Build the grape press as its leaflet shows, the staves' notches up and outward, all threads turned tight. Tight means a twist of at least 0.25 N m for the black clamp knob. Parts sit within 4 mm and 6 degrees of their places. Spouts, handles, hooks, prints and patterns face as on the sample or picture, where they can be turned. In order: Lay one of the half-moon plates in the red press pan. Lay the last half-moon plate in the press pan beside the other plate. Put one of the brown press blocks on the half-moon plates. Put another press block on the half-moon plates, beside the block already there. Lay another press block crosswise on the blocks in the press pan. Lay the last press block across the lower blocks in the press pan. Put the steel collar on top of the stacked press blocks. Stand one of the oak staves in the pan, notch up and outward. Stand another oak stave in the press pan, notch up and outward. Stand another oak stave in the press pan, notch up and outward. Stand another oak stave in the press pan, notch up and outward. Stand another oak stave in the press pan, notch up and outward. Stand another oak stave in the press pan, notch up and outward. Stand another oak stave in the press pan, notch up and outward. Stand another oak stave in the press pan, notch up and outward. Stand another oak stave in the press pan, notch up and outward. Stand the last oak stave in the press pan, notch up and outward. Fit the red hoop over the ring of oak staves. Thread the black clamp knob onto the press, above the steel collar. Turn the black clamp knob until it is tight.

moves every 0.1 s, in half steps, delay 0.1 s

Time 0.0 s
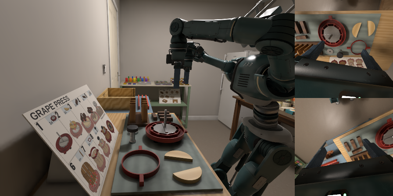C514 R562537498501600500483500401110e597492563 L529528408500600500483500401110e584485357

hold
B504502504
B514508515
B528517530
B540525542
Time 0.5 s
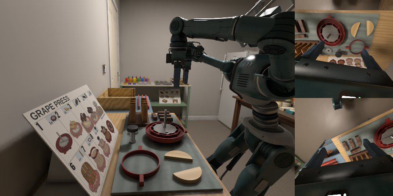C514 R555537493500600500487500401110e588492558 L526528402500600500487500401110e582485352

B547529550
B549530553
B547529550
B539524542
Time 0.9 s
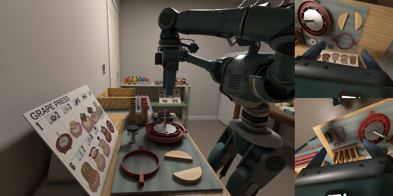C514 R529537467501600500502500400110e553492537 L514528373500600501501501400110e577485333

B527517529
B513508514
hold
hold
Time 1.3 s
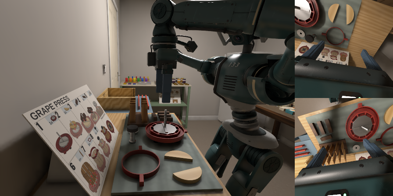C514 R521537457501600501507501400110e540492528 L510528361500600501507501400110e576485325

hold
hold
hold
hold
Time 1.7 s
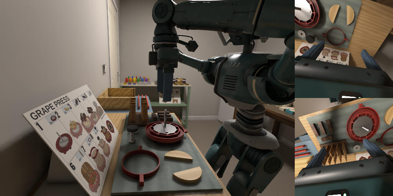C514 R521537457501600500507500400110e541492529 L511528362500600501507501400110e576485326

hold
R500504522 L522516494500492496460
R498508545 L547534487500482489460
R498512582 L571558482502474486460
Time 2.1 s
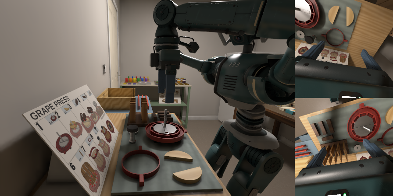C514 R521538462501600500507500400110e542494532 L515532361504600501512500401102e578487323

R498514608 L580578482503470484463
R495518624 L567608485504474484500e538546462
R494518626 L548628490503480488500e525546472
R497518620 L528642495501488492500e508548482
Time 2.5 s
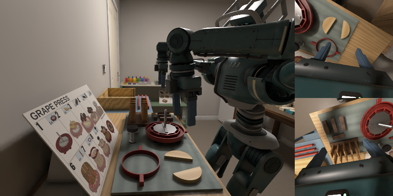C514 R520541485501600500507500400110e553500551 L529552358513599504530500405066e586496316

R498516608 L517646496502494496500e496546490
R499512580 L510642498501496498500
R498508551 L505630498e486550496
R499504523502500501500 L503600499
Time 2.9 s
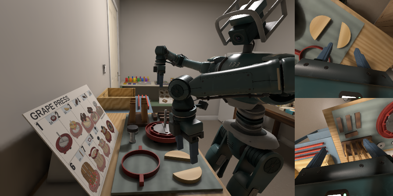C514 R520544503501600500507500400110e564504561 L532584358516599505534500406065e584506315

L500564500
L498530499
hold
hold
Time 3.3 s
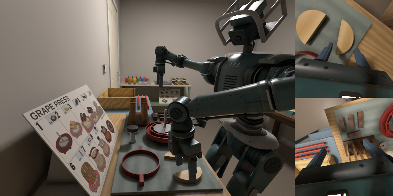C514 R520544504500600500507500400110e564505561 L532590357515599505534500406065e582509315

hold
hold
L502512501
L502524501
L503530499
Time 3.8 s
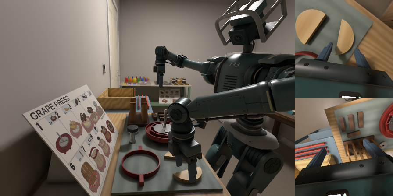C514 R520544504500600500507500400110e564505561 L532593358515599505534500406065e582510315

L501524498500500500476
L500514500
R499500502
hold
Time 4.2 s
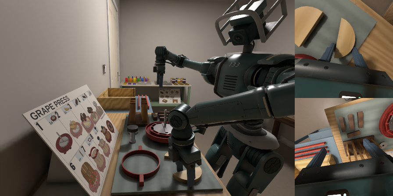C514 R520544504500600500507500400110e564505561 L532596357515599505534500406046e581511315

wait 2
L500496500500500500493
L500478504500498500500
L501458518500490500500
L504444558500468500500
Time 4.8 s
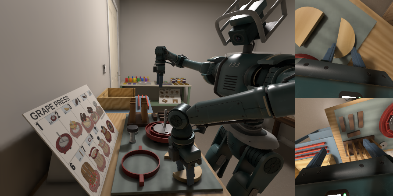C514 R520544504500600501507500400110e564505561 L532593358515599505535500406046e582510315

L506442598500446500504e472470519
L508454629500430500500e451468533
L509468641500422500500e440470544
L509480647502418501500e430474557
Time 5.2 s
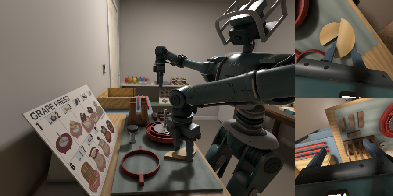C514 R520544504500600501507500400110e564505561 L533583379512599510569499427046e573504321

L506486648502418501500e424472570
L504490648502418501500e419474587
R500500500 L501494642502420501500e423474598
L493500619502434501500
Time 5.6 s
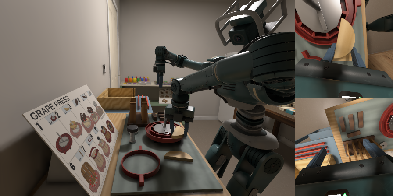C514 R520544504500600501507501400110e564505561 L535580409504599515597499477046e556498338

L485506585502450501500
L480510546502472501500
L482512516
L488508502
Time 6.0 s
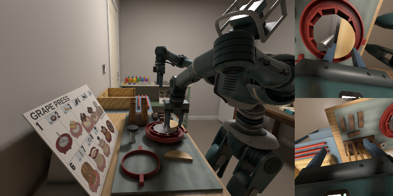C514 R520544504500600501507500400110e564505561 L532581425500599516600499506046e550498348

hold
hold
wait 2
L499502502
L499506502502498501500
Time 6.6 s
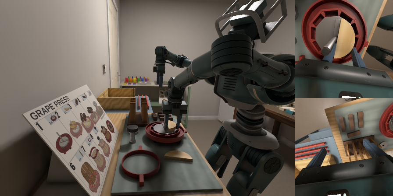C514 R520544504500600500507500400110e564505561 L531582424500599516600499506046e550498349

L500508500
L501508498
L500508500
hold
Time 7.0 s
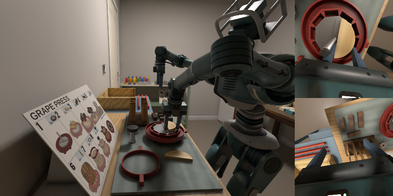C514 R520544504500600500507500400110e564505561 L531584425499599517600500507046e549499348

L500502500
hold
hold
L500500500500500500510
L500500500500500500505
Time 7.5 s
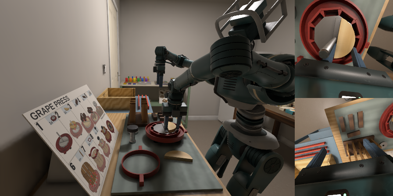C514 R520544504500600500507500400110e564505561 L531584425499599517600500507049e549499348

hold
hold
L500490500
L500472500500502500500
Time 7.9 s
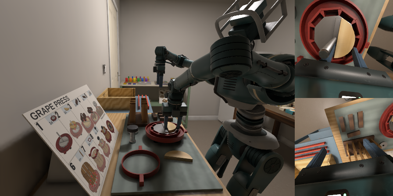C514 R520544504500600500507500400110e564505561 L531583425499599517600500507051e550499348

L499466491500516500500
L498474475500538500500
L497488457498560499500
L495496446498578499500
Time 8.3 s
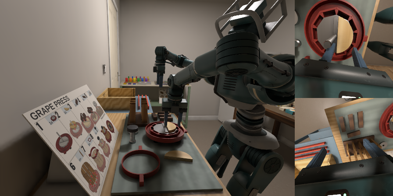C514 R520544504500600500507500400110e564505561 L530578420503599516599500483051e552499344

L495502439501588498513e520516463
L495506435501592498500
L493508434500592500500
L493508436500592500500
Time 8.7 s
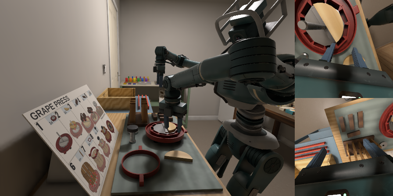C514 R520544504500600500507500400110e564505561 L529579407512599512569500428051e557503336

L493510436500592500500
L493514436499592502500e515506480
L492522438499588502500
L494530443498582499500
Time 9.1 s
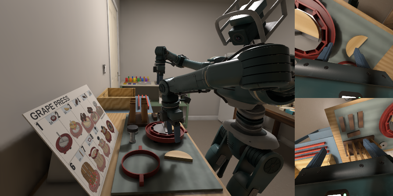C514 R520544504500600500507500400110e564505561 L528582394515599503512501401064e560505332

L497540457498562499500
L497542477500534500500
L499534493
hold
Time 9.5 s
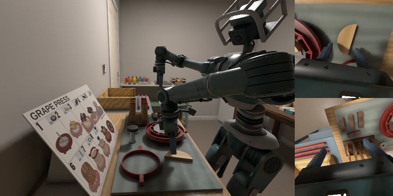C514 R520544504500600500507500400110e564505561 L527590388516599498483501402064e560509331

L500504500
hold
hold
L499514502
L499526502
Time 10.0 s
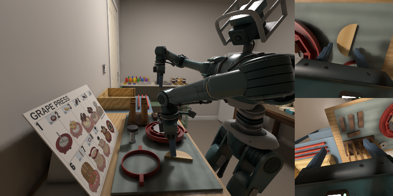C514 R520544504500600500507500400110e564505561 L527591388516599498483501401064e560510331

L500530500
L500524500500500500476
L500514500
hold
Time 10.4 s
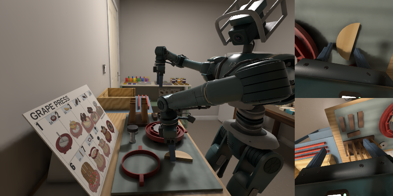C514 R520544504500600501507500400110e564505561 L527596388516599498483501401055e559513332

hold
hold
hold
L499496502500498500493
L497478507500492500504
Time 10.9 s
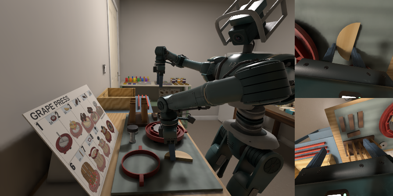C514 R520544504500600500507500400110e564505561 L527596388516599498483501401046e559513332

L494456515500480500500
L485426535500452500500e495462511
L477404553500424500500e488452523
L470392565500408500500e489446526
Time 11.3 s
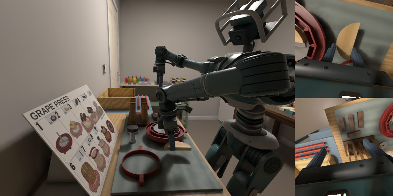C514 R520544504500600501507500400110e564505561 L523579396515599504524500403046e558506334

L469394567500404500500e490446528
L470398565500404500500e490446535
L470402565500404500500e491446537
L472420566501404498500e490454539
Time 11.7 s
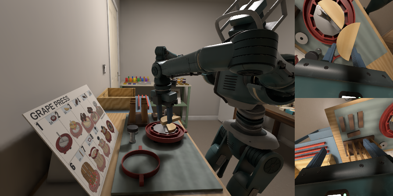C514 R520544504500600501507501400110e564505561 L518561408511599512574500433046e556495341

L473444564500406500500e491456542
L480488557500414500500
L486530548500426500500
L496582535502444501500
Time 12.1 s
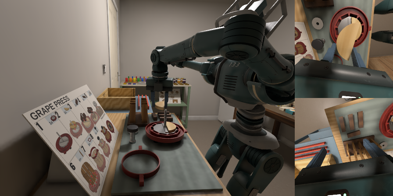C514 R520544504500600501507500400110e564505561 L513557420503599516599499488046e553489349

L504614526502462501500
L510614513500480500500e478538517
L508588506500492500500e484530513
L506556501e491520507
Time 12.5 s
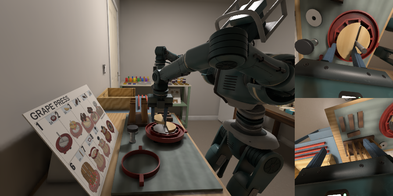C514 R520544504500600501507500400110e564505561 L514578424500599516600499506046e548496353

L504532500
hold
L500504500
hold
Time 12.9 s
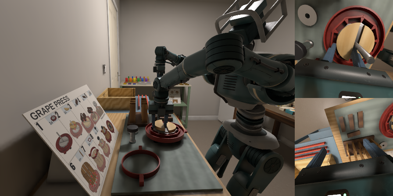C514 R520544504500600500507500400110e564505561 L515582424500599516600499506046e547498353

hold
L501500498
L501502498500498500500
L501504498
L500506500
L500508500
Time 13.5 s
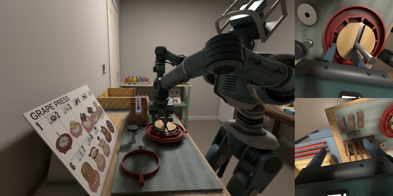C514 R520544504500600500507500400110e564505561 L515583424500599516600499507046e547498353

L500508500
L500506500
hold
hold
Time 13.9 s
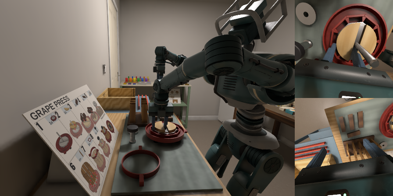C514 R520544504500600500507500400110e564505561 L515584423500599516600499507046e547499353

R504516480500500500460 L500500500500500500510
R507534457500500500460 L500500500500500500505
R514558427500500500460e462500471
R517578409500500500460 L500498500
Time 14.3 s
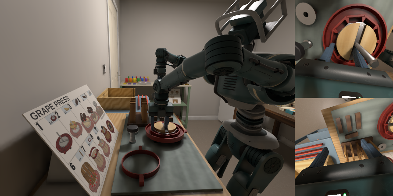C514 R521551496500600501507501400088e560505558 L515584424500599516600499507056e547499353

R518598408500500500460 L501480498
R516614422498500499463 L502460490
R511622448 L506446459497500501500
R506618470 L515442424496500500500
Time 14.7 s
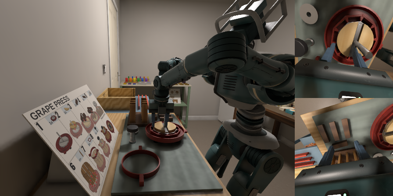C514 R524573480501600501507501400052e550512550 L516577420500599516600499507051e550495350

R504592486e486538487 L523436390494500499500
R502562494e492520492 L527434375492500499500
R500530500e497508497 L529436367490500498500
L529438365490500498500
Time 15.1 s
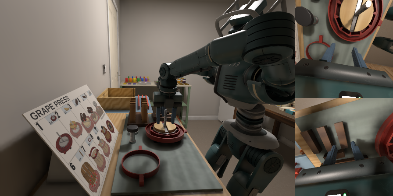C514 R525588478501600500507500400042e548517548 L521564396500599511600500507051e565490332

L528438364490500498500e595496425
L529438365489500500500e592504437
L528440368489502500500e588510446
L526446378490502498500
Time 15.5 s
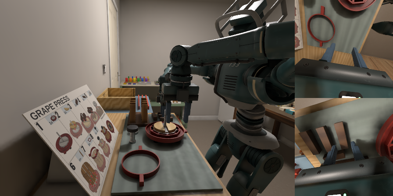C514 R525587478501600500507500400042e548517548 L527551368499600504600500507051e585491318

L518458408
L513474438494500498500
L504486469
hold
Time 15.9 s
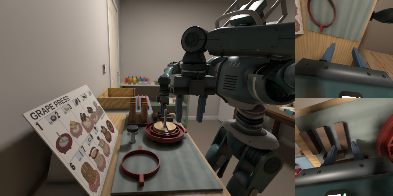C514 R525587478501600500507500400042e548517548 L530545354500600501600500506051e594494313

hold
hold
R498516499
R498530499
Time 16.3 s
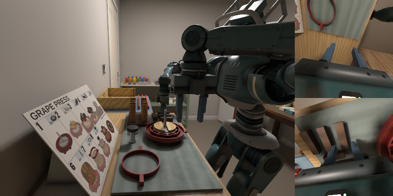C514 R525588478500600500507500400042e548518548 L530545354501600500600499506051e593494314

R500534500
R500528500500500500460
R502516501500500500460 L501500498
R500506500500500500462
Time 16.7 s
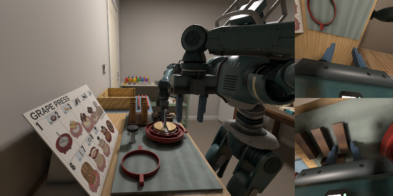C514 R525594478501600500507500400029e547521547 L530545354501600500600499506051e593494314

R500500500
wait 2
R500496500
R499480497
R497460492
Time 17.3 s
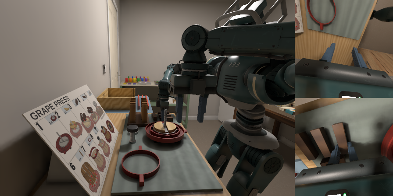C514 R525594478501600500507500400023e547520547 L530545354501600500600499506051e593494314

R491440466
R487432434
R477440401
R473456380
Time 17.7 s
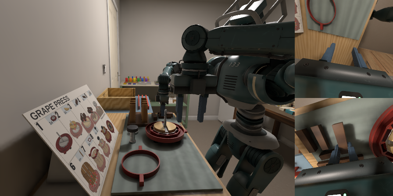C514 R523581469501600500507500400023e541515537 L530545354501600500600499506051e593494314

R472470371
R474480372e457490377
R479492396e473492401
R489502424
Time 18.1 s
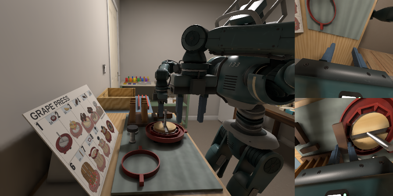C514 R517576443501600501507501400023e532513513 L530545354501600500600499506051e593494314

R495510455
R498512475
R499508491
hold
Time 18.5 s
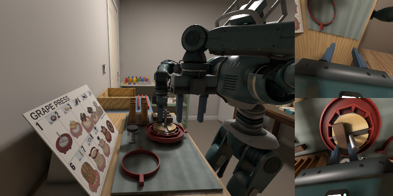C514 R516577434501600501507501400023e531514507 L530545354501600500600499506051e593494314

R500500500
hold
hold
R500502500
R501504498
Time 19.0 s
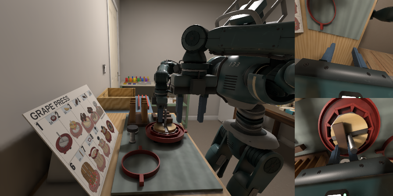C514 R516578434500600500507500400023e531514507 L530545354501600500600499506051e593494314

R501508498
R500510500
R500508500
hold
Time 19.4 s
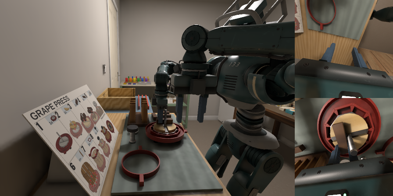C514 R516579434500600500507500400023e531515506 L530545354501600500600499506051e593494314

hold
R500502500500500500510
R500502500500500500507
hold
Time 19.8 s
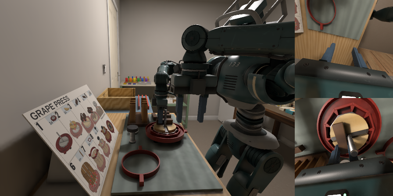C514 R516579434501600501507501400032e531515506 L530545354501600500600499506051e593494314

hold
R500492500
R500472500
R502458510
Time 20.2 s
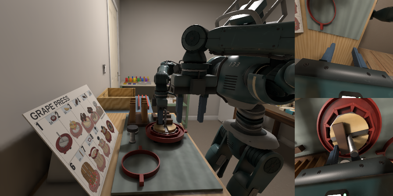C514 R516578434501600501507501400030e531514506 L530545354501600500600499506051e593494314

R505458535
R509474567
R511494601
R515514624500500500512
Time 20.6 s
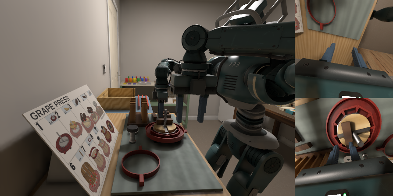C514 R518572443500600500507500400030e533511519 L530545354501600500600499506051e593494314

R518526632
R520532632
R519536630503500499500e568510610
R517536624
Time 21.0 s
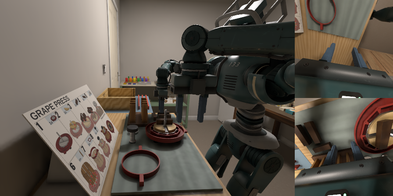C514 R521577470500600500507500400042e545514544 L530545354501600501600499506051e593494314

R515536608
R512536583
R506538546
R502532516
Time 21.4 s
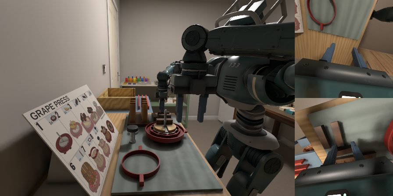C514 R524584490500600500507500400042e557517557 L530544354501600500600499506051e593494314

hold
R500504500
hold
hold
R498516499
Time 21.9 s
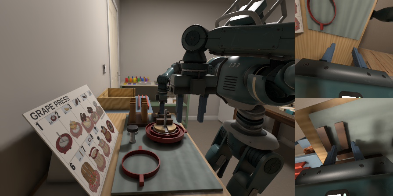C514 R524588491501600501507501400042e557518557 L530545354501600500600499506051e593494314

R498530499
R500534500
R500528500500502500460
R501516498500502500460
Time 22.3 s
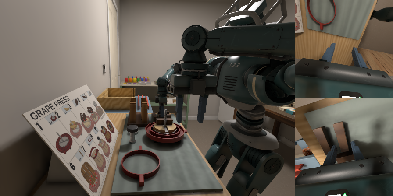C514 R524593491501600501507501400042e556521556 L530545354501600500600499506051e593494314

R500506500500500500460
R500500500
hold
hold
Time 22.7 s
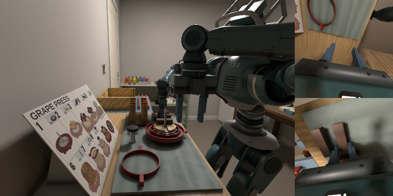C514 R524594491501600501506501400023e556521556 L530545354501600500600499506051e593494314

R500496500
R500478500
R500456496
R497432472e485470489
R496420444e466462468
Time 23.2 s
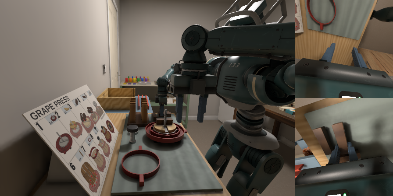C514 R524588491501600501506501400023e555518555 L530545354501600500600499506051e593494314

R492418412e442462438
R489426389e431464416
R486430374
R488434371
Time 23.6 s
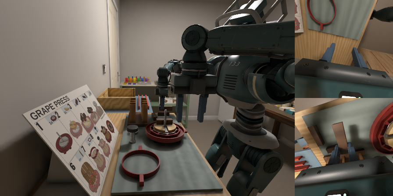C514 R522572471501600501506501400023e542510539 L530545354501600500600499506051e593495314

R488434371
R489438373
R490440372
R490448372
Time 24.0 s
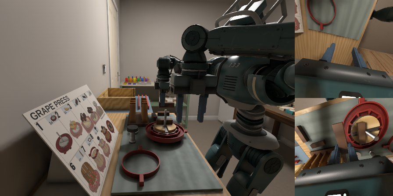C514 R520559445501600502506501400023e533504514 L530545354501600500600499506051e593494314

R489476382
R490512402e495498404
R491564444
R493602482
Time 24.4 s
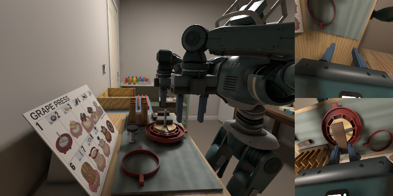C514 R518556422501600502506502400023e532503494 L530544354501600500600499506051e593494314

R496606505
R498580510 L499500502
R501550509
R499530506
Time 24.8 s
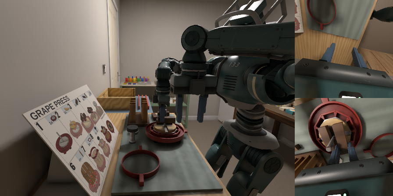C514 R517576422501600501506501400023e530512495 L530545354501600500600499506051e593494314

R498514504
hold
hold
hold
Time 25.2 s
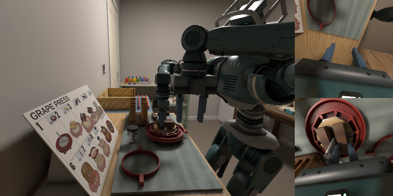C514 R517578423500600501506501400023e530513495 L530545354501600500600499506051e593494314

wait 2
R500502500
R501504503
R501508503
R499510502
hold
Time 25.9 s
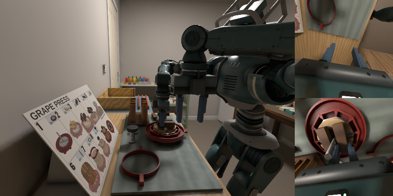C514 R517579423500600501506501400023e530514496 L530545354501600500600499506051e593494314

hold
hold
R501500498500500500510
R501500498500500500507
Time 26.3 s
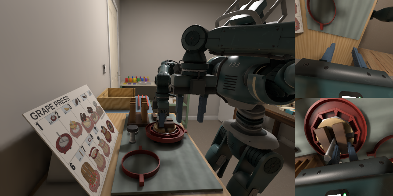C514 R517579423500600501506501400023e530514496 L530545354501600500600499506051e593494314

R500500500
hold
R500488500
R500464500
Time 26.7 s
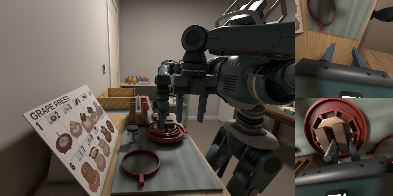C514 R517579423500600501506501400030e530514495 L530545354501600500600499506051e593494314

R501430507
R502398520
R503394545500500500512
R506418577
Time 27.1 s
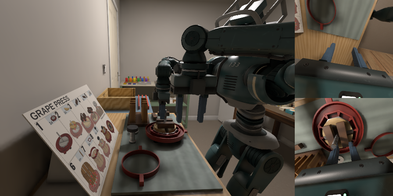C514 R517563426500600501506501400031e531505500 L530545354501600500600499506051e593494314

R508458608
R508496629
R511528637e536514630
R511548637e546522626
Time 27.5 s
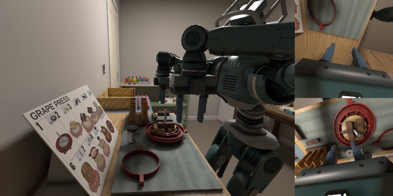C514 R519556448500600501506501400042e536504525 L530545354501600500600499506051e593494314

R511558633
R512564631
R512566631
R510566628
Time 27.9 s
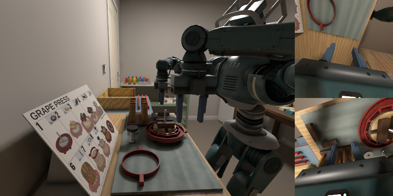C514 R521568476501600501506500400042e549511548 L530545354501600501600499506051e593494314

R511566622
R509564612e578522566
R507558586
R504548547
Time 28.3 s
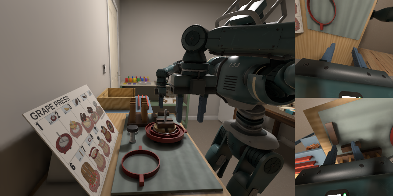C514 R523582500501600501506500400042e565517563 L530544354501600500600499506051e593494314

R502534516
R499516502
hold
hold
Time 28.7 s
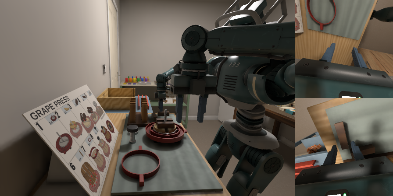C514 R523588504501600501507501400042e566518564 L530545354501600500600499506051e593494314

hold
R498516499
R498530499498500499500
R500536500
R500528500500498500460
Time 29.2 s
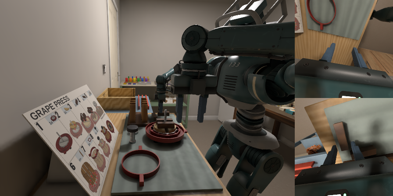C514 R523591504501600500506500400042e565520563 L530545354501600500600499506051e593494314

R500518500500498500460
R500506500499500502460
hold
hold
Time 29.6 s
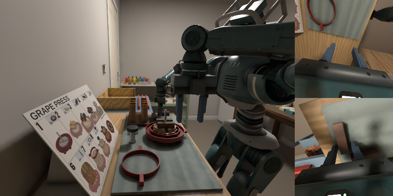C514 R523595504501600500507500400042e565521563 L530545354501600500600499506051e593494314

hold
R500500500501500498460
hold
R500500500500500500500
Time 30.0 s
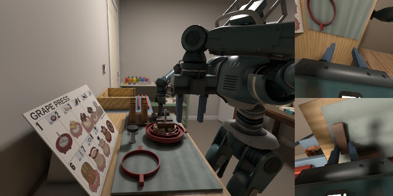C514 R523594504501600500507500400024e565521563 L530545354501600500600499506051e593494314

hold
R500496500
R501480498500502500500
R500460489500508500500
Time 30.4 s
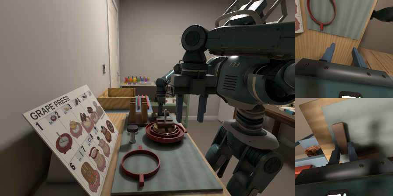C514 R523594504501600500507500400023e565520563 L530545354501600500600499506051e593494314

R505440458500526500500
R509430423500548500500e453474467 Le500500500
R514434395500568500500e432470445
R516442381500578500500
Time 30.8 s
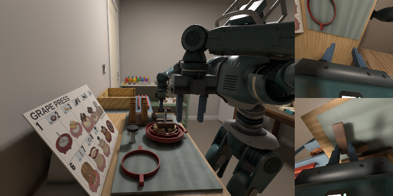C514 R525582493500600500483500402023e557515557 L530545354501600500600499506051e593494314

R517454373500582500500
R518460371500586500500
R516466370500588500500
R514468369500588500500
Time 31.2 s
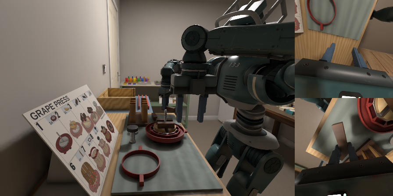C514 R528572467500600501431501428023e541511537 L530545354501600500600499506051e593494314

R511476368498586499500e448478382
R506484374497582501500
R496498403499566502500
R489512434499544502500
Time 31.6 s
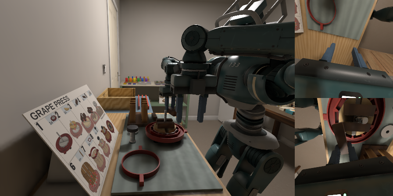C514 R530568441501600501402501479023e532508513 L530545354501600500600499506051e593494314

R485518468498524499500
R488518488
hold
R497504501
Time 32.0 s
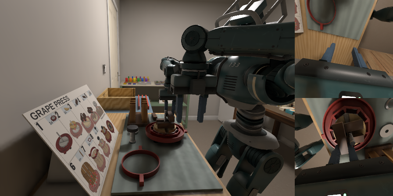C514 R528571435501600501400501494023e531510509 L530545354501600500600499506051e593494314

hold
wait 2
R500502500
R497504501
R497508501
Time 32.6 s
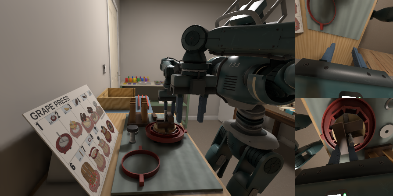C514 R527572435501600501400501493023e531510509 L530545354501600500600499506051e593494314

R498510499
hold
R500502500
hold
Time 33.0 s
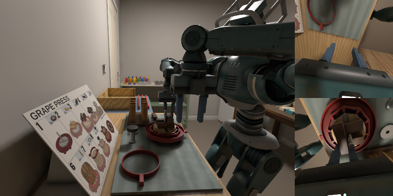C514 R527573435501600501400501493023e531511509 L530545354501600500600499506051e593494314

hold
R500500500500500500510
R500500500500500500507
R500498500
R500480500
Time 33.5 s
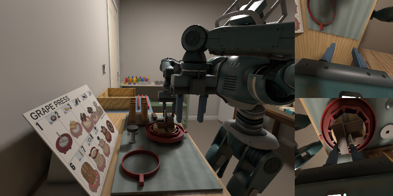C514 R527573435501600501400501493030e531511509 L530545354501600500600499506051e593494314

R498460504500502500500
R493458525500520500500
R486470553500540500500
R477492584500564500500
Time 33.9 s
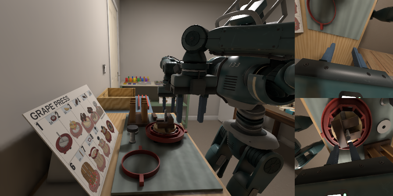C514 R526566440501600501400501507030e533507514 L530545354501600500600499506051e593494314

R472512607500582500540
R469528619502592501540
R469536619500594500540e544512597
R467540619500594500540e548514590
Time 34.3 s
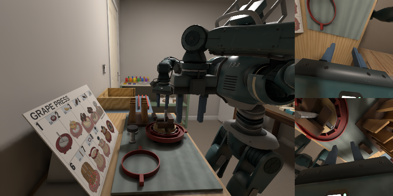C514 R519570463501600500423500564049e540509535 L530545354501600500600499506051e593494314

R467544619500594500540e551518580
R470554611502588501540e549522569
R473560599502578501534
R483558565500550500500
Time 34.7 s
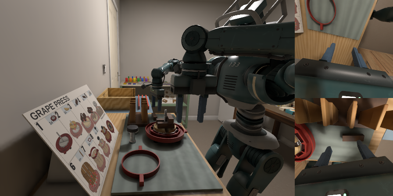C514 R513581486501600500476500597085e550513550 L530545354501600500600499506051e593494314

R492550529500522500500
R498530504
hold
hold
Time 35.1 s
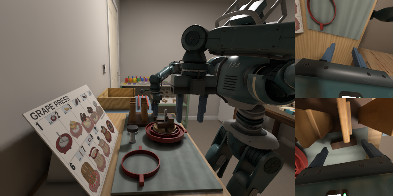C514 R512588489501600500485500599101e551516551 L530545354501600500600499506051e593494314

R500500500
R500502500
R500514500
R502528501
R502532501
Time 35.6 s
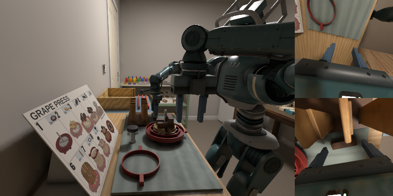C514 R512589490501600500485500599101e551518551 L530545354501600500600499506051e593494314

R500528500500500500460
R500518500500500500460
R500508500500500500460
R500500500500500500460
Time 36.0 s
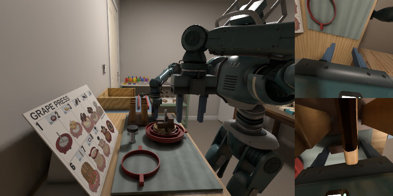C514 R512594490501600500485500599084e550519550 L530545354501600500600499506051e593494314

R500498500500500500490
R500498500500500500490
R500496500500500500490
R500482500
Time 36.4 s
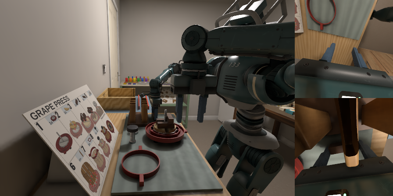C514 R513594490501600500485500599081e550519551 L530545354501600500600499506051e593494314

R499464497
R498436484
R500414465
R499412432500502500500e466458457
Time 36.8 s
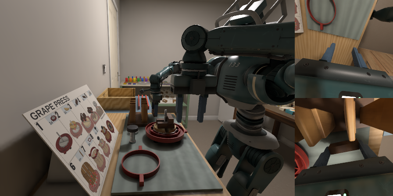C514 R512582486501600500485500599081e550515550 L530545354501600500600499506051e593494314

R500426404500504500500
R499448384502504501500
R498468373500504500500
R499482369500506500500
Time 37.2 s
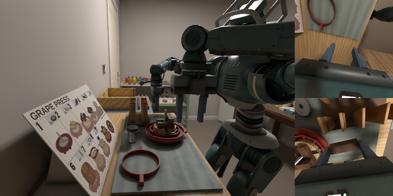C514 R512570464501600501488499599081e539509533 L530545354501600500600499506051e593494314

R500490367498506499500
R503494371500504500500
R507498377499504502500e477492386
R513502403499504502500
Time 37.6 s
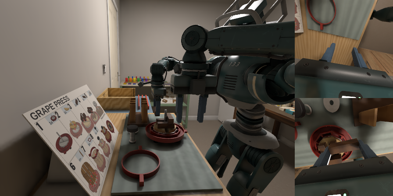C514 R513569437501600502492498600081e531508509 L530545354501600500600499506051e593494314

R519508436
R518510468
R515512489
hold
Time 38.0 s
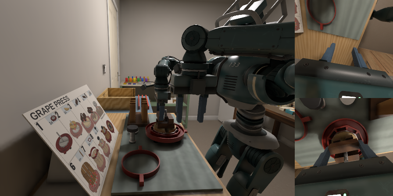C514 R516571428500600501493499600081e531508501 L530545354501600500600499506051e593494314

R504502502
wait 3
R502502501
R502504501
R502508501
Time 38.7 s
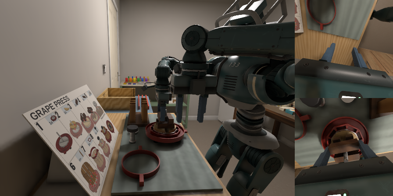C514 R517571428500600501493499600081e531508501 L530545354501600500600499506051e593494314

R502510501
R500510500
R500504500
hold
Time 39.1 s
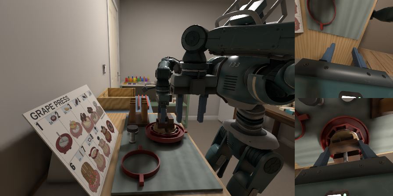C514 R517573429500600501493499600081e531509501 L530545354501600500600499506051e593494314

hold
R500500500500500500510
R500500500500500500509
hold
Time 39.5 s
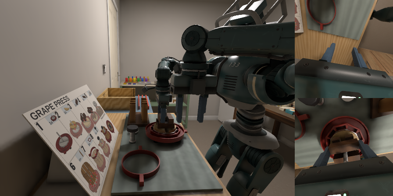C514 R517573429500600501493499600090e531509501 L530545354501600500600499506051e593494314

hold
hold
R500486500
R497466501
R478460506500506500500
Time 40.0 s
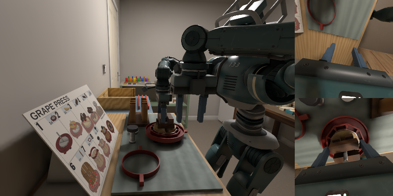C514 R517570429500600501493499600090e531508501 L530545354501600500600499506051e593494314

R449470513500512500500
R410488522500518500500
R381504530500522500484
R377528533500524500500
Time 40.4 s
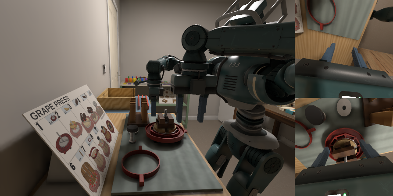C514 R500566433501600501505499600089e531508500 L530545354501600500600499506051e593494314

R390552529500522500500
R420580520499516502500
R447602512499510502500
R473596506
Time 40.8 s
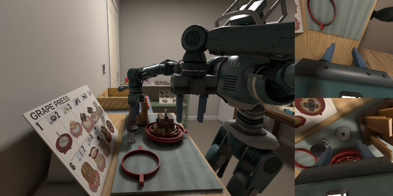C514 R482584437501600501517499599074e530517494 L530545354501600500600499506051e593494314

R490572502
R499540497
R501516498
hold
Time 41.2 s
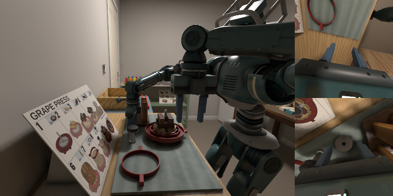C514 R482591437501600501517499599074e531522492 L530545354501600500600499506051e593494314

hold
R500512500
R500524500
R502528501
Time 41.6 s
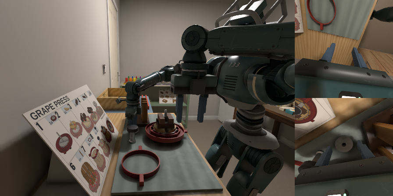C514 R482593437500600500517499599074e531524492 L530545354501600500600499506051e593494314

R502522501500500500460
R500512500500500500460
R500506500500500500460
R500502500500500500460
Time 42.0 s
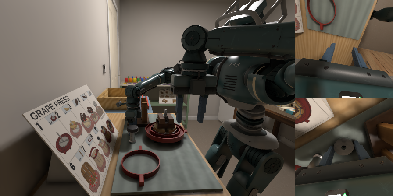C514 R482596437500600501517499599054e531525491 L530545354501600500600499506051e593494314

R500500500500500500490
R500500500500500500490
R500498500500500500490
R500482500
R503456499
R510418498500498500500
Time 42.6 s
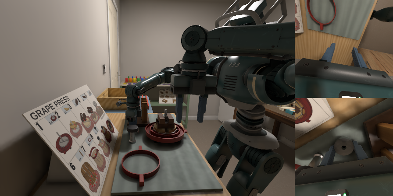C514 R482593437500600501517499599054e531523492 L530545354501600500600499506051e593494314

R521388496500496500500
R543378492500492500500
R565386486500490500500
R589404479501486498500
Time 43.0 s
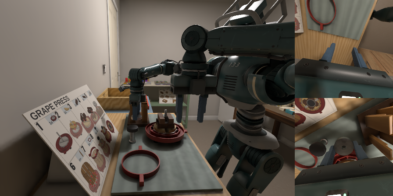C514 R492567435500600500511500599054e531510498 L530545354501600500600499506051e593494314

R608422476501482498500
R618442474501480498500
R618458474500480500500
R598482479501484498500
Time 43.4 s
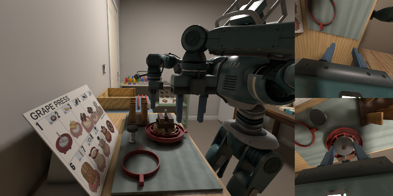C514 R513557431500600501499499600054e532502503 L530545354501600500600499506051e593494314

R570502484501488498500e502490496
R536516492
R514518497
R503512499498500499500
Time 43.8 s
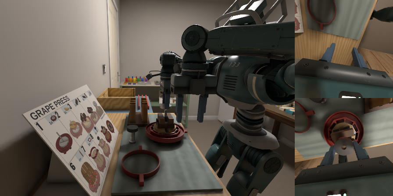C514 R522558429500600501494499600054e532502503 L530545354501600500600499506051e593494314

hold
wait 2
R500500500
R500502500
R501506498
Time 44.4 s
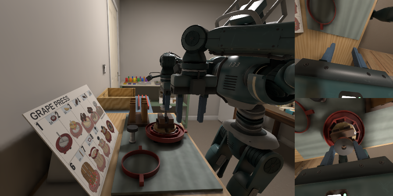C514 R522559429500600500494500600054e532502503 L530545354501600500600499506051e593494314

R501508498
R500510500
R500510500
R500512500
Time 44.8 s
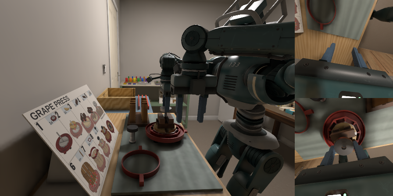C514 R522561429500600500494500600054e532503503 L530545354501600500600499506051e593494314

R500512500
R500510500
R500510500
R500510500
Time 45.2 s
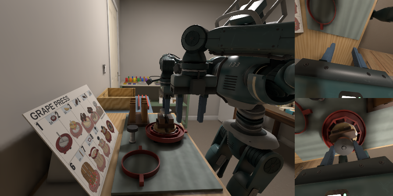C514 R522564429500600500494500600054e531504503 L530545354501600500600499506051e593494314

R500510500
R500510500
R500512500
R500512500
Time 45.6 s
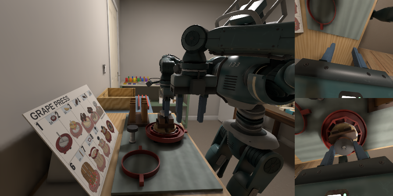C514 R522567429500600500494500600054e531506503 L530545354501600500600499506051e593494314

R500510500
R500506500
hold
R500500500
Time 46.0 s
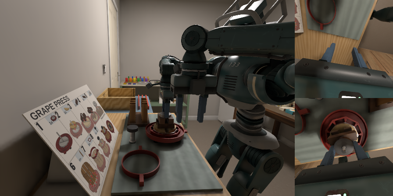C514 R522568429500600500494500600054e531507503 L530545354501600500600499506051e593494314

hold
hold
R500502500500500500512
hold
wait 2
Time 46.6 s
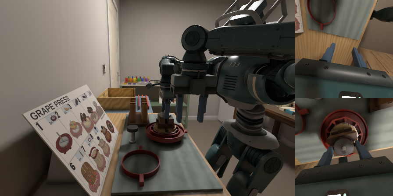C514 R522568429500600500494500600066e531507503 L530545354501600500600499506051e593494314

R502488501
R500470500
R492452509
R477440527
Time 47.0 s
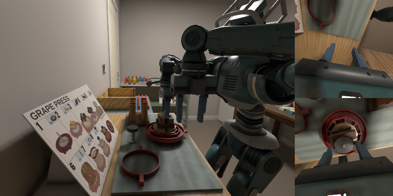C514 R522563429500600500493500600066e531504503 L530545354501600500600499506051e593494314

R459446554500500500460
R440466579500500500460
R427486595500500500460
R420500601500500500466
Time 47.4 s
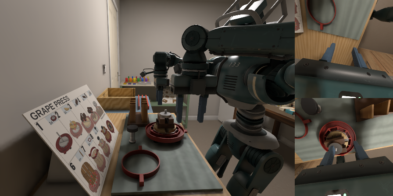C514 R510555444500600500494500600047e534502515 L530545354501600500600499506051e593494314

R425510594
R437518582
R456524557502498501500
R477530529
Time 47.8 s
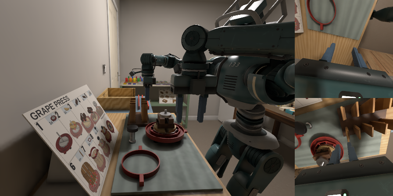C514 R497558461501600500493500600022e536505524 L530545354501600500600499506051e593494314

R493526506
R500514500
hold
hold
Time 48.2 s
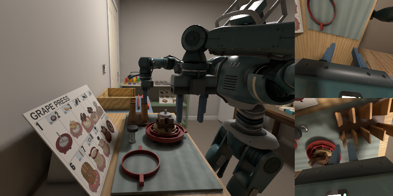C514 R496562462500600501492499600022e536507525 L530545354501600500600499506051e593494314

hold
R500518500500502500500
R500536500
R500544500
R500534500500500500478
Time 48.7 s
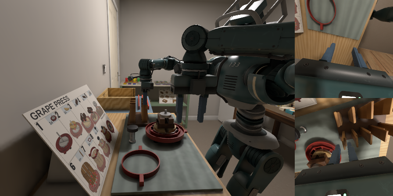C514 R496566461500600501493499600022e535509525 L530545354501600500600499506051e593494314

R500520500
hold
hold
hold
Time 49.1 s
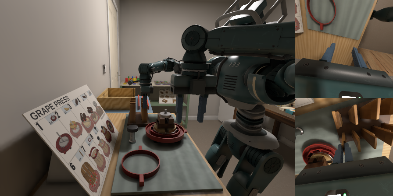C514 R496570462500600501493499600006e535511525 L530545354501600500600499506051e593494314

hold
R500498500
R500482500
R502466496500496500500
R503458482500478500500
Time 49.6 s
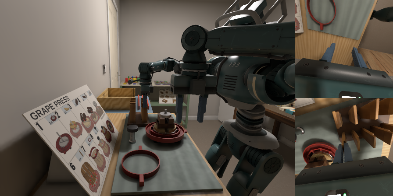C514 R497566461500600501491499600005e535509525 L530545354501600500600499506051e593494314

R506462466500456500500e494478473
R507466449500434500500e489478459
R509470439500420500500
R510474435500412500500
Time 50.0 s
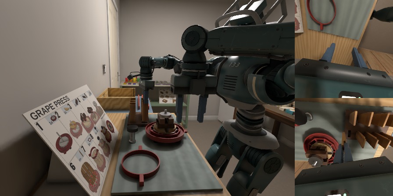C514 R498559452500600501452500588005e534505517 L530545354501600500600499506051e593494314

R510478435500412500500
R513478434500412500500
R515482435500412500500
R517488435500414500500
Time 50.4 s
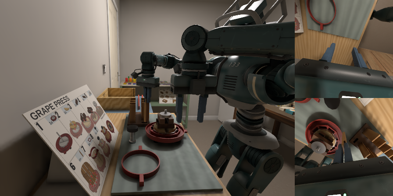C514 R501555438500600501409500542005e532504506 L530545354501600500600499506051e593494314

R519496441500420500500
R524508454500436500500
R524518469498456499500
R520520484498478499500
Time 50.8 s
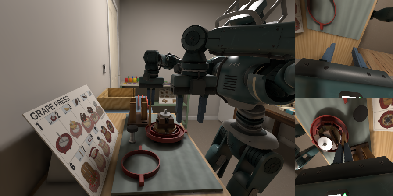C514 R505556428500600501400500497005e531505498 L530545354501600500600499506051e593494314

R513516495
R506508501
R504504502500500500500
hold
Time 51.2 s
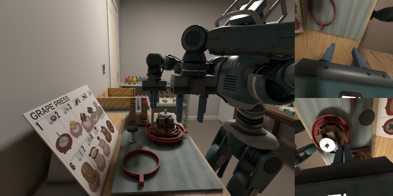C514 R507558428500600500400500493005e531506498 L530545354501600500600499506051e593494314

R500500500
hold
R500502500
R501504498
R500508500
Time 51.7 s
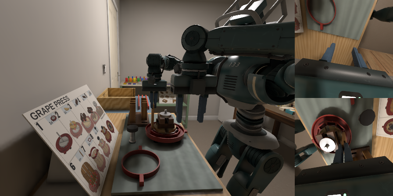C514 R507559428500600500400500493005e531507498 L530545354501600500600499506051e593494314

R500510500
R500512500
R500512500
R500512500
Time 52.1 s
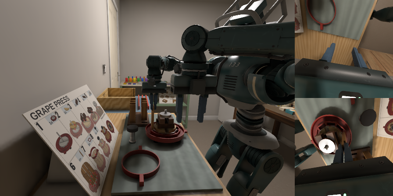C514 R507561428500600500400500494005e531508498 L530545354501600500600499506051e593494314

R500510500
R500510500
R500510500
hold
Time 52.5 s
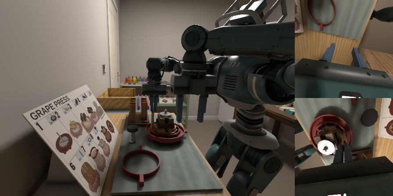C514 R507563428500600500400500494005e531509498 L530545354501600500600499506051e593494314

R500502500
hold
hold
R500500500500500500513
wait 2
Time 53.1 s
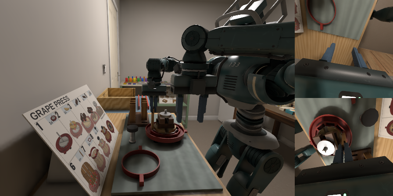C514 R507563428500600500400500494015e531509498 L530545354501600500600499506051e593494314

hold
R500488500
R500468500
R498454504500496500500
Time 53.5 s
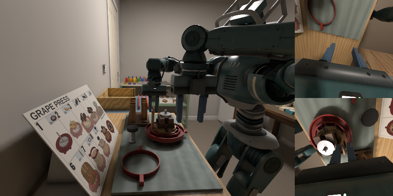C514 R507562428500600500400500494018e531508498 L530545354501600500600499506051e593494314

R498452510500488500500
R492462529500470500500
R485478555500446500500
R481496575500426500500
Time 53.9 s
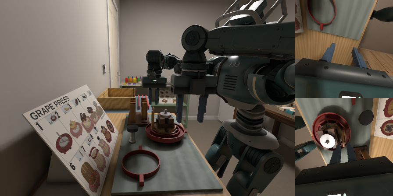C514 R505553433500600500404500473018e531505503 L530545354501600500600499506051e593494314

R479504585500414500500
R478508586502410501504
R478508586502410501500
R478510586500410500500
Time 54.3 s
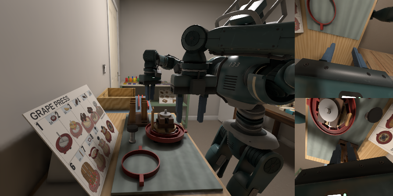C514 R502554449500600500432500427022e533507518 L530545354501600500600499506051e593494314

R478512586500410500500
R479516580500414500500
R480516572502424501500
R486522553503444499500
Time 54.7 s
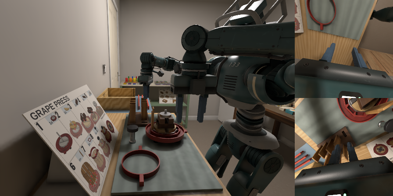C514 R497557466500600500487500401022e537511530 L530545354501600500600499506051e593494314

R493530527503470499500
R499528508500488500500
hold
hold
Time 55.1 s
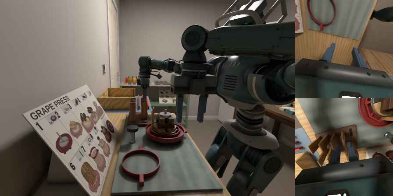C514 R496562471500600500507500400022e538513533 L530545354501600500600499506051e593494314

hold
R498518499e500500500
R498538499
R500544500
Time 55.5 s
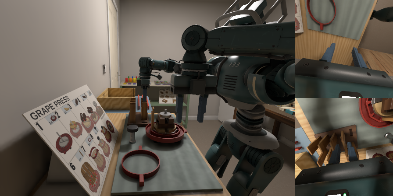C514 R496564471500600500507500400022e538514533 L530545354501600500600499506051e593494314

R500534500500500500478
R500518500
hold
R500500500
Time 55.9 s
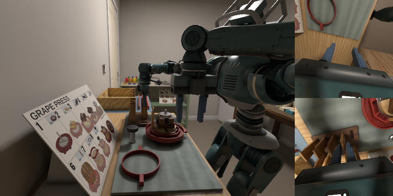C514 R496570471500600500507500400007e538516533 L530545354501600500600499506051e593494314

hold
hold
R500498500
R500480500
R503458497500504500500
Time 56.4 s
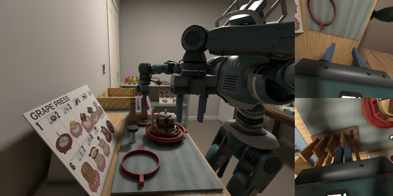C514 R496570471500600500507500400005e538515533 L530545354501600500600499506051e593494314

R522436479500522500500
R547424457500544500500
R568420438500566500500
R583422427501578498500
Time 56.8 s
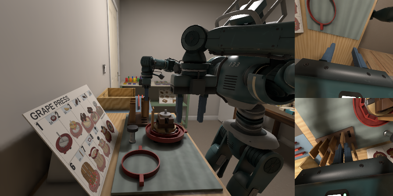C514 R502556466500600500486500401005e538508530 L530545354501600500600499506051e593494314

R590428421501586498500
R591434419500588500500e492446449
R592444417498590499500e496440444
R590454417498592499500
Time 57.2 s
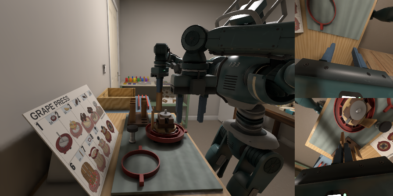C514 R520542450500600501432501427005e536497520 L530545354501600500600499506051e593494314

R581480422498586499500
R567510429498578499500
R546552443499562497500
R526584459500546500500
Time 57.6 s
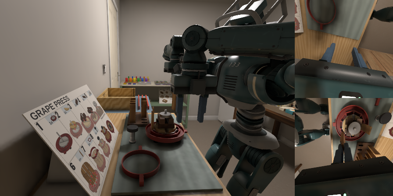C514 R536539434500600501403500476005e535492507 L530545354501600500600499506051e593494314

R509588478500528500500
R499572491
R494546498498504499500
R496528498
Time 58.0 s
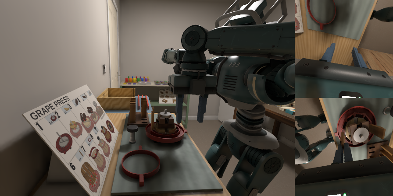C514 R538556430500600501400500493005e533498504 L530545354501600500600499506051e593494314

R498512499
hold
hold
R499500502
hold
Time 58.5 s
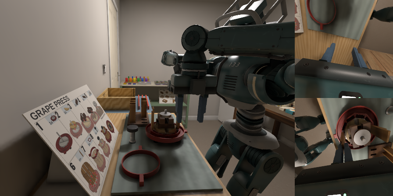C514 R538558430500600500400500493005e533499504 L530545354501600500600499506051e593494314

R497504503
R497508503
R499510502
R500510500
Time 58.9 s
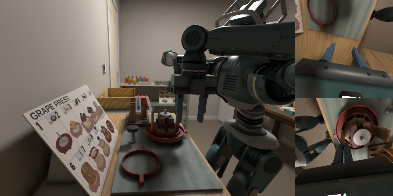C514 R537560430500600500400501493005e532500505 L530545354501600500600499506051e593494314

R501512498
R500512500
R500512500
R500510500
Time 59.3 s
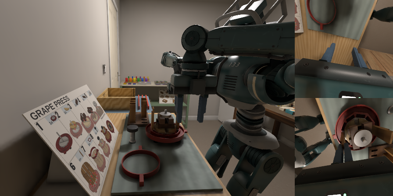C514 R537562430500600501400500493005e532501504 L530545354501600500600499506051e593494314

R500510500
R500506500
hold
hold
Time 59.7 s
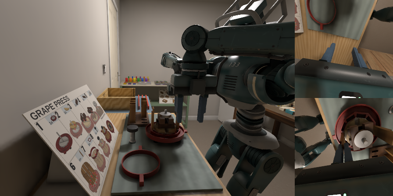C514 R537563430500600501400500493005e532502504 L530545354501600500600499506051e593494314

R500500500500500500513
hold
hold
hold
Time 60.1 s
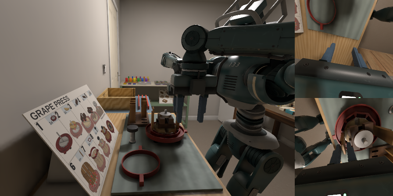C514 R537563430500600501400500493018e532502504 L530545354501600500600499506051e593494314

R500488500
R500468500
R495454502500496500500
R486452507500488500500
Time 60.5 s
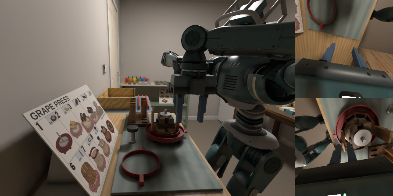C514 R537558430500600501400500492018e533500505 L530545354501600500600499506051e593494314

R461462520500470500500
R427480538500446500500
R402496552500426500504
R390504560500414500500e502522540
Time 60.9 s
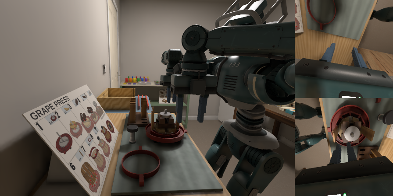C514 R524553437501600500409501459022e533501511 L530545354501600500600499506051e593494314

R385506560500410500500e503516529
R383508561501408503500
R385512562501408503500
R385514562500408500500
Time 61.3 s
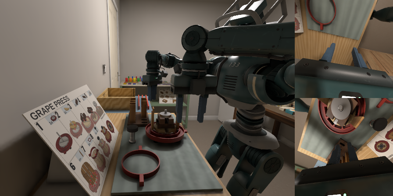C514 R500555449500600500451501413022e533505516 L530545354501600500600499506051e593494314

R391514556500414500500
R403518548499422502500
R431522534501442503500
R464530517501470503500
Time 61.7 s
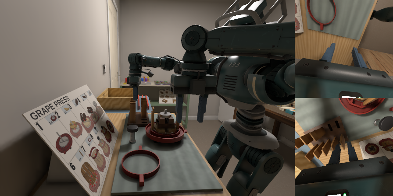C514 R480558460501600500502500400022e532508513 L530545354501600500600499506051e593494314

R488526503501488503500
R498514499
R501504498500500500500
hold
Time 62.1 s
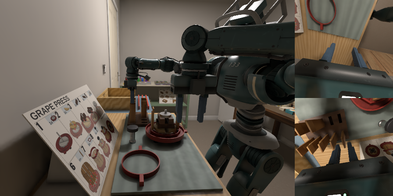C514 R479562460500600501507501400022e532510513 L530545354501600500600499506051e593494314

hold
R500518500
R500536500
R500542500
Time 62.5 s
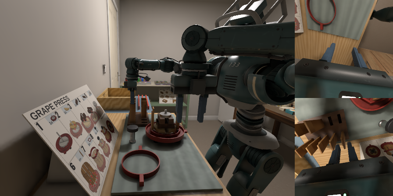C514 R479565460500600500507500400022e532512513 L530545354501600500600499506051e593494314

R500534500500500500478
R500520500
hold
hold
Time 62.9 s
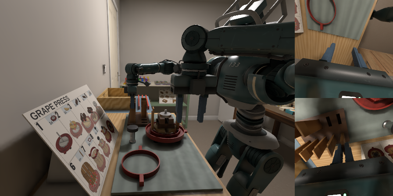C514 R479570460500600500507500400006e532514513 L530545354501600500600499506051e593494314

hold
R500500500
R500498500
R500480500
R506458496500506500500
R528436481500528500500
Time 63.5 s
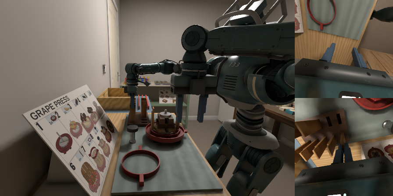C514 R479568460500600501507500400005e532512513 L530545354501600500600499506051e593494314

R553424462500554500500
R573412446500576500500
R584408440500588500500
R589406438500594500500e508440482
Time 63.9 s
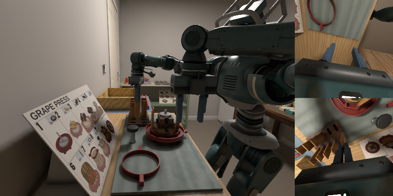C514 R490551452500600501466501406005e533503513 L530545354501600500600499506051e593494314

R590408436500596500500e511436474
R591410434498596499500e512436466
R590414436499596497500e516436461
R588424437499596497500
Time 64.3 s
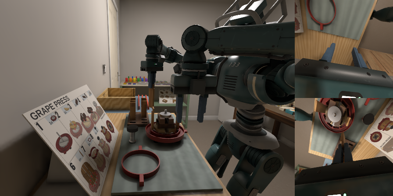C514 R509532439499600500415500448005e536490506 L530545354501600500600499506051e593494314

R587440439500594500500
R582468441500592500500
R576500445500588500500
R563550455498578499500
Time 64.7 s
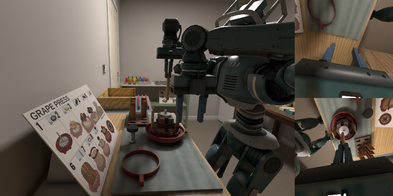C514 R527522427500600501401500511005e540480498 L530545354501600500600499506051e593494314

R548590464498564499500
R526620479498544499500
R513630490500528500500e481540488
R503612499500514500500e483538495
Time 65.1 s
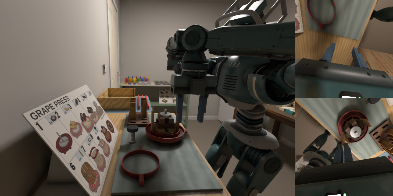C514 R535541420500600501413500549005e537486495 L530545354501600500600499506051e593494314

R497582501e486532496
R497550501
R497530501
R499512502500500500500
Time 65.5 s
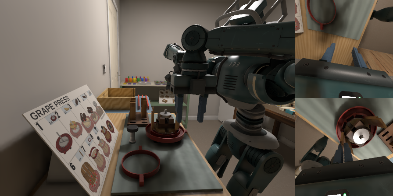C514 R535557420500600501415500553005e535491494 L530545354501600500600499506051e593494314

hold
R500500500
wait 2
R497502501
R497504501
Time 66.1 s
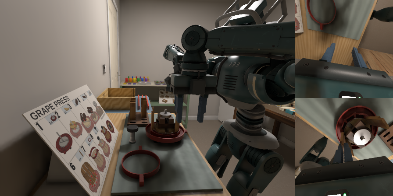C514 R535558421500600501415500553005e535491494 L530545354501600500600499506051e593494314

R499508502
R500510500
R500510500
R500510500
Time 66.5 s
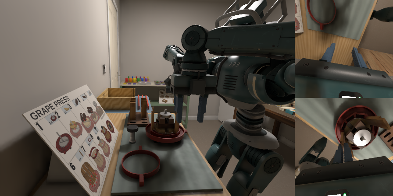C514 R535560421500600501415500553005e534492494 L530545354501600500600499506051e593494314

R500510500
R500512500
R500512500
R500510500
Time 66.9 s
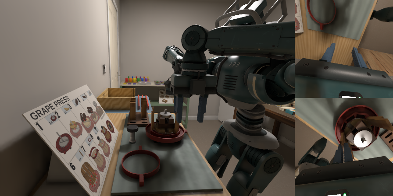C514 R535563421500600501415500553005e534493494 L530545354501600500600499506051e593494314

R500506500
hold
hold
hold
R500500500500500500513
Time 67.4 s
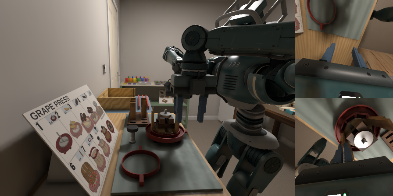C514 R535563421500600501415500553005e534494494 L530545354501600500600499506051e593494314

hold
hold
hold
R500488500
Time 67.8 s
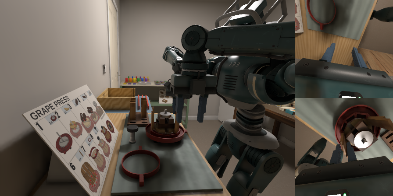C514 R535563421500600501415500553018e534494494 L530545354501600500600499506051e593494314

R500466500
R496452505500504500500
R488450517500508500500
R473464543500518500500
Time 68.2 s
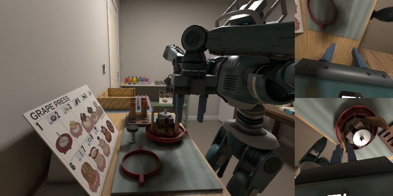C514 R534556421500600501416500554018e535490496 L530545354501600500600499506051e593494314

R450482577500534500500
R432496604500546500504
R425504616500550500500
R426506618500552500500e521504594
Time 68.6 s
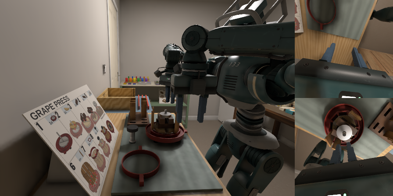C514 R523553438500600500432500574022e537490514 L530545354501600500600499506051e593494314

R424508618501552498500e524506586
R423510619500552500500
R423512619502552501500
R426514612502550501500
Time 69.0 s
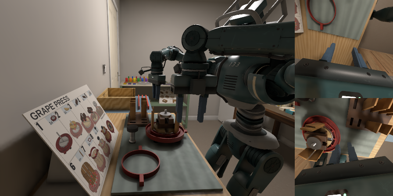C514 R506555466501600500469500595022e542492530 L530545354501600500600499506051e593494314

R433516600500546500500
R451524575500534500500
R475530539502518501500
R491526511
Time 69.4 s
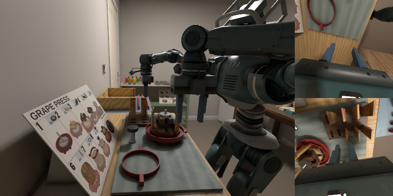C514 R496559481501600500492500600022e544496537 L530545354501600500600499506051e593494314

R500514500
hold
R500500500
hold
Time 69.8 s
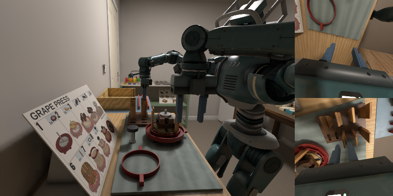C514 R495562481501600501493499600022e544497537 L530545354501600500600499506051e593494314

R500504500
R500520500
R500536500
R500540500
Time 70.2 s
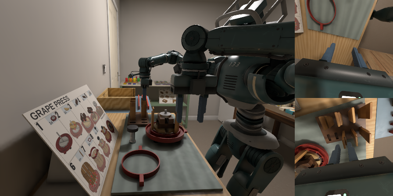C514 R495564482501600501493499600022e543499537 L530545354501600500600499506051e593494314

R500534500498500499478
R500518500
R500506500
hold
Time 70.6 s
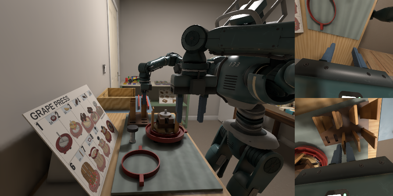C514 R495570482501600500493500600006e543501537 L530545354501600500600499506051e593494314

hold
hold
R500496500
R500480500e503484497
R500460496500496500500
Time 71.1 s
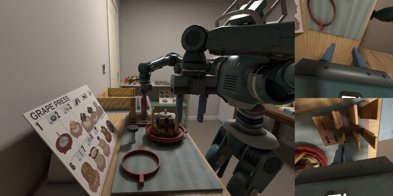C514 R495569481501600500493500600005e543500537 L530545354501600500600499506051e593494314

R504444476502478501500
R510438452500454500500
R513432429500432500500
R515428415500418500500
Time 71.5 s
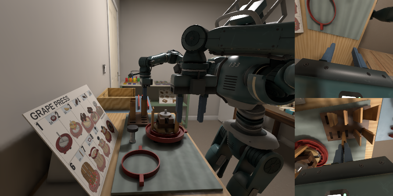C514 R496558475501600500471500596005e542495532 L530545354501600500600499506051e593494314

R516426407500412500500
R516428407500410500500
R516430407500410500500
R516430407500410500500
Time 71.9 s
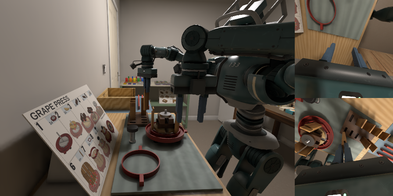C514 R500543456501600501420500561005e538490517 L530545354501600500600499506051e593494314

R516430407500412500500e494472417
R515430409500412500500
R517436409500410500500
R517448409498410499500
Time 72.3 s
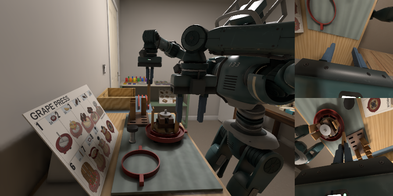C514 R503528437500600501400500501005e537485499 L530545354501600500600499506051e593494314

R519474415498414499500
R519508425500424500500
R517560449500442500500
R517600470500460500500
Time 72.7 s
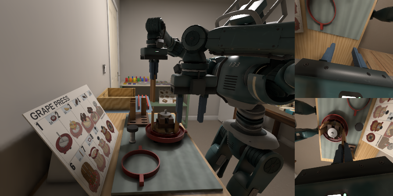C514 R507525420501600501416501446005e537487486 L530545354501600500600499506051e593494314

R515624491500480500500
R512622503
R508600506
R506572507
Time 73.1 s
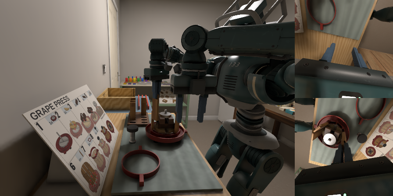C514 R510550418501600501423501436005e533498489 L530545354501600500600499506051e593494314

R503542503e497512507
R501524503
hold
hold
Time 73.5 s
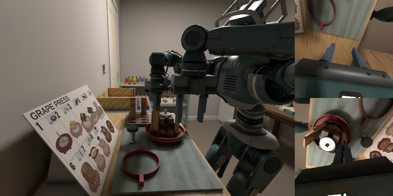C514 R510558419501600501423501436005e533500490 L530545354501600500600499506051e593494314

R500500500
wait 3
R502504501
R502508501
R500510500
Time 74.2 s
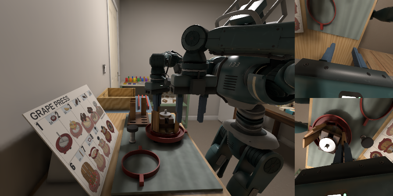C514 R511559419501600501423501436005e532501490 L530545354501600500600499506051e593494314

R500510500
R500512500
R500512500
R500512500
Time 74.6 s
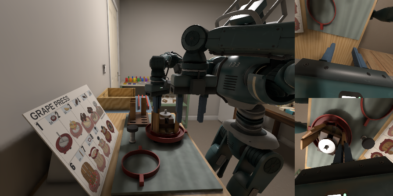C514 R511561419501600501423501436005e532502490 L530545354501600500600499506051e593494314

R500512500
R500510500
R500506500
hold
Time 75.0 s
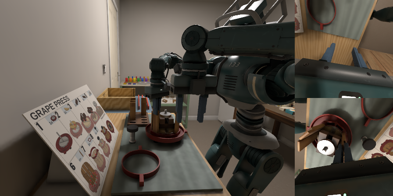C514 R511563419501600501423501436005e532503490 L530545354501600500600499506051e593494314

hold
R500500500500500500513
hold
hold
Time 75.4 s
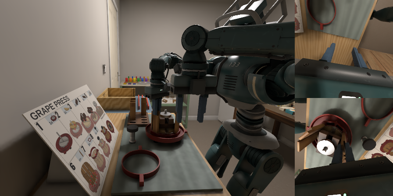C514 R511563419500600501423501436018e532503490 L530545354501600500600499506051e593494314

hold
R500494500
R500474500
R499454502498498499500
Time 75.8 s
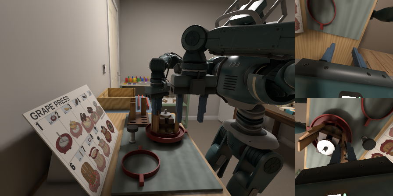C514 R511560419501600501423501436018e532502490 L530545354501600500600499506051e593494314

R492448514497492501500
R479458534499482502500
R458478569500464500500
R436494599501448498504
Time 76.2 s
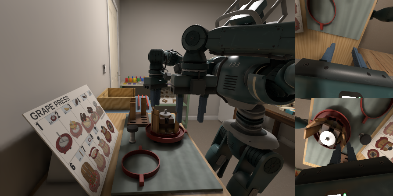C514 R506553426500600500433500426018e532499496 L530545354501600500600499506051e593494314

R425504620500438500500
R423508624500436500500
R423512624500434500500
R425516620502434501500
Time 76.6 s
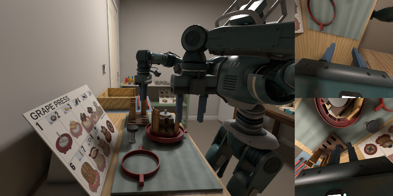C514 R488555454501600500477500403022e533503512 L530545354501600500600499506051e593494314

R431518610502440501500
R443522593502450501500
R465528557500470500500
R485532524500486500500
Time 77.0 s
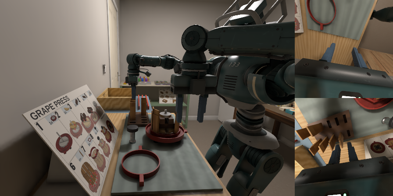C514 R479559470501600500505500400022e534507520 L530545354501600500600499506051e593494314

R497520503
hold
R501500498
hold
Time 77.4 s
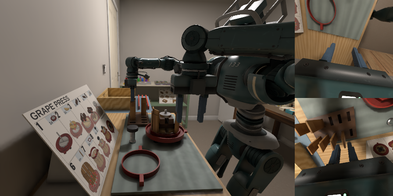C514 R478562470501600500507500400022e534508520 L530545354501600500600499506051e593494314

R501502498
R501516498
R500534500
R500540500
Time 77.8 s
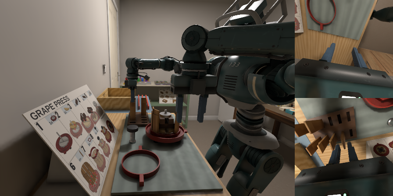C514 R478565470501600500507500400022e534510520 L530545354501600500600499506051e593494314

R500536500499500502478
R500522500
hold
hold
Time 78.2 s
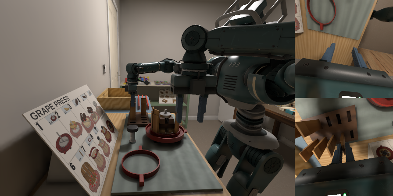C514 R478570470500600500507500400006e534512521 L530545354501600500600499506051e593494314

R500502500
hold
R500500500
R500484500
R501464498500502500500e500474496
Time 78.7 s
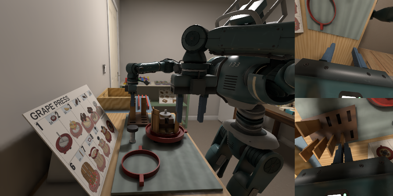C514 R478570470500600500507500400005e534512521 L530545354501600500600499506051e593494314

R514432482500522500500
R531410463500548500500
R545404445500570500500
R553412436501584498500
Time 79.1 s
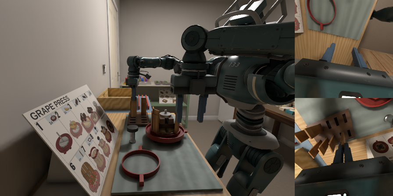C514 R482555465500600500485500401005e534502519 L530545354501600500600499506051e593494314

R557422433501590498500
R557428433500592500500
R557434433500592500500
R558438431500592500500
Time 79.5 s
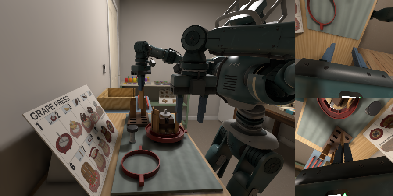C514 R494539452500600501429500430005e535493512 L530545354501600500600499506051e593494314

R558440431500592500500e513448455
R558442431498592499500
R557446433498592499500
R556452435500592500500
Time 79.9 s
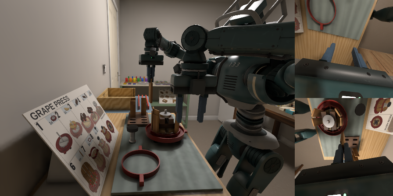C514 R506527438500600501401500487005e538483503 L530545354501600500600499506051e593494314

R556462435500592500500
R556476435500592500500
R555500438500592500500
R551524441500590500500e519476460
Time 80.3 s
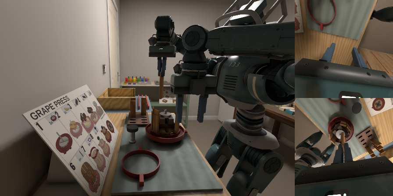C514 R518520424500600501414500550005e542476492 L530545354501600500600499506051e593494314

R545562450500582500500
R539596460500572500500
R525622476498552499500
R513628490498532499500
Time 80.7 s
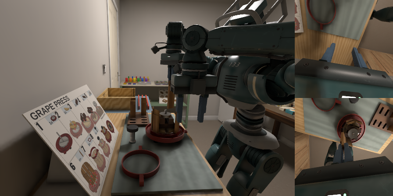C514 R527535414500600501453499588005e542477487 L530545354501600500600499506051e593494314

R507610499500516500500
R504582502
R501550503499502502500
R498530504
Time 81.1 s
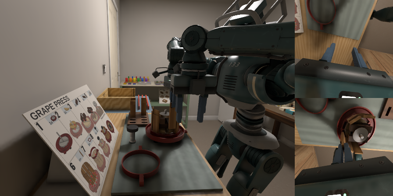C514 R528555414500600501462499593005e539483486 L530545354501600500600499506051e593494314

R499514502
hold
hold
hold
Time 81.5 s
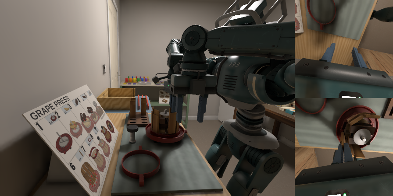C514 R528558414500600501463499593005e539484486 L530545354501600500600499506051e593494314

R499500502
R499502502
R499504502
R499508502
R499510502
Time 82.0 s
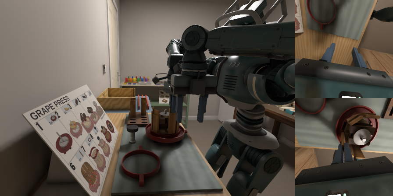C514 R528559415500600501463499593005e538484486 L530545354501600500600499506051e593494314

R500512500
R500512500
R500512500
R500512500
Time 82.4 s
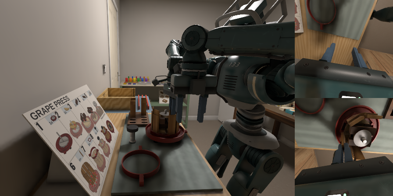C514 R528562415500600501463499593005e538486486 L530545354501600500600499506051e593494314

R501512498
R501508498
R500504500
hold
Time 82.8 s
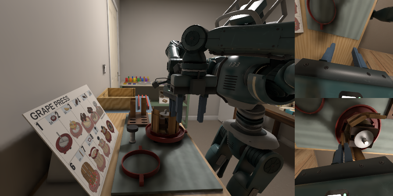C514 R528563415500600501463500593005e538486485 L530545354501600500600499506051e593494314

hold
R500502500500500500513
hold
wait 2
R500492500
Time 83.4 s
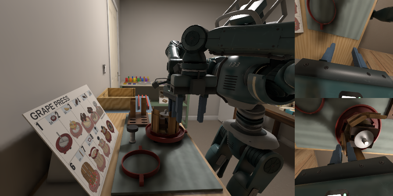C514 R528564415500600501463500593018e538487485 L530545354501600500600499506051e593494314

R500472500
R496454505
R491450511500502500500
R477460529500504500500
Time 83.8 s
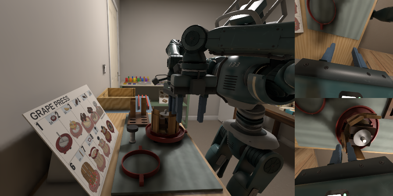C514 R528557415500600501463499593018e539483487 L530545354501600500600499506051e593494314

R453476560500508500500
R434490589501512498504e497496573
R421500603501514498500
R419504609500514500500
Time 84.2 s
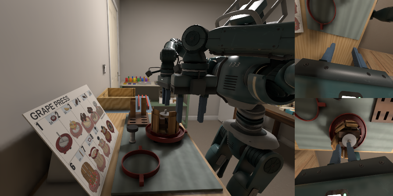C514 R517553429501600501469500595022e538483501 L530545354501600500600499506051e593494314

R419508609500514500500
R417508608500516500500
R417508608500516500500
R417508608502514501500
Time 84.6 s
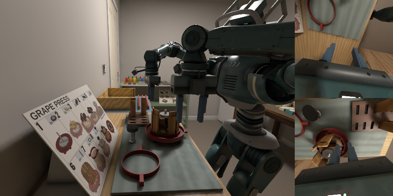C514 R500554451501600500480500598022e538487515 L530545354501600500600499506051e593494314

R417510608502514501500
R421512603500514500500
R430516594500514500500
R445522572501510503500e498518510
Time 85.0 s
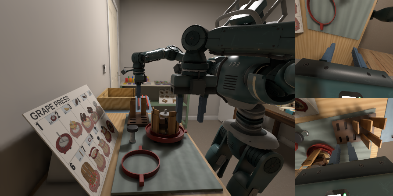C514 R483557473502600500489500599022e538493522 L530545354501600500600499506051e593494314

R470528539
R488526512
R497514501500500500500
hold
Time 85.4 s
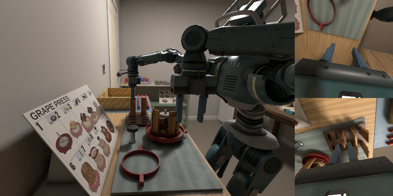C514 R477562481501600500493500600022e538495523 L530545354501600500600499506051e593494314

R501500498
hold
hold
R501518498
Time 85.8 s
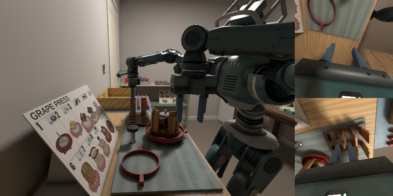C514 R477562480501600500493500600022e538495523 L530545354501600500600499506051e593494314

R503536499
R502544501
R499534502500500500478
R500520500
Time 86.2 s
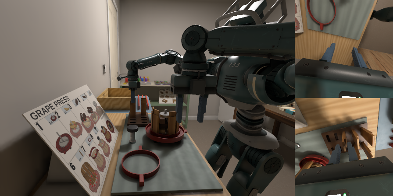C514 R478568480501600500493500600022e537498523 L530545354501600500600499506051e593494314

hold
hold
hold
hold
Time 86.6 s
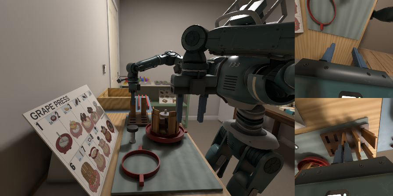C514 R478570480501600500492500600005e537499523 L530545354501600500600499506051e593494314

R500496500
R500480500
R505462498500502500500
R527452483500512500500
R557454463500526500500
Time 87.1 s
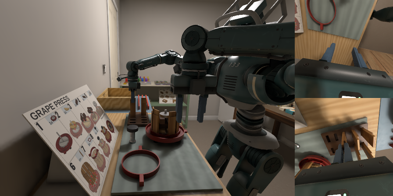C514 R479565480501600500494500600005e538495524 L530545354501600500600499506051e593494314

R584462445500538500500
R605472432500548500500e523446503
R614482427501552498500e521446492
R616488426501552498500
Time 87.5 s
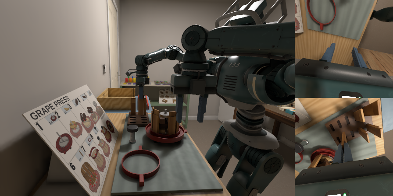C514 R497558468500600501522500597005e543484525 L530545354501600500600499506051e593494314

R615492423501552498500
R616494421498554499500
R613496420498554499500
R605498423498550499500
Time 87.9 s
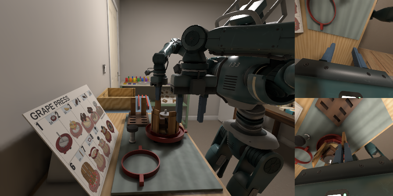C514 R521556453500600501557500582005e545475517 L530545354501600500600499506051e593494314

R578504433501540498500
R549510447499530497500
R517512466498516499500
R497510481498506499500
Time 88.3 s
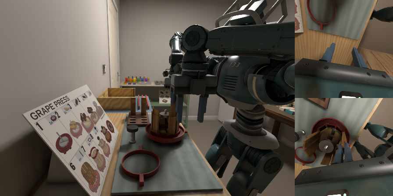C514 R535557440501600501576499565005e546471507 L530545354501600500600499506051e593494314

R492506492
hold
hold
hold
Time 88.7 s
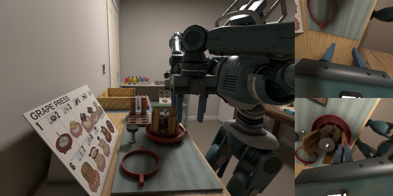C514 R534558439501600500577499564005e545472506 L530545354501600500600499506051e593494314

hold
R498502499
R498506499
R498510499
R500512500
R500512500
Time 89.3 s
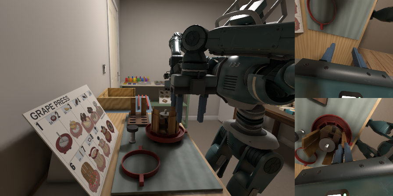C514 R534560438501600500577499564005e545473505 L530545354501600500600499506051e593494314

R500512500
R500510500
R500510500
R500512500
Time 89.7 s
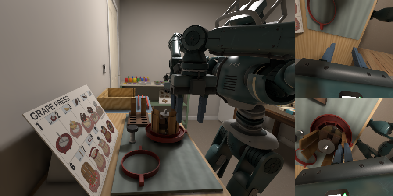C514 R534562438501600500577499564005e544474505 L530545354501600500600499506051e593494314

R500510500
hold
hold
R500502500500500500513
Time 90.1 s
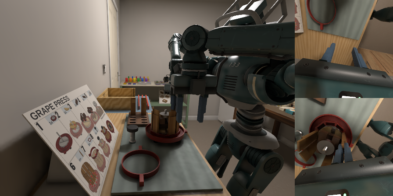C514 R534563438501600500577499564005e544474504 L530545354501600500600499506051e593494314

hold
hold
hold
R500496500
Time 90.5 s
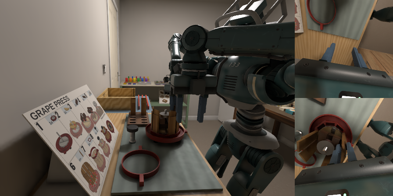C514 R534564438501600500577499564018e544474504 L530545354501600500600499506051e593494314

R500478500e511484500
R500458500e515478506
R495450507500496500500
R485456520500490500500
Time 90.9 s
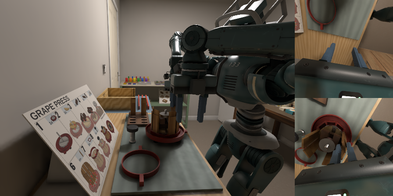C514 R534557439501600500576499565018e546471506 L530545354500600500600499506051e593494314

R464470550500476500500
R442486580500460500504
R427500599500450500500
R422506606500446500500
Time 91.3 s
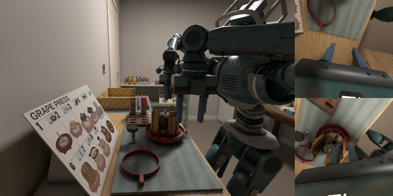C514 R523553453501600500558500582022e546475520 L530545354501600500600499506051e593494314

R421508608502446501500
R421510608502446501500
R421512608502444501500
R422514606499444502500e512536549
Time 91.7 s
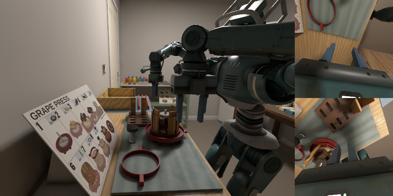C514 R507555475501600500523499597022e548484535 L530545354501600500600499506051e593494314

R431518595499450502500
R444520576502460501500
R465526546502476501500
R486528518
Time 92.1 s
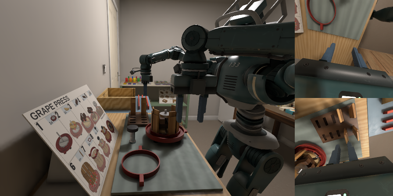C514 R495559491501600500495500600022e549490541 L530545354501600500600499506051e593494314

R497520503500496500500
hold
hold
hold
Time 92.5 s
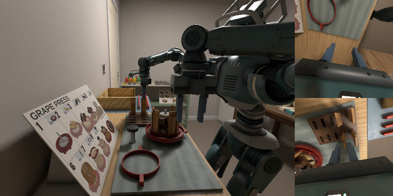C514 R494562492501600500493500600022e548492541 L530545354501600500600499506051e593494314

hold
R501518498
R501536498
R502542501
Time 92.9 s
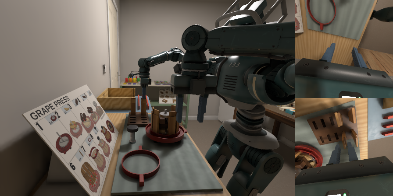C514 R495565491501600500493500600022e548493541 L530545354501600500600499506051e593494314

R500534500499500502478
R500520500
hold
hold
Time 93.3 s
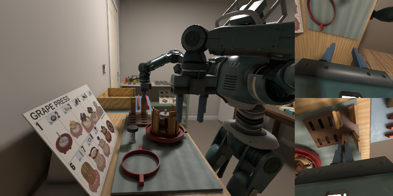C514 R495570491500600500493500600006e547495541 L530545354501600500600499506051e593494314

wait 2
R500498500
R500482500
R504466495
R519460476500506500500
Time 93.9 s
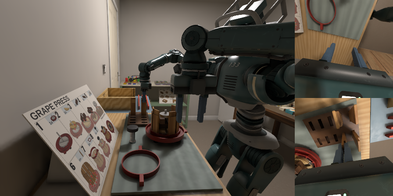C514 R495568491500600500493500600005e548494541 L530545354501600500600499506051e593494314

R536464450500512500500e501468483
R558470420501516498500
R575472401501520498500
R583476392500522500500
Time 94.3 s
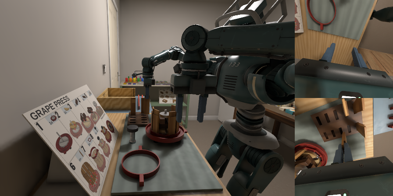C514 R504561479500600500502500600005e547487536 L530545354501600500600499506051e593494314

R581480391500522500500
R578484390500522500500e485462428
R572490392498522499500e486464420
R554498410498518499500
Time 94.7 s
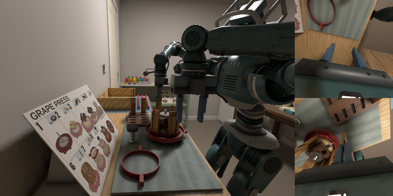C514 R520557457500600501518499598005e544479522 L530545354501600500600499506051e593494314

R533504433498512499500
R514508458
R501510477
R498506490500500500500
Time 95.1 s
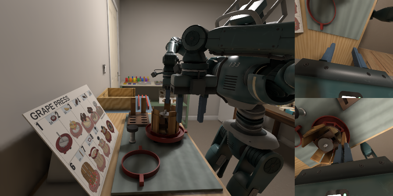C514 R526558444500600500525500597005e542478513 L530545354501600500600499506051e593494314

hold
hold
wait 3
R498502499
R498504499
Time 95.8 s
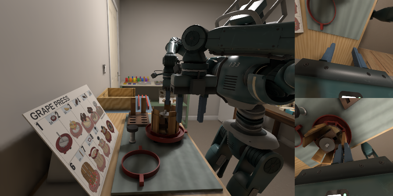C514 R526558444500600500525500597005e542478512 L530545354501600500600499506051e593494314

R498508499
R498510499
R500512500
R500512500
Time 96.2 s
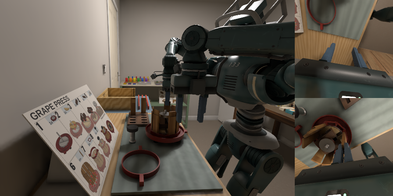C514 R526560443500600500525500597005e541479512 L530545354501600500600499506051e593494314

R500512500
R500512500
R500512500
R500510500
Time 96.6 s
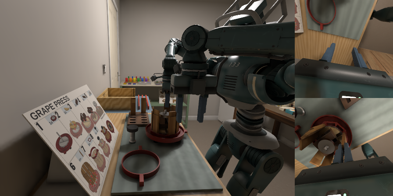C514 R526562444500600500525500597005e541480512 L530545354501600500600499506051e593494314

R500506500
hold
R500502500
hold
R500502500500500500513
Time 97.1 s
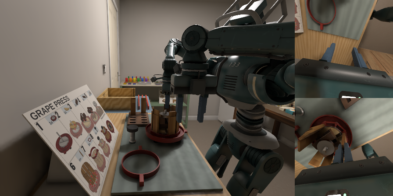C514 R526563444500600500525500597005e541481511 L530545354501600500600499506051e593494314

hold
hold
hold
R500496500
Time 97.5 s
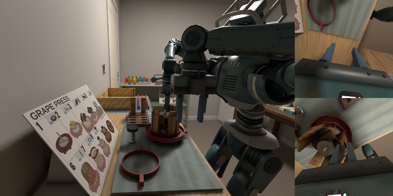C514 R526564444500600500525500597018e541481511 L530545354501600500600499506051e593494314

R500478500
R497458501
R492450508
R481456518500496500500
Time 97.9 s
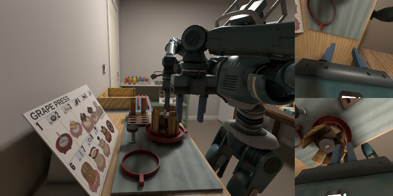C514 R525557444500600500525500597018e542478513 L530545354501600500600499506051e593494314

R456472542500492500500
R430488568500486500504
R410500588501484498500
R404506594501482498500
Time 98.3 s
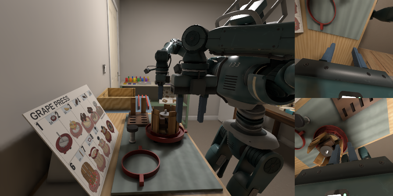C514 R512553456500600500516500599022e543482522 L530545354501600500600499506051e593494314

R401508595500482500500e502528540
R403510596501482503500
R403510596501482503500
R404514592502482501500
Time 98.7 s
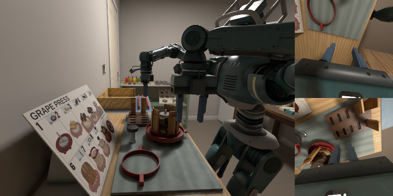C514 R492555476500600500503500600022e543488529 L530545354500600500600499506051e593494314

R413518582500484500500
R430520568500486500500
R457526540
R480528516501496503500
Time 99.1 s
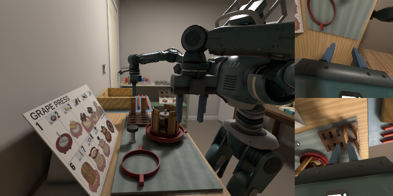C514 R477559490501600500494500600022e540495529 L530545354501600500600499506051e593494314

R496520500
hold
R501502498500500500500
hold
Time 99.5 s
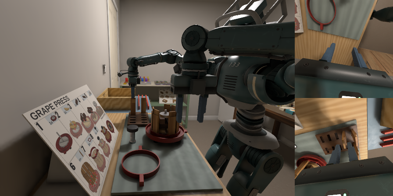C514 R477562490500600500494500600022e540496529 L530545354501600500600499506051e593494314

R500502500
R500516500
R500534500500498500500
R500540500
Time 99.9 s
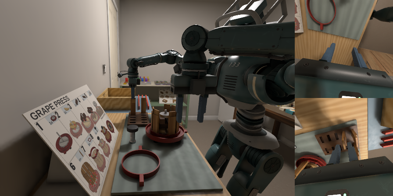C514 R477565490500600500493500600022e539498529 L530545354501600500600499506051e593494314

R500534500500500500478
R500520500
hold
hold
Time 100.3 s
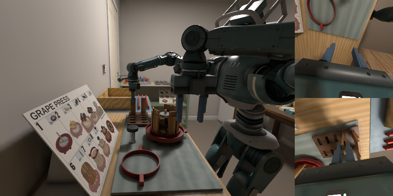C514 R477570490500600500493500600006e539500529 L530545354501600500600499506051e593494314

hold
hold
R500496500
R500482500
R504464495500498500500
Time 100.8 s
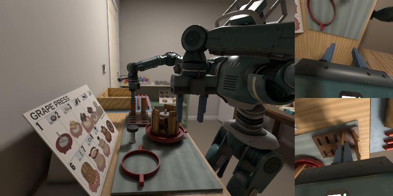C514 R477569490501600501493500600005e539499529 L530545354501600500600499506051e593494314

R523458473500494500500
R547464446500488500500e510464498
R571470420500484500500
R585474402500480500500
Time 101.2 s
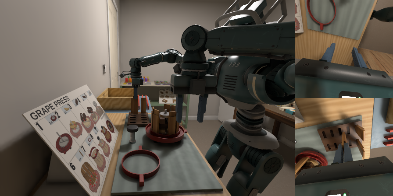C514 R488561478500600501484499599005e541493529 L530545354501600500600499506051e593494314

R593478394501478498500
R593482394501478498500
R591484393498480499500
R588490396498480499500
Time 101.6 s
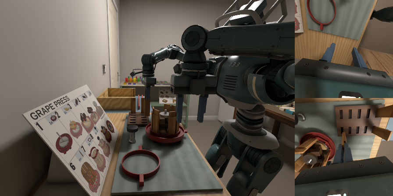C514 R505557459500600501471499596005e540487522 L530545354501600500600499506051e593494314

R572496413499484497500
R550504434501490498500e494486454
R527508457
R513510475
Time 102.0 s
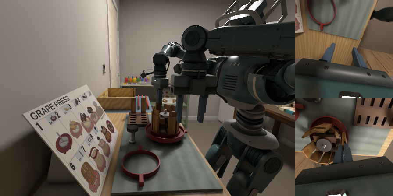C514 R516557444500600501463499593005e539484513 L530545354501600500600499506051e593494314

R504508491
R501504498
hold
hold
R498500499
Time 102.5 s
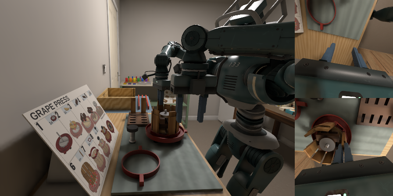C514 R517558443501600501463499593005e539485512 L530545354501600500600499506051e593494314

R498502499
R498506499
R498510499
R498512499
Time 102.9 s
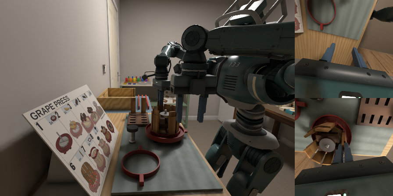C514 R516559443501600501463499593005e538485511 L530545354501600500600499506051e593494314

R500512500
R500510500
R500510500
R500512500
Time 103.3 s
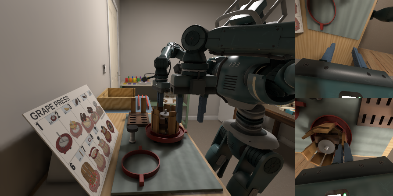C514 R516562443501600501463499593005e538486511 L530545354501600500600499506051e593494314

R500512500
R500510500
hold
hold
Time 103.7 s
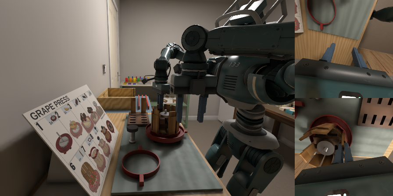C514 R516563443500600501463499593005e537487511 L530545354501600500600499506051e593494314

hold
R500502500500498500513
hold
hold
hold
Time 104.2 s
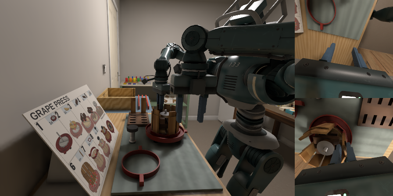C514 R516564443500600501462499593018e537487511 L530545354501600500600499506051e593494314

R500486500
R500464500
R496448509500502500500
R492450525500504500500
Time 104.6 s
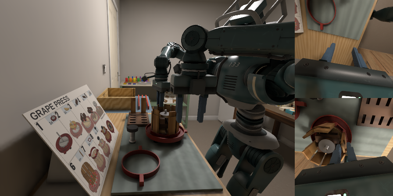C514 R516558443500600501463499593018e539485512 L530545354501600500600499506051e593494314

R478466556500510500500
R464486595498514499500
R453500626500518500504
R447506638500520500500e535514591
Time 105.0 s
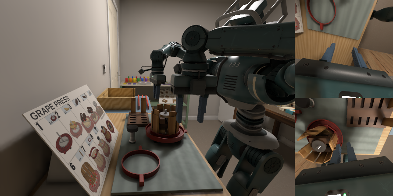C514 R509553461501600500471500596022e543485526 L530545354501600500600499506051e593494314

R447508638500522500500e536516583
R447512638500522500500e536520574
R451516631502520501500
R455520622502518501500
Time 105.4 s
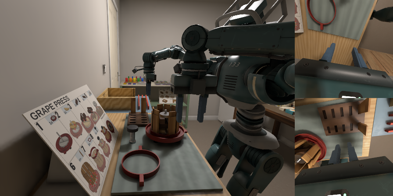C514 R499556489501600500486500599022e550489542 L530545354501600500600499506051e593494314

R466524590500514500500
R481532549
R494528515502502501500
hold
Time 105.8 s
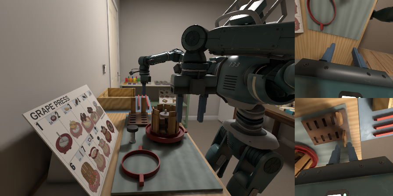C514 R494562501501600500493500600022e552494547 L530545354501600500600499506051e593494314

hold
R500500500
hold
hold
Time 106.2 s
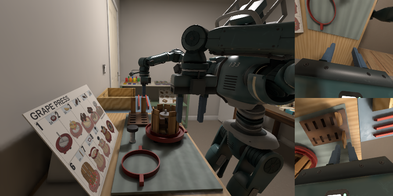C514 R494562501500600500493500600022e552494547 L530545354501600500600499506051e593494314

hold
hold
R501518498
R501536498
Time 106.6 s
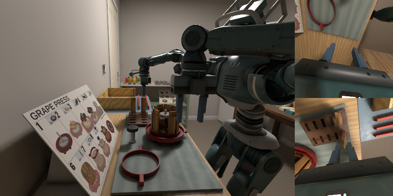C514 R494563501500600500493500600022e552494547 L530545354501600500600499506051e593494314

R500542500
R498534499500500500478
R500520500
hold
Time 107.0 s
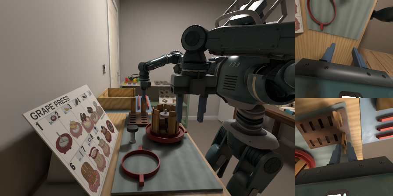C514 R494570501501600501493500600011e550497546 L530545354501600500600499506051e593494314

R500500500
hold
hold
R500496500
R500482500
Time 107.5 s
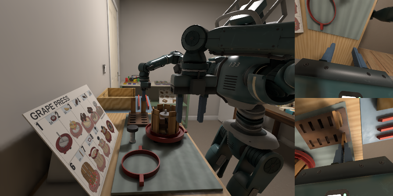C514 R494570501501600501493500600005e550497547 L530545354501600500600499506051e593494314

R500468496500498500500
R505462474500488500500
R510466446500476500500e489476476
R516472411500462500500e477476457
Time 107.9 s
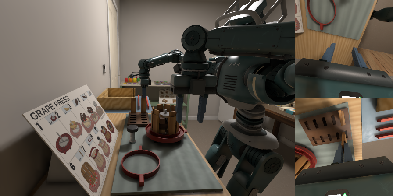C514 R495563496500600500484500599005e550494544 L530545354501600500600499506051e593494314

R520476387500452500500e468480443
R521480374500446500500e462486432
R523482370498444499500e462486425
R524486371498444499500
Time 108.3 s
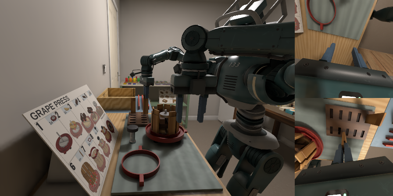C514 R499559471500600500450500586005e543490531 L530545354501600500600499506051e593494314

R526488374500446500500
R527488377500448500500
R528492384498452499500
R526500409498464499500
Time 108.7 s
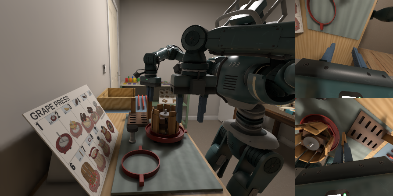C514 R505556446501600501421500562005e537490512 L530545354501600500600499506051e593494314

R524506439500476500500
R519510467
R513508484
R506506496
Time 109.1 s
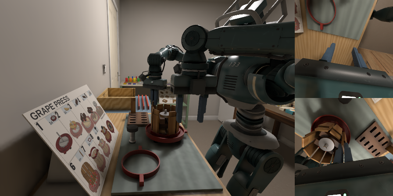C514 R509558437501600501415500553005e535491505 L530545354501600500600499506051e593494314

hold
hold
hold
R502500501
R503502499
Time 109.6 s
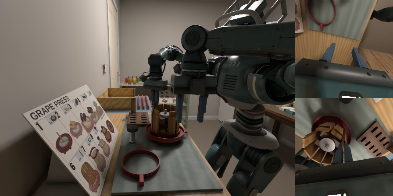C514 R509558437501600501415500553005e535491506 L530545354501600500600499506051e593494314

R501506498
R500508500
R500510500
R500512500
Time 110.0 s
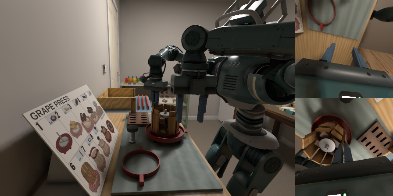C514 R509560437501600501415500553005e535491505 L530545354501600500600499506051e593494314

R500512500
R500512500
R500512500
R500512500
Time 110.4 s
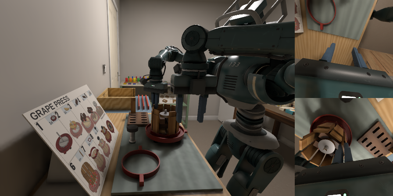C514 R509562437501600501415500553005e534493505 L530545354501600500600499506051e593494314

R500508500
R500504500
hold
hold
hold
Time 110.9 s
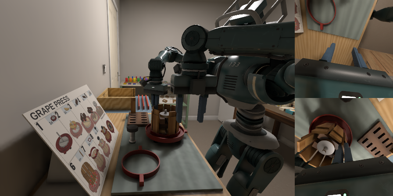C514 R509564437501600501415500553005e534493505 L530545354501600500600499506051e593494314

R500500500500500500513
hold
hold
hold
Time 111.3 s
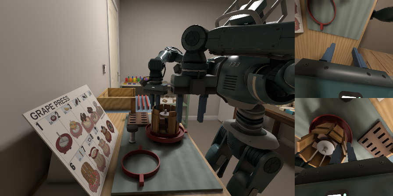C514 R509564437501600501415500553018e534493505 L530545354501600500600499506051e593494314

R500488500e504488500
R500466500e508478501
R496450505499502502500
R491450516500506500500
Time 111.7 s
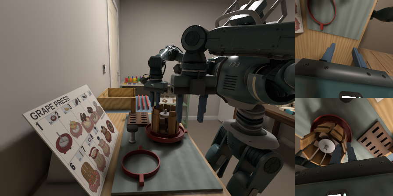C514 R509558437500600500416500554018e536490506 L530545354501600500600499506051e593494314

R479464545500518500500
R460482579500532500500
R446496607500544500504
R437504621500552500500
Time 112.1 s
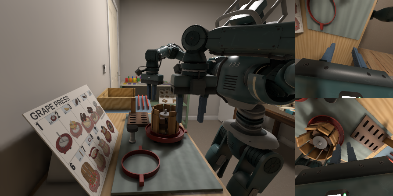C514 R502553451500600500428500570022e538488516 L530545354501600500600499506051e593494314

R436506625500554500500e521506568
R435508627500554500500
R436510625500552500500
R436512625500552500500
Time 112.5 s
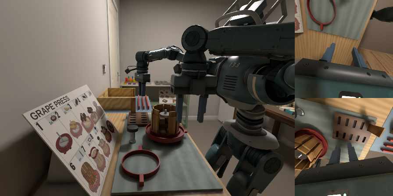C514 R488555477501600500460501592022e542491529 L530545354501600500600499506051e593494314

R439514618502550501500
R446518607502546501500
R461524577502532501500
R478530541502516501500
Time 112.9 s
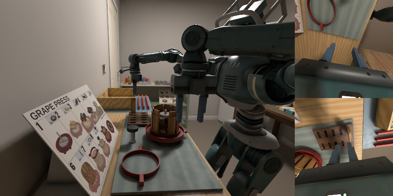C514 R477558499501600500491500600022e543495534 L530545354501600500600499506051e593494314

R493526512502506501500
R497514501
hold
hold
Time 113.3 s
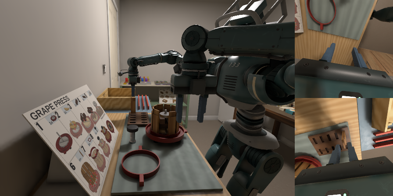C514 R476562500500600501493499600022e542497534 L530545354501600500600499506051e593494314

hold
R501518498
R501536498
R502542501e496512500
R500532500498500499478e498506499
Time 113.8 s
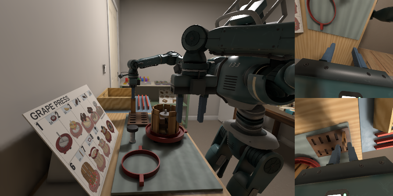C514 R476568500500600501493499600022e541499534 L530545354501600500600499506051e593494314

R500518500
R500508500
hold
hold
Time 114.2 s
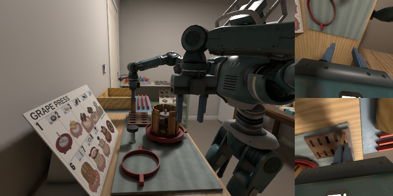C514 R476570500501600500493500600005e541500534 L530545354501600500600499506051e593494314

hold
R500496500
R500478500
R502456496500496500500
R509438478499480502500
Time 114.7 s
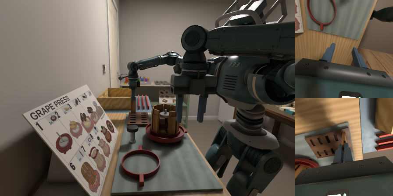C514 R476566500501600500492500600005e542498534 L530545354501600500600499506051e593494314

R520432452500458500500
R533432423500432500500
R542434401500414500500
R548438392500406500500
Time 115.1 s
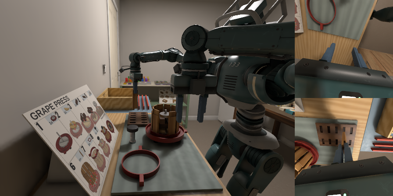C514 R483552486500600500451500587005e542492531 L530545354501600500600499506051e593494314

R548442392500404500500
R548444392500404500500e491472450
R548444392500404500500e491472444
R549446390501404498500e490476437
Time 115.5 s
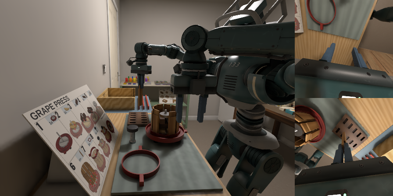C514 R494538461500600500404500527005e540486521 L530545354501600500600499506051e593494314

R548446392501404498500e490482433
R548446392498404499500e492482427
R548446392498404499500
R547448394500404500500
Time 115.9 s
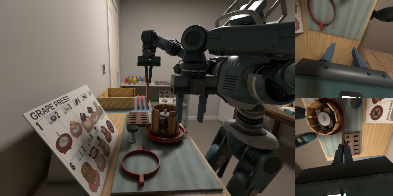C514 R503528441501600500405501468005e539482506 L530545354501600500600499506051e593494314

R547456394500404500500
R547472394500404500500
R547496400500406500500
R542542418500418500500
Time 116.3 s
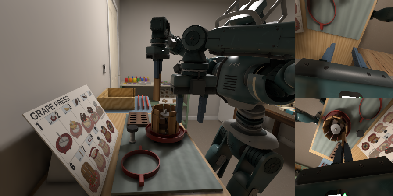C514 R513522420501600501447501415005e540482487 L530545354501600500600499506051e593494314

R533586442498436499500
R522620474498462499500e478550500
R512632498e477552518
R505614509500498500500
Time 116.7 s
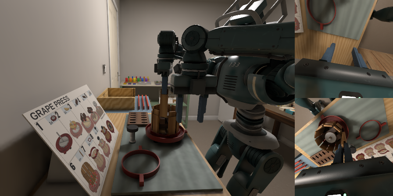C514 R518544412501600501476501403005e536492485 L530545354501600500600499506051e593494314

R502586510
R501554507500500500500
R500532504
R499512502
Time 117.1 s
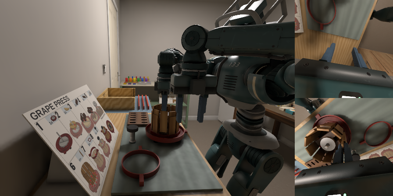C514 R519558414501600501476501403005e534498487 L530545354501600500600499506051e593494314

hold
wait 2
R500502500
R499504502
R499508502
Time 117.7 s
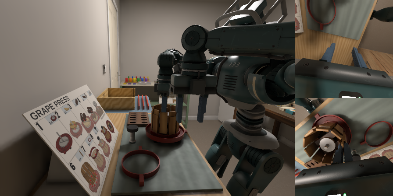C514 R518558414501600501476501403005e533498487 L530545354501600500600499506051e593494314

R500510500
R500512500
R501512498
R500510500
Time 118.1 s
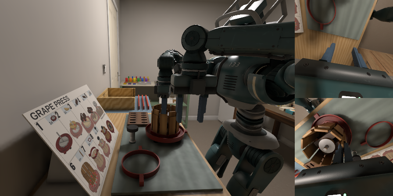C514 R518561414501600501476501403005e533499487 L530545354501600500600499506051e593494314

R500510500
R500512500
R500512500
hold
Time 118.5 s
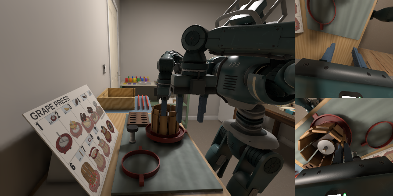C514 R518563414501600501476501403005e533501487 L530545354501600500600499506051e593494314

hold
hold
R500500500500500500513 L485512500500500500481
L466528498
L438550497500498500500
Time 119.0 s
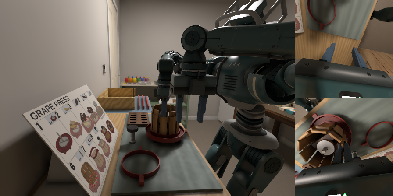C514 R519563414501600501476501403013e533501487 L528546354500600500600500506042e591494314

R500498500 L416566497e437496530
R500480500 L406576497e425502538
R499458502 L404582496e422514541
R500448511 L413592495e426524540
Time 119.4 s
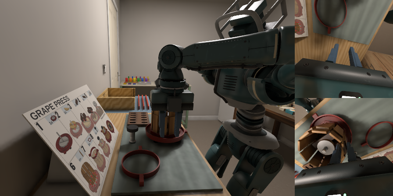C514 R519561414501600501476501403018e533499487 L511560353501600500600499507032e576495322

R501452529 L425600496
R502464566 L446602499
R502472603 L465598500
R502480627e512482625 L483576499
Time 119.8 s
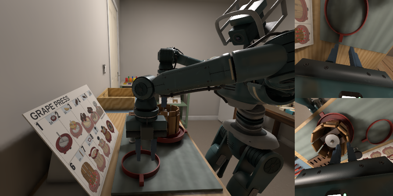C514 R519552423501600501476501403018e534494500 L498581352501600501600499507032e564503328

R503484636 L494548499
R504486639 L500522500
R504488639
R504490639
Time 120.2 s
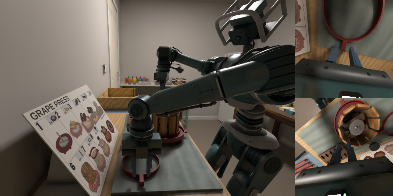C514 R519548451500600500476500403018e539493526 L496590352500600500600500507032e562506329

R503490640e561512617 L500500500
R501490640e570514610 Le502506496
R502490638e577516600
R503490632
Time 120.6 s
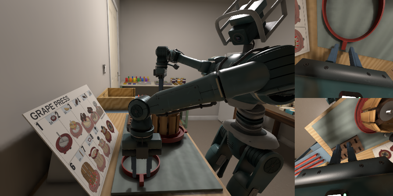C514 R520546480501600500476500403018e553497550 L496590352500600501600500507032e563507329

R504490619
R503494590
R501496559
R499498528
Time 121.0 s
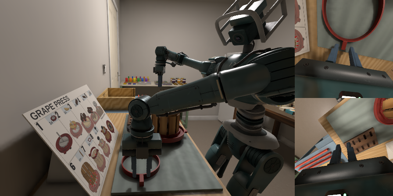C514 R520545501501600500476500403018e565501561 L496590352500600500600500507032e563507329

R499500508500500500500
hold
hold
L500516500
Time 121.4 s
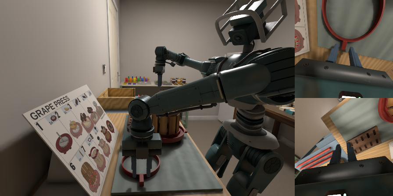C514 R520544503501600500476500403018e565501561 L496590352500600500600500507032e563507329

L500532500
L501536498
L500528500499500502468
L500516500
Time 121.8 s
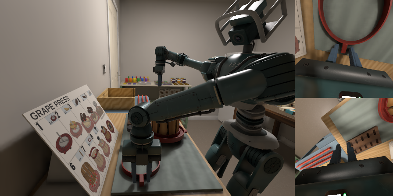C514 R520545503501600500476500403018e565501561 L496596352500600500600500507032e562510329

L502508501500500500500
hold
L500500500
hold
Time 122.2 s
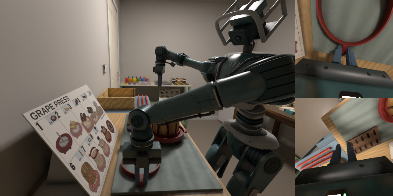C514 R520544503501600500476500403018e565501561 L497597352500600500600500507014e562510329

L500496500
L500482500
L500458500
L502422505
L506392511
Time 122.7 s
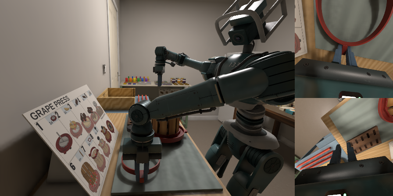C514 R520545503501600500476500403018e565501561 L497589352500600500600500507014e563507328

L511378524e519444495
L518378538e520440500
L530388558e516444504
L539402577e511452509
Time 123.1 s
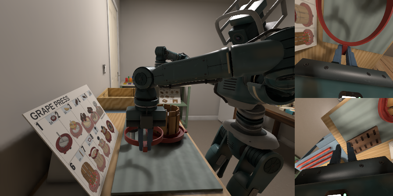C514 R520544503501600500476500403018e565501561 L500564360500600500600500507014e567495328

L549428595e504458515
L555450606e498464521
L560468615e491466527
L561480617e483470534
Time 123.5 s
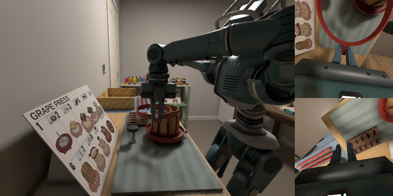C514 R520545503501600500476500403018e565501561 L511552381500600500600500507014e567487332

L559492616e476472542
L556500609e474478545
L543510583e476486540
L528520556
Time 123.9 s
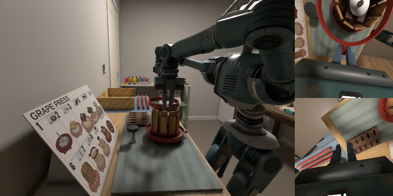C514 R520545504501600500476500403018e565501561 L522552403500600500600500507014e562482341

L513522530
L504520510
hold
L500504500
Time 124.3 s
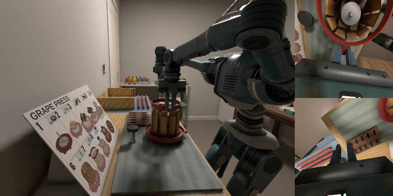C514 R520544503501600500476500403018e565501561 L524556407501600500600499507014e560483343

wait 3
L500502500
L500506500
L500510500
L500510500
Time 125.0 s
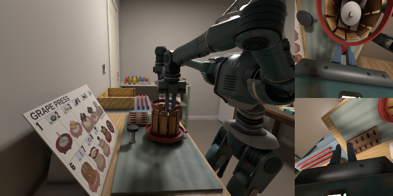C514 R520544503501600500476500403018e565501561 L524557407501600500600499507014e560483343

L500510500
L500512500
L500512500
L500512500
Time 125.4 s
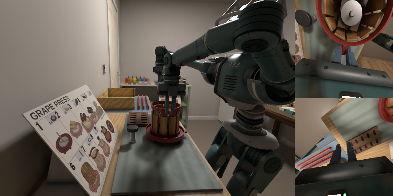C514 R520544503501600500476500403018e565501561 L524559407500600500600500507014e559484343

L500510500
L500510500
L500510500
L500512500
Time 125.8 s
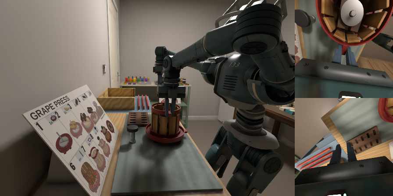C514 R520544503501600500476500403018e565501561 L524561407501600500600499507014e558485343

L500512500502500501500
L500510500
hold
L500500500
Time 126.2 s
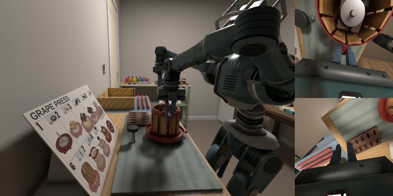C514 R520544503501600500476500403018e565501561 L524563407500600501600500507014e558486343

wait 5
L502500501500500500513
hold
hold
hold
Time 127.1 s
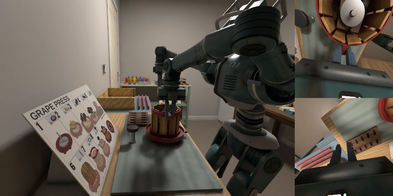C514 R520544503501600500476500403018e565501561 L524563407500600501600500507014e558486343

hold
hold
L500496500
L500480500
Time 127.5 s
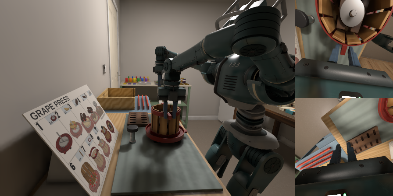C514 R520544503501600500476500403018e565501561 L524563407500600501600500507027e558486343

L496462500500496500500
L476458505500480500500
L453466508500458500500
L425478514500434500500
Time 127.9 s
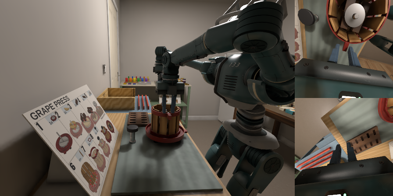C514 R520544503501600500476500403018e565501561 L519556408500600501598500521027e558484345

L406486516500416500540
L397492517500408500540e464498569
L397498517500408500540e463504576
L402518517500412500534
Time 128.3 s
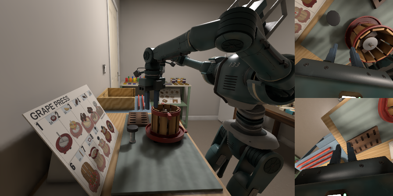C514 R520544503501600500476500403018e565501561 L499554411501600501567499575047e551484358

L410542516500420500500
L430574511499438502500
L454594506499458502500
L477586503499478502500
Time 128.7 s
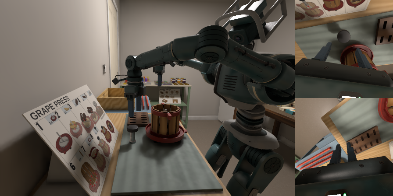C514 R520545503501600500476500403018e565501561 L485567414501600501526499596072e543494370

L491562501
L498530499
hold
L500502500
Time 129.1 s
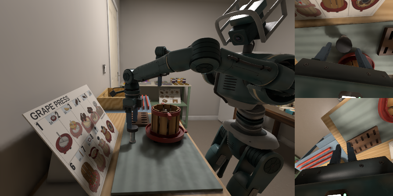C514 R520544503501600500476500403018e565501561 L483575414501600501523499597072e542498371

hold
L502504501
L502516501500496500500
L500532500500492500500
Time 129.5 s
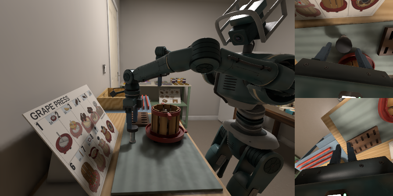C514 R520544503501600500476500403018e565501561 L484576414500600501522499597072e542499371

L500538500
L500532500502498501460
L500518500502500501460
L500506500500500500460
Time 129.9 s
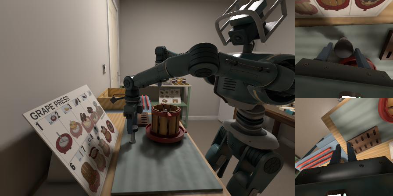C514 R520545503501600500476500403018e565501561 L484583414500600501520499598057e541502371

L500500500500500500460
L500500500500500500490
L500500500500500500490
L500496500500500500490
L500478500
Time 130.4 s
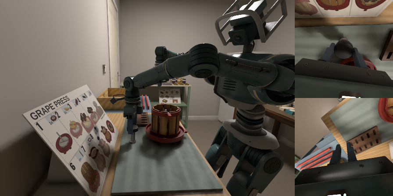C514 R520545503501600500476500403018e565501561 L484583414500600501520499598053e541502371

L500452500500498500500
L504414502500494500500
L511384505500484500500e520432498
L522366509500466500500
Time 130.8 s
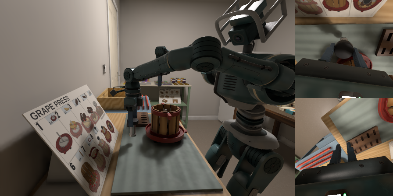C514 R520545503501600500476500403018e565501561 L484567414500600501514499599053e544493370

L536368513498446499500
L547390518498428499500
L556418522501416498500
L560448521501410498500
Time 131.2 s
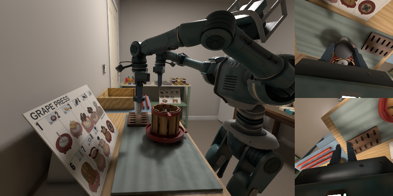C514 R520544503501600500476500403018e565501561 L493544418500600501468499595053e551478369

L560466521500408500500e539442506
L560482523500406500500
L560490523500406500500e530462502
L560494523501406498500e526470500
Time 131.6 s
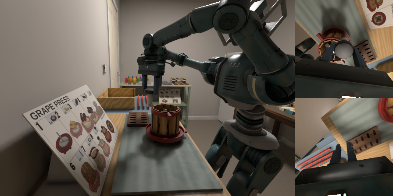C514 R520544504501600500476500403018e565501561 L507539423500600500412500547053e558467370

L560496523501408498500e531464509
L560502523501408498500
L556506522498412499500
L545514517498428499500
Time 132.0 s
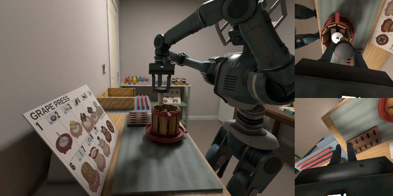C514 R520544503501600500476500403018e565501561 L518540427501600501400501493053e565460373

L534520512500448500500
L519522506501470498500
L507518503501488498500
L500510500
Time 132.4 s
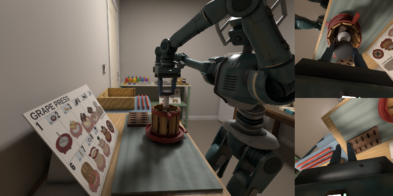C514 R520544503501600500476500403018e565501561 L522544429501600501405501468053e567457377

L500504500
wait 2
L500500500
L498502499
L499504497
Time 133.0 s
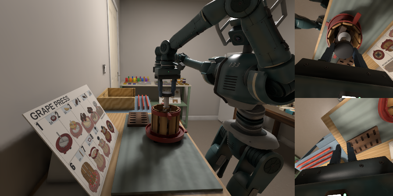C514 R520545503501600500476500403018e565501561 L522545429501600501405501468053e567458377

L499506497
L500508500
L499510502
L500510500
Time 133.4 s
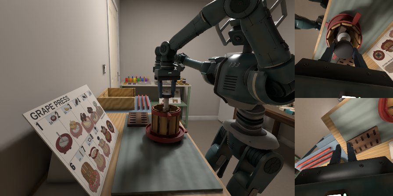C514 R520544503501600500476500403018e565501561 L522546429501600501405501468053e566458377

L500510500
L500508500
L500508500
L500508500
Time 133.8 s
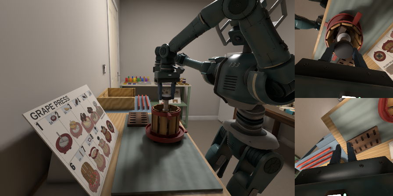C514 R520544503501600500476500403018e565501561 L522549429501600501405501468053e565459377

L500510500
L500510500
L500498500
hold
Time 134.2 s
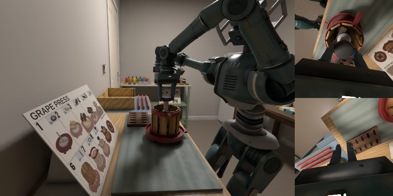C514 R520544503501600500476500403018e565501561 L522550429501600501405501468053e565459377

hold
hold
hold
hold
L500498500499524502500
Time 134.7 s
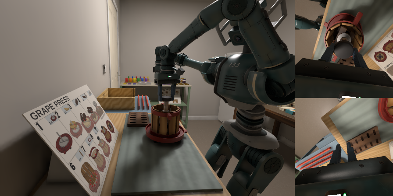C514 R520545503501600500476500403018e565501561 L522550429501600501405501468053e565459377

L501498498499552502500
L501498498501584503500
L501500498501608503500
L500500500501620503500
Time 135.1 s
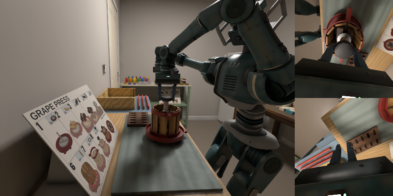C514 R520545504501600500476500403018e565501561 L522550429501600501402501522053e562463372

L500500500499622502500
L500500500499624502500
L500500500501624503500
L500500500502622501500
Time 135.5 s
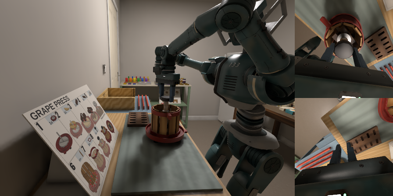C514 R520545503501600500476500403018e565501561 L523550429500600500455500589053e557470366

L500500500500622500500e483532478
L500500500500624500500
L500500500501624498500
L500500500500624500500e487530486
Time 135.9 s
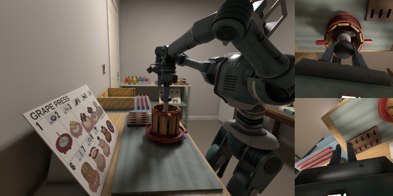C514 R520545503501600500476500403018e565501561 L523550429500600501539499592053e553478362

L500500500500622500500
L500500500500622500500
L500500500498624499500e488526493
L500500500498624499500
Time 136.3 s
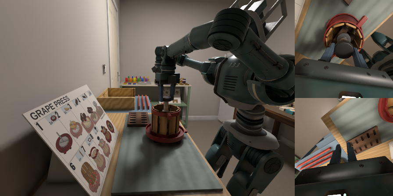C514 R520544503501600500476500403018e565501561 L523550429500600501596500529053e551483359

L500500500498624499500
L500500500500624500500
L500500500500624500500e492522494
L500500500498622499500
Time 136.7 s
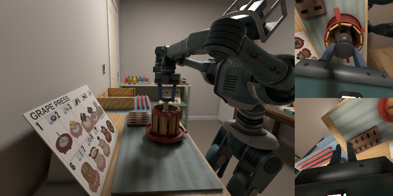C514 R520544503501600500476500403018e565501561 L523550429500600501583500444053e549489358

L500500500498622499500
L500500500498624499500
L500500500498624499500e494520499
L500500500496624498500
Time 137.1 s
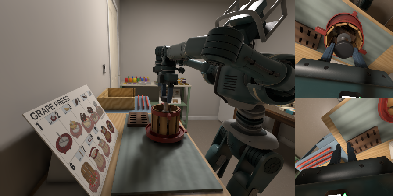C514 R520545503501600500476500403018e565501561 L522550429500600501499501400053e547494357

L500500500496618498500
L501500498496598498500e497508503
L501500498497572501500
L500500500497540501500
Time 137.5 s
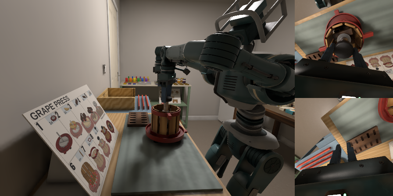C514 R520545504501600500476500403018e565501561 L523550429501600501444501417053e546496357

L500500500497516501514
hold
hold
hold
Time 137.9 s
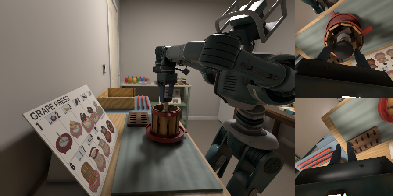C514 R520544503501600500476500403018e565501561 L523550429500600500438501422067e546497357

hold
hold
L500500500502476501500
L501500498503448499500
L501500498501416498500
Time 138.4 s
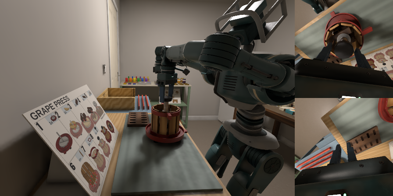C514 R520545503501600500476500403018e565501561 L523550429500600501447501415067e546496357

L500500500500392500500
L500500500500380500500e507474503
L500500500500378500500
L500500500500378500500
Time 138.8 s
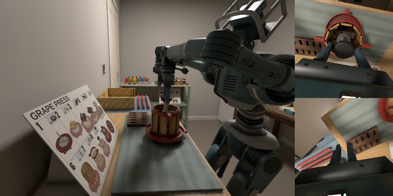C514 R520544503501600500476500403018e565501561 L523550429501600501520500402067e548492357

L500500500500378500500
L500500500500378500500
L500498500502378501500e509474504
L500500500502378501500
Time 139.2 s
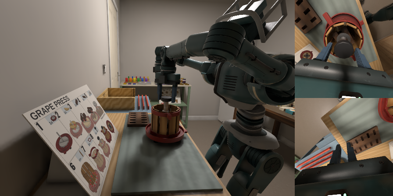C514 R520545503501600500476500403018e565501561 L523550429501600501588499452067e549488358

L500500500500376500500
L500500500500376500500e511472509
L500500500500378500500
L502500501500378500500
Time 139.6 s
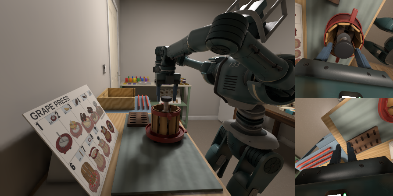C514 R520545503501600500476500403018e565502561 L522550429501600501593499537067e551482360

L502500501500378500500e512470512
L500500500500378500500
L500498500500378500500
L500500500500378500500e517466516
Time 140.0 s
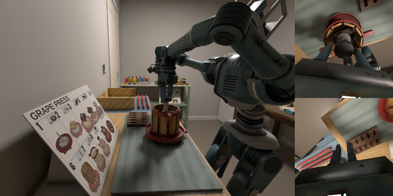C514 R520544503501600500476500403018e565501561 L523550429501600501532499595067e554476362

L500500500500378500500
L500500500500378500500
L500498500500378500500
L500500500500378500500e523462527
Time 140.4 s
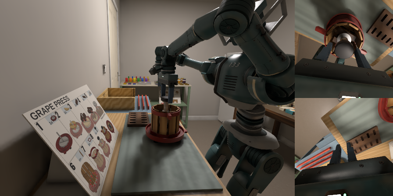C514 R520545503501600500476500403018e565501561 L523550429501600501448500585067e557469366

L500500500500382500500
L500500500500402500500
L500500500500428500478
L500500500500460500500
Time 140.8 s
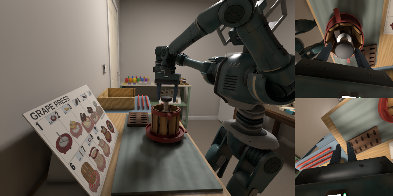C514 R520545503501600500476500403018e565501561 L523550429500600501403500526066e561463372

hold
hold
hold
L502500501501500498500
hold
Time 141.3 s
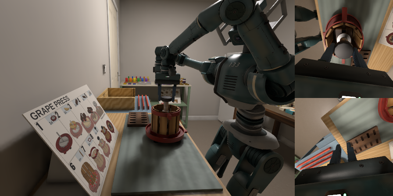C514 R520545503501600500476500403018e565501561 L522550429500600501401500514053e562463372

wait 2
L502500501500524500500
L500500500500550500500
L500500500500580500500
L500500500500602500500
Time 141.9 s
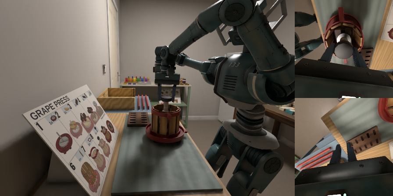C514 R520545503501600500476500403018e565501561 L522550429500600501407500536053e560466369

L502500501500614500500
L502500501500616500500
L502500501498616499500e484530482
L502500501498616499500
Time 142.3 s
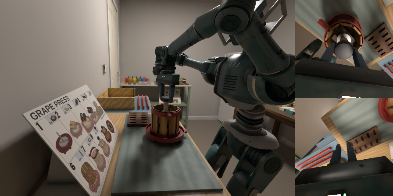C514 R520545503501600500476500403018e565501561 L522550429500600501461499592053e556472364

L503500499498614499500
L501500498498614499500
L501500498498616499500e485528489
L501500498498616499500
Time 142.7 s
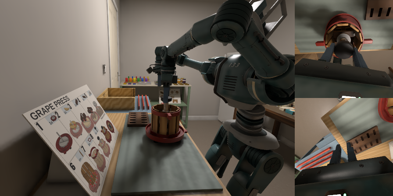C514 R520544503501600500476500403018e565501561 L522550429500600501550499586053e553479361

L501500498498616499500
L501500498498616499500
L501500498498616499500e492520494
L501500498499616502500
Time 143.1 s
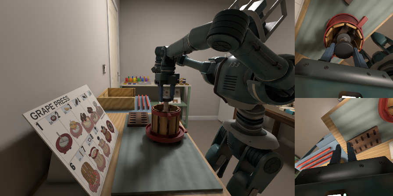C514 R520545503501600500476500403018e565501561 L522550429501600501595499531053e550485359

L501500498500616500500
L499500497500616500500
L499500497500616500500e493520495
L499500497499614502500
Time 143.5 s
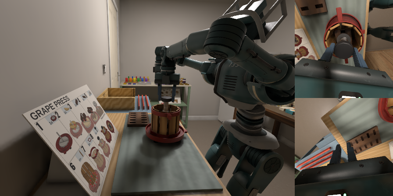C514 R520545503501600500476500403018e565501561 L523550429501600501587500451053e548490358

L499500497499614502500
L499500497500616500500
L498500499500616500500
L498500499498616499500e496514500
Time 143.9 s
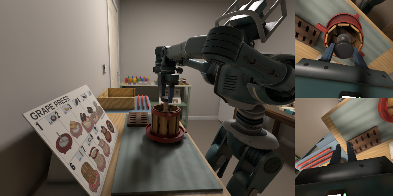C514 R520545503501600500476500403018e565501561 L523550429501600501514501401053e547494357

L498500499499616502500
L498500499499612502500
L498500499498592499500
L498500499498568499500
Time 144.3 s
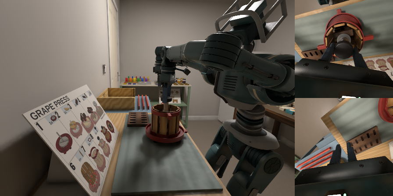C514 R520544503501600500476500403018e565502561 L523550429500600501447501415053e546498357

L498500499499538502500
L498500499499514502514
hold
hold
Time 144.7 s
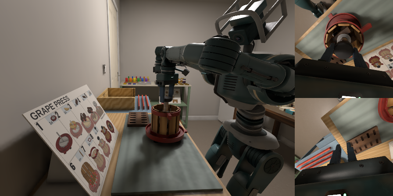C514 R520544503501600500476500403018e565501561 L523550429501600501429501430053e546499357

hold
hold
hold
hold
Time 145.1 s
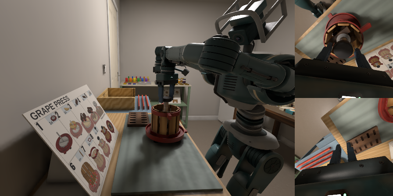C514 R520544503501600500476500403018e565501561 L522550429500600501429501430067e546499357

hold
L502500501500476500500e502490501
L502500501500448500500
L502500501500416500500
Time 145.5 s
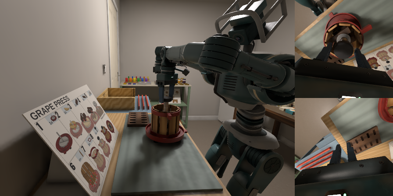C514 R520544503501600500476500403018e565501561 L523550429500600500442500419067e546497357

L500500500503392499500
L500500500502380501500e507480499
L500500500500378500500
L502500501500378500500
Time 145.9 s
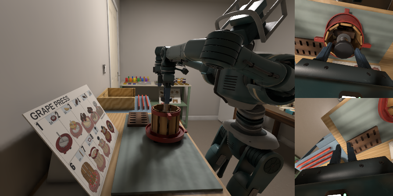C514 R520545503501600500476500403018e565501561 L523551429500600501519501402067e547494357

L500500500500378500500e507476503
L500500500500378500500
L500500500500378500500
L500500500502378501500e509476504
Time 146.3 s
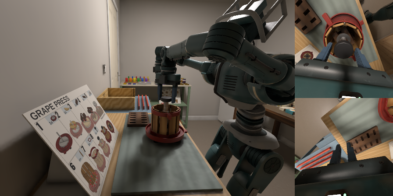C514 R520544503501600500476500403018e565501561 L523551429501600500587499451067e548489358

L500498500502378501500
L500498500500376500500
L500500500500376500500e511472509
L500500500500378500500
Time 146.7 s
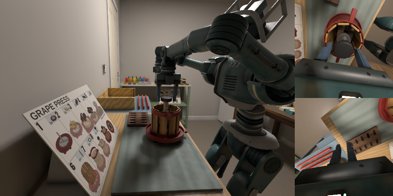C514 R520545503501600500476500403018e565501561 L523551429501600501593499536067e551484359

L500500500500378500500
L500500500500378500500e512470512
L500500500500378500500
L500500500500378500500
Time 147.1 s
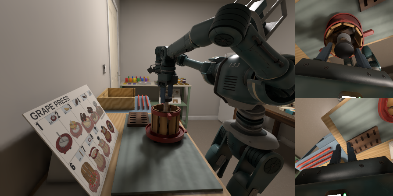C514 R520544503501600500476500403018e565501561 L523550429501600501533499594067e553478362

L500500500500378500500e517466516
L500500500500378500500
L502500501500378500500
L502500501500378500500
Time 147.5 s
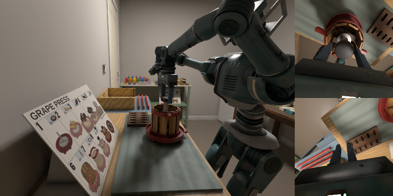C514 R520544503501600500476500403018e565501561 L523551429501600501449500586067e557471365

L500500500500382500500
L498500499500402500500e519470526
L500500500500428500478
L500498500500460500500
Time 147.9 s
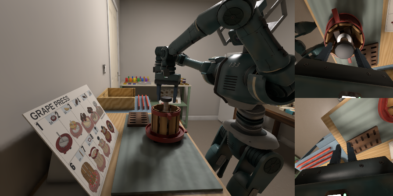C514 R520545503501600500476500403018e565501561 L523551429501600501405500532066e560465370

hold
hold
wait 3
L501500498500500500490
hold
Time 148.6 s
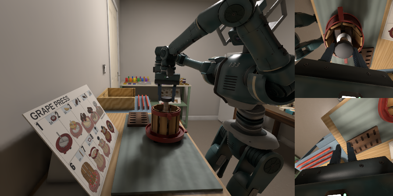C514 R520545503501600500476500403018e565501561 L522550429500600501403500526053e561464371

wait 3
L501500498498524499500
L501500498498552499500
L501500498500584500500
L501500498500608500500
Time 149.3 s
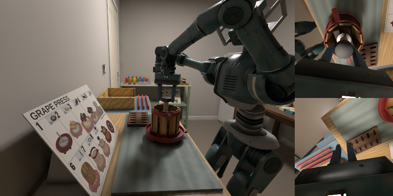C514 R520545503501600500476500403018e565501561 L523550429500600501417500556053e559467368

L500502500500620500500
L500502500500622500500
L500502500500620500500e484530482
L500502500500620500500
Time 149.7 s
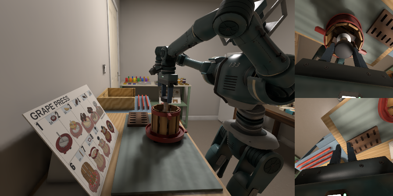C514 R520544503501600500476500403018e565501561 L523550429500600501488499599053e555474363

L500502500498622499500
L500502500498622499500
L500502500500622500500
L500502500500620500500e489526491
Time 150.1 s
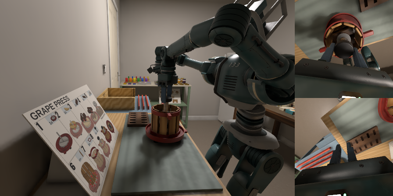C514 R520544503501600500476500403018e565501561 L523551429501600501568499573053e552481360

L500502500500622500500
L500502500500622500500
L500502500500622500500
L500502500500620500500e492522494
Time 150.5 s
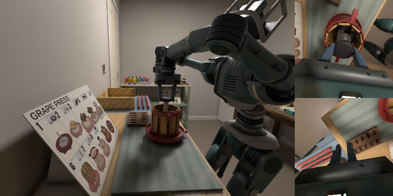C514 R520545503501600500476500403018e565501561 L523551429501600501600499496053e549487358

L500502500500622500500
L500502500500622500500
L500500500500622500500
L500500500500620500500e494518498
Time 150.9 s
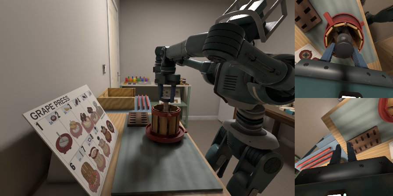C514 R520545503501600500476500403018e565501561 L522551429501600501562500421053e548492357

L500500500500620500500
L500500500500622500500
L500500500500622500500
L500500500500618500500e496514498
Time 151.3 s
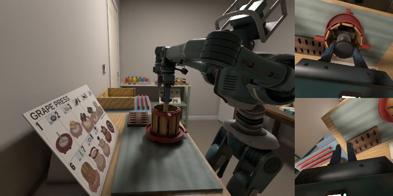C514 R520545503501600500476500403018e565501561 L522551429500600501481501402053e546496357

L500500500500598500500
L500500500500572500500
L500500500500540500500
L501500498500514500514
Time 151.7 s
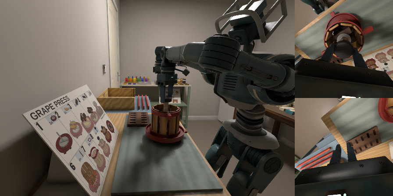C514 R520544503501600500476500403018e565501561 L523551429501600501433501426053e546498357

hold
hold
hold
hold
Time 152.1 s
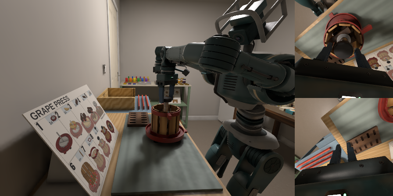C514 R520544503501600500476500403018e565501561 L523551429501600501433501426067e546498357

hold
L499500502500476500500
L499500502500448500500
L502500501500416500500
L502500501500392500500e506480502
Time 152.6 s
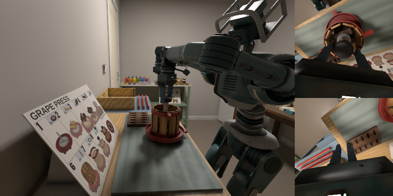C514 R520545503501600500476500403018e565501561 L523551429501600501461501408067e546497357

L500500500500380500500
L498500499500378500500
L500500500500378500500e507476505
L500500500500378500500
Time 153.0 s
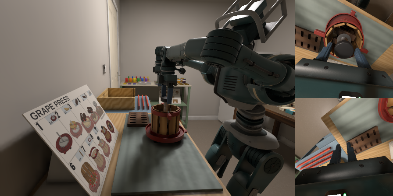C514 R520544503501600500476500403018e565501561 L523551429501600500554500416067e547493357

L502500501500378500500
L500500500500378500500
L500500500500378500500e509474504
L500500500502378501500
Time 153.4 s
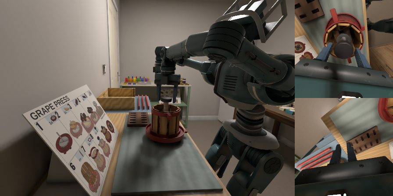C514 R520544503501600500476500403018e565501561 L523551429501600500599499487067e549488359

L500500500502378501500
L500500500500376500500e512472507
L500500500500376500500
L500500500500378500500
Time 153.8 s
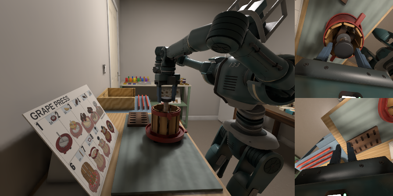C514 R520545503501600500476500403018e565502561 L523551429501600501580499559067e551482360

L500500500500378500500
L500500500500378500500e513466514
L500500500500378500500
L500498500500378500500
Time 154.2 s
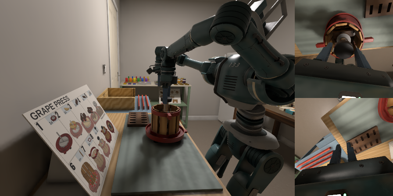C514 R520544503501600500476500403018e565501561 L523551429501600501507499600067e554476362

L500500500500378500500
L500500500500378500500e520464524
L502500501500378500500
L502498501500382500500
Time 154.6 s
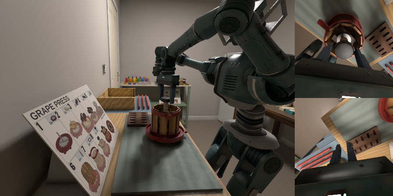C514 R520545503501600500476500403018e565501561 L523551429500600501428500569067e558469367

L500500500500402500500
L498500499500428500478
L500500500500460500500
hold
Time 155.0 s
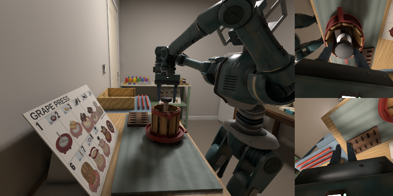C514 R520544503501600500476500403018e565501561 L522551429500600501402500522054e560465371

hold
hold
hold
L500500500500524500500
L500500500500552500500
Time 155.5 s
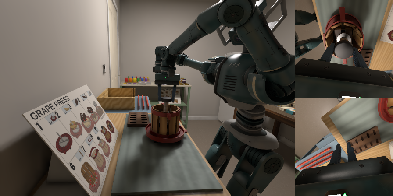C514 R520545503501600500476500403018e565501561 L522551429500600501404500527053e560465370

L500500500500584500500
L500500500500608500500
L500500500500620500500e482532477
L500500500500620500500
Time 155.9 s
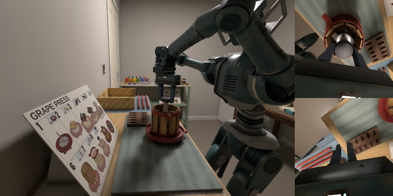C514 R520545503501600500476500403018e565501561 L523551429500600501444499583053e557471365

L500500500500620500500
L500500500498622499500
L500500500498622499500
L500500500500622500500e487526490
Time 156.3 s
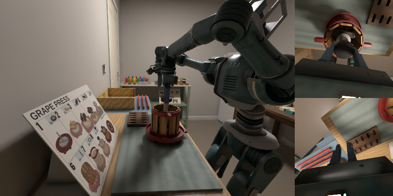C514 R520544503501600500476500403018e565501561 L523551429501600501536499593053e553478361

L500500500500620500500
L500500500500620500500
L500500500500622500500
L500500500500622500500
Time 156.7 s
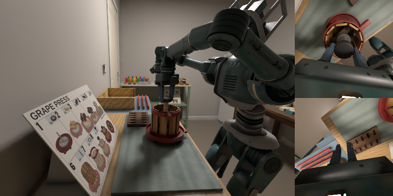C514 R520545503501600500476500403018e565501561 L523551429501600501590499543053e550484359

L500500500500622500500e491522496
L500500500500622500500
L500500500500622500500
L500500500500620500500
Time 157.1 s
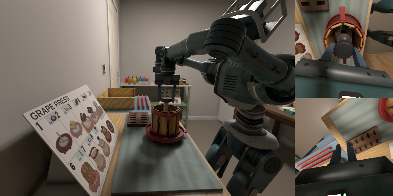C514 R520545503501600500476500403018e565501561 L523551429501600501586500449053e548489358

L500500500500620500500e494518498
L500500500500622500500
L500500500500622500500
L500500500500622500500
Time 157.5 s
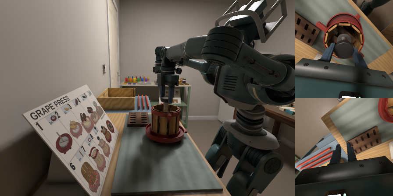C514 R520545503501600500476500403018e565502561 L523551429501600501528501404053e547494357

L500500500500622500500e494518498
L500500500500618500500
L500500500500596500500
L500500500499570502500
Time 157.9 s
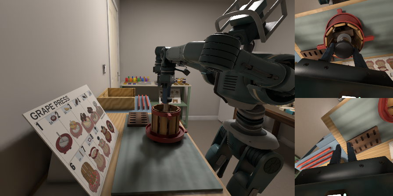C514 R520544503501600500476500403018e565501561 L523551429501600501451501413053e546498357

L500500500499540502500
L500500500498516499514
hold
hold
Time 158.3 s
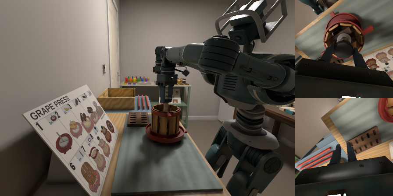C514 R520545503501600500476500403018e565501561 L522551429501600501436501423063e546499357

hold
hold
hold
L500500500500476500500
L500500500502448501500e505486498
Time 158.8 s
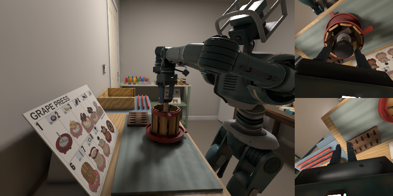C514 R520545503501600500476500403018e565501561 L523551429501600500441501420067e546498357

L500500500502414501500
L503500499500392500500
L500500500500380500500
L500500500500378500500
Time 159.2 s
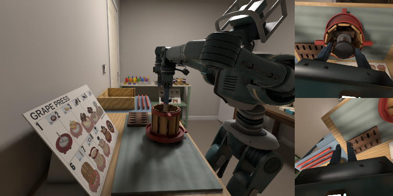C514 R520544503501600500476500403018e565502561 L523551429500600500507500400067e547495357

L500500500500378500500e507476503
L500500500500378500500
L500498500500378500500
L500500500500378500500e507476503
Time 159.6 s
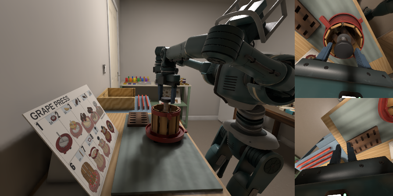C514 R520544503501600500476500403018e565502561 L523551429501600500581499441067e548491358

L500500500502378501500
L500500500500378500500
L500500500500376500500e510474507
L500500500500376500500
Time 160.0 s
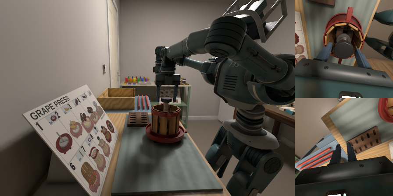C514 R520545503501600500476500403018e565501561 L523551429501600501597499524067e550485359

L502500501500378500500
L502500501500378500500e513470510
L500500500500378500500
L500500500500378500500
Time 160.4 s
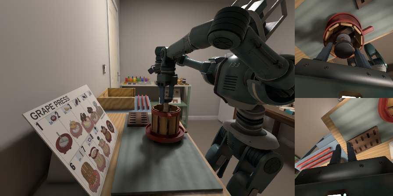C514 R520545503501600500476500403018e565502561 L523551429501600501544499590067e552479361

L500500500500378500500
L500498500500378500500e516464518
L500500500500378500500
L500500500500378500500
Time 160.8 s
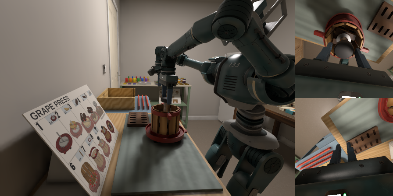C514 R520544503501600500476500403018e565501561 L523551429501600501459499591067e555473364

L500500500500378500500
L500498500500382500500
L500500500500402500500
L500500500500428500478e517476522
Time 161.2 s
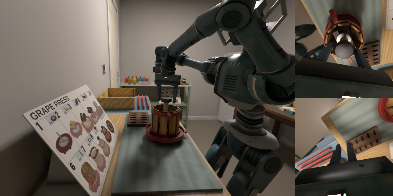C514 R520545503501600500476500403018e565501561 L523551429500600501406500534067e559467369

L500500500500460500500
hold
hold
hold
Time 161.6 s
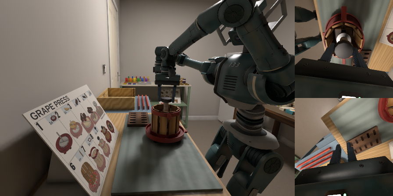C514 R520545503501600500476500403018e565501561 L522551429500600501401500517053e561465371

hold
hold
L503500499501500498490
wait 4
L500500500498522499500
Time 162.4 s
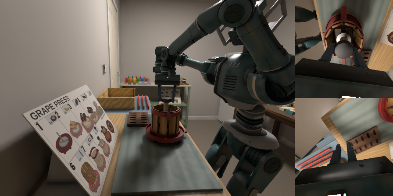C514 R520545503501600500476500403018e565501561 L522551429500600502401500517053e561465370

L500500500498548499500
L500500500498580499500
L500500500500600500500
L500500500500610500500
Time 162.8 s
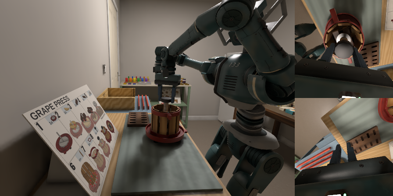C514 R520545503501600500476500403018e565501561 L523551429500600501422499562053e558469367

L500500500500612500500
L500500500498614499500
L500500500498614499500
L500500500498614499500e486528487
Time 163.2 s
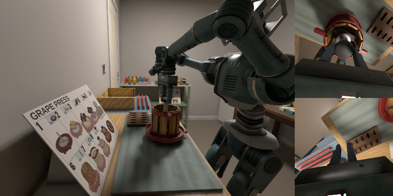C514 R520544503501600500476500403018e565501561 L523551429500600501491499600053e554476362

L500500500498614499500
L500500500498614499500
L500500500498612499500e490524493
L500500500500614500500
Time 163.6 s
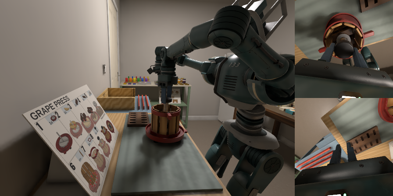C514 R520545503501600500476500403018e565501561 L523551429501600501566499575053e551482360

L500500500500614500500
L500500500500614500500
L500500500500614500500e491520496
L500500500500614500500
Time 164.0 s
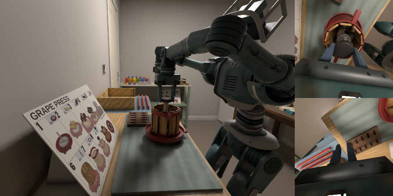C514 R520544503501600500476500403018e565501561 L523551429501600501600499504053e549487359

L500500500500610500500
L500500500500590500500
L500500500500568500500
L500500500500550500500
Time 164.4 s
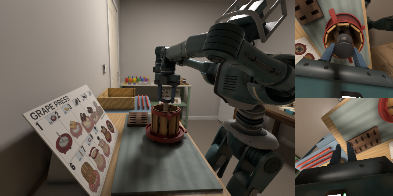C514 R520545503501600500476500403018e565501561 L523551429501600500582500443053e548491358

L500500500500540500500
L500500500500534500500e500500500
L500500500500534500500
L500500500500534500500
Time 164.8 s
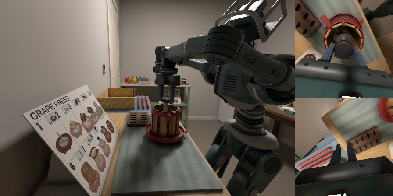C514 R520544503501600500476500403018e565501561 L523551429501600500564500423053e548492358

L500500500500534500500
L500500500500534500500
L500500500500534500500
L500500500500526500500
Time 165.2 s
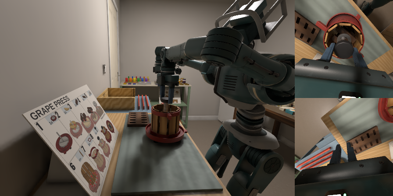C514 R520545503501600500476500403018e565501561 L522551429501600500545500411053e547493357

L502500501500518500500
L502500501500514500500
L502500501500514500500
L502500501500514500500
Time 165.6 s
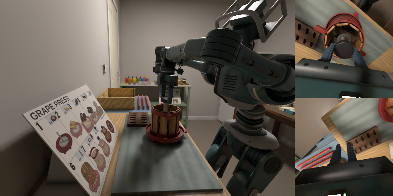C514 R520545503501600500476500403018e565501561 L522551429501600500536500407053e547494357

L500500500500514500500
L500500500500514500500
L500500500500514500500
L500500500500514500500
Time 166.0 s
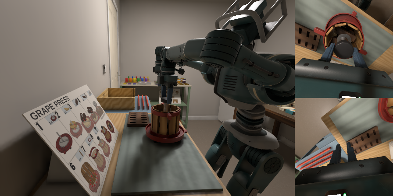C514 R520544503501600500476500403018e565501561 L523551429501600500529500404053e547494357

L500500500500516500500
L500500500500498500500
hold
hold
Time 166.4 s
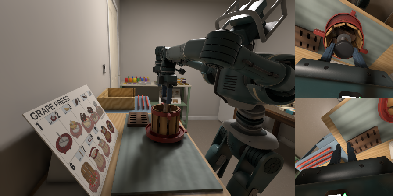C514 R520544503501600500476500403018e565501561 L523551429501600500527500404053e547495357

hold
hold
L500500500500498500511
hold
L500500500500498500500
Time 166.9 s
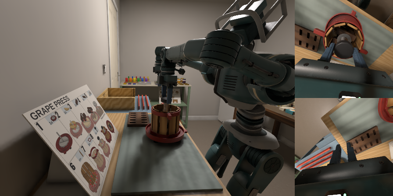C514 R520544503501600500476500403018e565501561 L523551429501600500527500404063e547495357

hold
L500498500
L500482500
L501464498
L501456483
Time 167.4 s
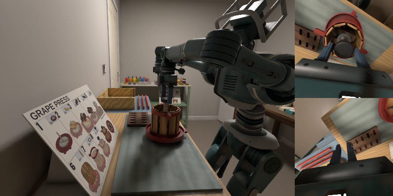C514 R520545503501600500476500403018e565501561 L523549429501600500528500404064e547493357

L501458461
L504464425
L506468394
L505472382e556500409
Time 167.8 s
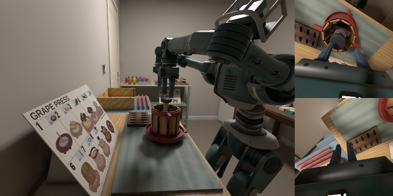C514 R520545504501600500476500403018e565501561 L523541418500600500528500404064e553492346

L506478389
L505486417
L504490445
L501496472
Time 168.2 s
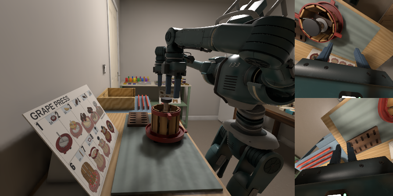C514 R520544503501600500476500403018e565501561 L524537398500600501528500404064e563493333

L499498491
hold
hold
hold
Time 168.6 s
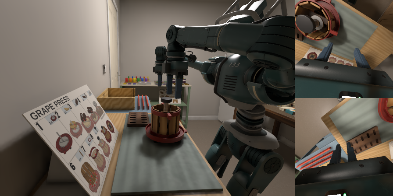C514 R520545503501600500476500403018e565501561 L524536396500600500528500404064e564493332

hold
hold
hold
hold
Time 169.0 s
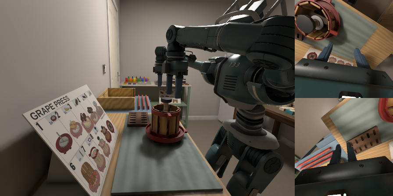C514 R520544503501600500476500403018e565501561 L524536396500600500528500404064e563493332

hold
hold
hold
hold
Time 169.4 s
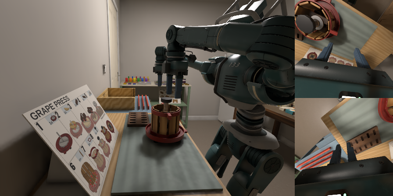C514 R520544503501600500476500403018e565501561 L524536396500600500528500404064e563493332

done
